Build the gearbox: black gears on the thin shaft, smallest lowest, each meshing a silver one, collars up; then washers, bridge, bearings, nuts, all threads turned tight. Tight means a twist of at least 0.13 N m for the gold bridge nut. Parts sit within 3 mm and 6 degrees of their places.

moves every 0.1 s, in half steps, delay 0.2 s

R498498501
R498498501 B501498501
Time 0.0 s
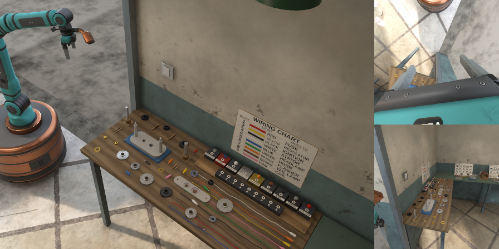C545 R334801697500600500505500600110

B502493502
B505486504
B508479506
B511472508
B513466510
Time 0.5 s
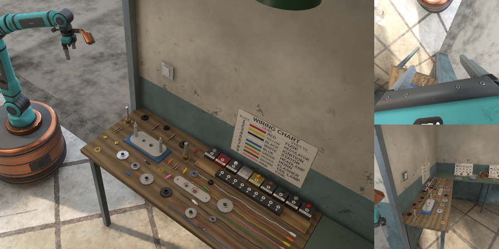C545 R335801694500600500504500600110

B515460511
B518454513
B520448515
B522444516
B523440517
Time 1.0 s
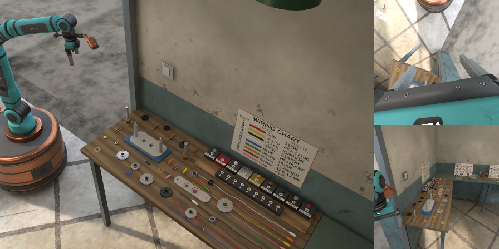C545 R343801680500600500500500600110

B524437518
B525434519
B527432520
B527431520
B527430520
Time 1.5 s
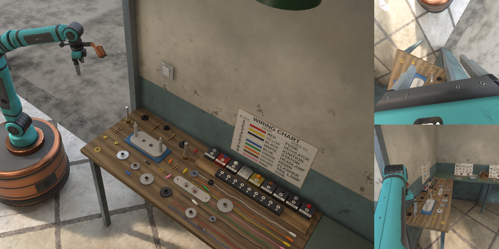C545 R358801657500600500494500600110

B527430520
B527431520
B527432520
B526435519
B524438518
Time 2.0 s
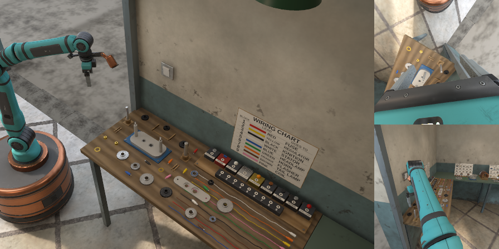C545 R376801632500600500487500599110

B522441517
B521445516
B519450514
B517456513
B515462511
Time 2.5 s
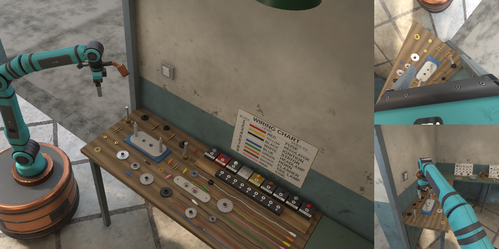C545 R393801613500600500480500598110

B513468509
B510474507
B507481506
B504488504
hold
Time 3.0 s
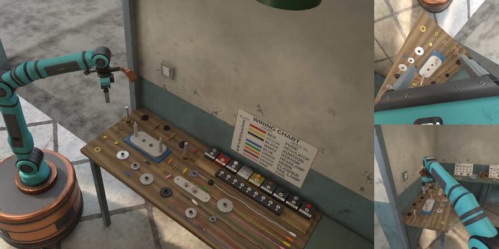C545 R403801602500600500477500597110

B501496501
B503491502
B507483504
B510476506
B512469508
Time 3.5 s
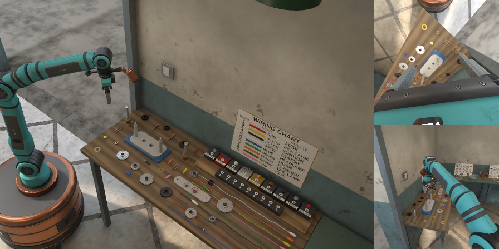C545 R405801600500600500476500597110

B514463509
B516457511
B519451512
B521446514
B522442514
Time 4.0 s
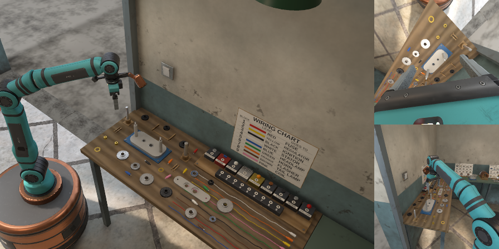C545 R415801590500600500473500596110

B524439515
B525436516
B527433517
B527431518
B527430518
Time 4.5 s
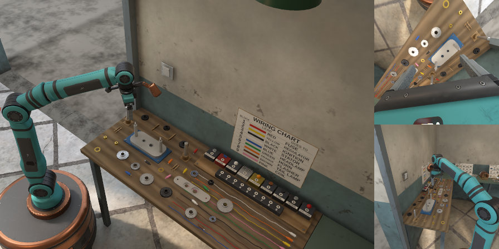C545 R436801570500600500468500595110

B527430518
B527431517
B527432517
B526434516
B525436516
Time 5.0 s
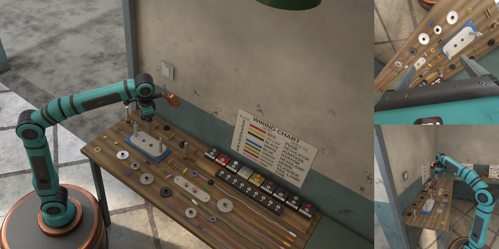C545 R458801552500600500462500593110

B523440515
B522444514
B520449513
B518454512
B515459510
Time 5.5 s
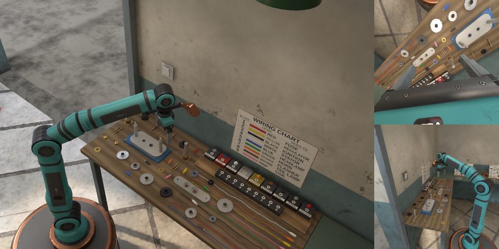C545 R482801534500600500457500590110

B513465508
B511472507
B508479506
B505486504
B503493502
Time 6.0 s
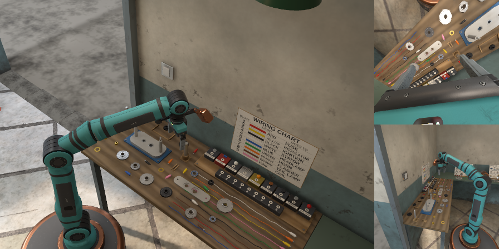C545 R496801525500600500454500589110

hold
hold
hold
hold
R502506514500490500460
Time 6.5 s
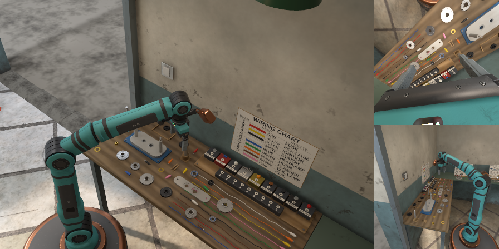C545 R498801524500600500453500588110

R505518531500478500460
R513536560500456500460
R517550580500438500466
R522558594500422500500
R523560597502416499500
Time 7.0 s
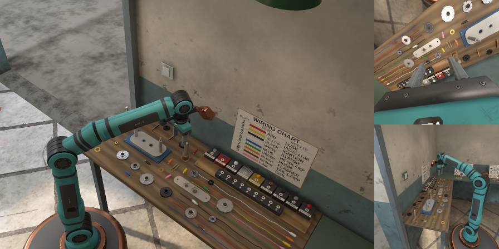C545 R500805530500600500439500579049

R522560594502412499500
R519562588502412499500
R519564584500410500500
R520570581501412502500
R518578577501412502500
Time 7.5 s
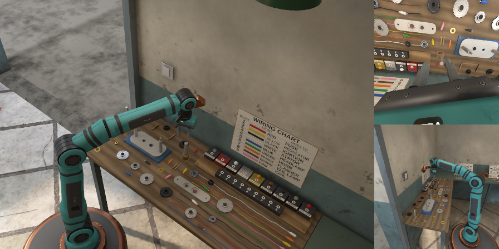C545 R504818549500600500405500531040

R518588571503414501500
R514588558502422499500
R508584540502436499500
R504566522500456500500
R500546509501476502500
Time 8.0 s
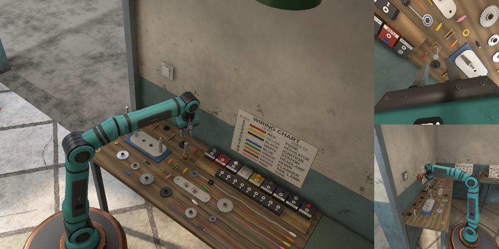C545 R509838567500600500408500460040

R498522501500490500500
R499508498
R499498498502500499500
hold
hold
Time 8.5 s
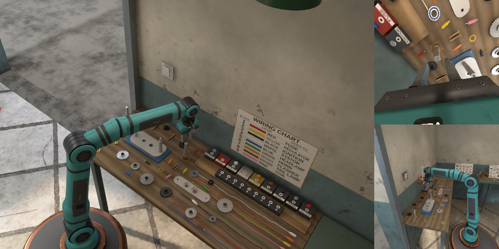C545 R510846569500600500416500446040

R497516499
R497536499
R497556499
R497562499
R497552499
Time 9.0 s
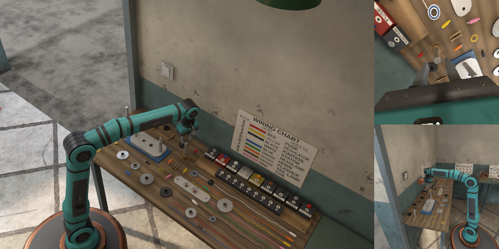C545 R510850569500600500415500447040

R497536499
R497516499
hold
hold
R499498498500500500460
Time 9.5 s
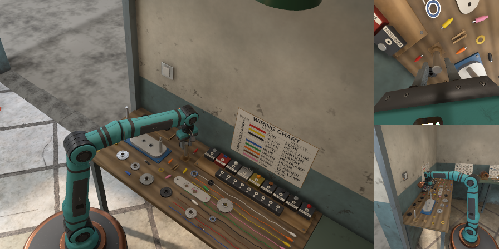C545 R510859569500600500415500447040

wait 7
R497496499
hold
hold
R497478499
R497456499
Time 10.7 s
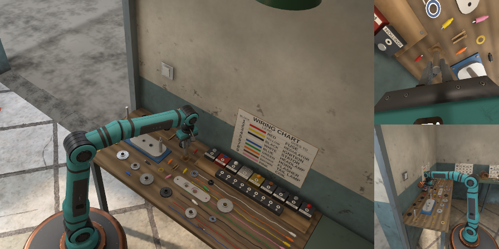C545 R510860569500600500415500447020

R496422500500494500500
R487398501500486500500
R472388506500476500500
R455392512500466500500
R438408518500460500500
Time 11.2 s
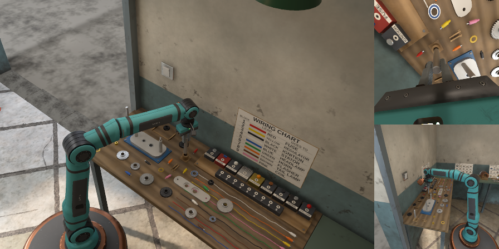C545 R508846569500600500418500442020

R429422522500456500500
R423436525500456500500
R421444526500456500500
R420452526500456500500
R417458525500456500500
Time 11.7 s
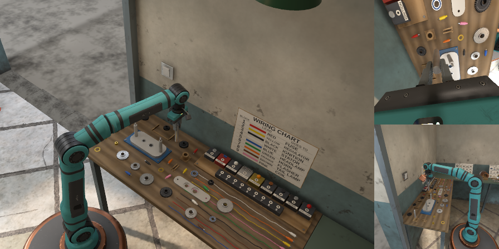C545 R494828574500600500440500420020

R416466524500458500500
R414476524501458502500
R415494526501458502500
R419512525501458502500
R429536522500458500500
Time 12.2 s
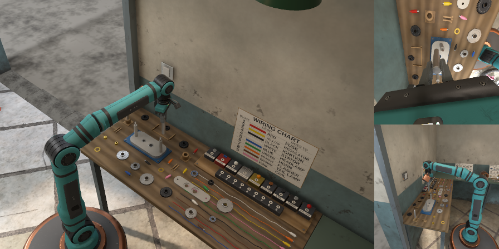C545 R476821580500600500470500405020

R440558517500456500500
R453580513500456500500
R464592508501458502500
R476596505501462502500
R486590502500466500500
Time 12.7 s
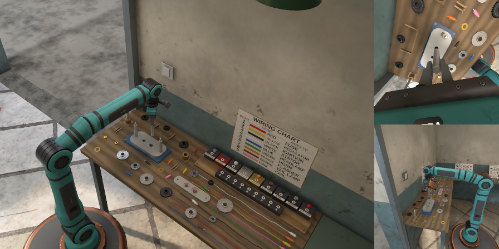C545 R462833585500600500504500400020

R493570499500476500500
R496546497500486500500
R499520498500494500500
hold
hold
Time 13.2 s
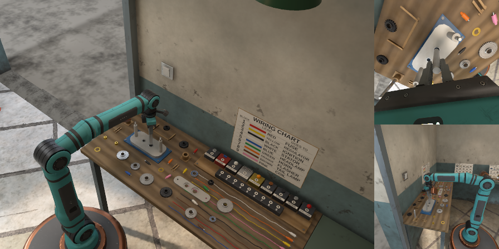C545 R460851585500600500524500403020

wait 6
R496502497
R496508495
R496512495
R498512496
R499518498
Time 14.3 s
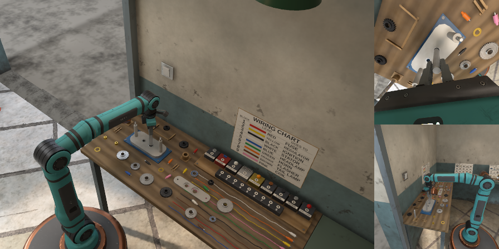C545 R460852585500600500524500403020

R499524498
R497524499
R497516499
hold
hold
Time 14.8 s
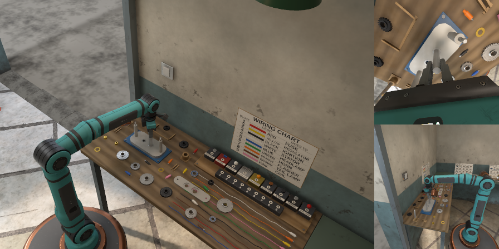C545 R460857585500600500524500403020

hold
R499498498501500502510
hold
hold
hold
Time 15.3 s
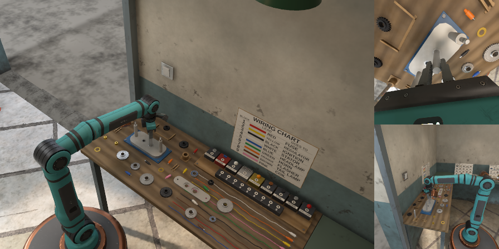C545 R459858585500600500524500403030

R499490498
R499474498
R496450500
R492428506
R479424525
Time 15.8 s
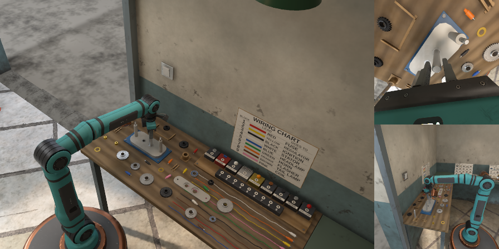C545 R459857585499600500524500403030

R460436552
R441456578499500498505
R428472593
R423482600
R421490601
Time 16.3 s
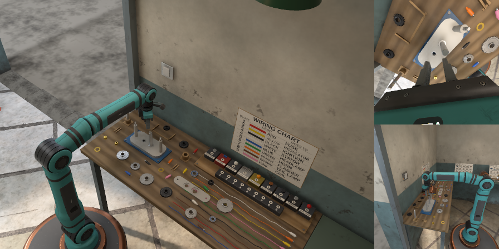C545 R454843593500600500524500403031

R422492598
R422492598
R423494600
R423496600
R427506594
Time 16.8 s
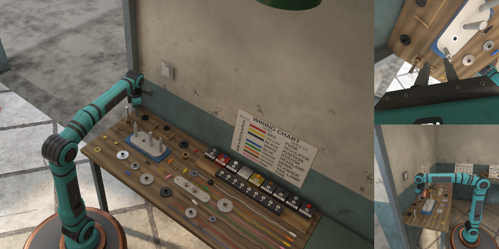C545 R437840616501600499524499403035

R435516583
R452526562
R470530536
R486524513
hold
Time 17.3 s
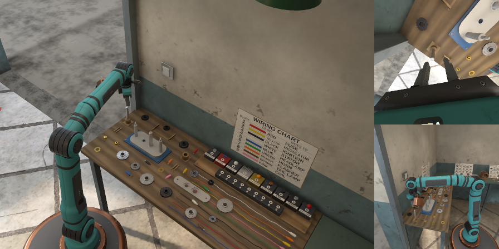C545 R422843636501600499524499403035

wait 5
R501496497
hold
hold
hold
R500516496
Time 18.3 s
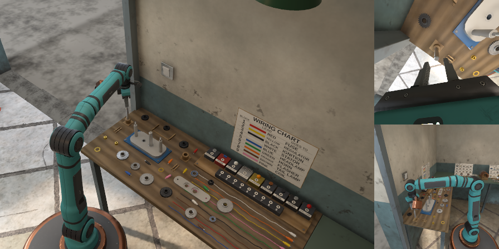C545 R420846638500600500524500403035

R500536496
R500556496501498502500
R499562498
R499552498
R499536498
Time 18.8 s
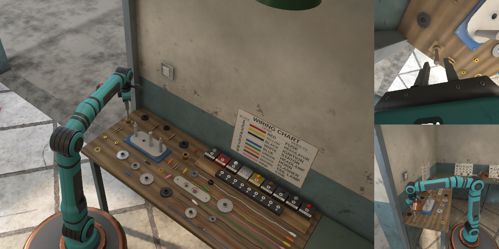C545 R421853638500600500525500403035

R498516496
hold
hold
R501498497502500499465
hold
hold
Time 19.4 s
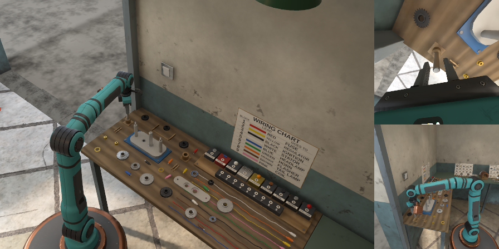C545 R421859638499600500525500403035

hold
hold
hold
R498480496
R498460496
R499426494
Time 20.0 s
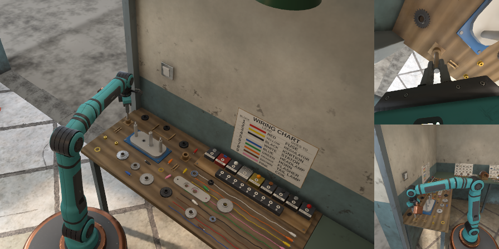C545 R421860638500600501525501403015

R504400489
R515388475
R526390457
R539402438
R548412423
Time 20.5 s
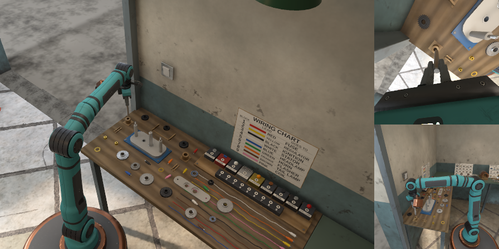C545 R422842635500600501525501403015

R554424411
R557434405
R561448403
R561462403
R555484410
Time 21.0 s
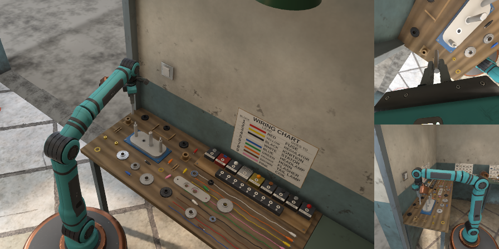C545 R433825618499600501525501403015

R550506417
R542534430
R537558441
R527582454
R519598465
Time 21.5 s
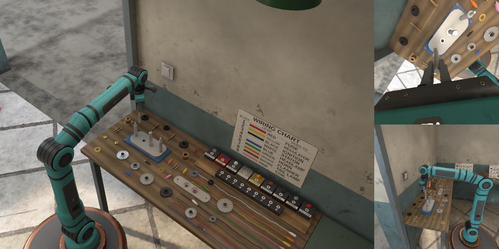C545 R445825600499600501525501403015

R511602477
R506594484
R501570493
R500546496
R499522498
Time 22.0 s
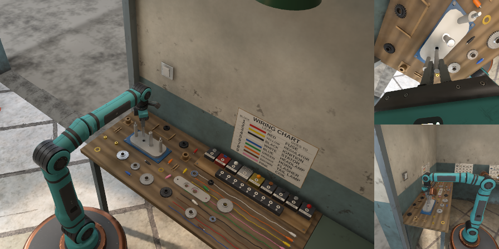C545 R449847594500600501525501403015

hold
hold
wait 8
R499502498
R499510498
R499520498
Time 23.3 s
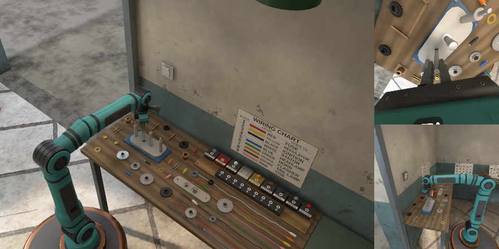C545 R449851594500600501525501403015

R499528498497500499500
R498528496
R497524499
hold
hold
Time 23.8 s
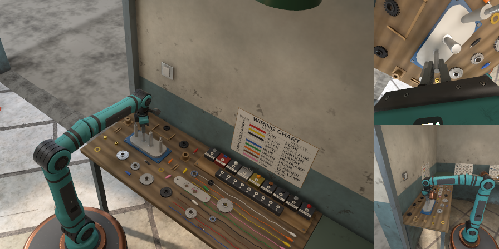C545 R449857594500600500525500403015

R498498496
hold
hold
R499500498500500500510
hold
hold
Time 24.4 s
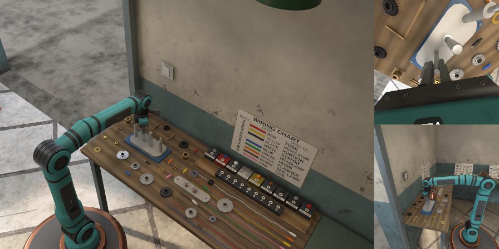C545 R449858594500600500525500403015

hold
R499486498
R499468498
R500442496
R503418492500502500500
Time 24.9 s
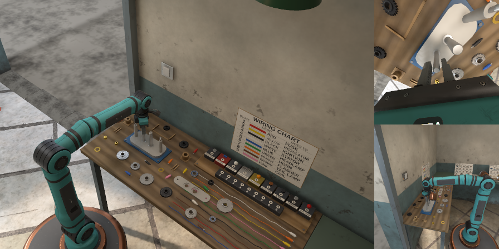C545 R449858594500600500525500403025

R516412482500504500500
R535422466500506500500
R559446446500508500520
R578472426500510500500
R592494413500512500500
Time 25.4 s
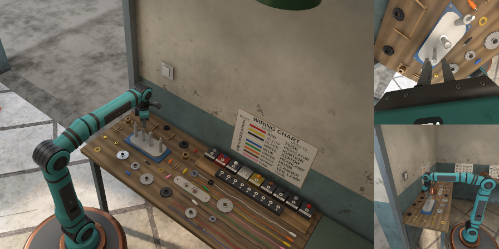C545 R451843591500600500523500403025

R597512409500514500500
R598524408499514498500
R598532408499514498500
R596534407499516498500
R597534409499516498500
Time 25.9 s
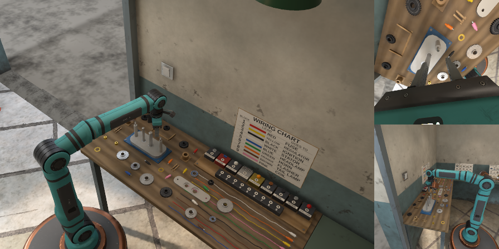C545 R471841574499600500515501401045

R597534409497516499500
R598536408497516499500
R598536408499516498500
R597534409499516498500
R597534409499516498500
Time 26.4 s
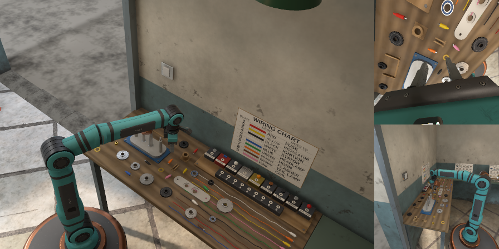C545 R492849554499600500503500400045

R597534409499516498500
R597536409499516498500
R597536409499516498500
R597536411497516499500
R597534411497516499500
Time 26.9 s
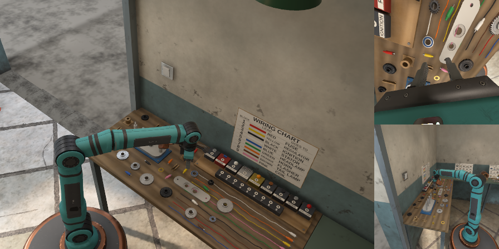C545 R514857534500600500491500400045

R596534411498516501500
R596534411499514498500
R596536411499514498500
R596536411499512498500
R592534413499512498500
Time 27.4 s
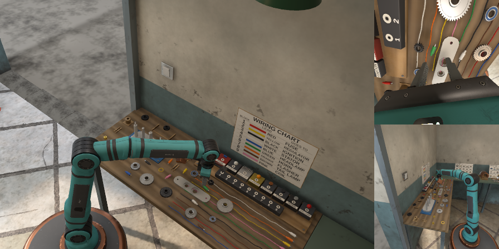C545 R536865514499600500479500402045

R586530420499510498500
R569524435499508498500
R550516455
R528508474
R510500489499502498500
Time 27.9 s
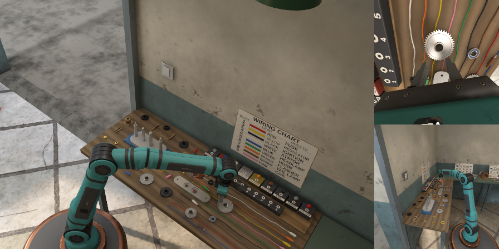C545 R554872496500600500471500404045

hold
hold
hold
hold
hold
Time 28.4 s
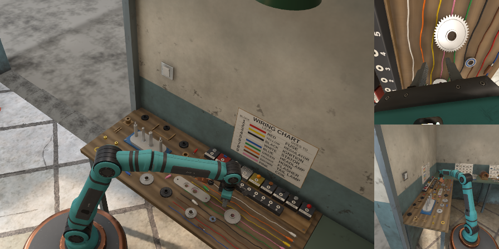C545 R560874492500600500469500405045

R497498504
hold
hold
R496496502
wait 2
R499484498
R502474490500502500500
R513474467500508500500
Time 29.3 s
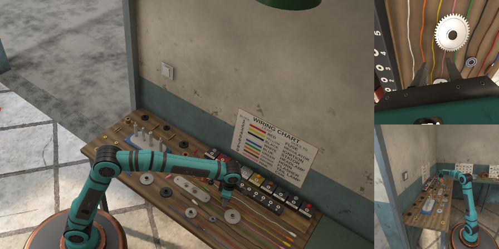C545 R560874492500600500469500405045

R526486446500516500500
R534504431500520500500
R535514433500518500500
R524516447500512500500
R517512466500508500500
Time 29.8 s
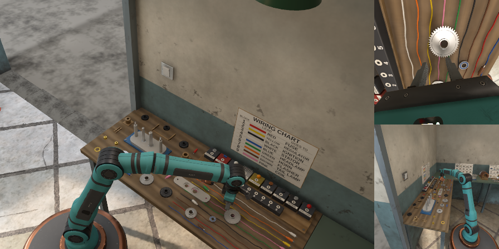C545 R564871484500600500462500407045

R507504481
hold
hold
hold
R498508501
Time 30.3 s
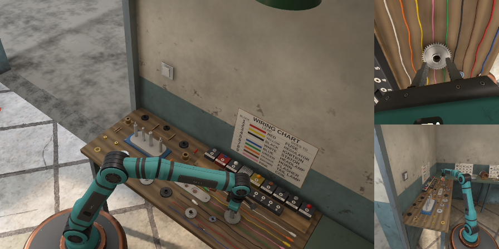C545 R568874476500600500456500410045

R499518498
R499530498
R499534498
R497528499
R498518501
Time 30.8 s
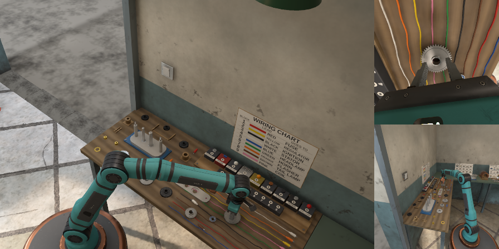C545 R568878476500600500456500410045

R498506501
R498500501
hold
R497498499497498499460
R498498501497498499460
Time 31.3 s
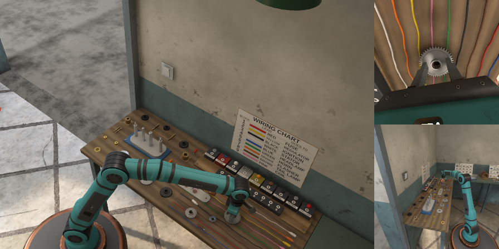C545 R568882476500600500456500410045

R496496502500500500466
hold
R498496501500500500500
R498496501
hold
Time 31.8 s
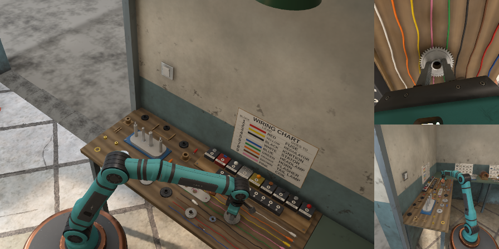C545 R568882476500600500457500410027

hold
R495478503
R490458507500498500500
R475432523500496500500
R456418543500492500500
R434420566499488498500
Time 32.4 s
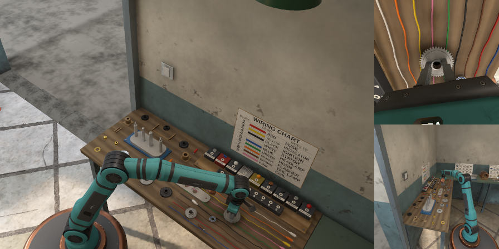C545 R567878476500600500457500410027

R420432579499486498500
R411450588500486500500
R408460591501486502500
R406464592501484502500
R406466592500484500500
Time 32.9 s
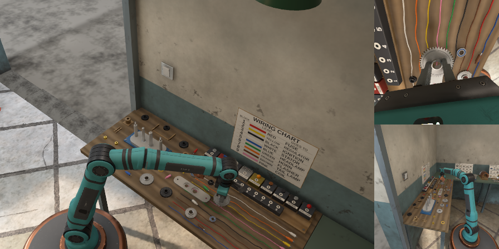C545 R552864492500600499466499406027

R406466592500482500500
R406466592502482499500
R406466592503482501500
R404468593501482502500
R405468595500482500500
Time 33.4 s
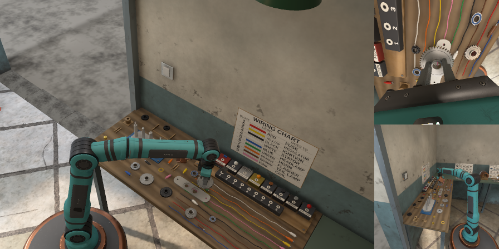C545 R532858512500600499479499402027

R405468595500482500500
R406466592500482500500
R406468592501482502500
R406468592501480502500
R406468592503482501500
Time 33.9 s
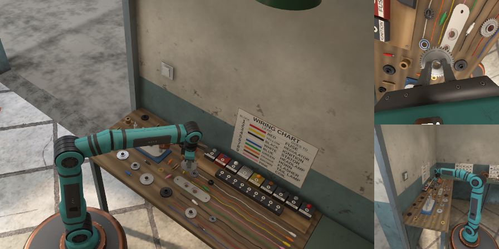C545 R513852531501600499491499400027

R406466592502482499500
R407466594502482499500
R407468594500482500500
R407468594501482502500
R406468592501484502500
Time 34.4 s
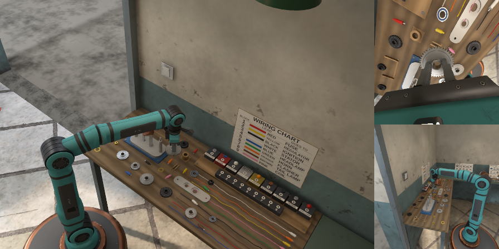C545 R491845554501600499506499400027

R406470592501484502500
R406478592501486502500
R408488591501486502500
R421508581503488501500
R436526565502490499500
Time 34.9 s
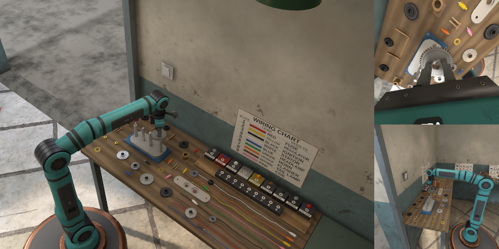C545 R470840574500600499518499402027

R459536539502492499500
R478532519
R494520505501498502500
hold
hold
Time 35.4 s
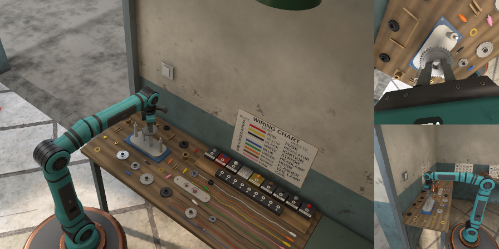C545 R459846585501600500525500403027

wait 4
R498496496
hold
hold
hold
R503500496
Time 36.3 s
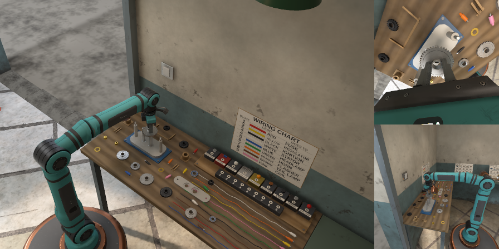C545 R459847585500600500525500403027

R504506498
R504516498
R502530499
R499554498
R498576496
R499588498
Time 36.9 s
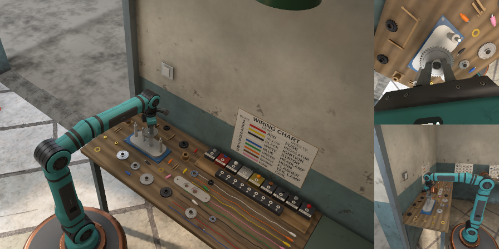C545 R460850585500600500525500403027

R499586498
R499568498
R498546496
R498522496
hold
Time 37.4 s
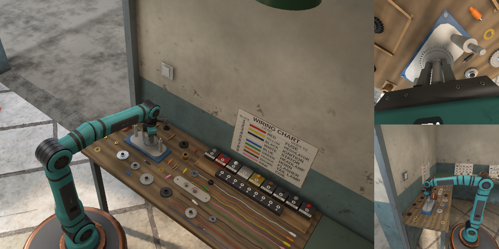C545 R460868585500600500525500403027

hold
hold
R499496498500500500510
hold
hold
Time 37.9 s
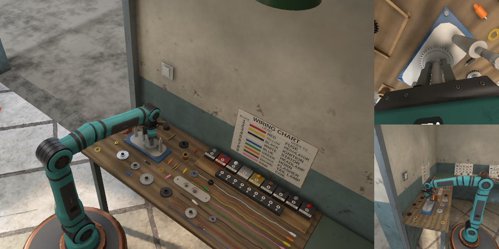C545 R460872585500600500525500403027

hold
R497496499
R497480499
R499456498
R499418498
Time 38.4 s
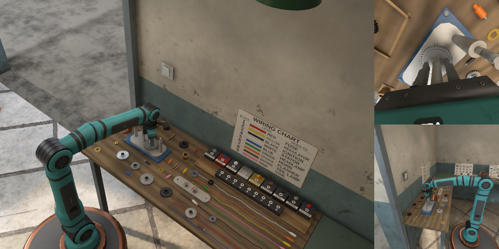C545 R460871585500600500525500403037

R501390497
R503380496
R511388490500502500500
R536418472500506500500
R562448453500510500503
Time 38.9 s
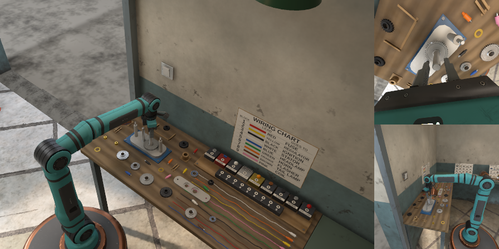C545 R461852585500600500525500403037

R588482437500512500500
R601504429500514500500
R608522423499516498500
R610532423499518498500
R609536421499518498500
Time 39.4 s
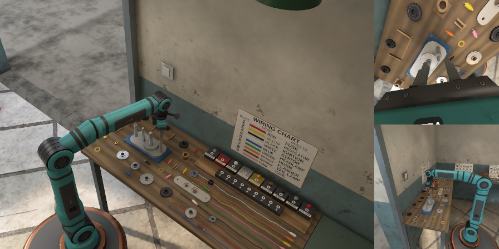C545 R477844574499600500517500401040

R608536423499518498500
R608536423499520498500
R608536423499520498500
R608538423499520498500
R608538423499518498500
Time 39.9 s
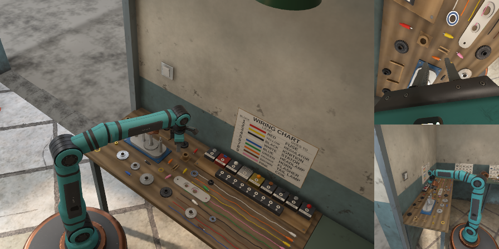C545 R501852557500600500503500400040

R608536423499518498500
R608536423499518498500
R606540424499518498500
R605544427499516498500
R593550435500514500500
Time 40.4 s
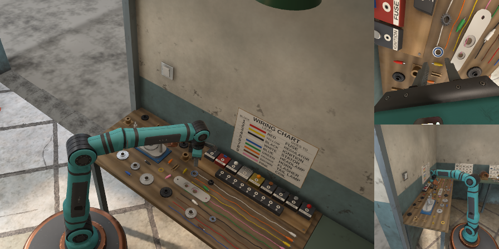C545 R525860540500600500489500401040

R578554446500512500500
R551550463499508498500
R526540479
R507522492499502498500
hold
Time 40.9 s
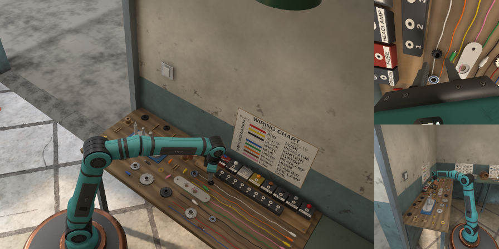C545 R543872528500600500479500402040

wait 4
R497496504
R495496504
hold
hold
hold
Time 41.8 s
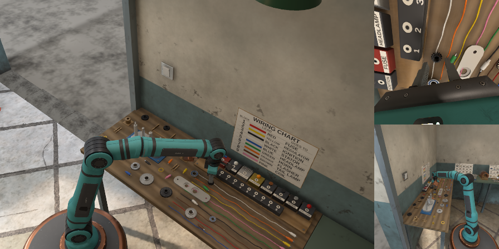C545 R544874527500600500479500402040

R498508501
R498520501
R498530501
R498534501
R497528499
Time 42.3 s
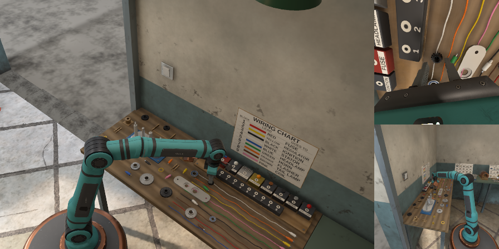C545 R544876528500600500479500402040

R497520499
hold
hold
hold
R498498501500500500460
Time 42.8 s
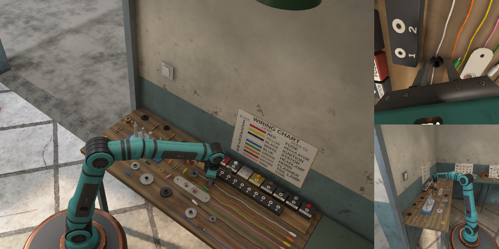C545 R544882527500600500479500402040

hold
hold
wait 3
R496480502
R493460503
R482432513500496500500
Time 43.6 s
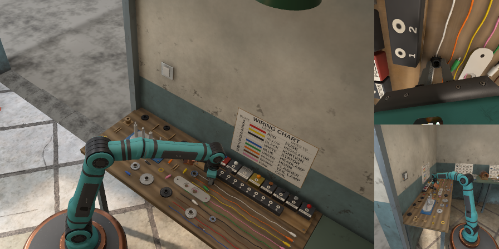C545 R544882527500600500479500402022

R464414523500494500500
R443410538500490500500
R426414550499490498500
R413428560500488500500
R405438566500488500500
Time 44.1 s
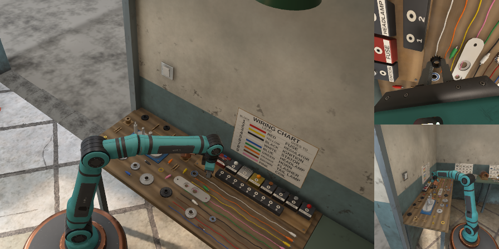C545 R539868531500600500482500402022

R401448568500486500500
R400454569500486500500
R398460570501486502500
R398462570501486502500
R398462570501486502500
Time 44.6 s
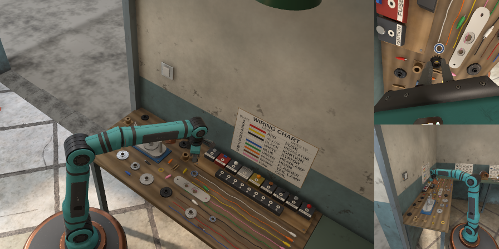C545 R518855545501600500492500400022

R398462570500486500500
R396462570500486500500
R396462570501484502500
R397462568503484501500
R397462568503486501500
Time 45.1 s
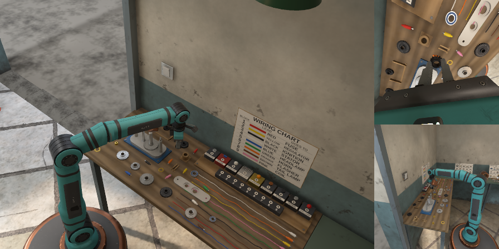C545 R496847561501600499502499400022

R397462568503486501500
R398466570501486502500
R396470570501486502500
R397478572500488500500
R400492569500488500500
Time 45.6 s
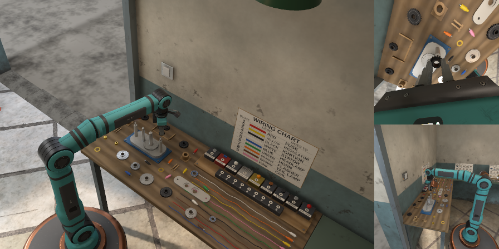C545 R473839577501600500514500401022

R410508562501490502500
R428530549501490502500
R448546535
R469548519501494502500
R484538508
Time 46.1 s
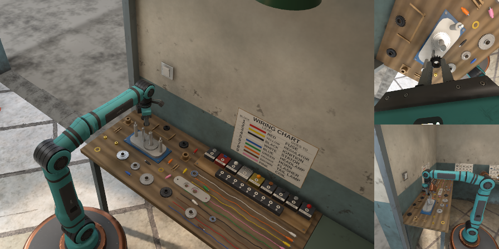C545 R453839591501600499522499403022

R494520501
hold
R499500498
hold
hold
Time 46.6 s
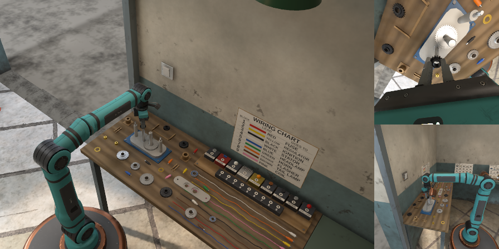C545 R448847594500600500525500403022

hold
hold
R500498496
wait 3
R498502496
R498510496
R498524496
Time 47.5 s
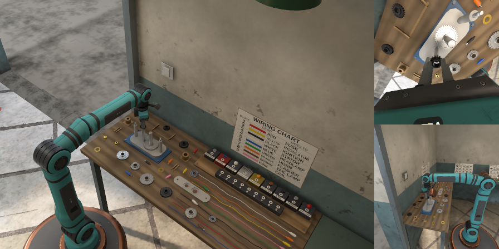C545 R449847594500600500525500403022

R499540498
R499562498
R499578498502498499500
R496586497
R496582497
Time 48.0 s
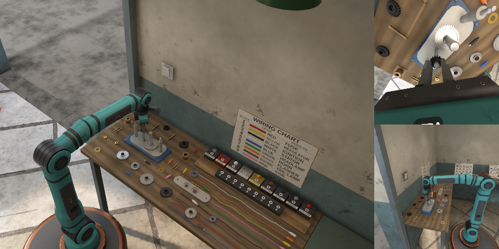C545 R449856594500600500525500403022

R499564498
R499544498
R499520498
hold
hold
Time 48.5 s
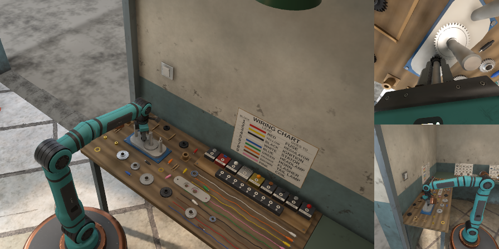C545 R449871594500600500526500403022

hold
hold
R499498498500500500510
hold
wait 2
R499486498
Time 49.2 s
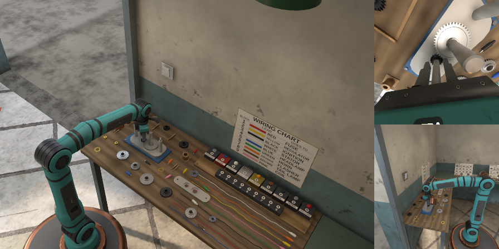C545 R449872594500600500526500403032

R499468498
R499436498
R499402498
R500384496
R500384491
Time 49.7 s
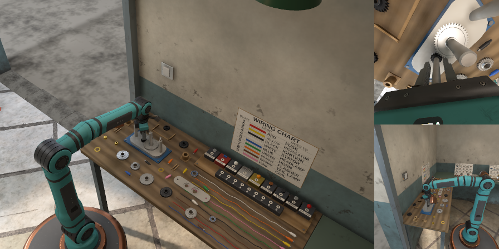C545 R449867594500600500526500403032

R504410470500502500500
R508446441500504500500
R513488410499506498512
R516522387499506498500
R519544379500508500500
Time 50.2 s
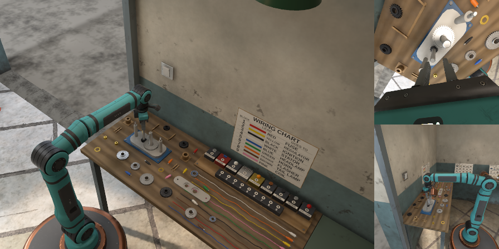C545 R449846589500600500525500403032

R518556377500508500500
R519562379498510501500
R517566380497510499500
R516566378497510499500
R516566378499510498500
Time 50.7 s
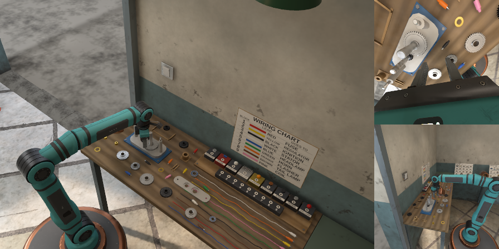C545 R453855564500600501519501402044

R516562382499508498500
R516558391499508498500
R513548410
R510534436498504501500
R506520462
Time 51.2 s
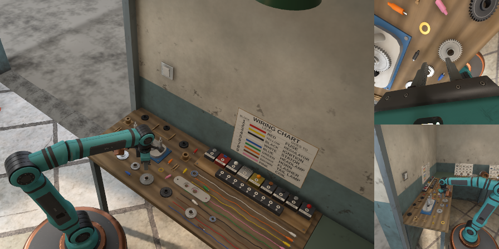C545 R457869538500600501513501401044

hold
hold
R498498496
hold
hold
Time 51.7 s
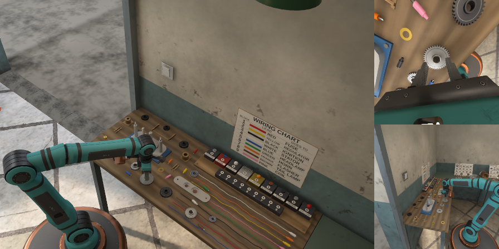C545 R458874529500600500511500401044

R497508499
R496520500
R496532500
R497534499
R498528501
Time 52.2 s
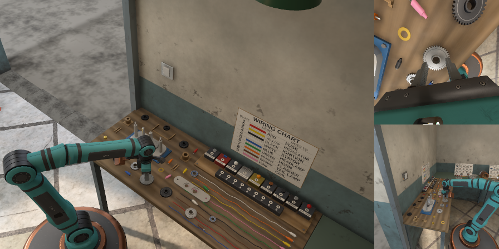C545 R458876529500600500511500401044

R497520499
hold
hold
hold
R500498500500500500460
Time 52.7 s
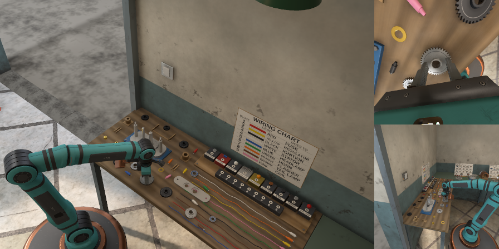C545 R458882529500600500511500401044

R500498500500500500460
R500498500500500500462
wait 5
R498498501
hold
hold
R498478501
R497456508
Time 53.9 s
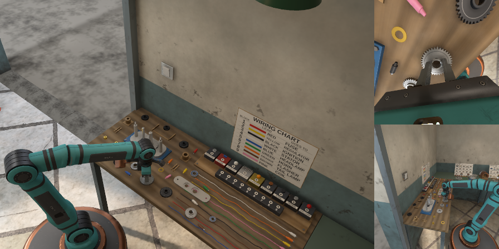C545 R458882529500600500511500401028

R497424528499498498500
R499404551500494500500
R501398579500492500500
R503404596502492499500
R501416607502492499500
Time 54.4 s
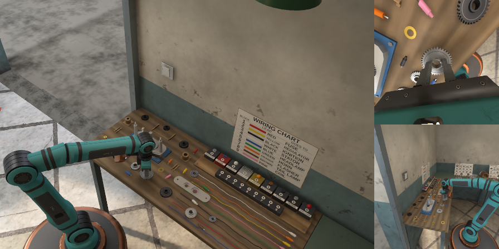C545 R458871534500600499512499401028

R501422612502492499500
R500426615500492500500
R501428616500492500500
R503434620500492500500
R503444620503492501500
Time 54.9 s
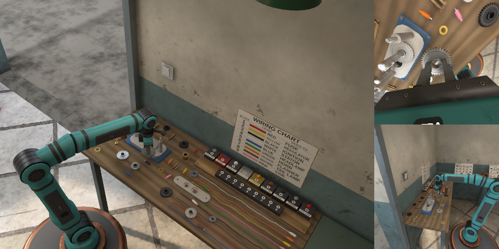C545 R459852557501600499518499402028

R502468609503492501500
R500494590
R500516557502496499500
R498524529
R500520509
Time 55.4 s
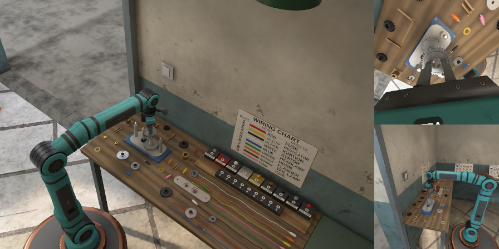C545 R460843581500600500524500403028

hold
hold
hold
hold
R498500496
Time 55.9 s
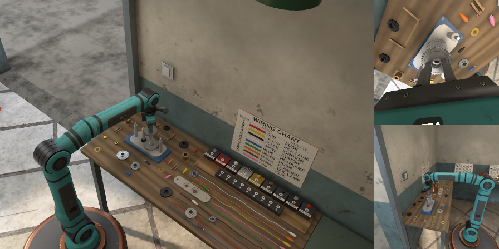C545 R460847586500600500525500403028

R498508496
R498524496
R499540498
R499562498
R499578498
R498582496
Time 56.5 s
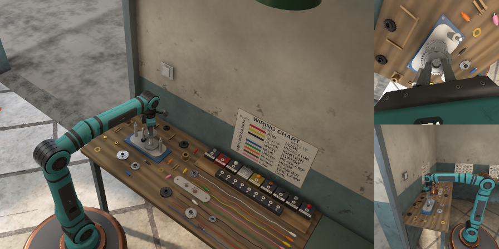C545 R460852585501600500525500403028

R496574497
R497552499
R499532498
R499512498
R499502498
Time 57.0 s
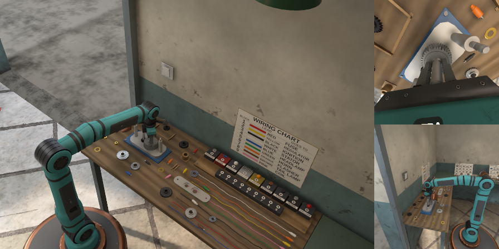C545 R460869585501600500524500403028

hold
hold
R499498498498500501510
hold
hold
hold
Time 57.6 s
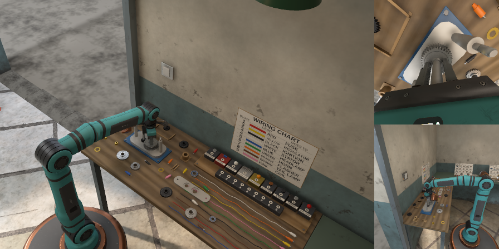C545 R460870585500600500524500403038

R499488498
R499472498
R499444498
R499412498
R498394501
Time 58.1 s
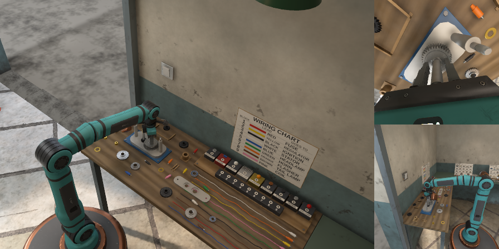C545 R460867585500600499524499403038

R499390503502502499500
R508414518500508500500
R521448541500514500500
R534492568500522500540
R542528586500530500540
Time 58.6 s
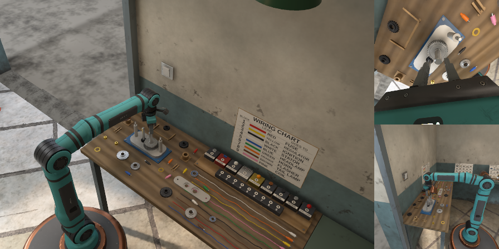C545 R460847587500600500522500402038

R546550593500534500532
R547562593500538500500
R547570591502538499500
R543574588502538499500
R539576579502534499500
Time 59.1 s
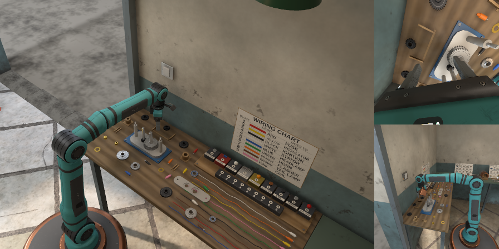C545 R471855606500600499498499400080

R532576564502528499500
R523566544502520499500
R514550525502514499500
R504530509
hold
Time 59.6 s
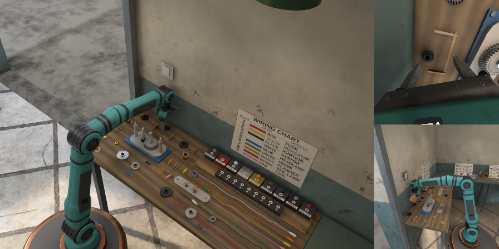C545 R478871622500600499475499403080

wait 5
R501496497
hold
hold
hold
R500508496
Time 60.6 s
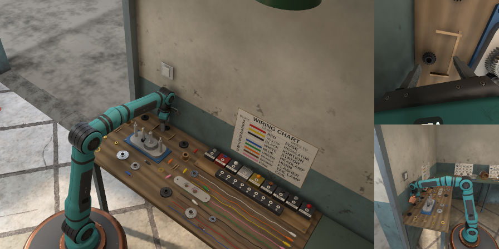C545 R479874623500600500473500404080

R502518495
R503530496
R501532497
R499528498
R499518498
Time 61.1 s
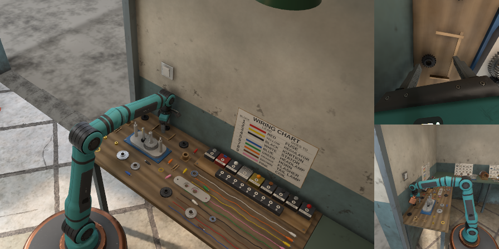C545 R479878622500600500473500404080

hold
hold
hold
R498498496500500500460
R498498496500500500460
R499498498500500500460
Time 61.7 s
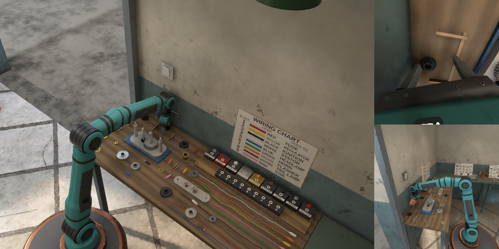C545 R479882622500600500473500404080

R499496498500500500460
R499496498500500500461
hold
hold
hold
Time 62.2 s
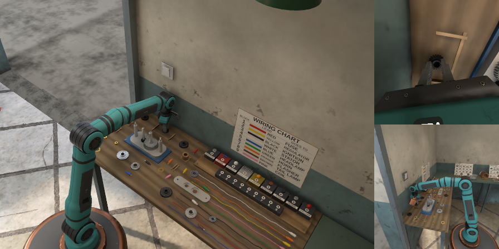C545 R479882622500600500473500404022

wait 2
R497478495
R493456490501496502500
R478424477501486502500
R460404461502478499500
R443396445500470500500
R432398435500466500500
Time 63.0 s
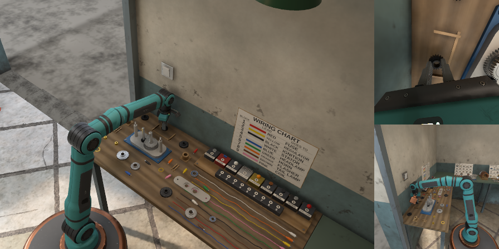C545 R477874620499600500478500402022

R430404431500462500500
R428406430500462500500
R424410427498462501500
R424420427498466501500
R431446433498472501500
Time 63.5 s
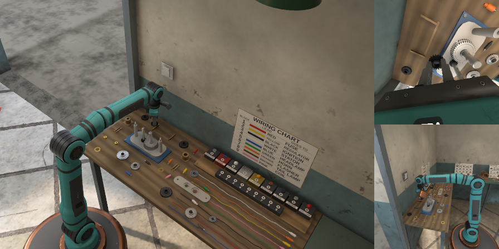C545 R462852606500600501505501400022

R442474441500478500500
R462504460500486500500
R479520479500492500500
R492518493
hold
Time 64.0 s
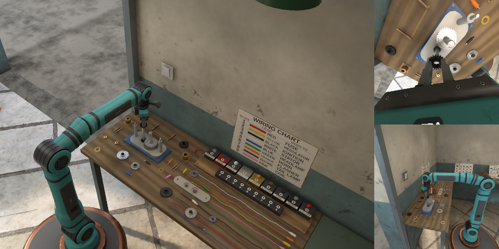C545 R449844594500600500524500403022

hold
hold
R499502498
R499510498
R499524498
R499538498
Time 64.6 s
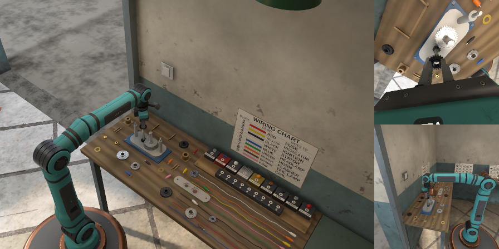C545 R449847594500600500524500403022

R499560498500502500500
R499578498
R498586496500504500500
R498578496
R498556496
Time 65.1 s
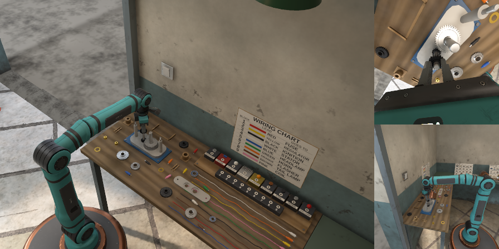C545 R449857594500600500524500403022

R499534498
R499516498
hold
hold
hold
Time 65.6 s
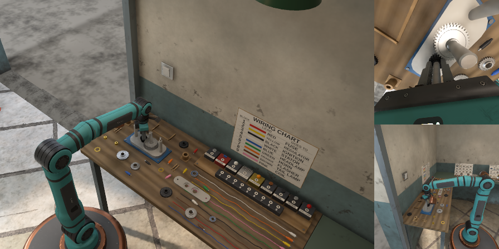C545 R449870594500600500522500403022

R499498498501500502510
hold
hold
hold
R499488498
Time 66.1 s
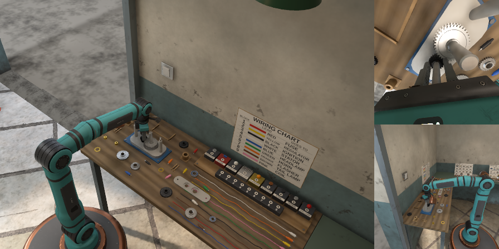C545 R449870594499600500522500403032

R499470498
R499438498
R499406498
R496392495
R492400493
R476434478
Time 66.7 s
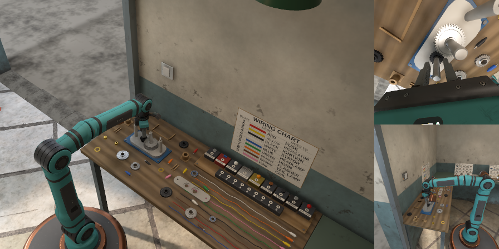C545 R449861594499600500522500403032

R454478458
R432518439499498498512
R418546428
R416564424500498500500
R417574426
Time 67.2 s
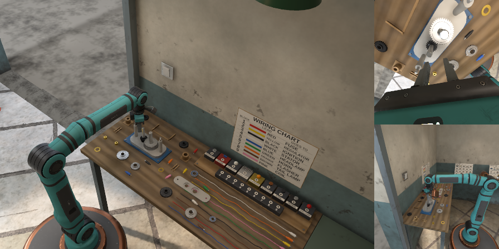C545 R442850588500600500523500403043

R424578432501498502500
R434580443
R452570458500498500500
R471554476
R486534489
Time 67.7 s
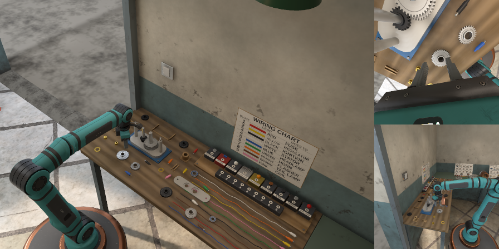C545 R425866573500600500524500403044

hold
hold
R499498498
hold
hold
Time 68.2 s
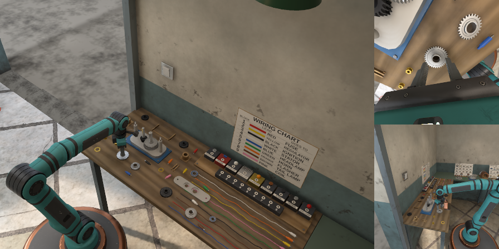C545 R421874570500600500525500403044

hold
hold
R498498501
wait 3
R497510499
R498520501
R496532502
R498534501
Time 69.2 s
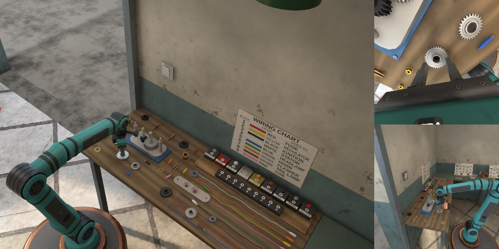C545 R421875570500600500525500403044

R497528499
R499520498
hold
hold
R497498499
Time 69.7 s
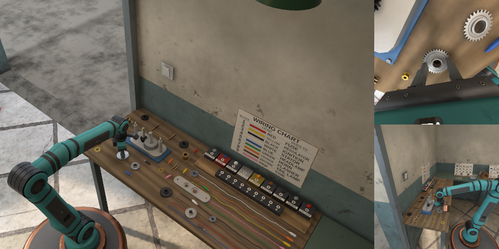C545 R421881570500600500525500403044

R497498499500500500460
R497498499500500500460
R499498498500500500464
hold
hold
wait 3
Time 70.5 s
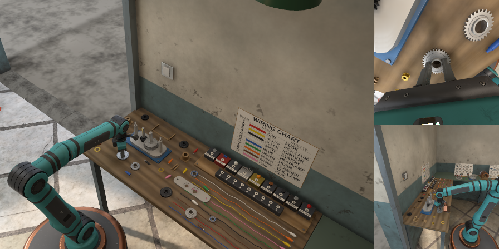C545 R421882570500600500525500403027

R500478500
R503454501
R516418506
R532392512
R556382520
R573386528
R589398534
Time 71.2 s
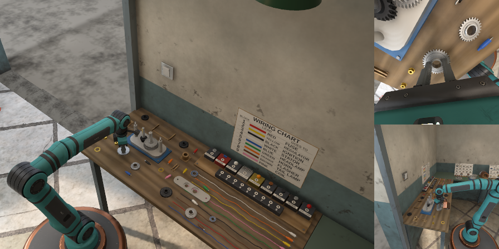C545 R423870571500600500525500403027

R597410539
R603420540
R604432540
R597456539
R585484531
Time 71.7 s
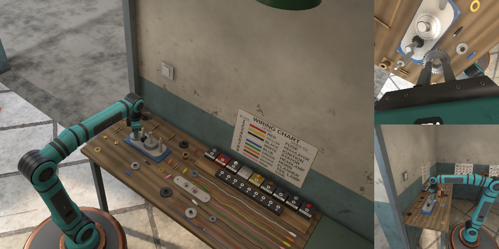C545 R443848579499600500525500403027

R556510520
R528522509
R507518501
R499508498
hold
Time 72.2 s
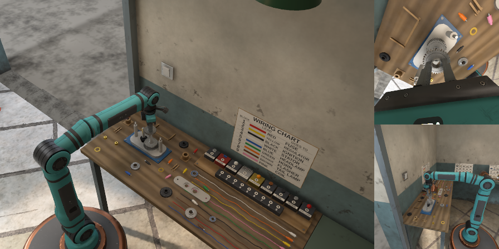C545 R460845585500600500525500403027

hold
hold
R499502498
R499508498
R499518498
R499528498
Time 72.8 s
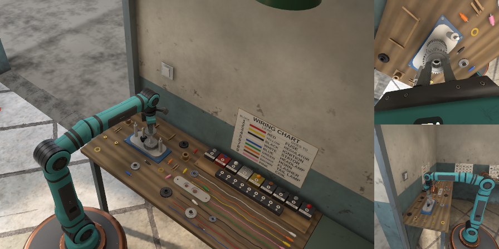C545 R460847585500600500525500403027

R497548499
R497566499
R499570498
R498562496
R498542496
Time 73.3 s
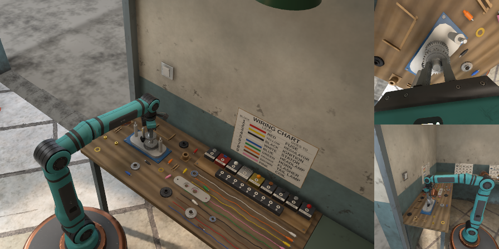C545 R460858585500600500525500403027

R496524497
R499510498
hold
hold
R499498498500500500510
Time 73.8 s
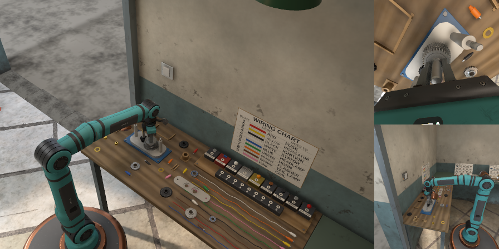C545 R460866585500600500525500403027

hold
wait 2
R499496498
R499482498
R499460498
R499426498
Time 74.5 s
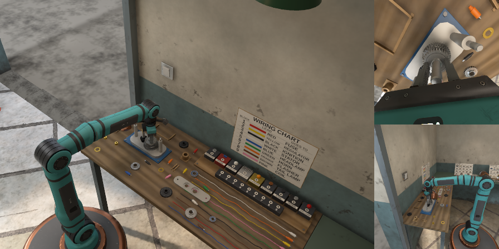C545 R460866585500600500525500403037

R498402501
R496400511
R492418526500500500539
R486454555500502500500
R480486584500504500500
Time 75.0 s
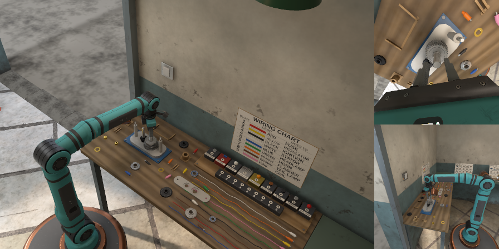C545 R460851586500600500525500403037

R474516605500506500500
R471534613500506500500
R471546613
R471552613501506502500
R473554612501506502500
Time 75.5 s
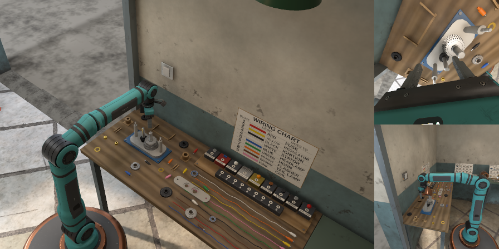C545 R456848604500600499522499402076

R473554612503506501500
R474556609502506499500
R474560605
R477564592502504499500
R481564573503504501500
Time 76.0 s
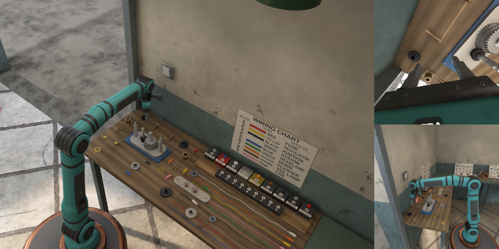C545 R450860629500600499517499401076

R488554545
R494538520
R496520506
hold
hold
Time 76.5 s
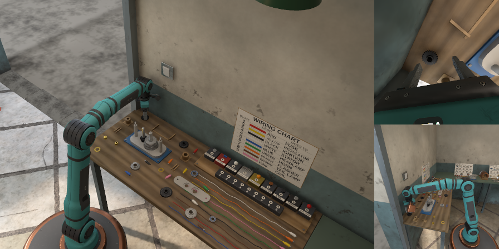C545 R446873645500600500514500401076

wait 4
R501496497
hold
hold
hold
R500508496
R500518496
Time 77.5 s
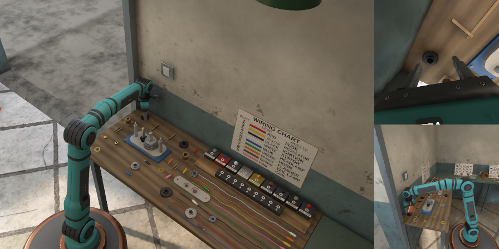C545 R446874645500600500515500401076

R500530496
R501532497499502498500
R501528497
R499518498
R498508496
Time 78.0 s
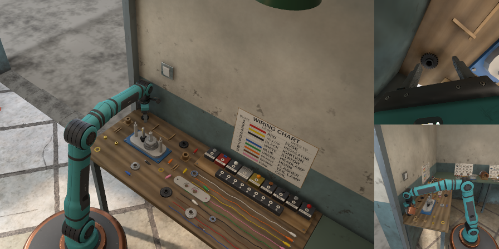C545 R446879644500600500514500401076

hold
hold
R499496498500500500460
R499496498500500500460
R499498498500500500460
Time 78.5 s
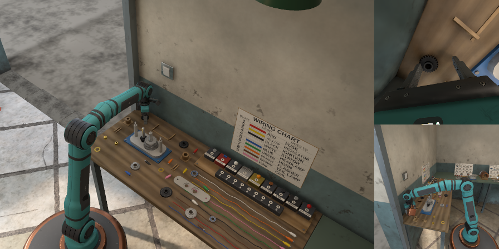C545 R446882644500600500514500401076

R501498497500500500460
R501498497500500500476
hold
hold
hold
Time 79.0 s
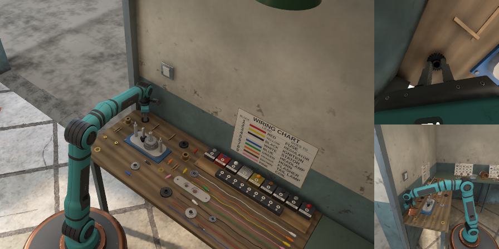C545 R446882644500600500514500401023

R498480496
R499462489500498500500
R501432469
R502412444500496500500
R502404420500496500500
R503410406500494500500
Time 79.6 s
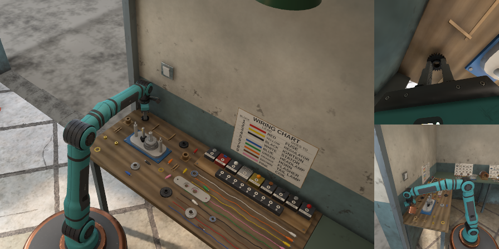C545 R447875642500600500515500401022

R505416401500494500500
R504420399500494500500
R505420396500494500500
R504422395500494500500
R505426392500494500500
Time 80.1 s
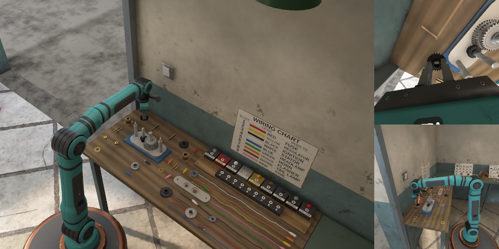C545 R448856621500600500519500402022

R505438392499494498500
R504462403497494499500
R502490420
R502512448
R503524472
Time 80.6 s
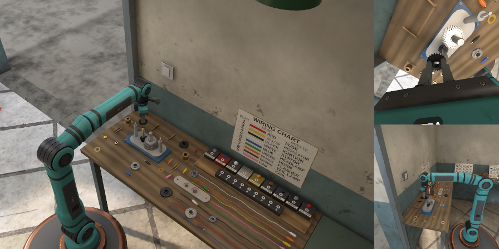C545 R448843599500600500524500403022

R499516489500500500500
hold
hold
hold
R499498498
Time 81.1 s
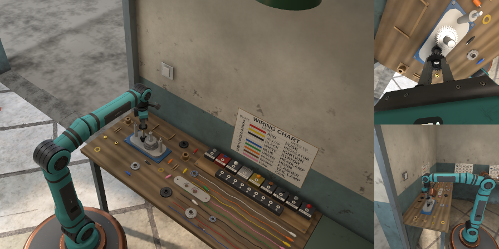C545 R449847594500600500525500403022

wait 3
R499498498
hold
hold
R499502498
R499508498
R499518498
R499530498
R499550498
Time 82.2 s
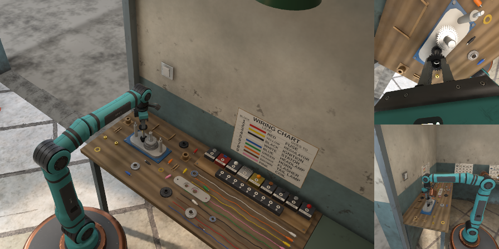C545 R449848594500600500525500403022

R499566498500498500500
R499570498
R498562496
R498544496
R498526496
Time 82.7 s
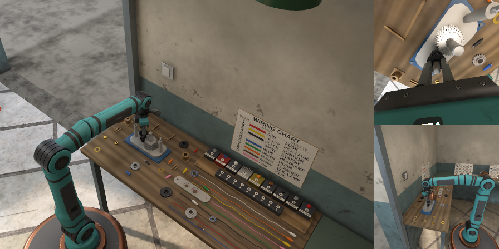C545 R449861594500600499525499403022

R499510498
hold
hold
hold
R499500498502500499510
hold
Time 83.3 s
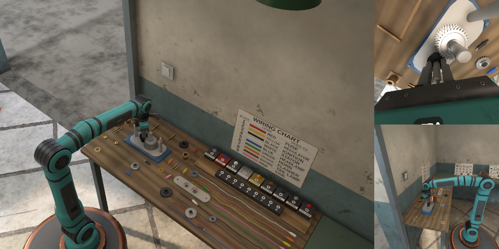C545 R449866594500600500525500403022

hold
hold
R499486498
R499468498
R499438498
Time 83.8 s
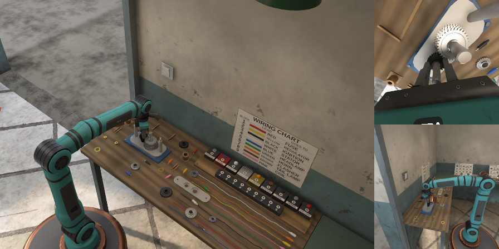C545 R449866594500600500525500403032

R499408498
R502396490
R511404477500504500500
R526430452500508500512
R546460423500512500500
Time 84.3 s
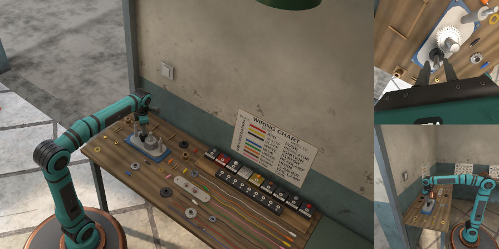C545 R449852594500600500525500403032

R557488401500516500500
R565510388500518500500
R566524386498520501500
R568532385498520501500
R566534386497520499500
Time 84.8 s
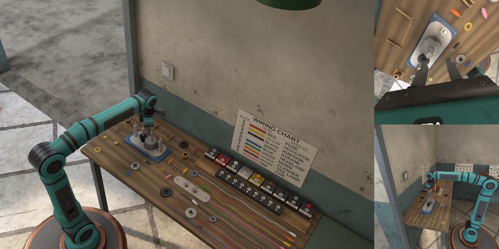C545 R459844577500600501516501401044

R565534384499522498500
R566534386499522498500
R568534385499524498500
R568534385497522499500
R568536385497524499500
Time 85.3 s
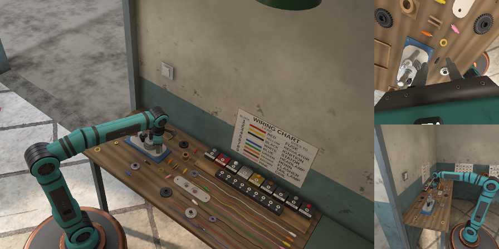C545 R473851552499600501501501400044

R566536386497522499500
R566536386499522498500
R566534386499522498500
R566534386499522498500
R568536385497522499500
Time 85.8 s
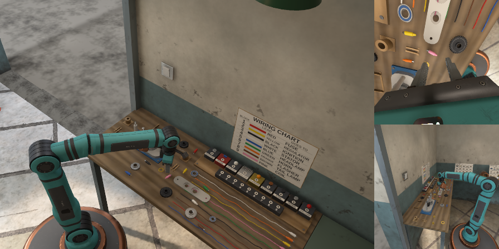C545 R489859527499600501484501401044

R566536386497522499500
R566536386497520499500
R567534387497520499500
R564532391497518499500
R561530399499516498500
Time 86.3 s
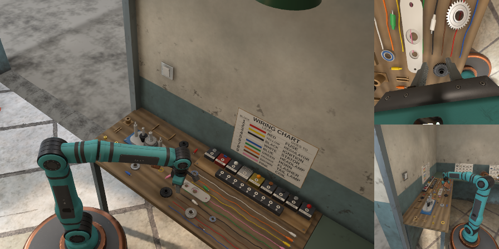C545 R503867502500600501468501405044

R549526415499512498500
R534518440
R519510465497504499500
hold
hold
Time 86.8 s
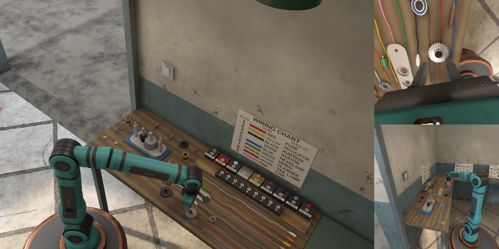C545 R516874481500600501457501410044

hold
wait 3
R497498504
hold
hold
hold
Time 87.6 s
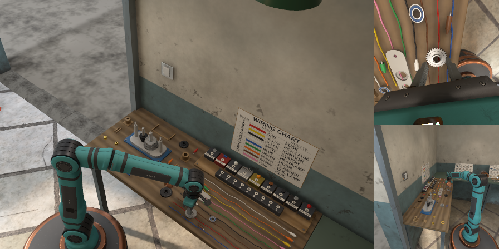C545 R517874479500600500457500410044

R498506501
R496518502
R496528502
R496532502
R498526501
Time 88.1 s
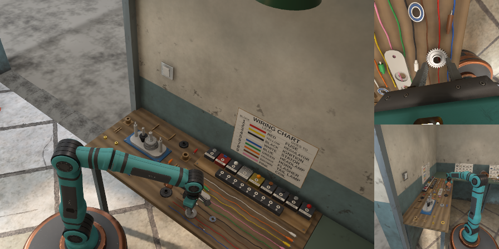C545 R517877480500600500457500410044

R498520501
hold
hold
hold
R498496501500500500460
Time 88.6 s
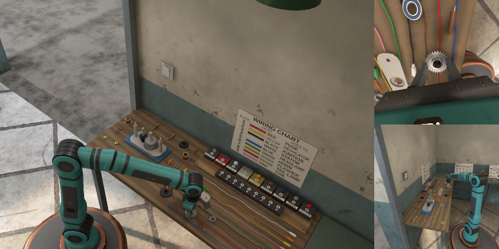C545 R517882480500600500457500410044

R498496501500500500460
R498498501500500500466
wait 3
R495478503
R493458508502498499500
R480432529502494499500
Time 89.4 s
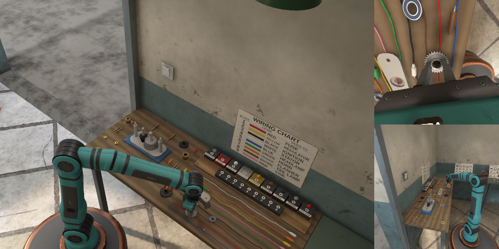C545 R517882480500600500457500410027

R468418555500488500500
R454420581500484500500
R446428598500482500500
R440444607500480500500
R437454611500480500500
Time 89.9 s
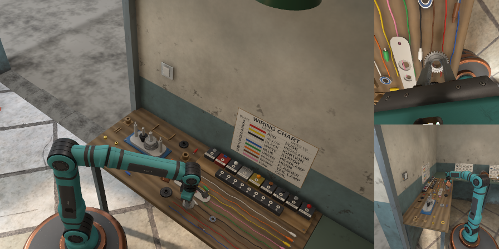C545 R512869488500600500462500407027

R436460614500478500500
R434460614503478501500
R437460615503478501500
R436460614503478501500
R437462615500476500500
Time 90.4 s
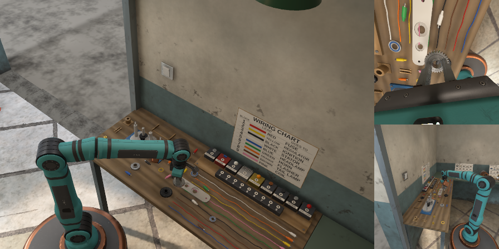C545 R499859512500600499477499403027

R435462616500476500500
R434462614502476499500
R434462614503476501500
R436462614503476501500
R437462615501476502500
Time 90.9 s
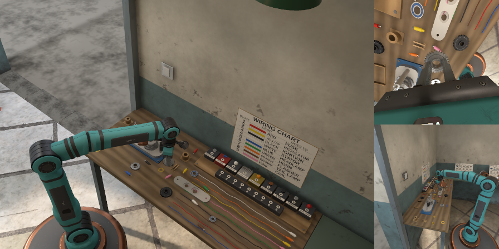C545 R485850538500600499495499400027

R437462615501478502500
R437464615501480502500
R435470616503480501500
R437480615502480499500
R442502602502482499500
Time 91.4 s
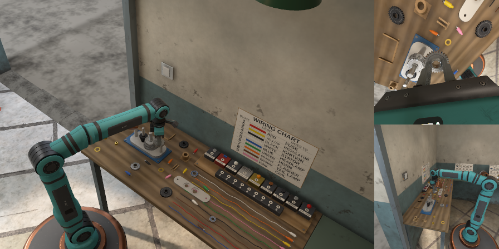C545 R471842563500600499512499401027

R453522584501486502500
R469534552501492502500
R484534527501494502500
R494522507
hold
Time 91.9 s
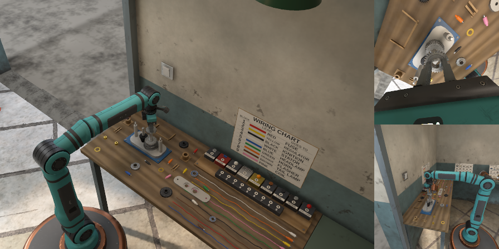C545 R460843584500600500524500403027

hold
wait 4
R500496496
hold
hold
hold
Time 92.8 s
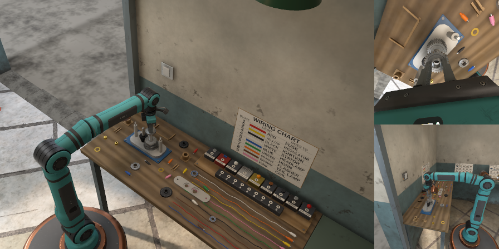C545 R460847585500600500525500403027

R497502499
R497510499
R497524499
R499536498
R499554498
R499564498
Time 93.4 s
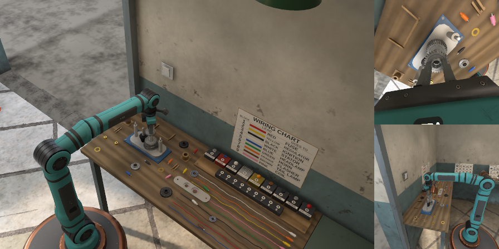C545 R460849585500600500525500403027

R498554496
R498536496
hold
R499504498
hold
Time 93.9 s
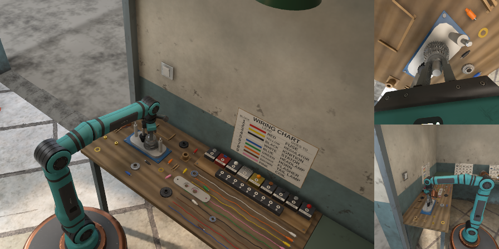C545 R460861585500600500525500403027

hold
R499498498500500500510
hold
hold
hold
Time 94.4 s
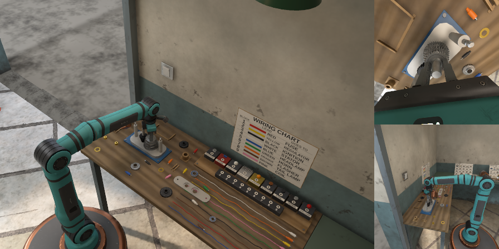C545 R460862585500600500525500403037

R497494499
R497478499
R499458498
R501432497
R506420499502502499500
R529438504502508499500
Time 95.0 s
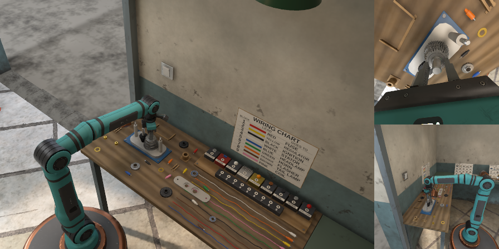C545 R460857585500600500525500403037

R555474510500514500503
R585518516498522501500
R602546521500528500500
R609562520499532498500
R609568520499534498500
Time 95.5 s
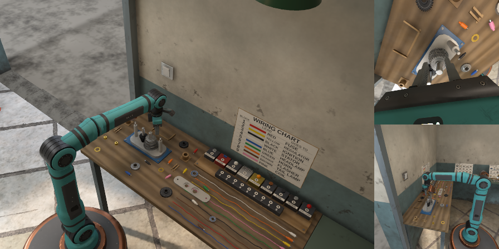C545 R470850587499600500516500401040

R609572520499536498500
R607572521502534499500
R601566517502530499500
R589558516502526499500
R567542511501518497500
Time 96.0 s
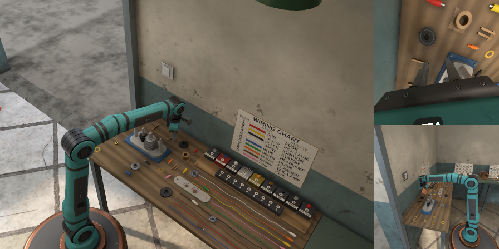C545 R495866592499600500489500401040

R544528508499510498500
R520512504
R507502501
hold
R499496498502500499500
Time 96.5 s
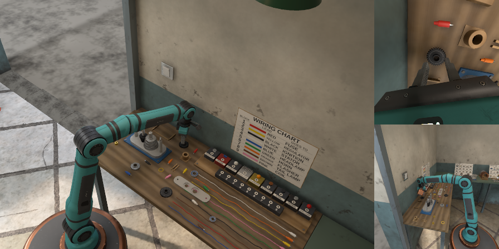C545 R507874595500600500479500402040

hold
hold
R499508498
R499518498
R499530498
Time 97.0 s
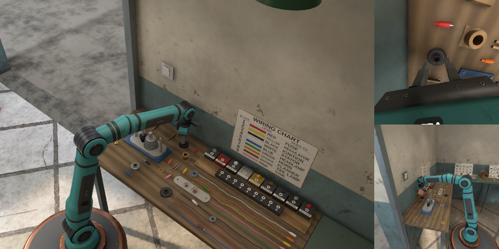C545 R507874595500600500479500402040

R499532498
R498528496
R499518498
R499508498
hold
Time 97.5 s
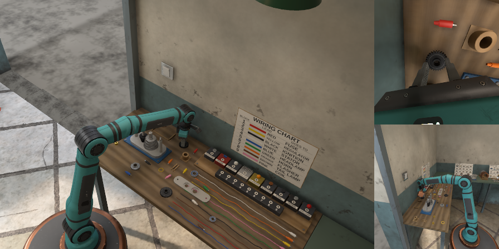C545 R507881595500600500479500402040

hold
R499498498500500500460
hold
hold
hold
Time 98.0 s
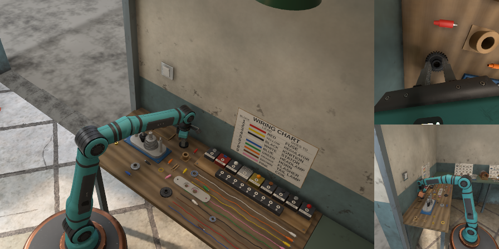C545 R507882595500600500479500402022

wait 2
R496480497
R492460497500498500500
R474428497500492500500
R453404498500486500500
R428396498500482500500
R413402498500478500500
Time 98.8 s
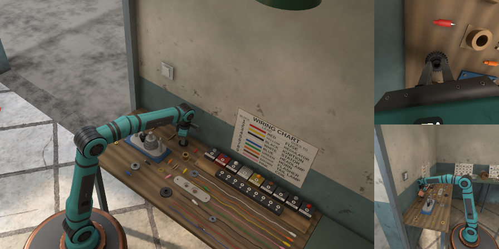C545 R506876594500600500480500402022

R402412497500478500500
R397418497500476500500
R393424497500476500500
R391426498500474500500
R388430497501476502500
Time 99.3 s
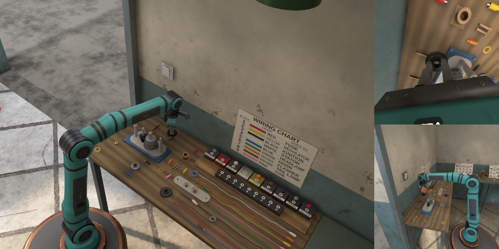C545 R487856594500600500496500400022

R387434495501476502500
R387448495501478502500
R392466495500480500500
R411496497500484500500
R433524498501488502500
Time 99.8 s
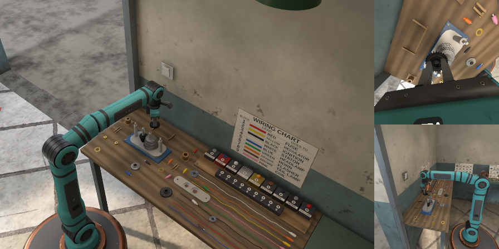C545 R463841594500600500515500401022

R462538498501492502500
R481534498
R492520497500498500500
hold
hold
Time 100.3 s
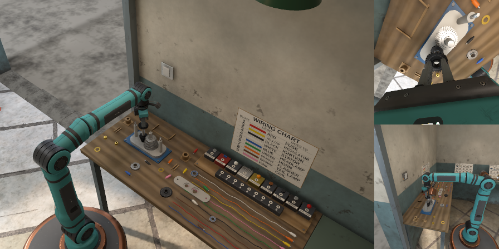C545 R449845594500600500524500403022

hold
R499502498
R499510498
R499526498
R499540498
R499554498500498500500
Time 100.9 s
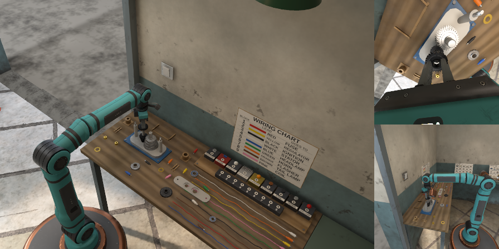C545 R449847594500600500524500403022

R499560498
R498552496
R498534496
hold
R499502498
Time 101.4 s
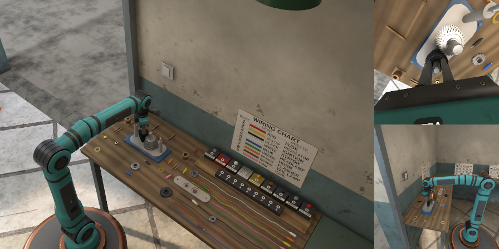C545 R449859594500600500525500403022

hold
hold
R499498498500500500510
hold
hold
hold
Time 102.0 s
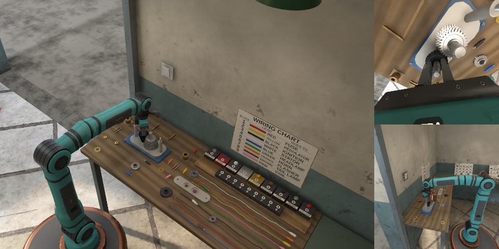C545 R449861594500600500525500403030

R499488498
R499470498
R498442496
R497416495
R495414480
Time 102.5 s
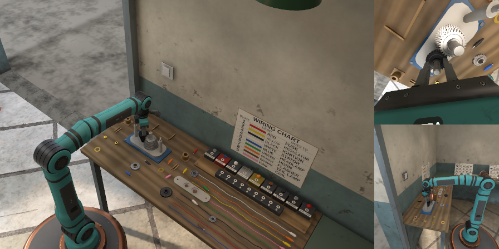C545 R449859594500600500525500403032

R492436455
R488476426500500500512
R482516400
R479544388
R477560385
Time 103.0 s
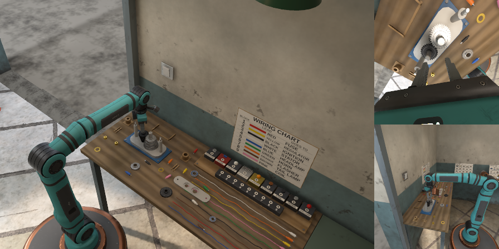C545 R447846585500600500525500403044

R479568388
R480574390
R480576401
R483578415
R487570440
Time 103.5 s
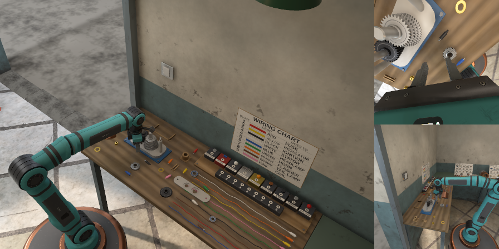C545 R443861561500600501525501403044

R494554463
R497534484
hold
hold
R497498499
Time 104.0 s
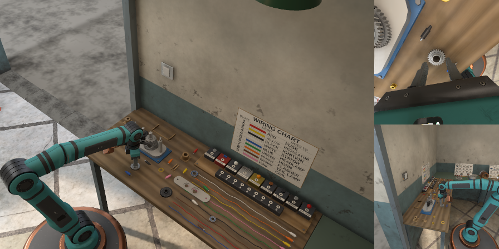C545 R441874550500600500525500403044

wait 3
R497508499
R497518499
R497530499
R497534499
R497530499
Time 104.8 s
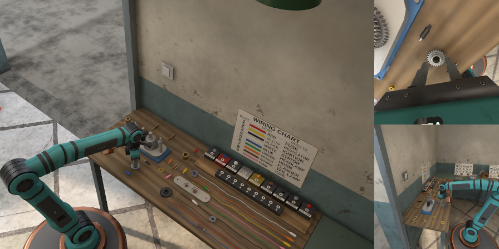C545 R441876550500600500525500403044

R497520499
hold
hold
hold
R500498500500502500460
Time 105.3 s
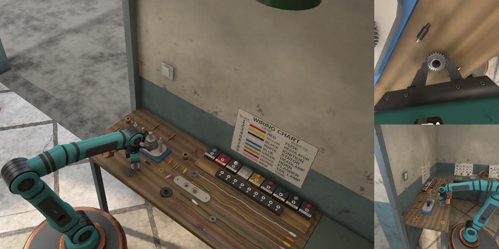C545 R440881550500600500525500403044

R500498500500502500460
R500498500500500500461
hold
hold
hold
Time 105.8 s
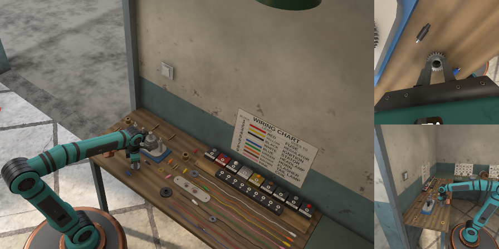C545 R441882551500600500525500403027

R497480499
R499456503
R507420515
R515394528
R526384547
R534388564
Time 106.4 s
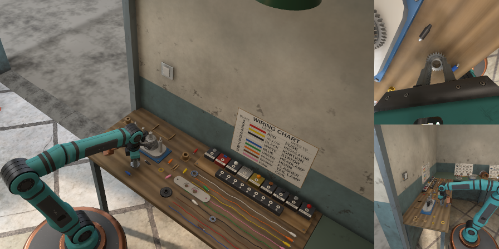C545 R441875551500600500525500403027

R542398580
R546408589
R551418595
R552430597
R548456590
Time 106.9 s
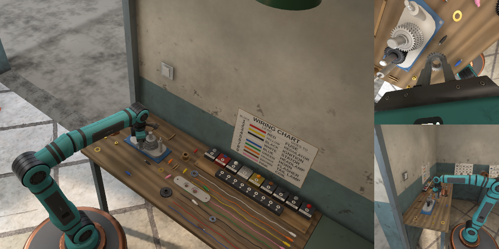C545 R449852566500600500525500403027

R540486576
R525512550
R514522525
R503518505
R499508498
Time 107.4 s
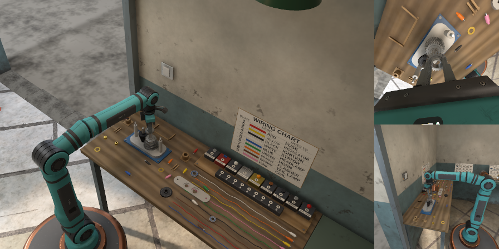C545 R459844584500600500525500403027

hold
hold
R499502498
R499508498
R499518498
R499526498
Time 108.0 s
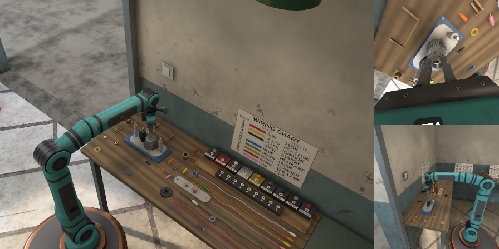C545 R460847585500600500525500403027

R497536499
R497542499
R499536498
R498526496
hold
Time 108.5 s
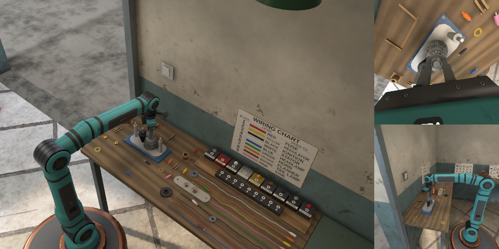C545 R460853585500600500525500403027

hold
hold
R499500498500500500510
hold
hold
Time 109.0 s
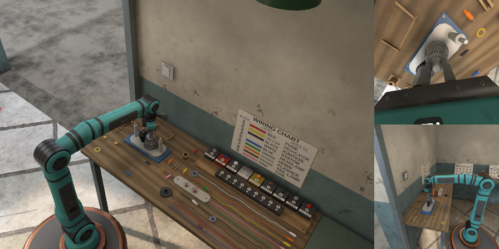C545 R460857585500600500525500403027

hold
R499494498
R499478498
R498460496
R501444488500502500500
R508440474500504500500
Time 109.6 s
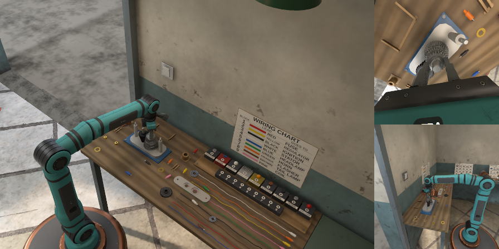C545 R460856585500600500525500403037

R520462442500508500500
R529490411500512500503
R534520389500516500500
R537534381500518500500
R537544381500520500500
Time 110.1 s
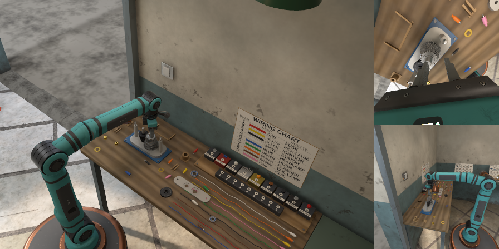C545 R463848577500600500521500402040

R539548380499520498500
R540548382499520498500
R539548380497520499500
R537546381497522499500
R537546381497522499500
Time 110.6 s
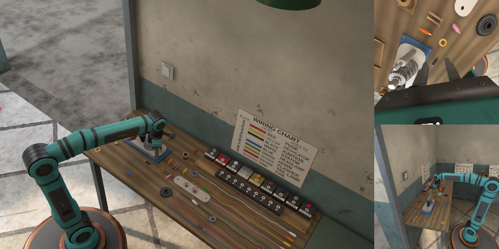C545 R471857551500600501506501400040

R538546383499520498500
R538548383500518500500
R535544391498516501500
R531540402497514499500
R524528427497510499500
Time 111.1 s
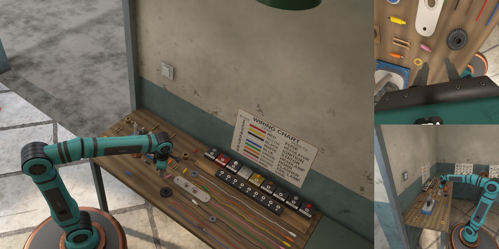C545 R480868525500600501491501400040

R514520449
R506508475
hold
R501498497
R499498498
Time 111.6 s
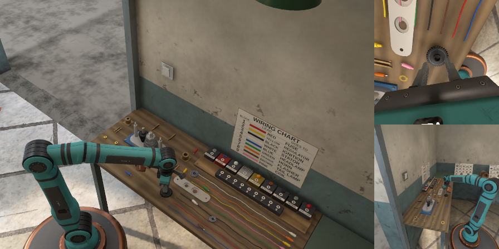C545 R485874510499600500484500401040

hold
R497500499
R498508501500502500500
R498518501
R498530501
R497534499
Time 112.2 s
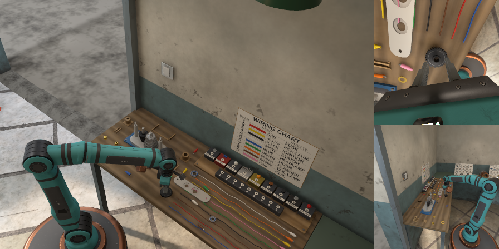C545 R485875509500600500484500401040

R497530499
R497520499
hold
hold
hold
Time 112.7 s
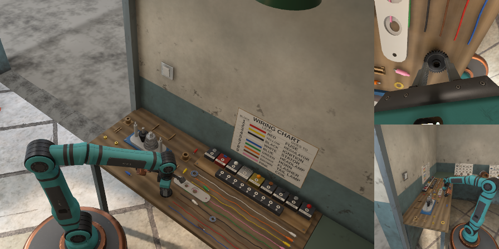C545 R485881510500600500483500401040

R500498500499500498460
hold
hold
R497498499
hold
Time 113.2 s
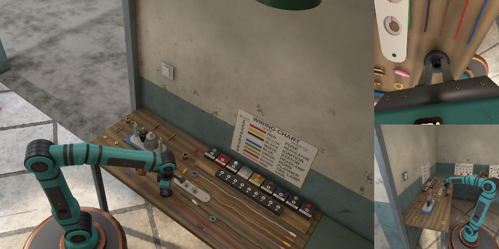C545 R485882509500600500483500401023

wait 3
R498498501
hold
hold
R496480502
R494460507
R486432526500496500500
R475416551500492500500
R465414576500488500500
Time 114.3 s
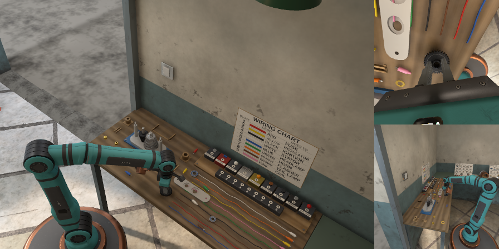C545 R485878510500600500483500401023

R458422595502486499500
R452436606502484499500
R450444611503484501500
R449448612501484502500
R449450614501482502500
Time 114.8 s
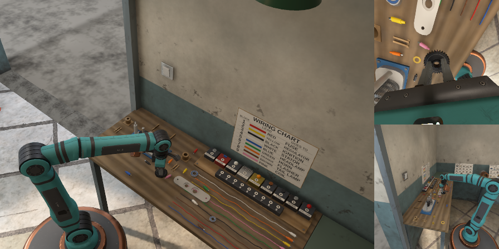C545 R477862529501600499493499400023

R448452615500482500500
R448452615502482499500
R448452615503482501500
R448452617503482501500
R448454617501484502500
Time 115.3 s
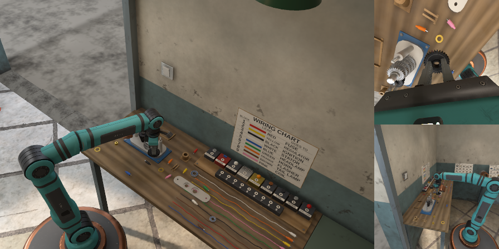C545 R467852552500600499505499400023

R448456617502484499500
R448460615503484501500
R449470614503486501500
R454494601501488502500
R463516581500490500500
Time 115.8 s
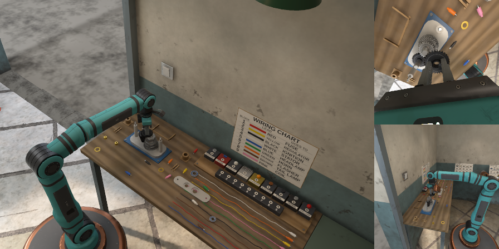C545 R455842580500600500518500402023

R475530551
R488530526
R495520509503498501500
R498508501
hold
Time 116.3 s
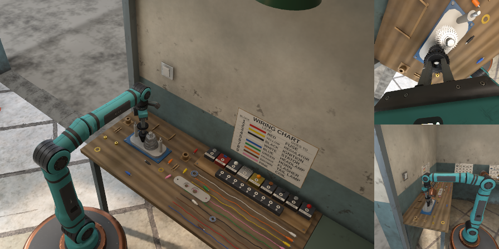C545 R449846594500600500524499403023

R498496496500500500500
hold
R499498498
R501502497
R502506499
R501514497
R501524497
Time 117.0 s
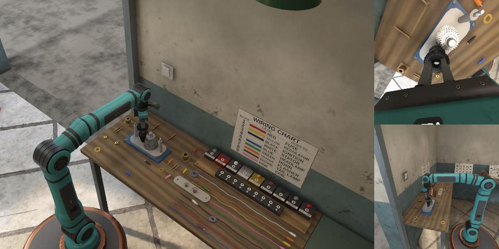C545 R448847594500600500524500403023

R498538496
R498544496
R499536498
R499524498
hold
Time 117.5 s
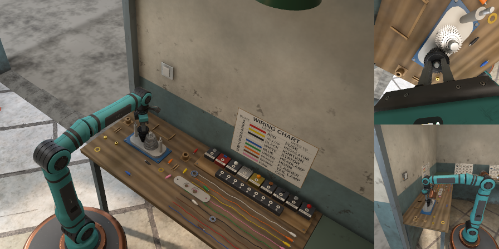C545 R449854594500600500524500403023

hold
hold
R498498496500498500510
hold
hold
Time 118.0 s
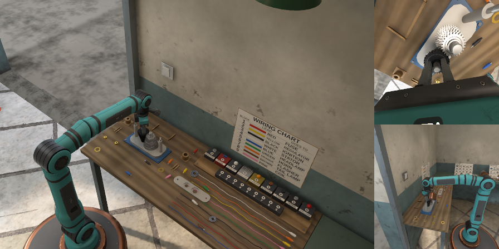C545 R449857594500600500524500403023

R499498498
R499496498
R499480498
R499458498
R503434492500502500500
R510424480
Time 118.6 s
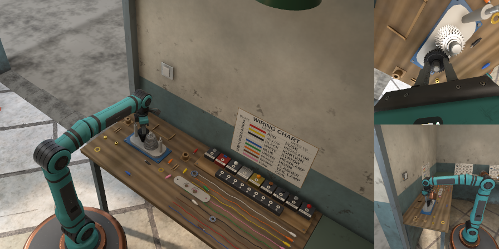C545 R449856594500600500525500403033

R527438450500504500500
R543464422500504500514
R557494399500506500500
R563514389500508500500
R564530386499508498500
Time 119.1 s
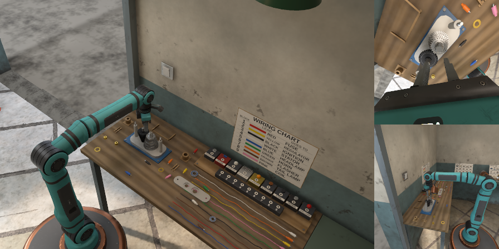C545 R454844585500600500523500403046

R565542388499510498500
R560554393497508499500
R557564399499508498500
R549580411497508499500
R542592425499508498500
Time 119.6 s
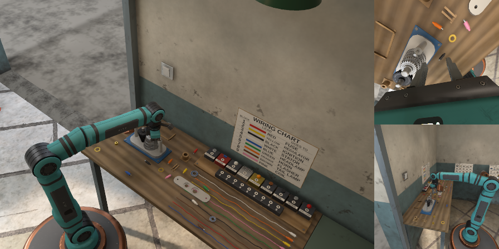C545 R468852561499600500517500401047

R530600446497508499500
R521598464499506498500
R509578481
R502552490500502500500
R498524496
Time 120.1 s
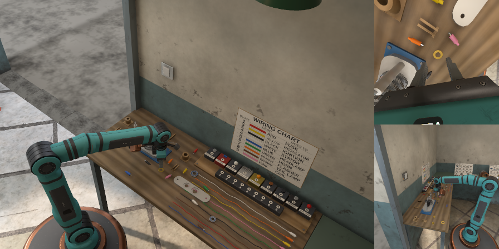C545 R476871548500600500512500401047

hold
hold
hold
R499516498
R499532498
R499538498
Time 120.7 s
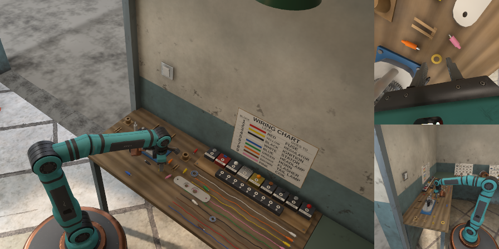C545 R476878547500600500511500401047

R497530499
R497518499
hold
hold
hold
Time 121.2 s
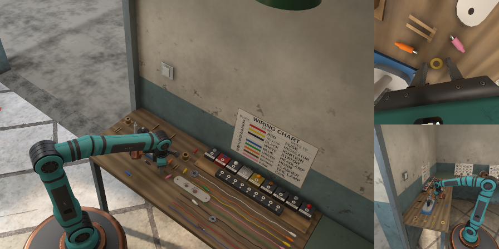C545 R476884547500600500511500401047

R500500500500500500460
R500500500500500500460
R499500498500500500465
R497500499
hold
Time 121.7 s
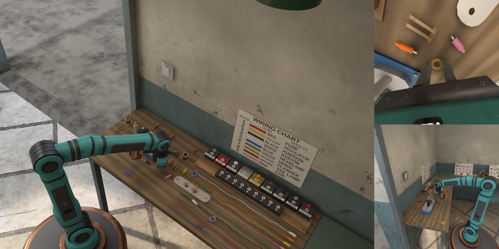C545 R476884547500600500511500401028

hold
R497484499
R498464501
R494430507500498500500
R489406518500496500500
R478394534500494500500
R468394550500494500500
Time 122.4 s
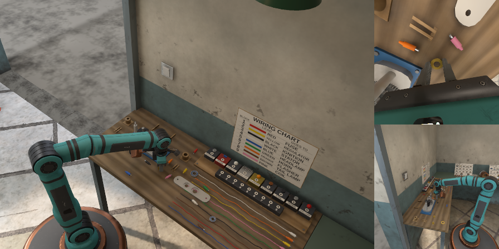C545 R476879547500600500511500401028

R459404563500494500500
R453414575500492500500
R447428584500492500500
R444436592502492499500
R441446596502492499500
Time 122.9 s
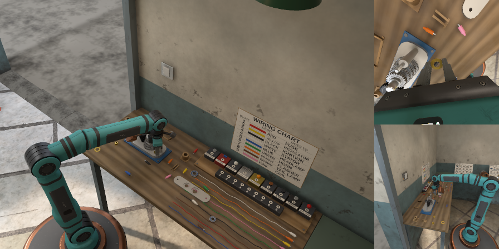C545 R470857558500600499516499401028

R440452599503492501500
R438462599501492502500
R440472599501494502500
R447496586501494502500
R457516569
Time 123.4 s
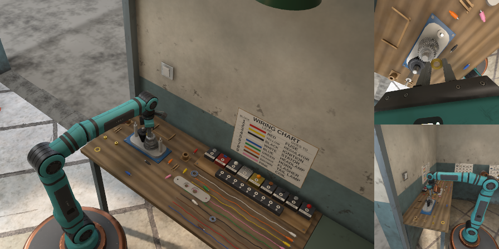C545 R457845580500600500522499402028

R474528543
R485530520502498499500
R495520504
R497508499
hold
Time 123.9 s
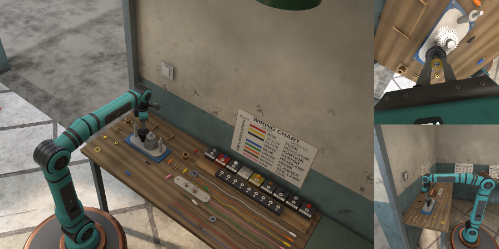C545 R449848594500600499524500403028

hold
hold
hold
R501498497
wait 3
R501502497
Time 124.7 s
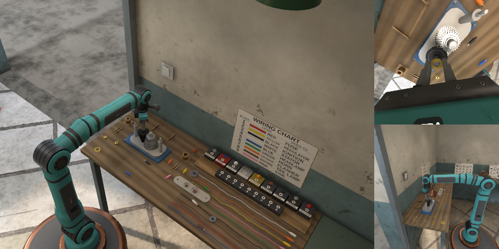C545 R449850594500600500525500403028

R501508497
R501518497
R499526498
R499526498
R499522498
R499512498
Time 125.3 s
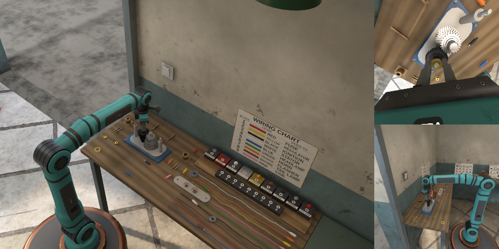C545 R449853594500600500525500403028

hold
hold
R499498498500500500512
hold
hold
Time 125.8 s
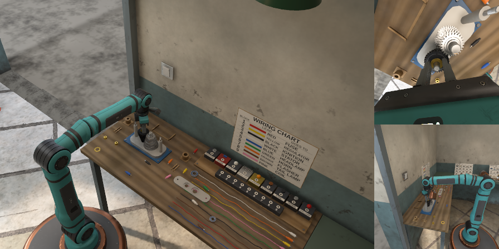C545 R449856594500600500525500403028

hold
R498494496
R498480496
R496464497
R489444496
R477436493
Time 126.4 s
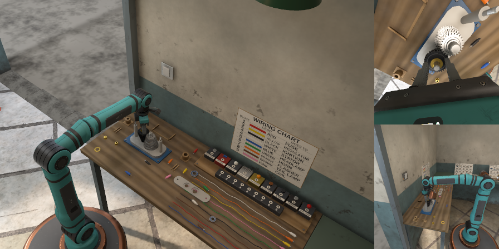C545 R449855594500600500525500403040

R450448488
R421472482500500500512
R399502477
R386522474
R384538473
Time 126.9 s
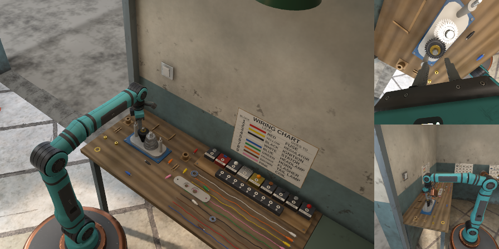C545 R442845592500600500525500403041

R384544473
R384546474
R384546474
R384550474
R387554475
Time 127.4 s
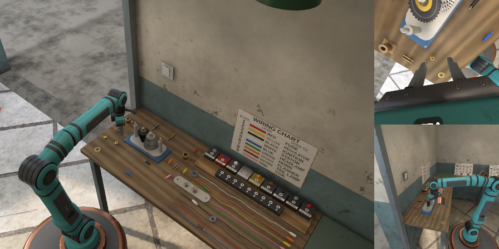C545 R417852587501600500525499403052

R392560475
R399566477
R416572480
R436574486
R461562492
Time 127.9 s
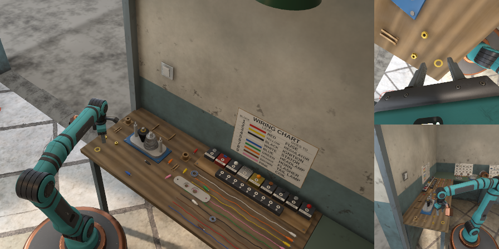C545 R392865582501600500525499403052

R480544496
R492522497
hold
hold
hold
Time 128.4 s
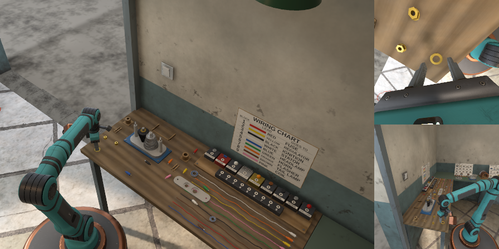C545 R384878580500600500525499403052

R498514501
R497530499
R497538499
R499532498
R499518498
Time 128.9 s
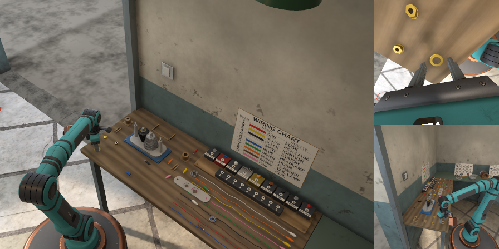C545 R383881580500600500525500403052

hold
hold
R497500499500500500460
R497500499500500500460
R497500499500500500460
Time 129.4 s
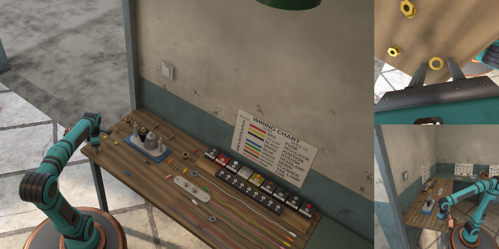C545 R383884580500600500525500403052

R499500498500500500467
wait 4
R499482498
R504462498
R517434499
R536416501
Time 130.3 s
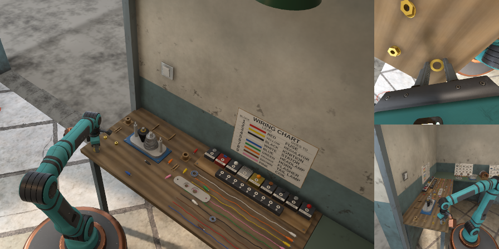C545 R383884580500600500525500403033

R561412503
R582416506
R600426506
R610436508
R616446508
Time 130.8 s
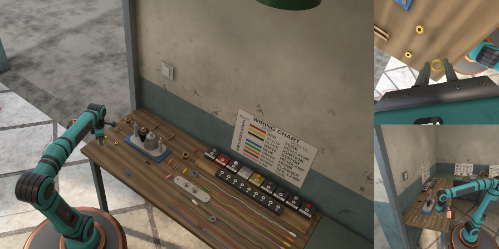C545 R393868581499600500525501403033

R621454508
R622456507
R622460507
R621460508
R621462508
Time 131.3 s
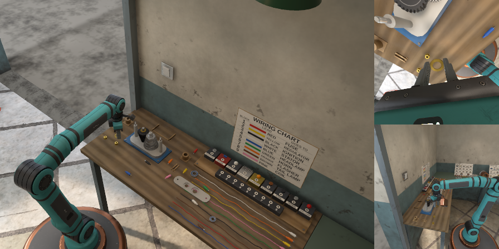C545 R418855583499600500525501403033

R622462507
R622466505
R615480506
R599496505
R568512504
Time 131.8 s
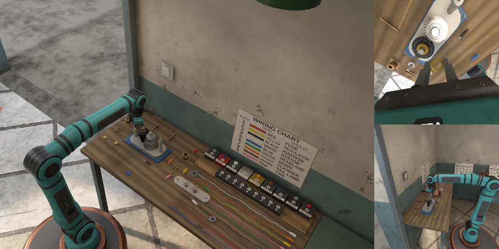C545 R445847584499600500525500403033

R536520501
R511516499
R502508499
hold
hold
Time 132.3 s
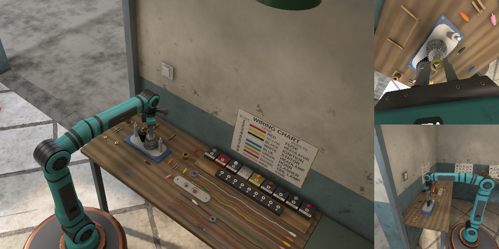C545 R460849585500600500525500403033

R499498498
hold
R504500498
R506502499
R509506500
R504510500
R502518499
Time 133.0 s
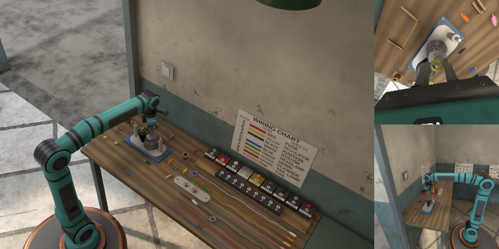C545 R460850585500600500525500403033

R499526498
R499524498
R499518498
R499510498
hold
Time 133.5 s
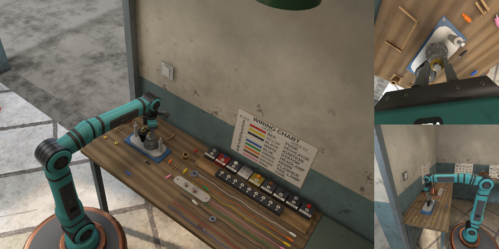C545 R461854586500600500525500403033

hold
R499498498500500500513
hold
hold
hold
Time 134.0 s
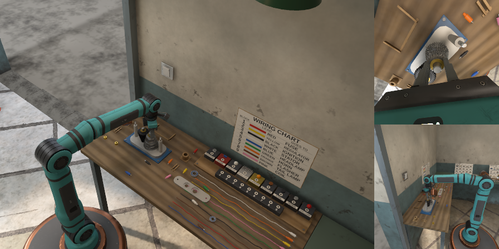C545 R461856586500600500525500403044

R497496499
R499482498
R498462496
R504440489500504500500
R512430479500508500500
R533440458500514500500
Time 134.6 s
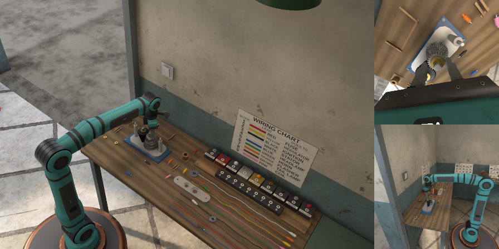C545 R461852586500600500525500403046

R552460436500520500524
R567486416500526500500
R575504405500528500500
R578518402500532500500
R578524402499534498500
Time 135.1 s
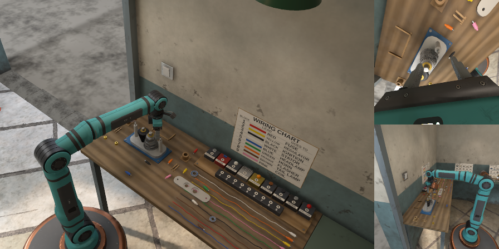C545 R471843574499600500511500401070

R578528402499536498500
R577528400499536498500
R578530402499536498500
R578530402499536498500
R577530405497536499500
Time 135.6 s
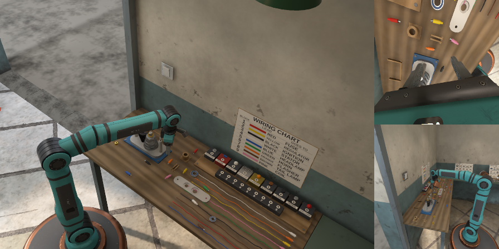C545 R487848554499600501487501401070

R577532405497536499500
R575538405499536498500
R573546406499534498500
R568558413499532498500
R563566422499530498500
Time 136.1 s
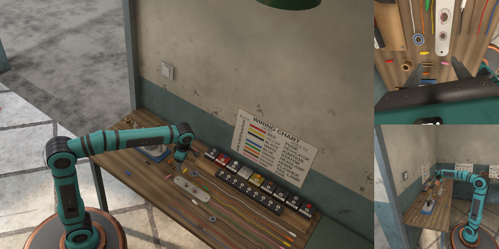C545 R506856531500600501458500409070

R549576440500526500500
R533576458498520501500
R518562476497514499500
R507542490
R498522496
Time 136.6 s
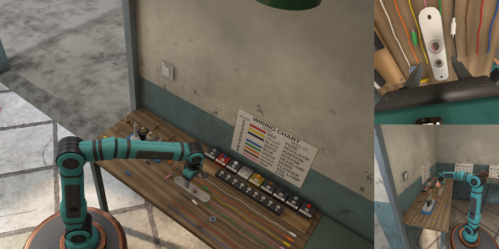C545 R518872517499600501441500419070

hold
hold
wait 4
R499496503
hold
hold
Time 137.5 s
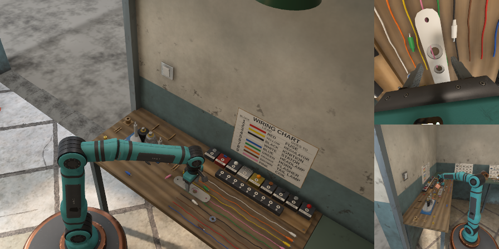C545 R518876516500600500439500421070

hold
R496510500
R497520499
R498532501
R498536501501502502500
R498530501
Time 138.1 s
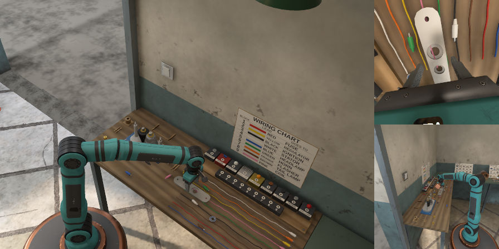C545 R518878516500600500439500421070

R497520499
R497508499
hold
hold
R498498501501500497460
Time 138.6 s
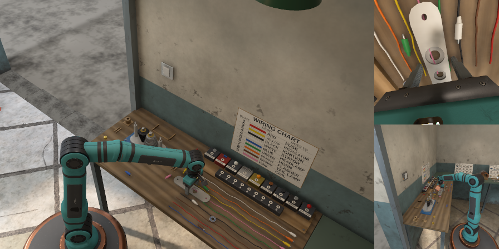C545 R518884516499600500438500421070

R498498501499500498460
R498498501500500500460
R498498501500500500460
R498498501500500500490
R497498499500500500490
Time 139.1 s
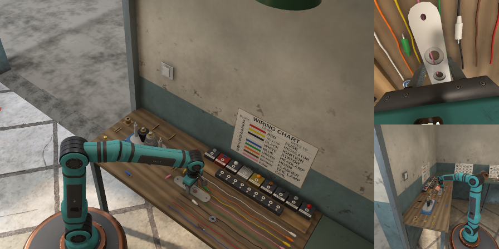C545 R518884516500600500438500421054

R497498499500500500490
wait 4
R498478501
R497456504
R491424509
R482400519
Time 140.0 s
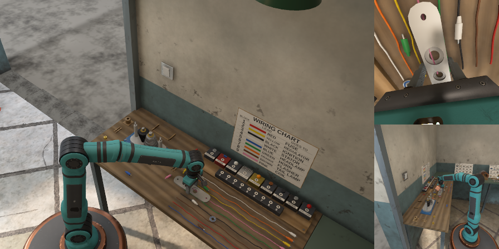C545 R518884516500600500438500421054

R470392531
R459394545
R446406560
R436414572
R426424583
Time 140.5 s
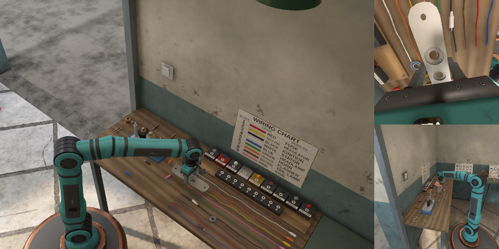C545 R514864521500600500438500421054

R421436590
R416448594
R415456597
R413462598
R411468599
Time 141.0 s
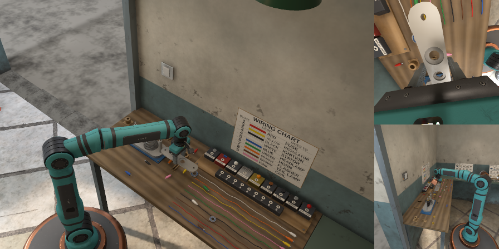C545 R498849539500600500438500421054

R409472599
R409474599
R410474601
R412478600
R412484600
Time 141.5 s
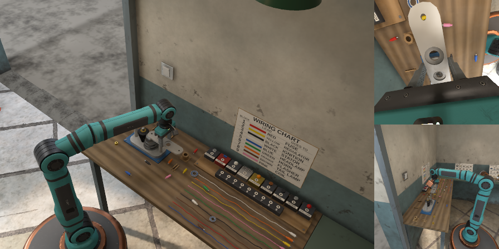C545 R479842561500600500438500421054

R413494598
R423514586
R438532571
R459540545
R478536524
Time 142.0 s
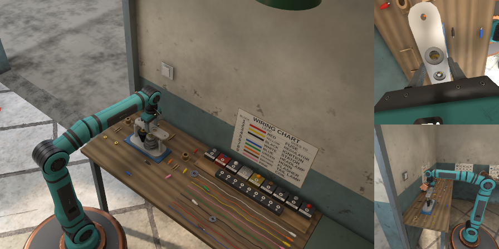C545 R460840583500600500438500421054

R492522506
hold
hold
hold
hold
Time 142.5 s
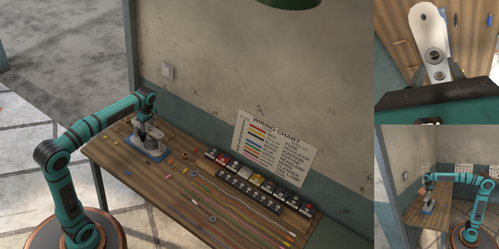C545 R455847589500600500438500421054

hold
R501498497
hold
hold
R498496496
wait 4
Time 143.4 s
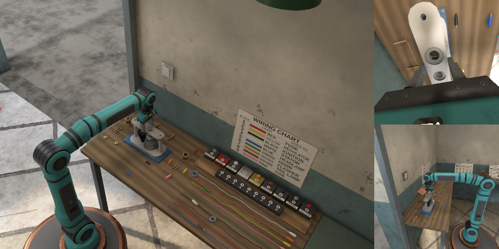C545 R455847589500600500438500421054

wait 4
R499500498
R499506498
R499510498
R499510498
R499510498
R498510496
R498510496
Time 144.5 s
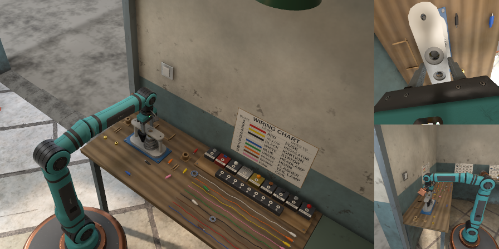C545 R455849589500600500438500421054

R499510498500498500500
R499510498
R499510498
R497510499
R497510499
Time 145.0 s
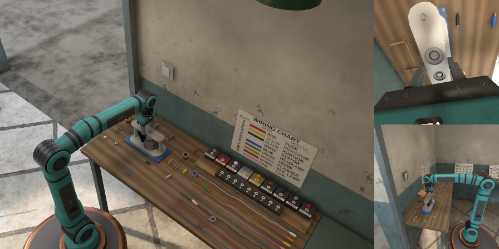C545 R455852589500600500439500421054

R499510498
R499506498
hold
hold
R499496498
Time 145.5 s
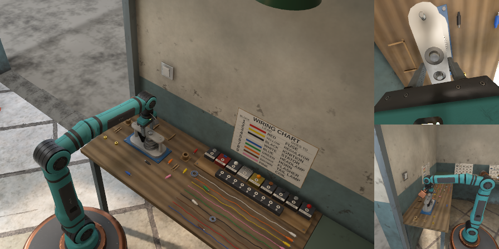C545 R455855589500600500439500421054

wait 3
R499498498500500500510
R499498498500500500509
hold
hold
R499492498
R498478496
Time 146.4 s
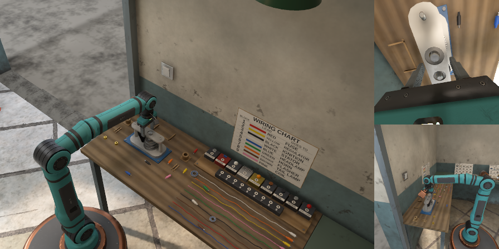C545 R455855589500600500439500421063

R500458496
R502436490
R512428479
R532438454
R551462430500500500485
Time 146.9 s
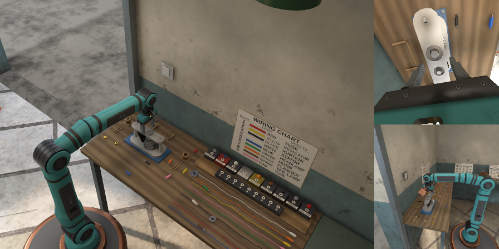C545 R456847588500600500439500421063

R567490412
R572508403499498498500
R574522397
R575528397
R575532397
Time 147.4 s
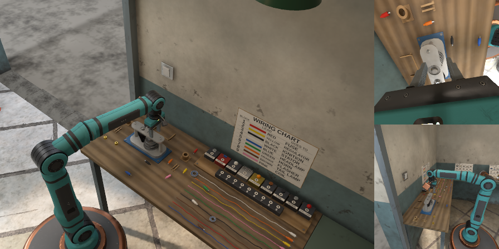C545 R468842572500600501440500420048

R575532397498498501500
R575534397
R575534397499498498500
R576534398499498498500
R574532397
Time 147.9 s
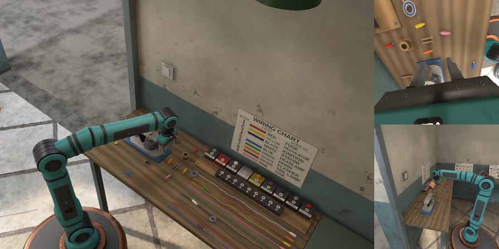C545 R485849549499600500441500419048

R576534398497498499500
R575534397
R575534397499498498500
R575532397499498498500
R574532399
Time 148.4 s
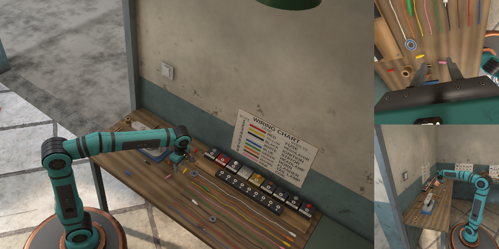C545 R502857527499600500442500419048

R574534399497498499500
R574534399
R576534398
R574532399499498498500
R574532399
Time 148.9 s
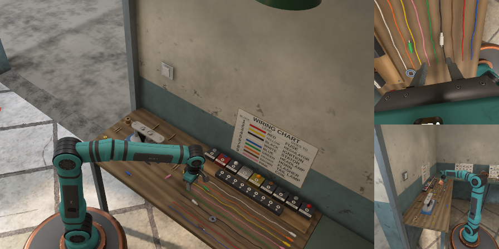C545 R519865504500600500443500418048

R574534399
R573532402498498501500
R568530409
R557524423
R540518444
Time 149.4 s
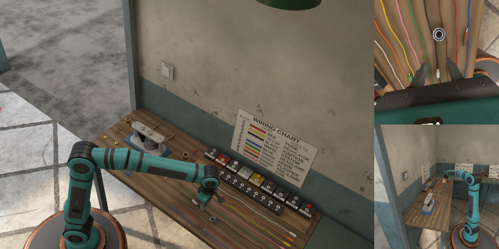C545 R536872482499600501444500417048

R525508464
R512504483499500498500
hold
hold
hold
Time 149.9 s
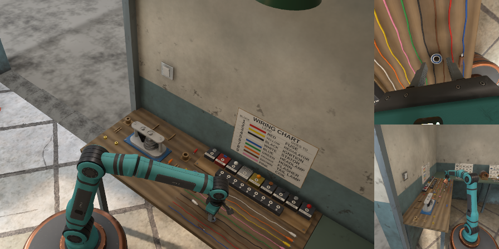C545 R543876472499600500445500417048

hold
R496496502
R495496504
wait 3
R498506501
R496518502
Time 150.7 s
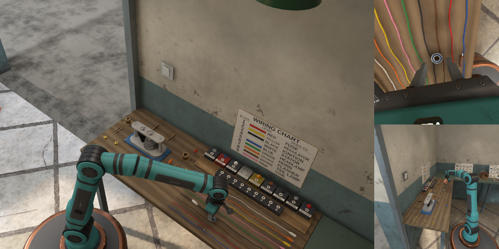C545 R543876472500600500445500417048

R496528502
R496532500
R497526499
R497518499
R498508501
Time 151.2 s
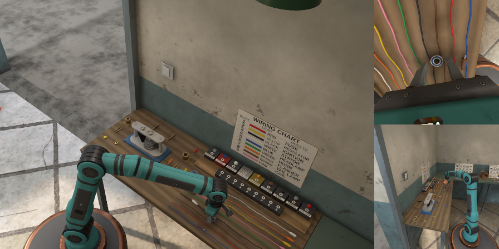C545 R543881472500600500445500417048

hold
hold
R498498501499500498460
R496496502499500498460
R496496502500500500460
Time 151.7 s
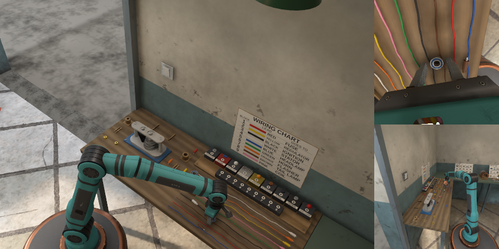C545 R543883472500600500445500417048

hold
hold
hold
hold
R495480503499498498500
R491462509499496498500
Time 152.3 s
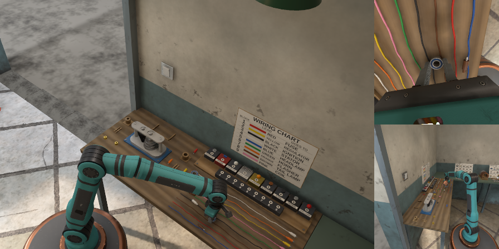C545 R543883472500600500445500417031

R471442533500492500500
R453436560500486500500
R435440583500482500500
R425450595500478500500
R420460599500476500500
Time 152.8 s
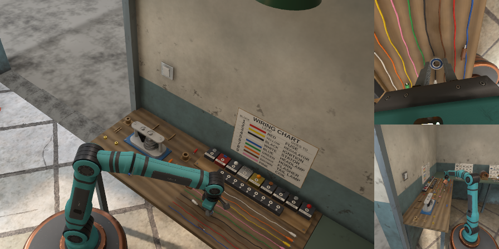C545 R538874479500600500450500414031

R419464602500474500500
R418466600501474502500
R419466602501474502500
R419466602503474501500
R419464602502472499500
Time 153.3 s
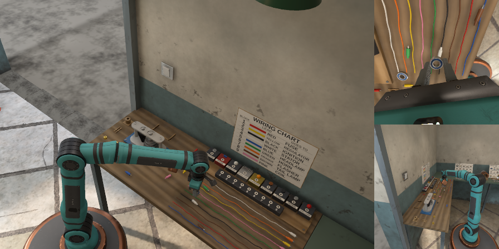C545 R521865501500600499467499406031

R418466600502470499500
R419466602501470502500
R419466602501470502500
R419466602501470502500
R418466600501470502500
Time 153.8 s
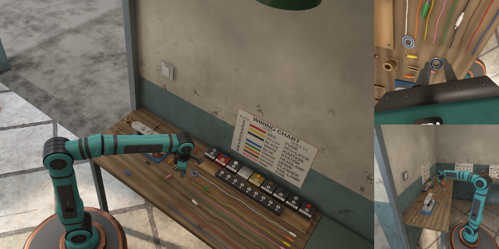C545 R503858523501600499488500401031

R421466601503470501500
R421466601502470499500
R419466602502470499500
R419468602500472500500
R419466602501472502500
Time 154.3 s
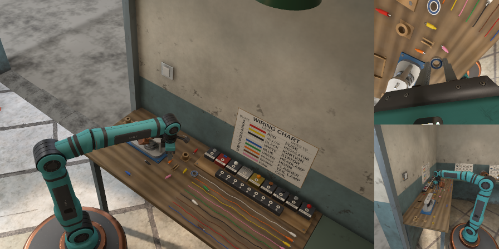C545 R486851546501600500511499401031

R421466601501472502500
R421466601501472502500
R421468601503474501500
R419470602503474501500
R419476602503476501500
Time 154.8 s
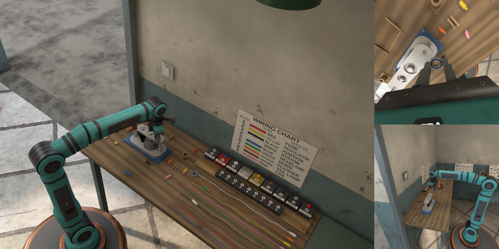C545 R468844568501600499532499405031

R421486601501476502500
R431508589501480502500
R443526571501484502500
R463536544501490502500
R481534522500494500500
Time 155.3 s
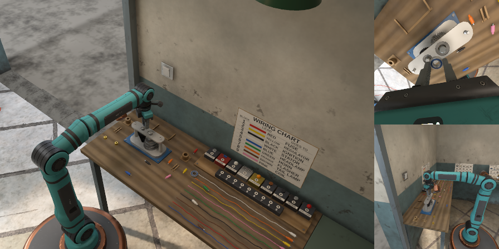C545 R452842590500600499548499412031

R494522507
R498508501502498499500
hold
hold
hold
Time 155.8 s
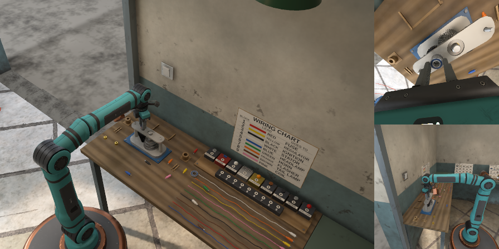C545 R448848594500600500552500414031

hold
hold
R500498496
R502498495
hold
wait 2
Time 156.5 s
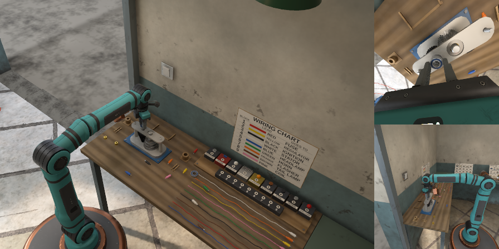C545 R449848594500600500552500415031

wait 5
R496502497
R496508497
R496514497
R498516496
R498516496
R499514498
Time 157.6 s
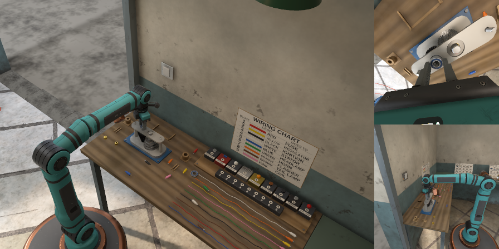C545 R448850594500600500552500414031

R499510498
hold
hold
hold
R499498498500500500511
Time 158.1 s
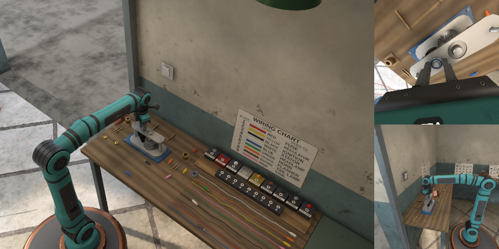C545 R448852594500600500552500414031

hold
hold
hold
R498488496
R498472496
R507454490500502500500
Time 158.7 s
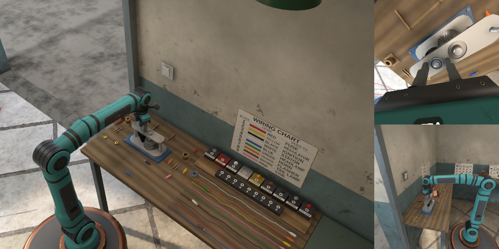C545 R449852594500600500552500414042

R524444480500506500500
R549446464500510500517
R572462447500514500500
R590482434500516500500
R599498428500518500500
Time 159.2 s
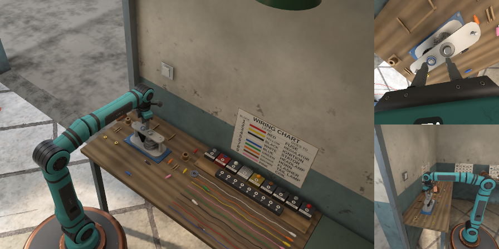C545 R454843590500600500549500413056

R601508424500520500500
R601516424499522498500
R601518424499522498500
R601520424499522498500
R600520425499522498500
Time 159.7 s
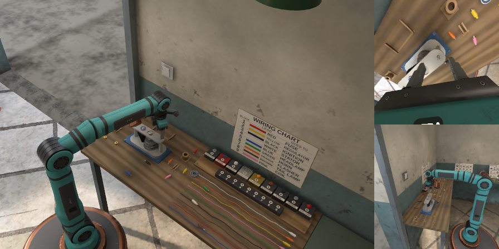C545 R473843576499600501537501407059

R600522425499524498500
R600528425499524498500
R600532427499522498500
R597540428499522498500
R591550431497520499500
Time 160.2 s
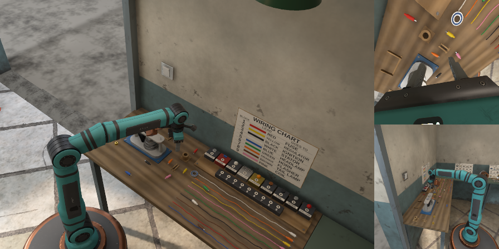C545 R498849558500600501518501402059

R583562437497520499500
R572570447499518498500
R556576459499516498500
R537580470500514500500
R523572483500510500500
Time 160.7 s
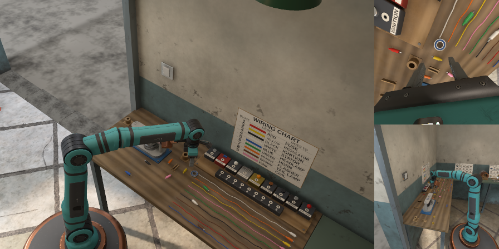C545 R518862544500600500503500400059

R511554490
R503532496499502498500
hold
hold
hold
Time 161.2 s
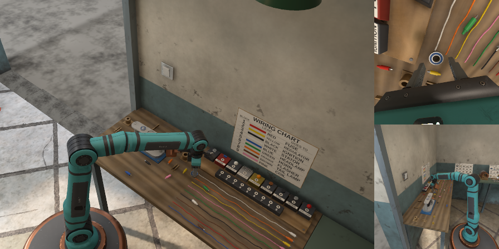C545 R522875540500600500497500400059

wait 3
R498498501
hold
hold
R497508499
R496518500
R496528500
R498532501
R498526501
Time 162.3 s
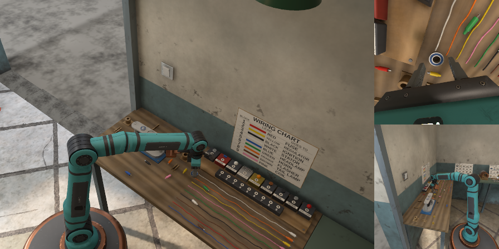C545 R522877541500600500497500400059

R498520501
hold
hold
hold
R499498498500502500460
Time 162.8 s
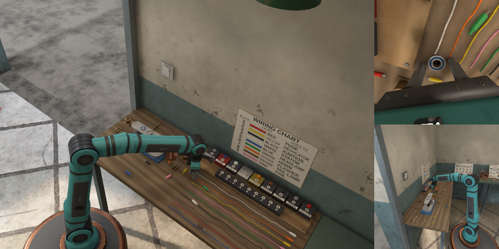C545 R522883541500600500497500400059

R499498498500502500460
R499498498500500500460
R498498501500500500490
R498498501500500500490
R498498501500500500490
hold
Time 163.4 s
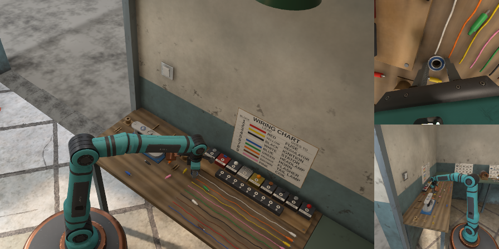C545 R522883541500600500497500400040

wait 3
R496478502
R493454503500498500500
R479422512500494500500
R461402525500488500500
R440396541500484500500
R422402554500482500500
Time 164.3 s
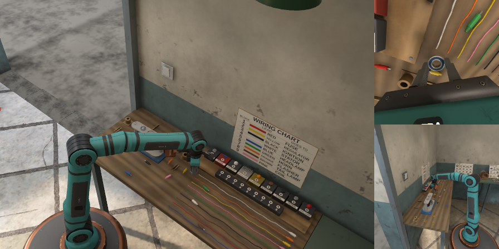C545 R520875542500600500499500400040

R412414563500480500500
R403424567502480499500
R400434571503478501500
R397438572501478502500
R397442572501478502500
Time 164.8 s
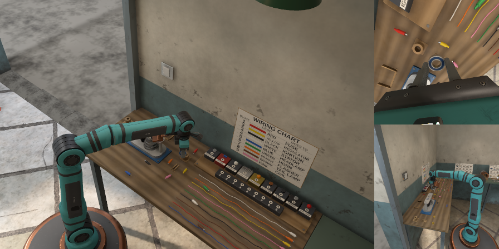C545 R504856553500600499512499401040

R395444573500478500500
R393446574500478500500
R393452574501480502500
R395466573501482502500
R401484568503484501500
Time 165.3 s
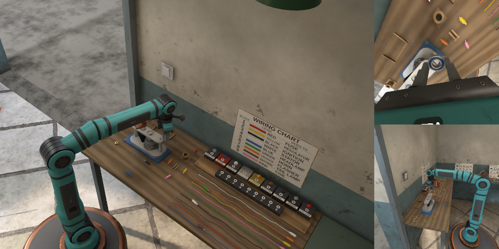C545 R479842571501600499530499405040

R417512558503486501500
R439534544501488502500
R463544526501492502500
R481542511500494500500
R492524502
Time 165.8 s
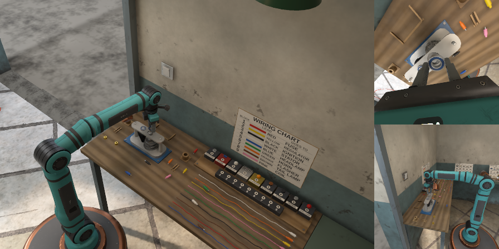C545 R461843584500600500541500409040

hold
R499500498
hold
hold
hold
hold
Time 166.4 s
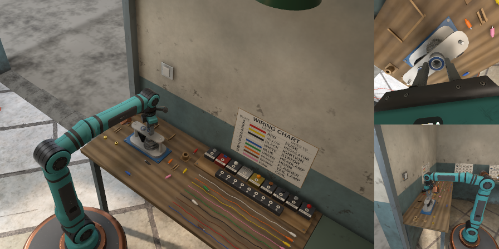C545 R460848585500600500542500409040

hold
hold
R498498496
hold
hold
R499496498
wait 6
R499502498
R499508498
R498514496
R498518496
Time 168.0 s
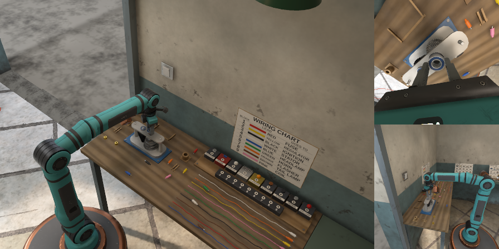C545 R460848585500600500542500409040

R498516496
R499514498
hold
hold
hold
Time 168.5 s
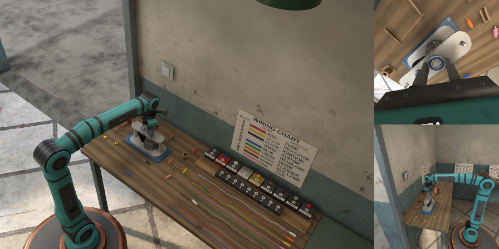C545 R460852585500600500542500409040

R497498499501500502511
hold
hold
R499498498
R499496498
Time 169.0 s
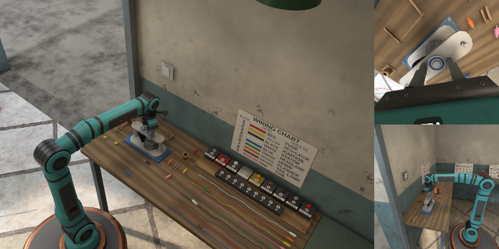C545 R460852585499600500542500409051

R499482498
R496464500
R479450503
R458446509502502499482
R426462517
R402482521500504500500
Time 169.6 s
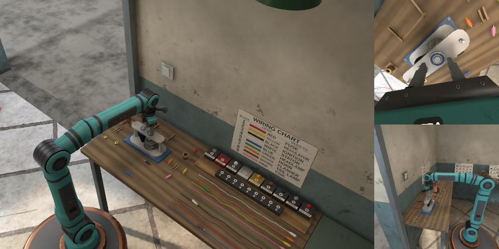C545 R458847586499600500542500409051

R387506526500504500500
R380520527500504500500
R379530530500504500500
R378532528501506502500
R380536527501506502500
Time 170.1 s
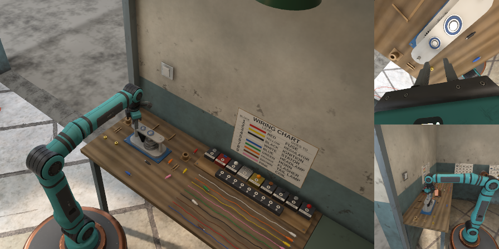C545 R436846591500600500539500408033

R382540526
R384544525501504502500
R387550526501504502500
R393562526501504502500
R403572523501504502500
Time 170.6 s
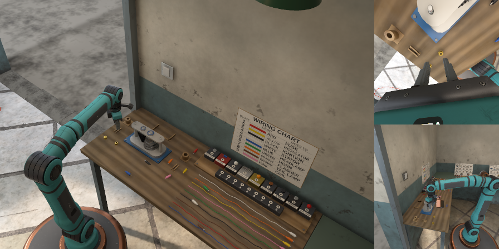C545 R410854598501600500536500407033

R423580518501504502500
R444580513
R468566506501502502500
R485546500
R495522498
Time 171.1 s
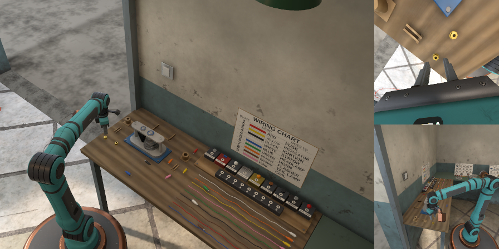C545 R392871603500600500533500406033

hold
hold
hold
R501510497500498500500
R501522497500494500500
R501534497500492500500
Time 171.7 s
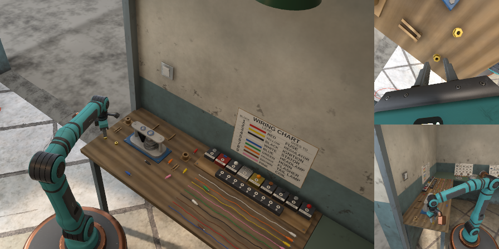C545 R391875603500600500533500406033

R502536499
R502528499502496499500
R499520498
hold
R499502498
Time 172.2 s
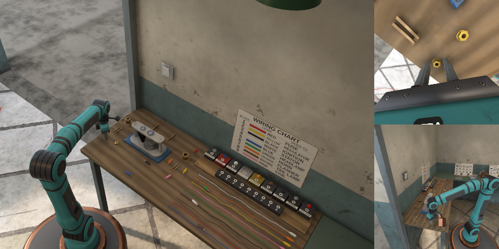C545 R392882603500600500537500407033

hold
R499498498500500500467
hold
hold
hold
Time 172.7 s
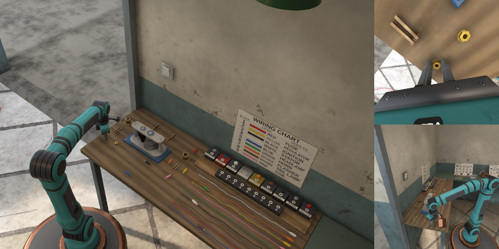C545 R391883603500600500537500407023

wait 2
R501482497
R505462497500498500500
R519432498500494500500
R537410498500488500500
R556400498500484500500
R572400498500482500500
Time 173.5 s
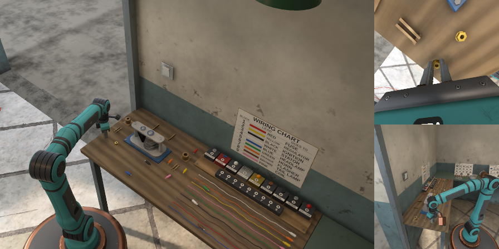C545 R393878603500600500538500408016

R583408499499480498500
R590412498499480498500
R594416498499480498500
R596418497499480498500
R597422499499480498500
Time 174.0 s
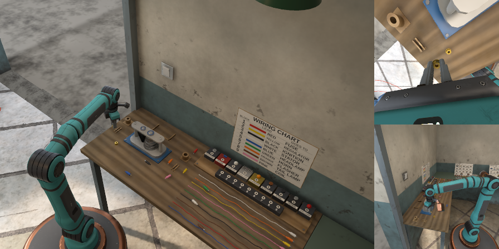C545 R408857603499600500551501414016

R597426499501482497500
R590442498501484497500
R579462499499488498500
R552490498499492498500
R530508499
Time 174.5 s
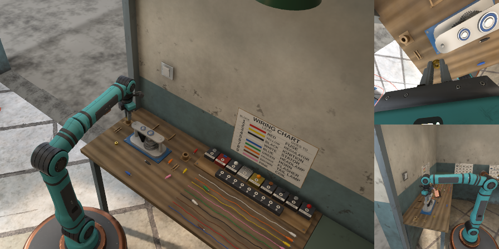C545 R429840603499600501563501422016

R510512498
hold
hold
R499498498
hold
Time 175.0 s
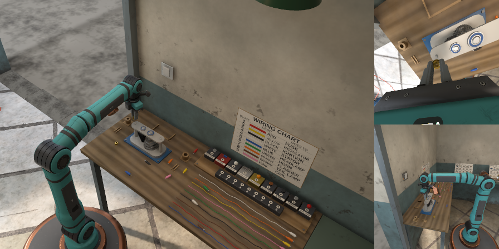C545 R437841603500600500566500425016

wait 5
R499512498
R502526499
R502532499
R502528499
R499524498
R499522498
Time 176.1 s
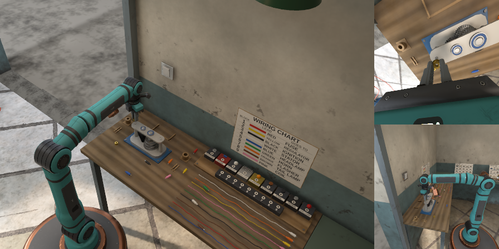C545 R437844603500600500566500425016

R499520498
R499516498
R498510496
hold
hold
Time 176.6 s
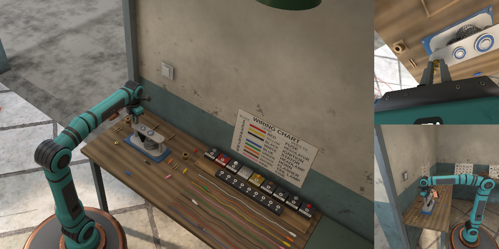C545 R437850603500600500566500425016

R499500498500542500500
R500500496500586500500
R500500496500620500500
R500500496500626500500
R498500496500628500500
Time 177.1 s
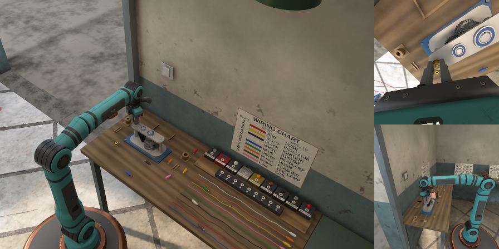C545 R437850603500600500548500412016

R498500496500628500500
R498500496500628500500
R498500496502628499500
R498500496502628499500
R498500496502628499500
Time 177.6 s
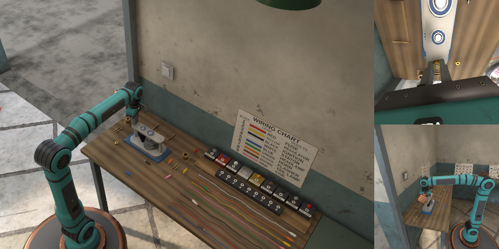C545 R437850603500600500454500411016

R498500496500628500500
R496500497500628500500
R496500497500628500500
R496500497499628498500
R496500497499628498500
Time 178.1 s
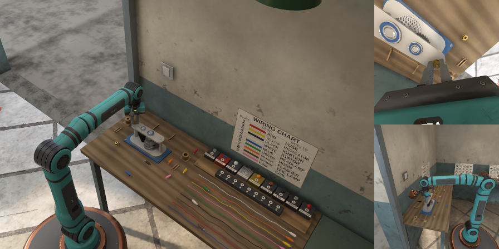C545 R437850603500600500401500489016

R496498497499628498500
R497498499499628498500
R497498499499628498500
R497498499500628500500
R497498499500626500500
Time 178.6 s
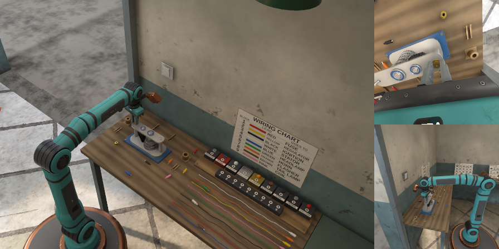C545 R437850603500600500436500577016

R497498499500626500500
R499498498498626501500
R499498498498626501500
R499498498498626501500
R499498498500626500500
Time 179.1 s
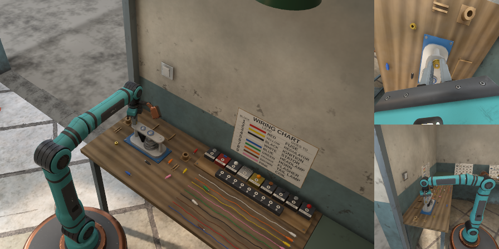C545 R437851603500600500529500596016

R499498498500626500500
R499498498500628500500
R499498498498624501500
R499498498499608503500
R499498498501584502500
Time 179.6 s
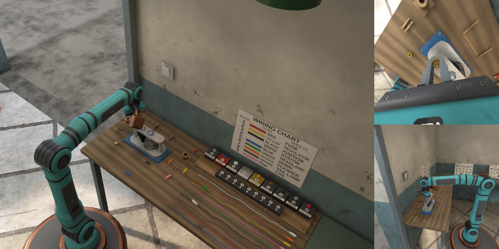C545 R437851603500600500596500529016

R499498498501550502500
hold
hold
hold
R499498498500500500510
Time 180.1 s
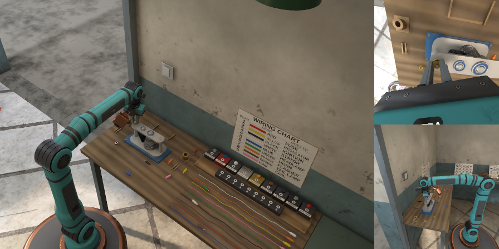C545 R437851603500600500596500472016

hold
hold
hold
R498498496500494500500
R498498496500458500500
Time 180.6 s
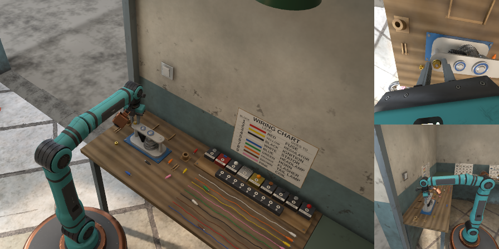C545 R437851603500600500596500472026

R496496497500416500500
R498496496500386500500
R498496496500378500500
R498498496500376500500
R498498496500376500500
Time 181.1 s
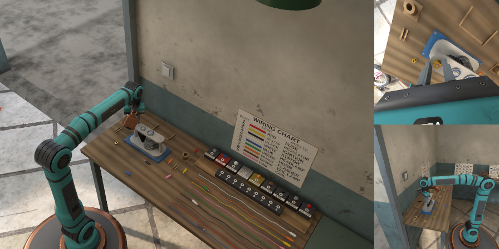C545 R437851603500600500599500512026

R498498496500376500500
R500498496500376500500
R500498496502376499500
R498498496502376499500
R498496496502376499500
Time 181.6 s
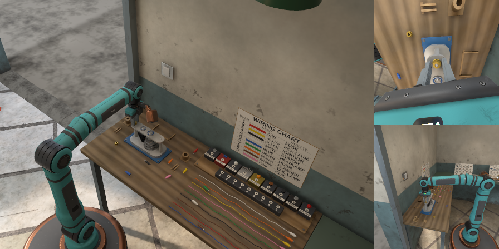C545 R437851603500600499538501593026

R499496498500376500500
R499498498500376500500
R499498498500376500500
R499498498503376501500
R499496498503376501500
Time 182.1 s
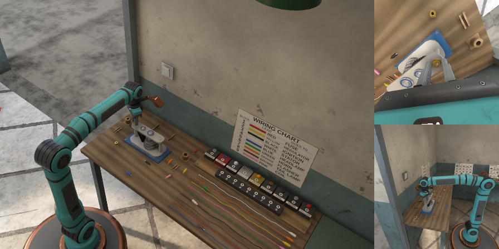C545 R437851603500600499445501584026

R499498498501376502500
R499498498500376500500
R499498498500374500500
R498496496500374500500
R498496496501376502500
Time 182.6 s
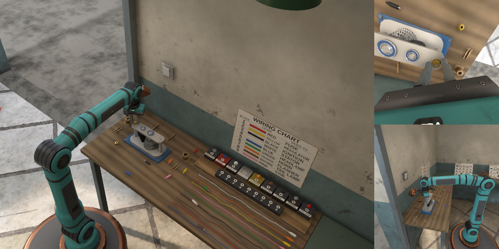C545 R437851603500600500400500503026

R501498497501376502500
R501498497501376502500
R499498498500376500500
R499496498500376500500
R499498498500380500500
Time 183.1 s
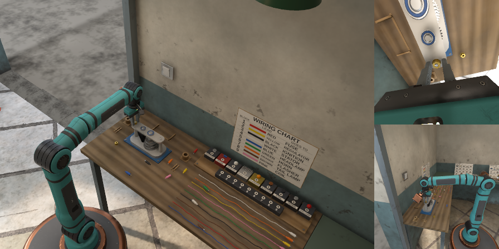C545 R437851603500600500441500419026

R499498498500396500500
R499498498500418500500
R499496498498450501500
R499498498498478501474
hold
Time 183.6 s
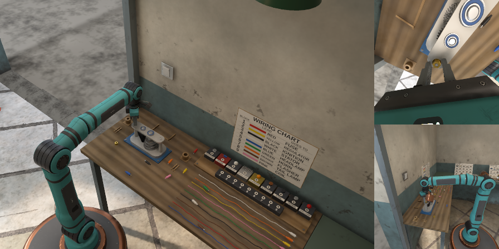C545 R437851603500600501518501402026

R498498496500500500500
hold
R499498498500508500500
R499498498500544500500
R499498498500584500500
R499498498500612500500
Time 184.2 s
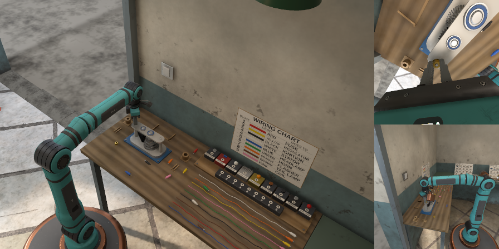C545 R437851603500600500521500402016

R499498498500622500500
R499498498500624500500
R498498496500624500500
R498498496502624499500
R498498496502624499500
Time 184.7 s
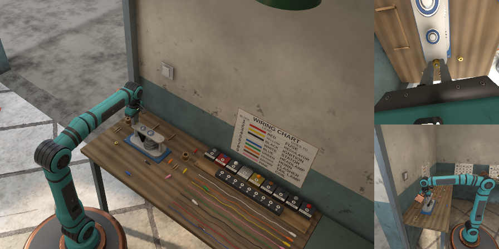C545 R437851603500600500439500421016

R498498496499624498500
R498498496500624500500
R498498496500626500500
R498498496499626498500
R498498496499624498500
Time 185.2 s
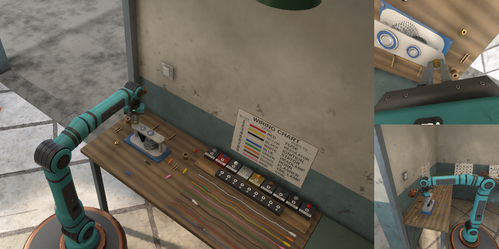C545 R437851603500600500400500496016

R498498496499624498500
R498498496500624500500
R498498496500624500500
R498498496500624500500
R498498496498624501500
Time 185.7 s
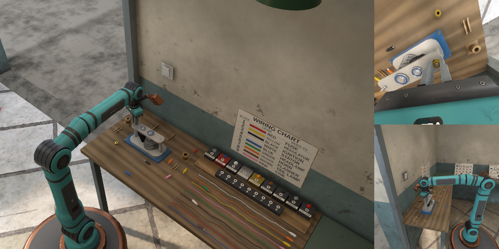C545 R437851603500600500440500580016

R498498496498624501500
R498498496498624501500
R498498496500624500500
R498498496498624501500
R498498496498624501500
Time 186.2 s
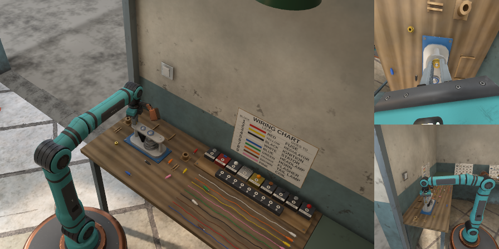C545 R437851603500600500541500591016

R498498496498624501500
R498498496500626500500
R498498496500622500500
R498498496500606500500
R498498496501582502500
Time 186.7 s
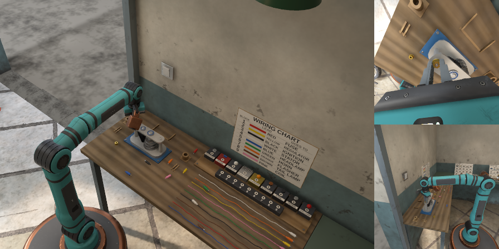C545 R437851603500600500598500518016

R498498496501550502500
hold
hold
hold
R498498496500500500510
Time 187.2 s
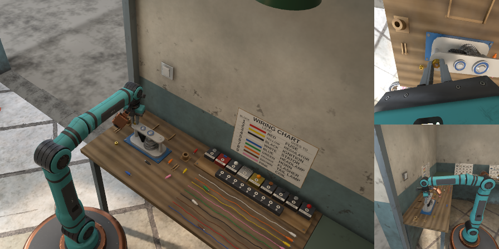C545 R437851603500600500596500471016

hold
R499498498
hold
R499498498500492500500
R499498498500456500500
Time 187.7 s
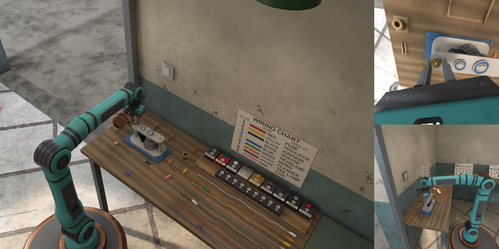C545 R437851603500600500596500471026

R499498498500416500500
R499498498500386500500
R499496498500376500500
R498496496500376500500
R498498496500376500500
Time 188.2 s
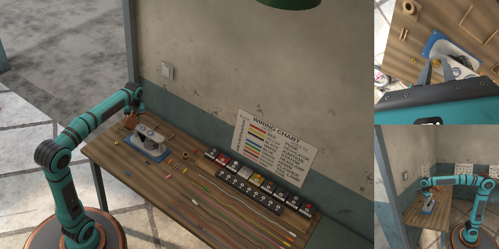C545 R437851603500600500598500521026

R498498496500376500500
R499498498500376500500
R499496498502376499500
R499498498502376499500
R498498496502376499500
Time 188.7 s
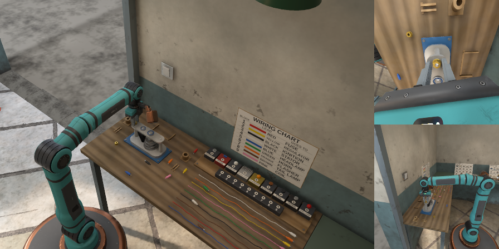C545 R437851603499600499538501592026

R499498498500376500500
R499496498500376500500
R499496498502376499500
R498498496502376499500
R498498496502376499500
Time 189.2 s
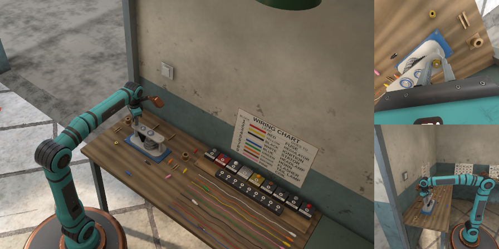C545 R437851603500600499446501584026

R499498498500376500500
R499498498501376502500
R499498498501376502500
R501498497501376502500
R499496498500376500500
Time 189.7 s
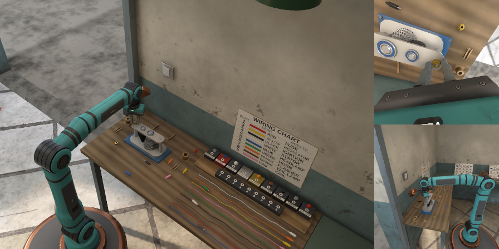C545 R437851603500600500400500503026

R499496498500376500500
R499496498500376500500
R499498498501376502500
R499498498501376502500
R498498496500378500500
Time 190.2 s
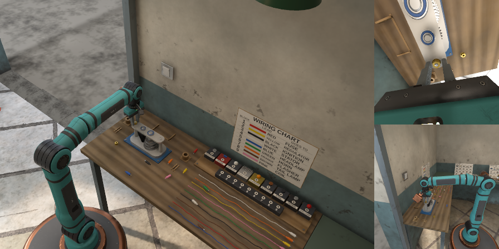C545 R437851603501600500441501420026

R498498496500394500500
R498498496498416501500
R499498498498450501500
hold
hold
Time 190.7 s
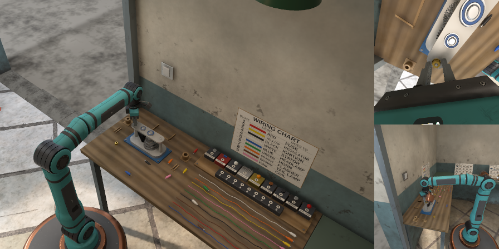C545 R437851603500600500518500402026

hold
R499498498500502500474
hold
hold
hold
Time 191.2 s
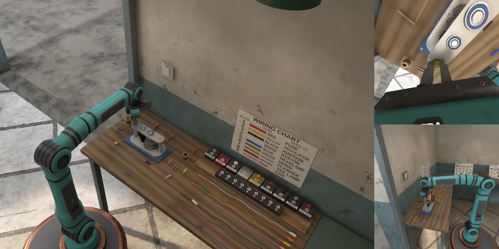C545 R437851603500600500523500403017

R499498498500506500500
R499498498500542500500
R499498498500584500500
R499498498500614500500
R501498497500622500500
R501498497502624499500
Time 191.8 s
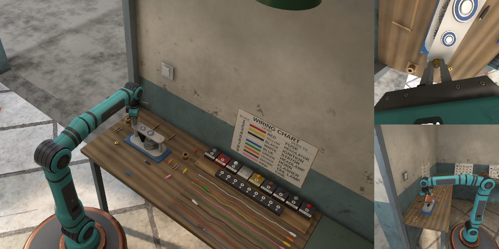C545 R437851603500600500491500400016

R501498497502624499500
R500498496499624498500
R498498496499624498500
R498498496499624498500
R498498496499624498500
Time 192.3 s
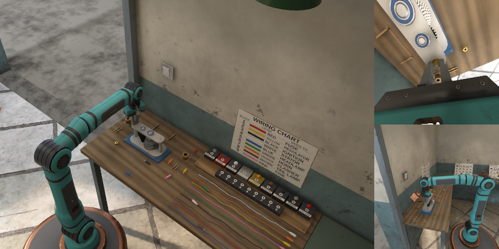C545 R437851603500600500413500450016

R498498496499624498500
R498498496499624498500
R498498496499624498500
R498498496499624498500
R498498496499624498500
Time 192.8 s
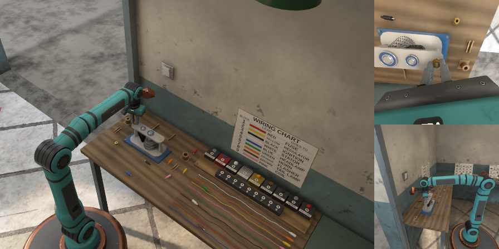C545 R437851603500600500410500543016

R498498496500624500500
R498498496500624500500
R498498496500624500500
R496498497500624500500
R496498497498624501500
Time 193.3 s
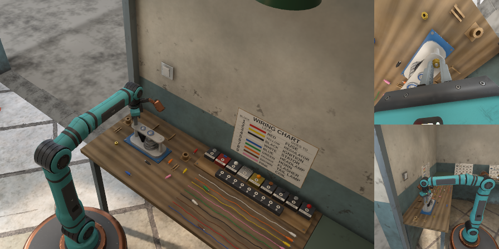C545 R437851603500600500484500599016

R496498497498624501500
R496498497500624500500
R496498497500624500500
R497498499500624500500
R497498499500624500500
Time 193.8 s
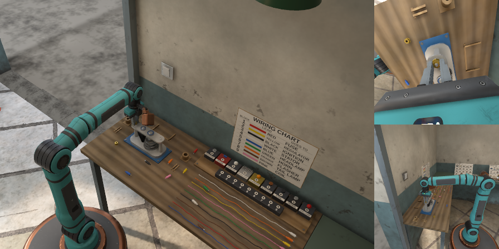C545 R437851603500600500572500569016

R497498499501620502500
R497498499501604502500
R497498499501582502500
R497498499501550502500
hold
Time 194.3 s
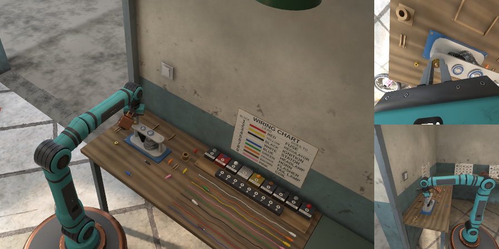C545 R437851603500600500599500487016

hold
hold
R499498498501500502510
hold
hold
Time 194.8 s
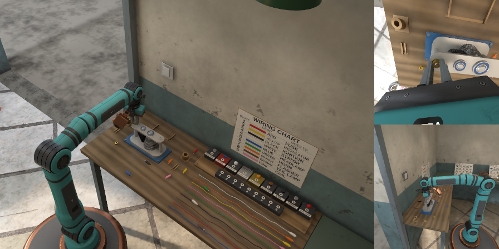C545 R437851603500600500596500471018

hold
R499496498500492500500
R499496498500456500500
R499498498500416500500
R498498496500386500500
R498498496500378500500
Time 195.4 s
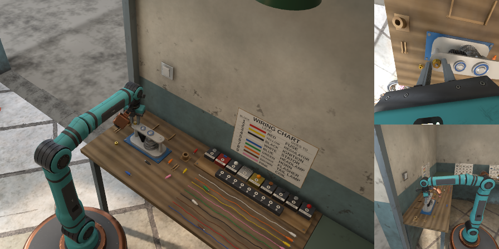C545 R437851603499600500598501479026

R498498496502376499500
R499498498502376499500
R499498498502376499500
R499496498499376498500
R499496498500376500500
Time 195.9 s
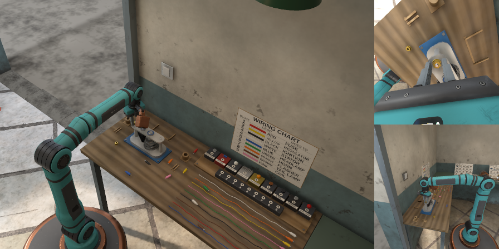C545 R437851603499600500576501565026

R499496498502376499500
R498498496502376499500
R498498496502376499500
R498498496500376500500
R499498498500376500500
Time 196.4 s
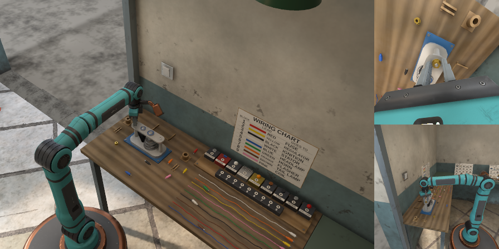C545 R437851603500600499490501600026

R499498498500376500500
R499496498503376501500
R499496498503376501500
R499498498501376502500
R499498498500376500500
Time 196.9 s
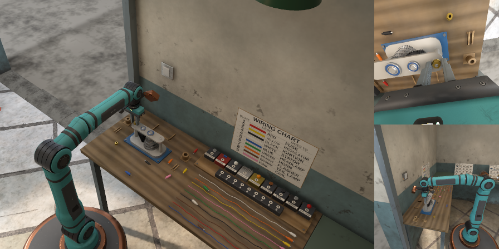C545 R437851603500600499418501557026

R499498498500376500500
R499496498501376502500
R498498496501376502500
R501498497501376502500
R501498497500376500500
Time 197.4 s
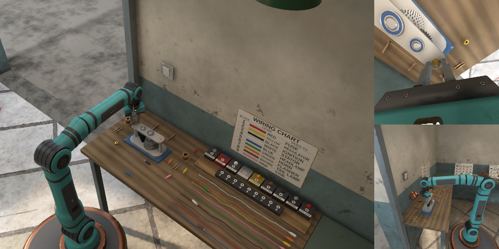C545 R437851603501600500410500456026

R499496498500376500500
R499498498500378500500
R498498496500394500500
R498498496500418500500
R499498498498450501500
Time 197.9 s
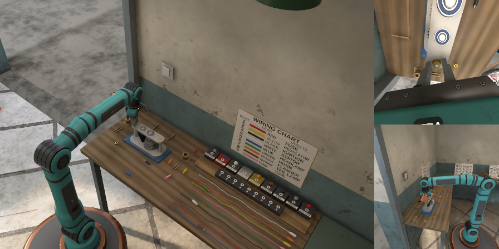C545 R437851603500600500485501401026

hold
R499498498
hold
R498496496502502499474
hold
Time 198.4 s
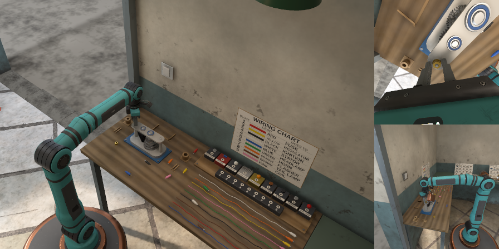C545 R437851603500600500524500403026

hold
R499498498500500500500
R499498498500506500500
R499498498500542500500
R499498498500584500500
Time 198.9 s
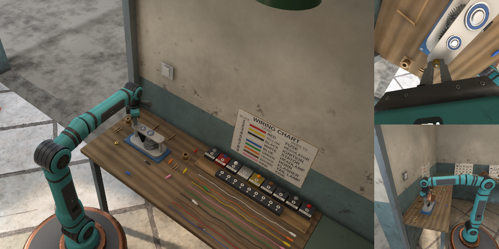C545 R437851603500600500523500403016

R499498498500614500500
R499498498500622500500
R499498498500624500500
R499498498500624500500
R498498496500624500500
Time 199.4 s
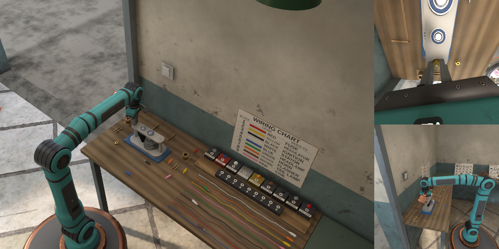C545 R437851603500600500455500411016

R498498496500624500500
R498498496500624500500
R498498496500624500500
R498498496499624498500
R498498496499624498500
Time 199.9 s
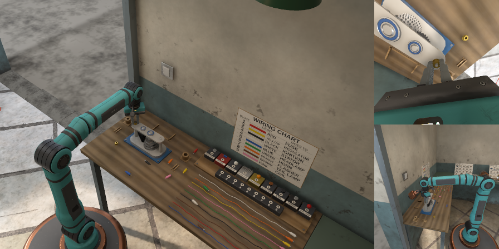C545 R437851603500600500401500486016

R498498496499624498500
R498498496499624498500
R498498496499624498500
R498498496499624498500
R498498496500624500500
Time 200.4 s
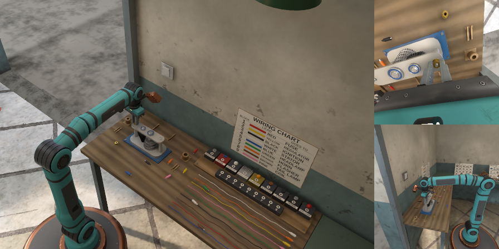C545 R437851603500600500432500573016

R498498496500624500500
R496498497500624500500
R496498497500624500500
R496498497500624500500
R496498497498626501500
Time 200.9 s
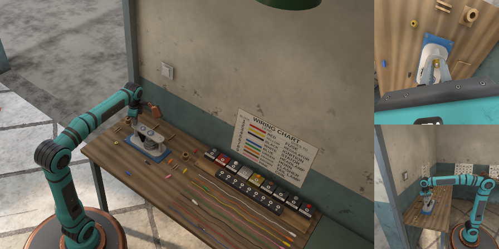C545 R437852603500600500522500598016

R496498497498626501500
R497498499500624500500
R497498499501624502500
R497498499501620502500
R497498499501604502500
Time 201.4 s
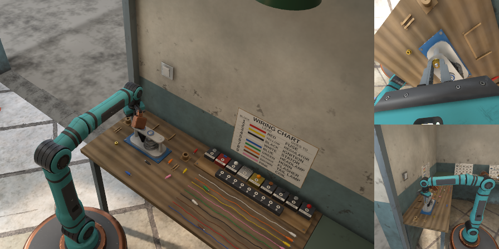C545 R437852603500600500593500537016

R497498499501582502500
R499498498501550502500
hold
hold
hold
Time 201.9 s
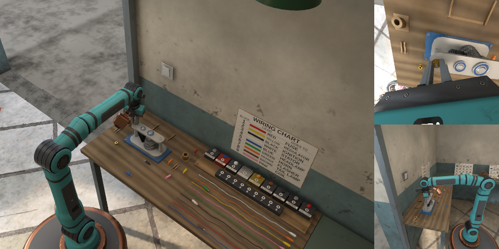C545 R437852603500600500596500473016

R499498498500500500510
hold
hold
hold
R499496498500494500500
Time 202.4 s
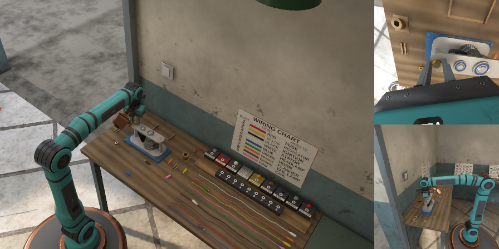C545 R437852603500600500596500472026

R499496498500456500500
R499498498500414500500
R498498496500384500500
R498498496502374499500
R498498496502372499500
R499498498500372500500
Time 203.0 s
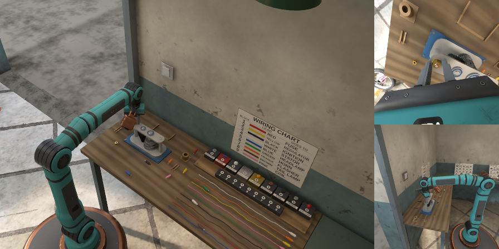C545 R437852603500600499599500513026

R499498498500372500500
R499498498500372500500
R498496496502372499500
R498496496502372499500
R499496498502372499500
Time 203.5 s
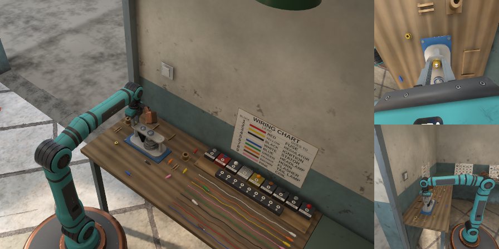C545 R437852603499600499543501590026

R499498498500372500500
R499498498500372500500
R499498498500372500500
R499498498502374499500
R499498498503374501500
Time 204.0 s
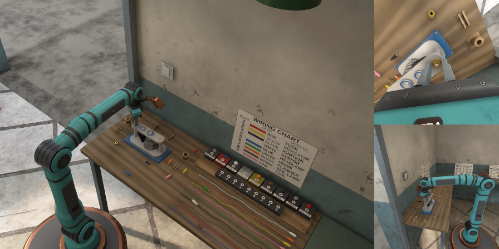C545 R437852603500600499448501585026

R498496496501372502500
R498496496501372502500
R499498498500372500500
R499498498500376500500
R499498498500392500500
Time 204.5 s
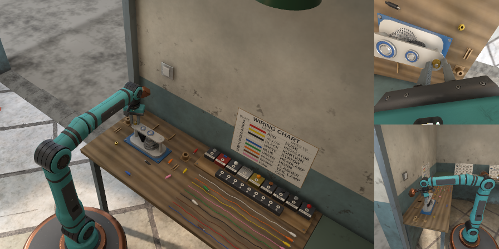C545 R437852603500600500400500503026

R499498498501416502500
R499498498501450502500
hold
R499496498500494500500
hold
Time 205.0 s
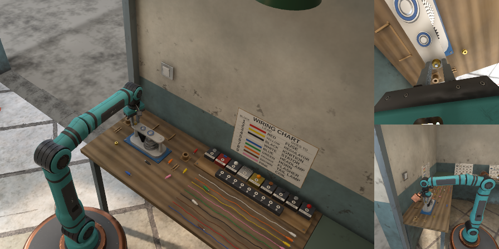C545 R437852603500600500426500433026

hold
R498498496500502500474
hold
hold
hold
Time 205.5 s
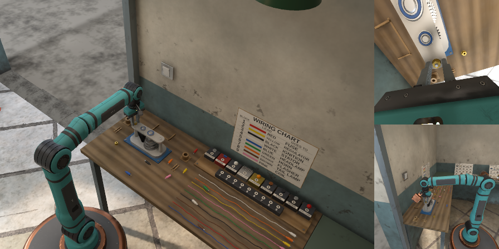C545 R437852603500600500428500431025

R498498496500506500500
R498498496500542500500
R498498496500584500500
R498498496500616500500
R498498496500626500500
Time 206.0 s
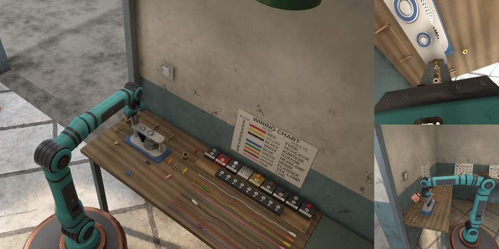C545 R437852603500600500419500442016

R498498496500626500500
R498498496500626500500
R498498496500626500500
R498498496500628500500
R498498496500628500500
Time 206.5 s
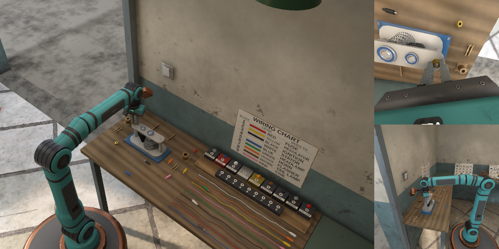C545 R437852603500600500405500533016

R498498496500628500500
R498498496500626500500
R498498496500626500500
R496498497500628500500
R496498497500628500500
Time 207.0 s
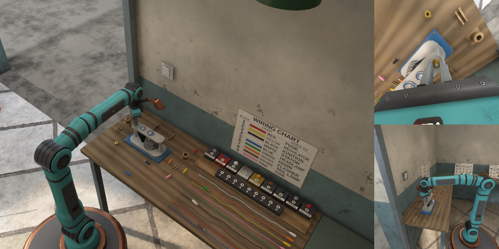C545 R437852603500600500474500597016

R496498497500628500500
R496498497500624500500
R496498497498608501500
R496498497498586501500
R497498499500562500500
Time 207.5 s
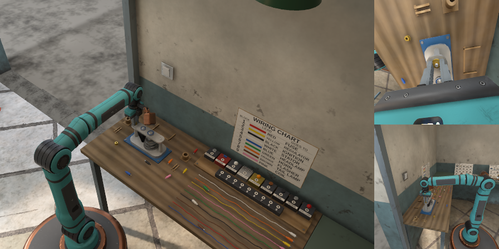C545 R437852603500600500565500576016

R497498499500546500500
R497498499500536500500
R497498499500532500500
R497498499500532500500
R497498499500532500500
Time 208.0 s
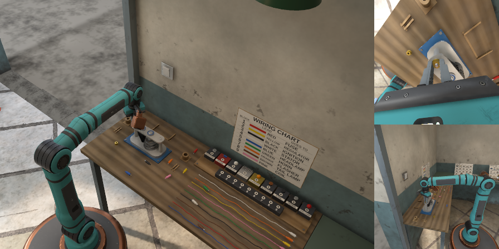C545 R437852603500600500591500542016

R497498499501532502500
R497498499501532502500
R497498499500532500500
R497498499500532500500
R497498499500532500500
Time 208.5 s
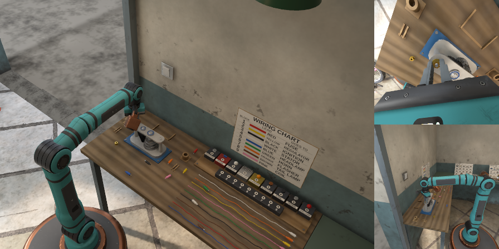C545 R437852603500600500598500519016

R497498499501532502500
R499498498501526502500
R499498498500492500500
hold
hold
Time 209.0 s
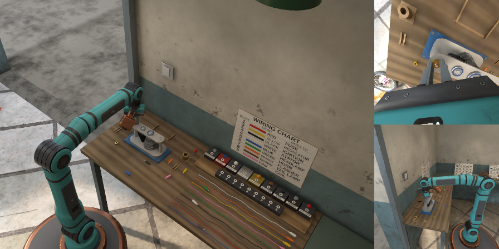C545 R437852603500600500600500498017

hold
hold
R499498498500508500500
R499498498500516500500
R499498498500518500500
hold
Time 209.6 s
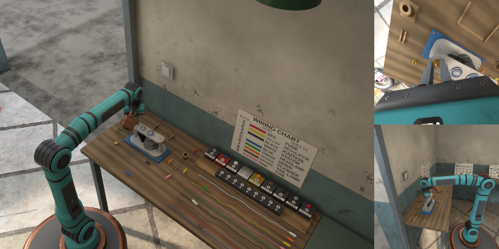C545 R437852603500600500600500505016

hold
hold
R498498496502502499510
hold
hold
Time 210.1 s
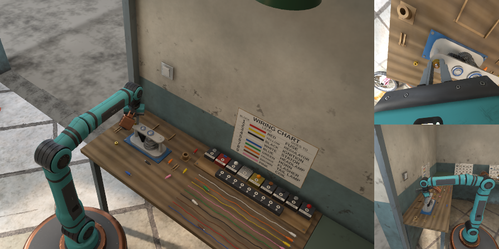C545 R437852603500600499600500498016

hold
R499494498
R499480498
R499458498500496500500
R498426496500472500500
R496400495500444500507
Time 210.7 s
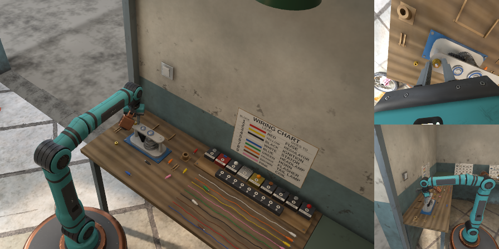C545 R437851603500600500600500497026

R491388495500422500500
R489390494500412500500
R481398491500408500500
R473408488500406500500
R458424482500408500500
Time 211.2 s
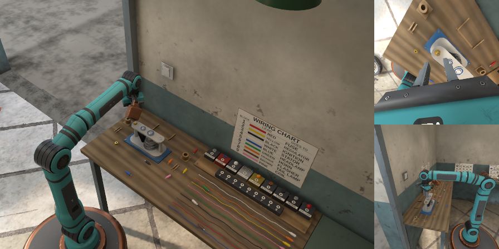C545 R436831603500600500593500538033

R445446477500412500500
R436478472500412500500
R431510470500410500500
R436536472500408500500
R444552475500408500500
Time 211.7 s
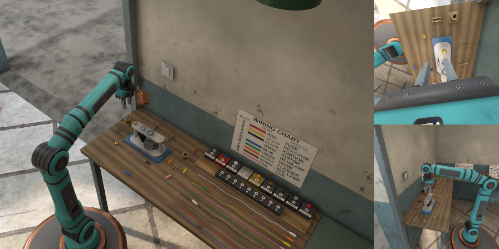C545 R427816599500600500546500589033

R455564479501408502500
R461572483501408502500
R469576486503408501500
R475578489502408499500
R480580490502408499500
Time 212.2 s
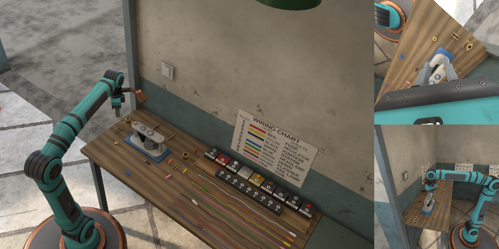C545 R415828594500600499476501597033

R482582491500408500500
R485584492501408502500
R489588494501408502500
R489592496501408502500
R491596495500410500500
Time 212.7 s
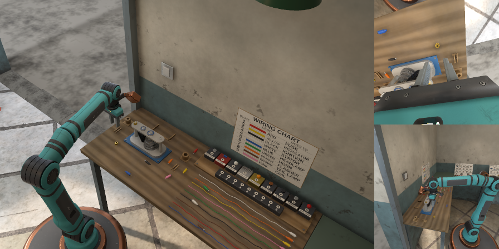C545 R410847593500600500418500557033

R494598496500414500500
R496594495500422500500
R496574497501444502500
R496550497501466502500
R499524498503484501500
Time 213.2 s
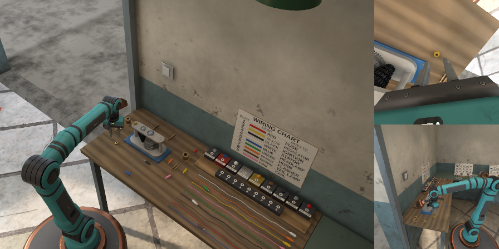C545 R409869592500600499400500492033

hold
hold
hold
R499508498
R499520498499498498500
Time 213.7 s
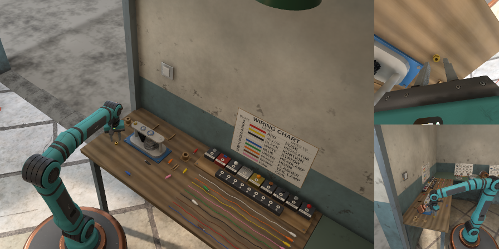C545 R409875592499600500403499476033

R499532498
R500536500
R500530500
R499522498
hold
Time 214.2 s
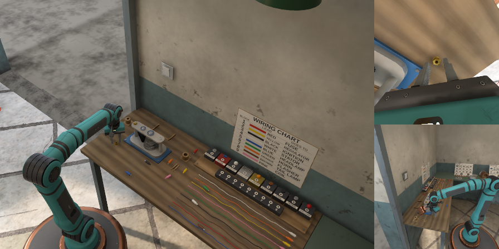C545 R409880592500600499403500475033

hold
hold
R499498498500500500467
hold
hold
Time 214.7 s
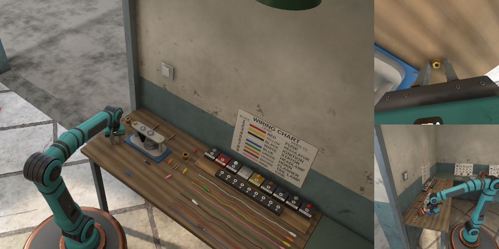C545 R409883592500600500403500476033

hold
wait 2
R499478498500496500500
R504454498500490500500
R515420495500472500500
R530400488500454500500
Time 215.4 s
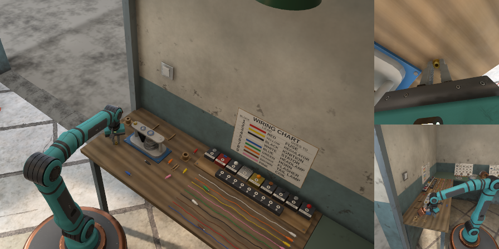C545 R409882592500600499403500474016

R551390483500438500500
R571392478500430500500
R592404475500422500500
R604416472500418500500
R613428467498416501500
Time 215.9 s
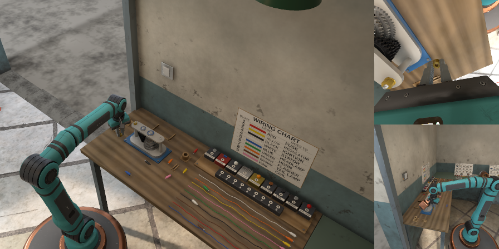C545 R419860589500600500422500438016

R616436466497414499500
R623442465499414498500
R624448464499414498500
R624450464499418498500
R624456464499424498500
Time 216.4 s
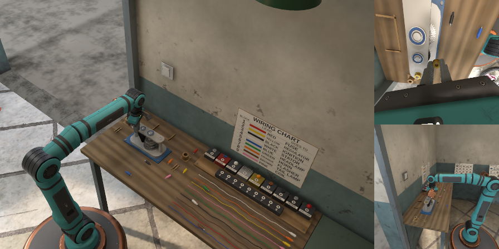C545 R444845582499600501476501403016

R619468467499432498500
R607484470499444498500
R576504478498460496500
R544518486498478496500
R517518494499490498500
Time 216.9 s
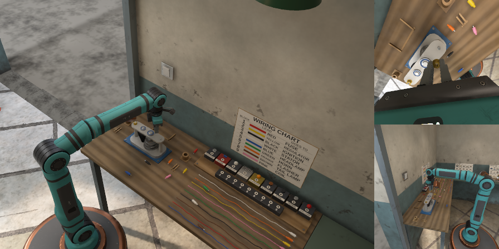C545 R470838575499600501530501405016

hold
hold
hold
hold
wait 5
R499512498
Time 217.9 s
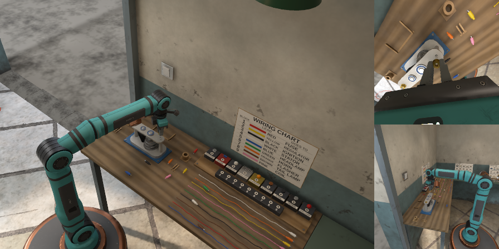C545 R474841574500600500536500407016

R499526498
R499532498
R499530498
R497524499
R497522499
R497520499
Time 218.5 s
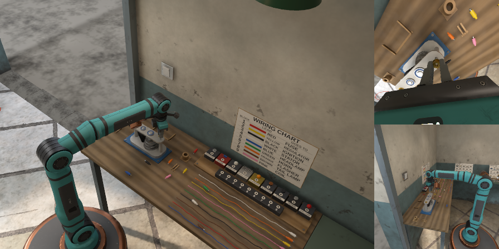C545 R474846574500600500536500407016

R499516498
R499510498
hold
hold
R499500498498544501500
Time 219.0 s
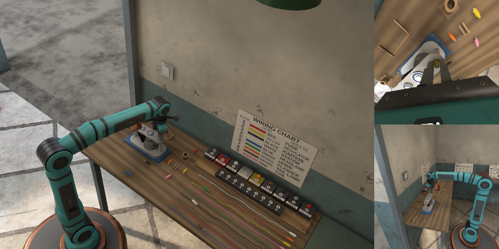C545 R474850574500600500536500407016

R499500498498588501500
R499500498500620500500
R499500498500626500500
R499500498500626500500
R499500498500626500500
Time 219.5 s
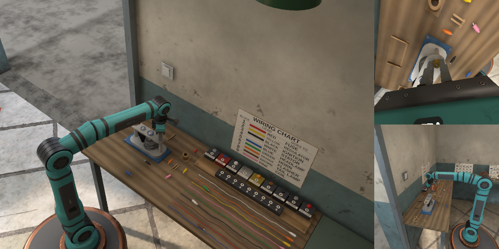C545 R474850574500600499496499400016

R498500496500628500500
R498500496499628498500
R496500497499628498500
R496500497499628498500
R496500497499628498500
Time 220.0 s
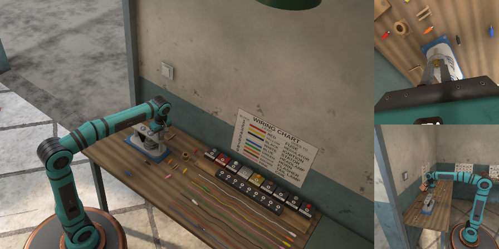C545 R474850574499600500415499448016

R496500497500628500500
R496498497500628500500
R497498499499628498500
R497498499499628498500
R497498499500626500500
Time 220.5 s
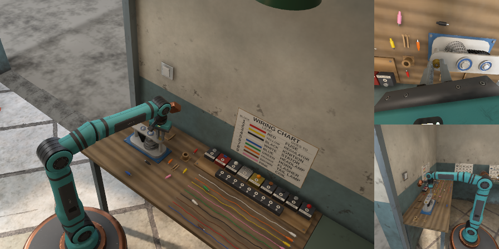C545 R474850574499600501410499543016

R497498499500626500500
R497498499498628501500
R497498499498628501500
R497498499498626501500
R497498499500626500500
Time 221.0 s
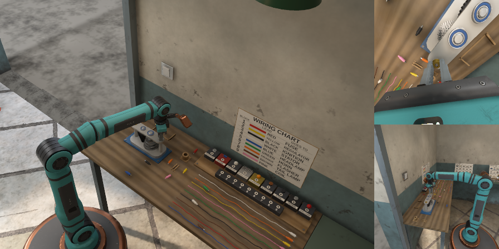C545 R474851574500600501485499599016

R497498499500626500500
R497498499498626501500
R497498499498626501500
R497498499500626500500
R497498499501628502500
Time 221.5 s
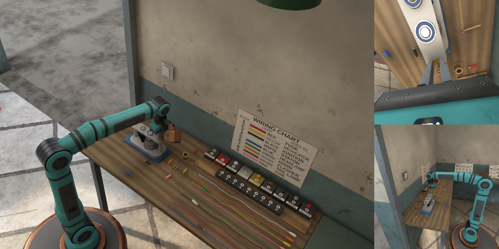C545 R474851574501600500574499567016

R499498498501628502500
R499498498501624502500
R499498498501606502500
R499498498501582502500
R497498499501550502500
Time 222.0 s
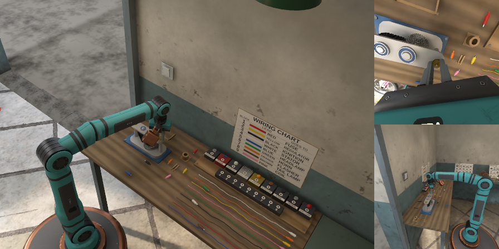C545 R474851574501600500597499475016

hold
hold
hold
hold
R499498498500500500510
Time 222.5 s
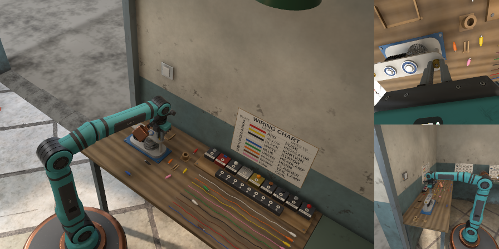C545 R474851574500600500580500441016

hold
hold
hold
R497498499500478500500
R497498499500436500500
R497498499500400500500
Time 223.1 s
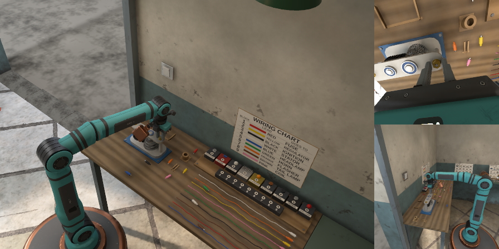C545 R474851574500600500580500441026

R499498498500380500500
R499498498500376500500
R499496498500376500500
R497496499500376500500
R496498497500376500500
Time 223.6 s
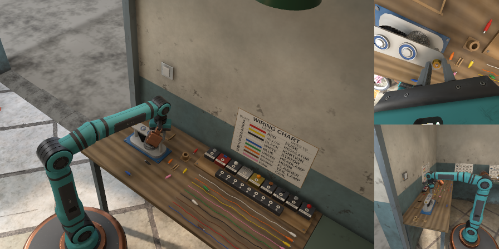C545 R474851574500600500600500506026

R496498497502376499500
R499498498502376499500
R499498498502376499500
R499498498499376498500
R499498498500376500500
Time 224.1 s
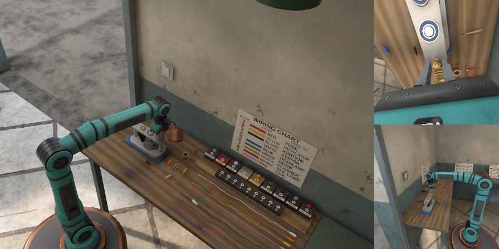C545 R474851574500600500552500586026

R499496498502376499500
R499498498502376499500
R497498499502376499500
R497498499500376500500
R499498498500376500500
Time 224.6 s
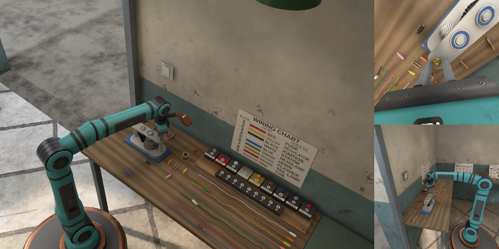C545 R474851574500600500459500591026

R499498498501376502500
R499498498501376502500
R499498498501376502500
R499498498500376500500
R499496498500376500500
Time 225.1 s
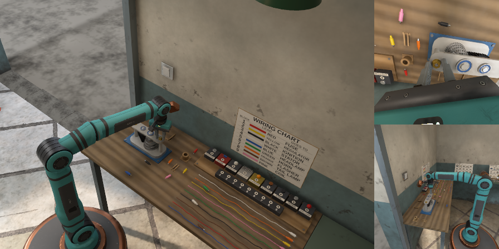C545 R474851574500600500402500518026

R497496499500376500500
R499498498501376502500
R499498498501376502500
R499498498501386502500
R497498499500404500500
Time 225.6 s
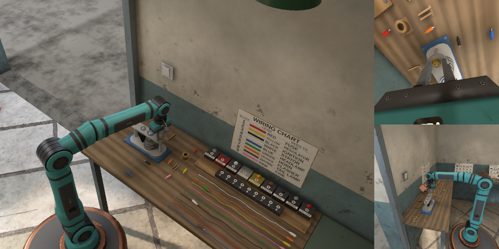C545 R474851574500600500429500430026

R497498499500434500500
R499498498500464500500
R499498498500488500474
hold
hold
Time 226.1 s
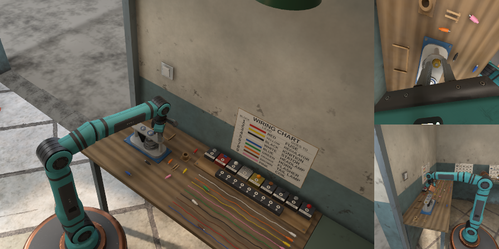C545 R474851574500600500488500401026

hold
R499498498500524500500
R499498498500564500500
R499498498500602500500
R499498498500620500500
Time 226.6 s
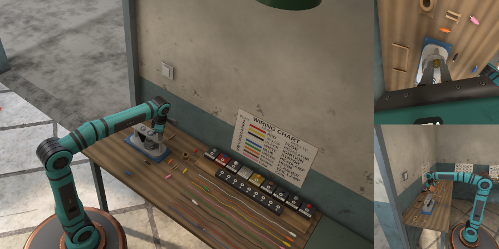C545 R474851574500600500486500401016

R497498499500624500500
R497498499500624500500
R497498499500624500500
R499498498500624500500
R499498498500624500500
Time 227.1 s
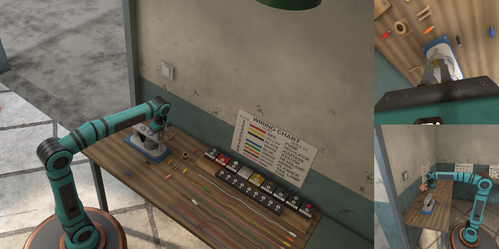C545 R474851574500600500415500447016

R499498498500624500500
R499498498500624500500
R497498499500624500500
R497498499500624500500
R497498499500624500500
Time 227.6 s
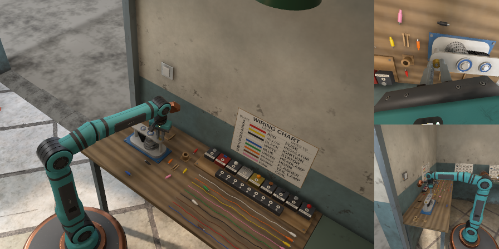C545 R474851574500600500408499540016

R497498499500624500500
R499498498500624500500
R499498498500624500500
R499498498498624501500
R497498499498624501500
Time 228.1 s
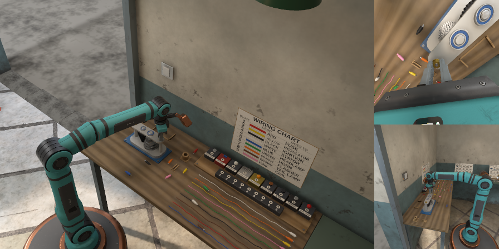C545 R474851574500600501480499598016

R497498499500624500500
R497498499500624500500
R499498498500624500500
R499498498498624501500
R499498498500624500500
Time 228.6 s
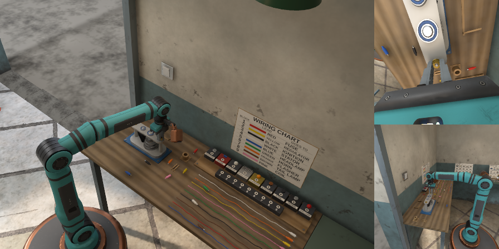C545 R474851574500600501569499572016

R499498498500624500500
R497498499500624500500
R497498499501614502500
R497498499501596502500
R499498498501566502500
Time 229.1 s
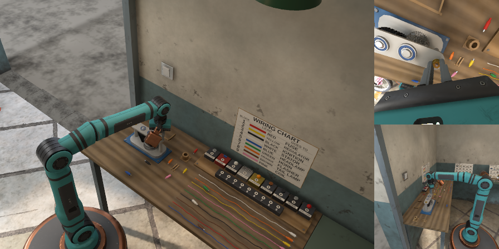C545 R474851574501600500599499484016

R499498498500536500500
hold
hold
hold
R499498498500500500510
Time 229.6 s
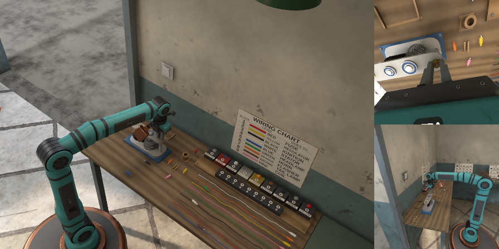C545 R474851574500600500580499440016

hold
hold
hold
R497498499500492500500
R497498499500456500500
R497498499500416500500
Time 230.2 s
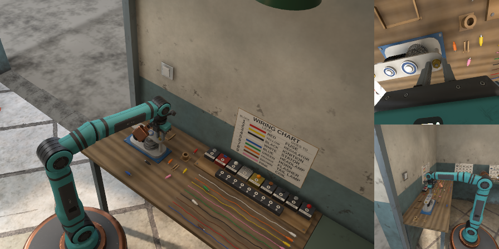C545 R474851574500600500580500440026

R499498498500386500500
R499498498500378500500
R499498498500376500500
R497498499500376500500
R497496499500376500500
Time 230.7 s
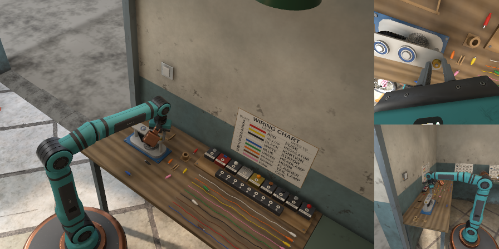C545 R474851574500600500600500497026

R497496499500376500500
R499498498502376499500
R499498498502376499500
R499498498502376499500
R499498498500376500500
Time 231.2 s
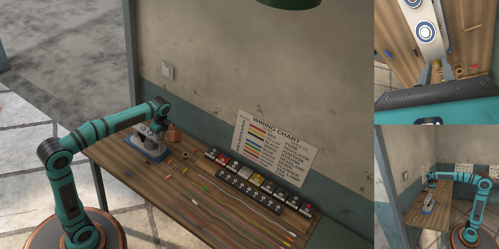C545 R474851574500600500560500580026

R499498498500376500500
R497498499502376499500
R496498497502376499500
R496498497502376499500
R499498498500376500500
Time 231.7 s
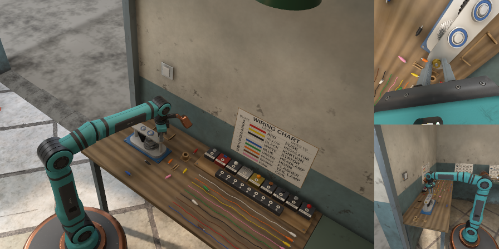C545 R474851574500600500468500595026

R499498498500376500500
R499498498500376500500
R499496498501376502500
R499496498501376502500
R499498498501376502500
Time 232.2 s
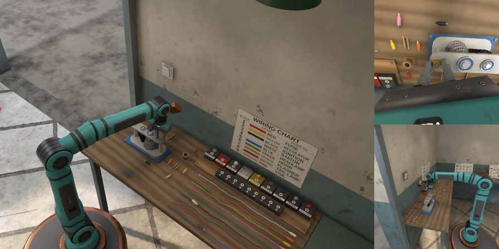C545 R474851574500600500404500528026

R499498498500376500500
R499498498500376500500
R499498498500376500500
R499498498501378502500
R497498499501394502500
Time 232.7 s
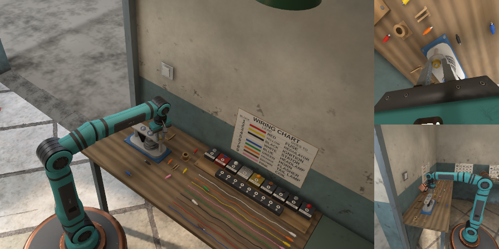C545 R474851574500600500423500437026

R497498499500418500500
R499498498500450500500
hold
hold
hold
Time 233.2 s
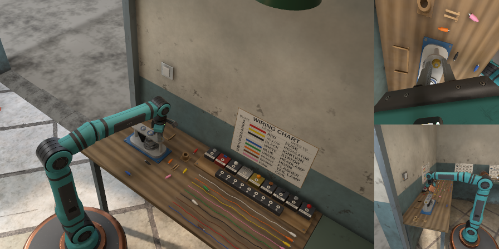C545 R474851574500600500486500401026

R497498499500502500474
hold
hold
hold
R499498498500506500500
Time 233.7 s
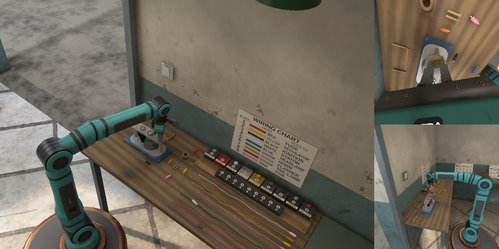C545 R474851574500600500488500401016

R499498498500542500500
R499498498500584500500
R499498498500614500500
R499498498500622500500
R499498498500624500500
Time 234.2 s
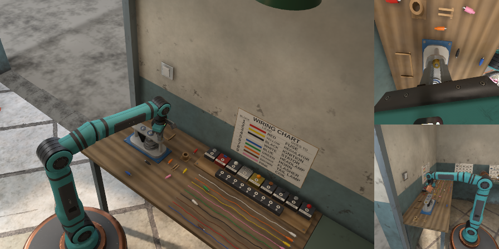C545 R474851574500600500458500409016

R499498498500624500500
R499498498500624500500
R499498498500624500500
R499498498500624500500
R499498498500624500500
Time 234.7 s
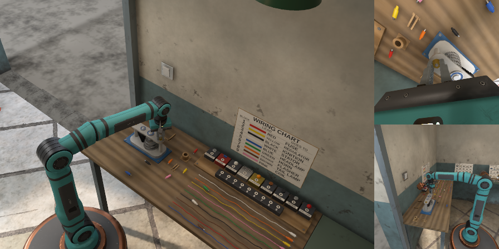C545 R474851574500600500402500483016

R497498499500624500500
R497498499500624500500
R497498499500624500500
R499498498500624500500
R499498498500624500500
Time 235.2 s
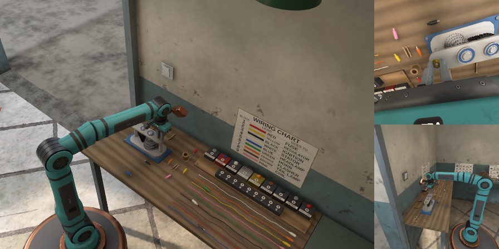C545 R474851574500600501430500571016

R499498498500624500500
R497498499500624500500
R497498499500624500500
R497498499500624500500
R497498499500624500500
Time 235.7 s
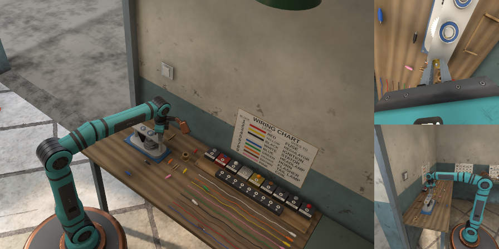C545 R474851574500600500518500598016

R497498499500624500500
R497498499500624500500
R499498498500624500500
R499498498500624500500
R499498498500624500500
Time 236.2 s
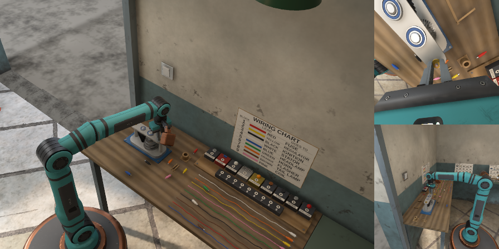C545 R474851574501600500591499541016

R497498499500622500500
R497498499500604500500
R497498499500582500500
R499498498500550500500
hold
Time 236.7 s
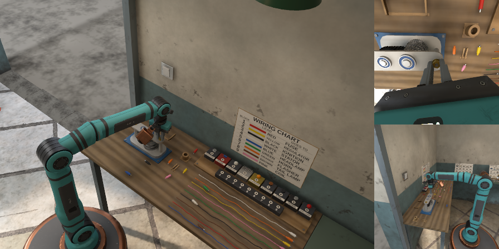C545 R474851574500600499589499454016

hold
hold
R499498498500500500510
hold
hold
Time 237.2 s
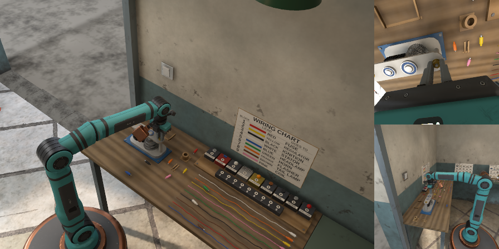C545 R474851574500600499580499441018

hold
R497498499500492500500
R497498499500456500500
R497498499500416500500
R499498498500388500500
R499498498500378500500
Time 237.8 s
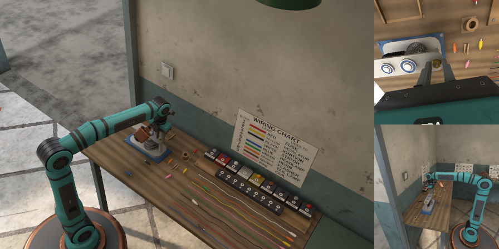C545 R474851574500600499588500453026

R499498498500376500500
R497498499500374500500
R497496499500376500500
R497496499502376499500
R499498498502376499500
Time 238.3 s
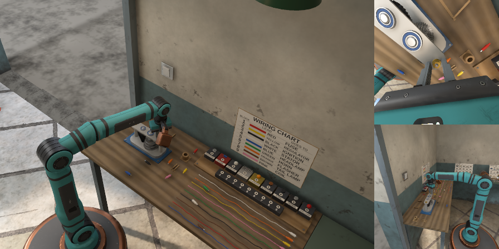C545 R474851574500600500590500544026

R499498498502376499500
R499498498500376500500
R499498498500376500500
R499498498500376500500
R497498499502376499500
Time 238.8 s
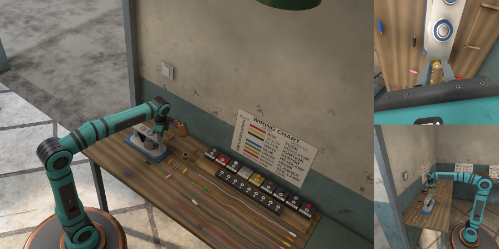C545 R474851574500600500515500599026

R497498499502376499500
R497498499502376499500
R499498498500376500500
R499498498500376500500
R499496498501376502500
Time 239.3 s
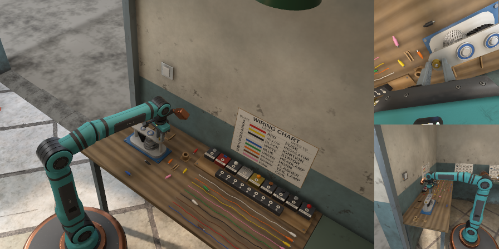C545 R474851574500600500427500569026

R499496498501376502500
R499498498501376502500
R499498498500376500500
R499498498500376500500
R499498498500376500500
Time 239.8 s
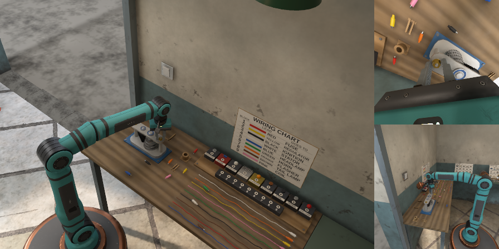C545 R474851574500600500402500479026

R499498498501376502500
R499498498501378502500
R499498498501394502500
R497498499500418500500
R497498499500450500500
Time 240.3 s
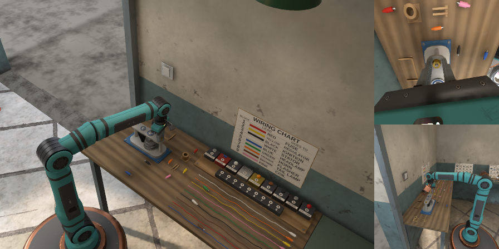C545 R474851574500600500461500408026

hold
hold
hold
R499498498500502500474
hold
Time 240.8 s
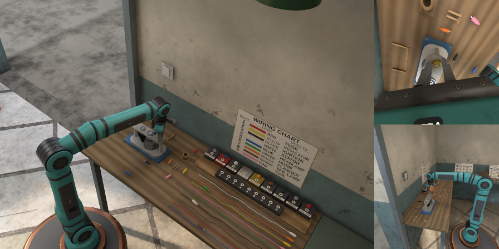C545 R474851574500600500489500401026

hold
hold
R499498498500506500500
R499498498500542500500
R499498498500584500500
R499498498500614500500
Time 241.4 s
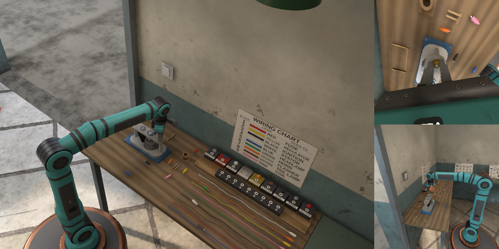C545 R474851574500600500488500401016

R499498498500622500500
R499498498500624500500
R499498498500624500500
R499498498500624500500
R498498496500624500500
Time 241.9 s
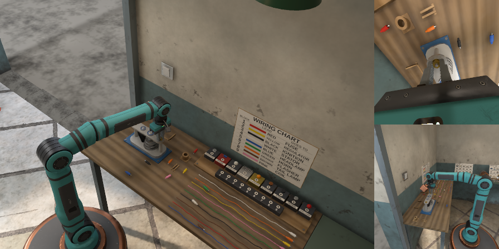C545 R474851574500600500421500438016

R498498496500624500500
R498498496500624500500
R498498496500624500500
R496498497500624500500
R496498497498624501500
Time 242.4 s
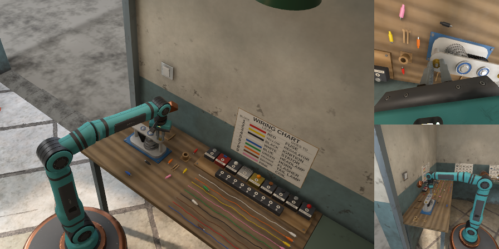C545 R474851574500600500405500530016

R496498497498624501500
R496498497498624501500
R496498497500624500500
R497498499500624500500
R497498499498624501500
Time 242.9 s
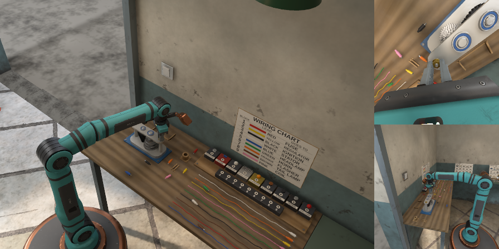C545 R474851574500600501470499595016

R497498499498624501500
R497498499498624501500
R497498499500624500500
R497498499500626500500
R497498499501626502500
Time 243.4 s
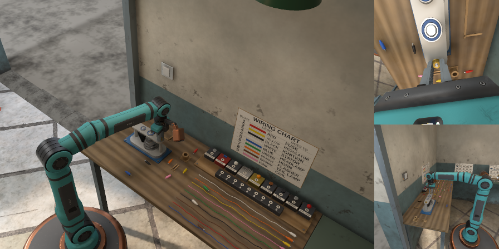C545 R474852574501600500561499579016

R497498499501624502500
R497498499501624502500
R497498499501620502500
R497498499500606500500
R497498499500582500500
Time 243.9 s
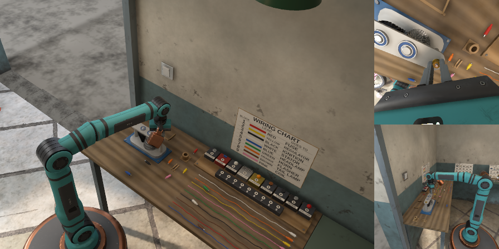C545 R474852574501600500600499494016

R499498498500550500500
hold
hold
hold
R499498498500500500510
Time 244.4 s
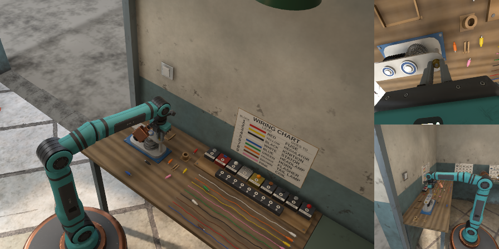C545 R474852574500600500581499441016

hold
hold
hold
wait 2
R497498499500492500500
R497498499500456500500
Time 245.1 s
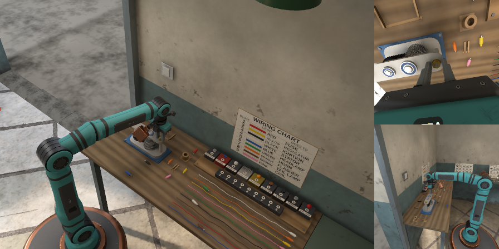C545 R474852574500600499581499441026

R497498499500414500500
R499498498501384502500
R499498498500374500500
R499498498500372500500
R497496499502372499500
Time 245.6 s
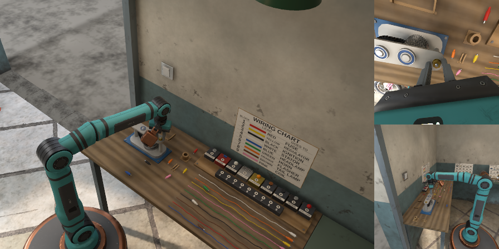C545 R474852574500600500599500489026

R497496499500372500500
R499498498500372500500
R499498498500372500500
R499498498502372499500
R497498499502372499500
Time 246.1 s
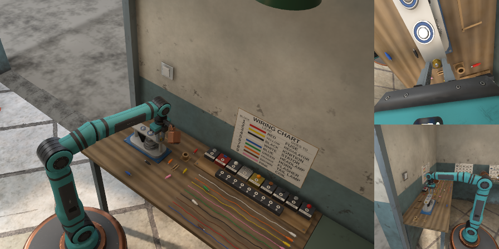C545 R474852574500600500564501577026

R497498499502372499500
R497498499502374499500
R499498498502374499500
R499498498502372499500
R499498498500372500500
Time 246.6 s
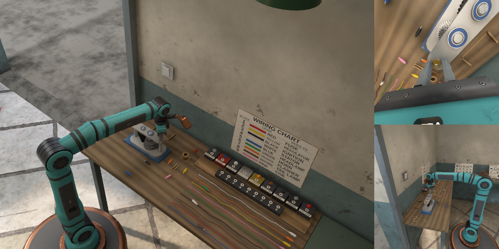C545 R474852574500600500470500595026

R499498498500372500500
R499498498500372500500
R499496498501372502500
R499496498501376502500
R499498498501394502500
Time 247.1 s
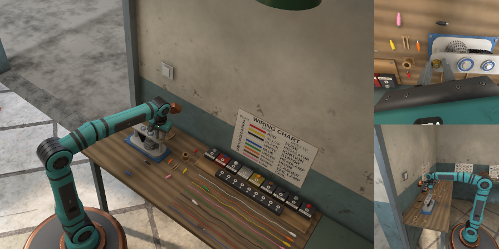C545 R474852574500600500404500527026

R499498498502416499500
R497498499500450500500
R497498499500476500500
hold
R499498498
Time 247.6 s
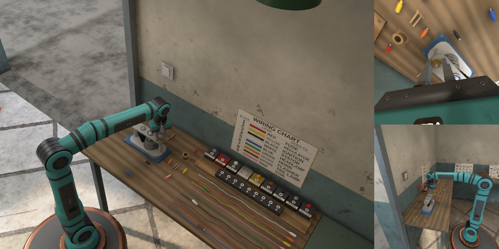C545 R474852574500600500408500461026

hold
R499498498500502500474
hold
hold
hold
R497498499500522500500
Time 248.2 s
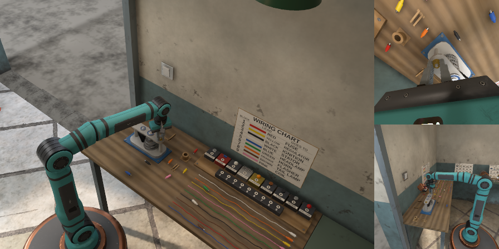C545 R474852574500600500408500460017

R497498499500564500500
R497498499500602500500
R499498498500622500500
R499498498500624500500
R499498498500626500500
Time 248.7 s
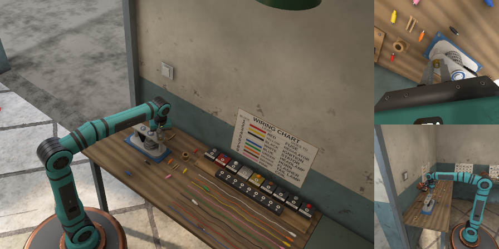C545 R474852574500600500400500491016

R497498499500626500500
R497498499500626500500
R497498499499624498500
R499498498499624498500
R499498498499626498500
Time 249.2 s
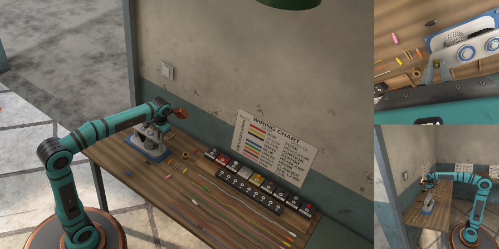C545 R474852574499600500437500577016

R499498498500626500500
R499498498500626500500
R499498498500626500500
R497498499500626500500
R497498499500626500500
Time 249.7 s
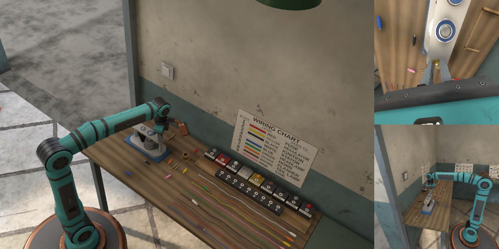C545 R474852574500600501528500596016

R497498499500614500500
R499498498500596500500
R499498498498572501500
R499498498498552501500
R499498498500538500500
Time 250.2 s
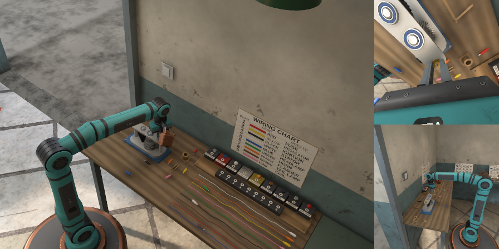C545 R474852574500600500593499537016

R499498498500532500500
R499498498500530500500
R497498499500532500500
R497498499500532500500
R497498499500532500500
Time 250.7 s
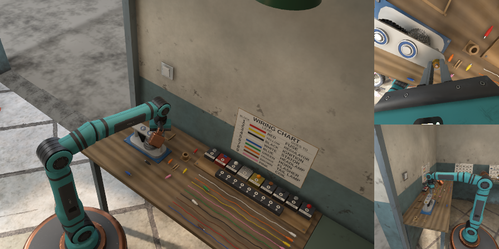C545 R474852574500600500600500504016

R499498498500530500500
R499498498500530500500
R499498498500532500500
R499498498500532500500
R499498498500528500500
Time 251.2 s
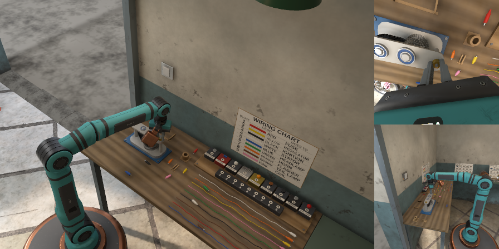C545 R474852574500600500598500480016

R499498498500498500500
R499498498500490500500
hold
hold
hold
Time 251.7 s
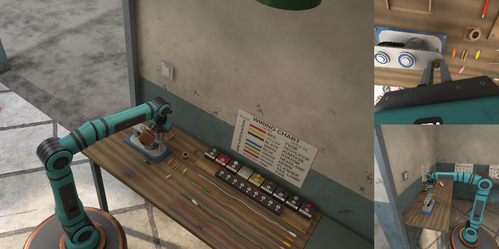C545 R474852574500600500595500470017

R499498498500508500500
R499498498500516500500
R499498498500516500500
hold
hold
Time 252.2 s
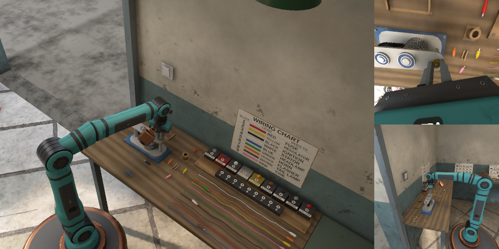C545 R474852574500600500594500466016

hold
R499498498500504500510
hold
hold
hold
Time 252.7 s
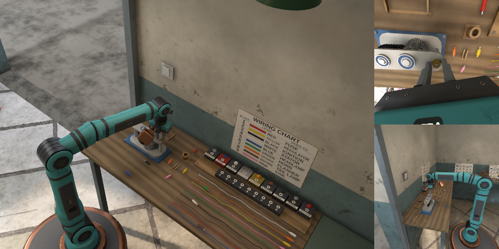C545 R474852574500600499593500463026

R497490499
R497476499
R498454492
R501432479
R504422456
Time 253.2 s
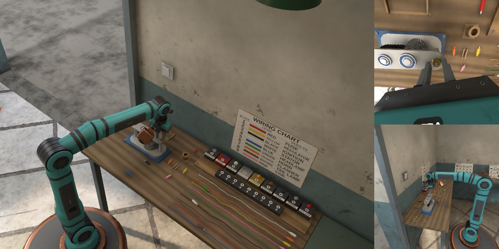C545 R474850574500600499593500463026

R508430428
R511446405
R515462389
R513472390
R512478397499500498500
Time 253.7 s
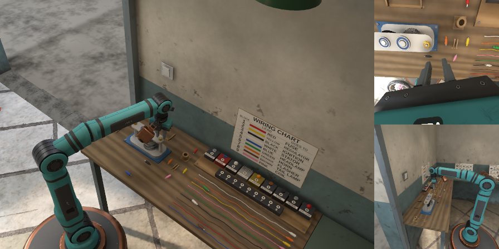C545 R476836561500600500593500463026

R510484416
R507490439
R503494463
hold
hold
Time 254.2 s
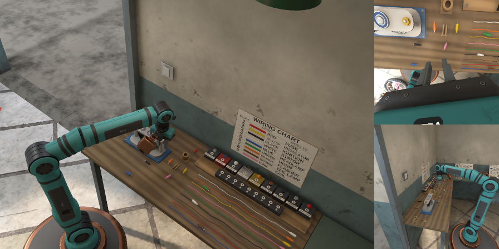C545 R478832542500600500593500463026

R497498499
hold
hold
hold
hold
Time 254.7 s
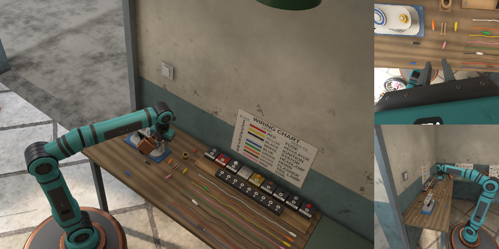C545 R478832541500600499593500463026

hold
hold
hold
hold
hold
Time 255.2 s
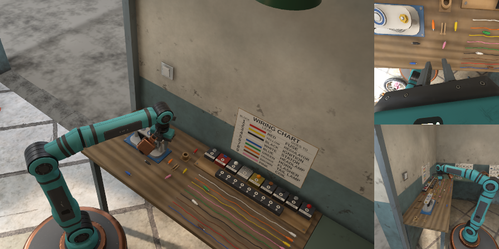C545 R478832541500600499593500463026

done
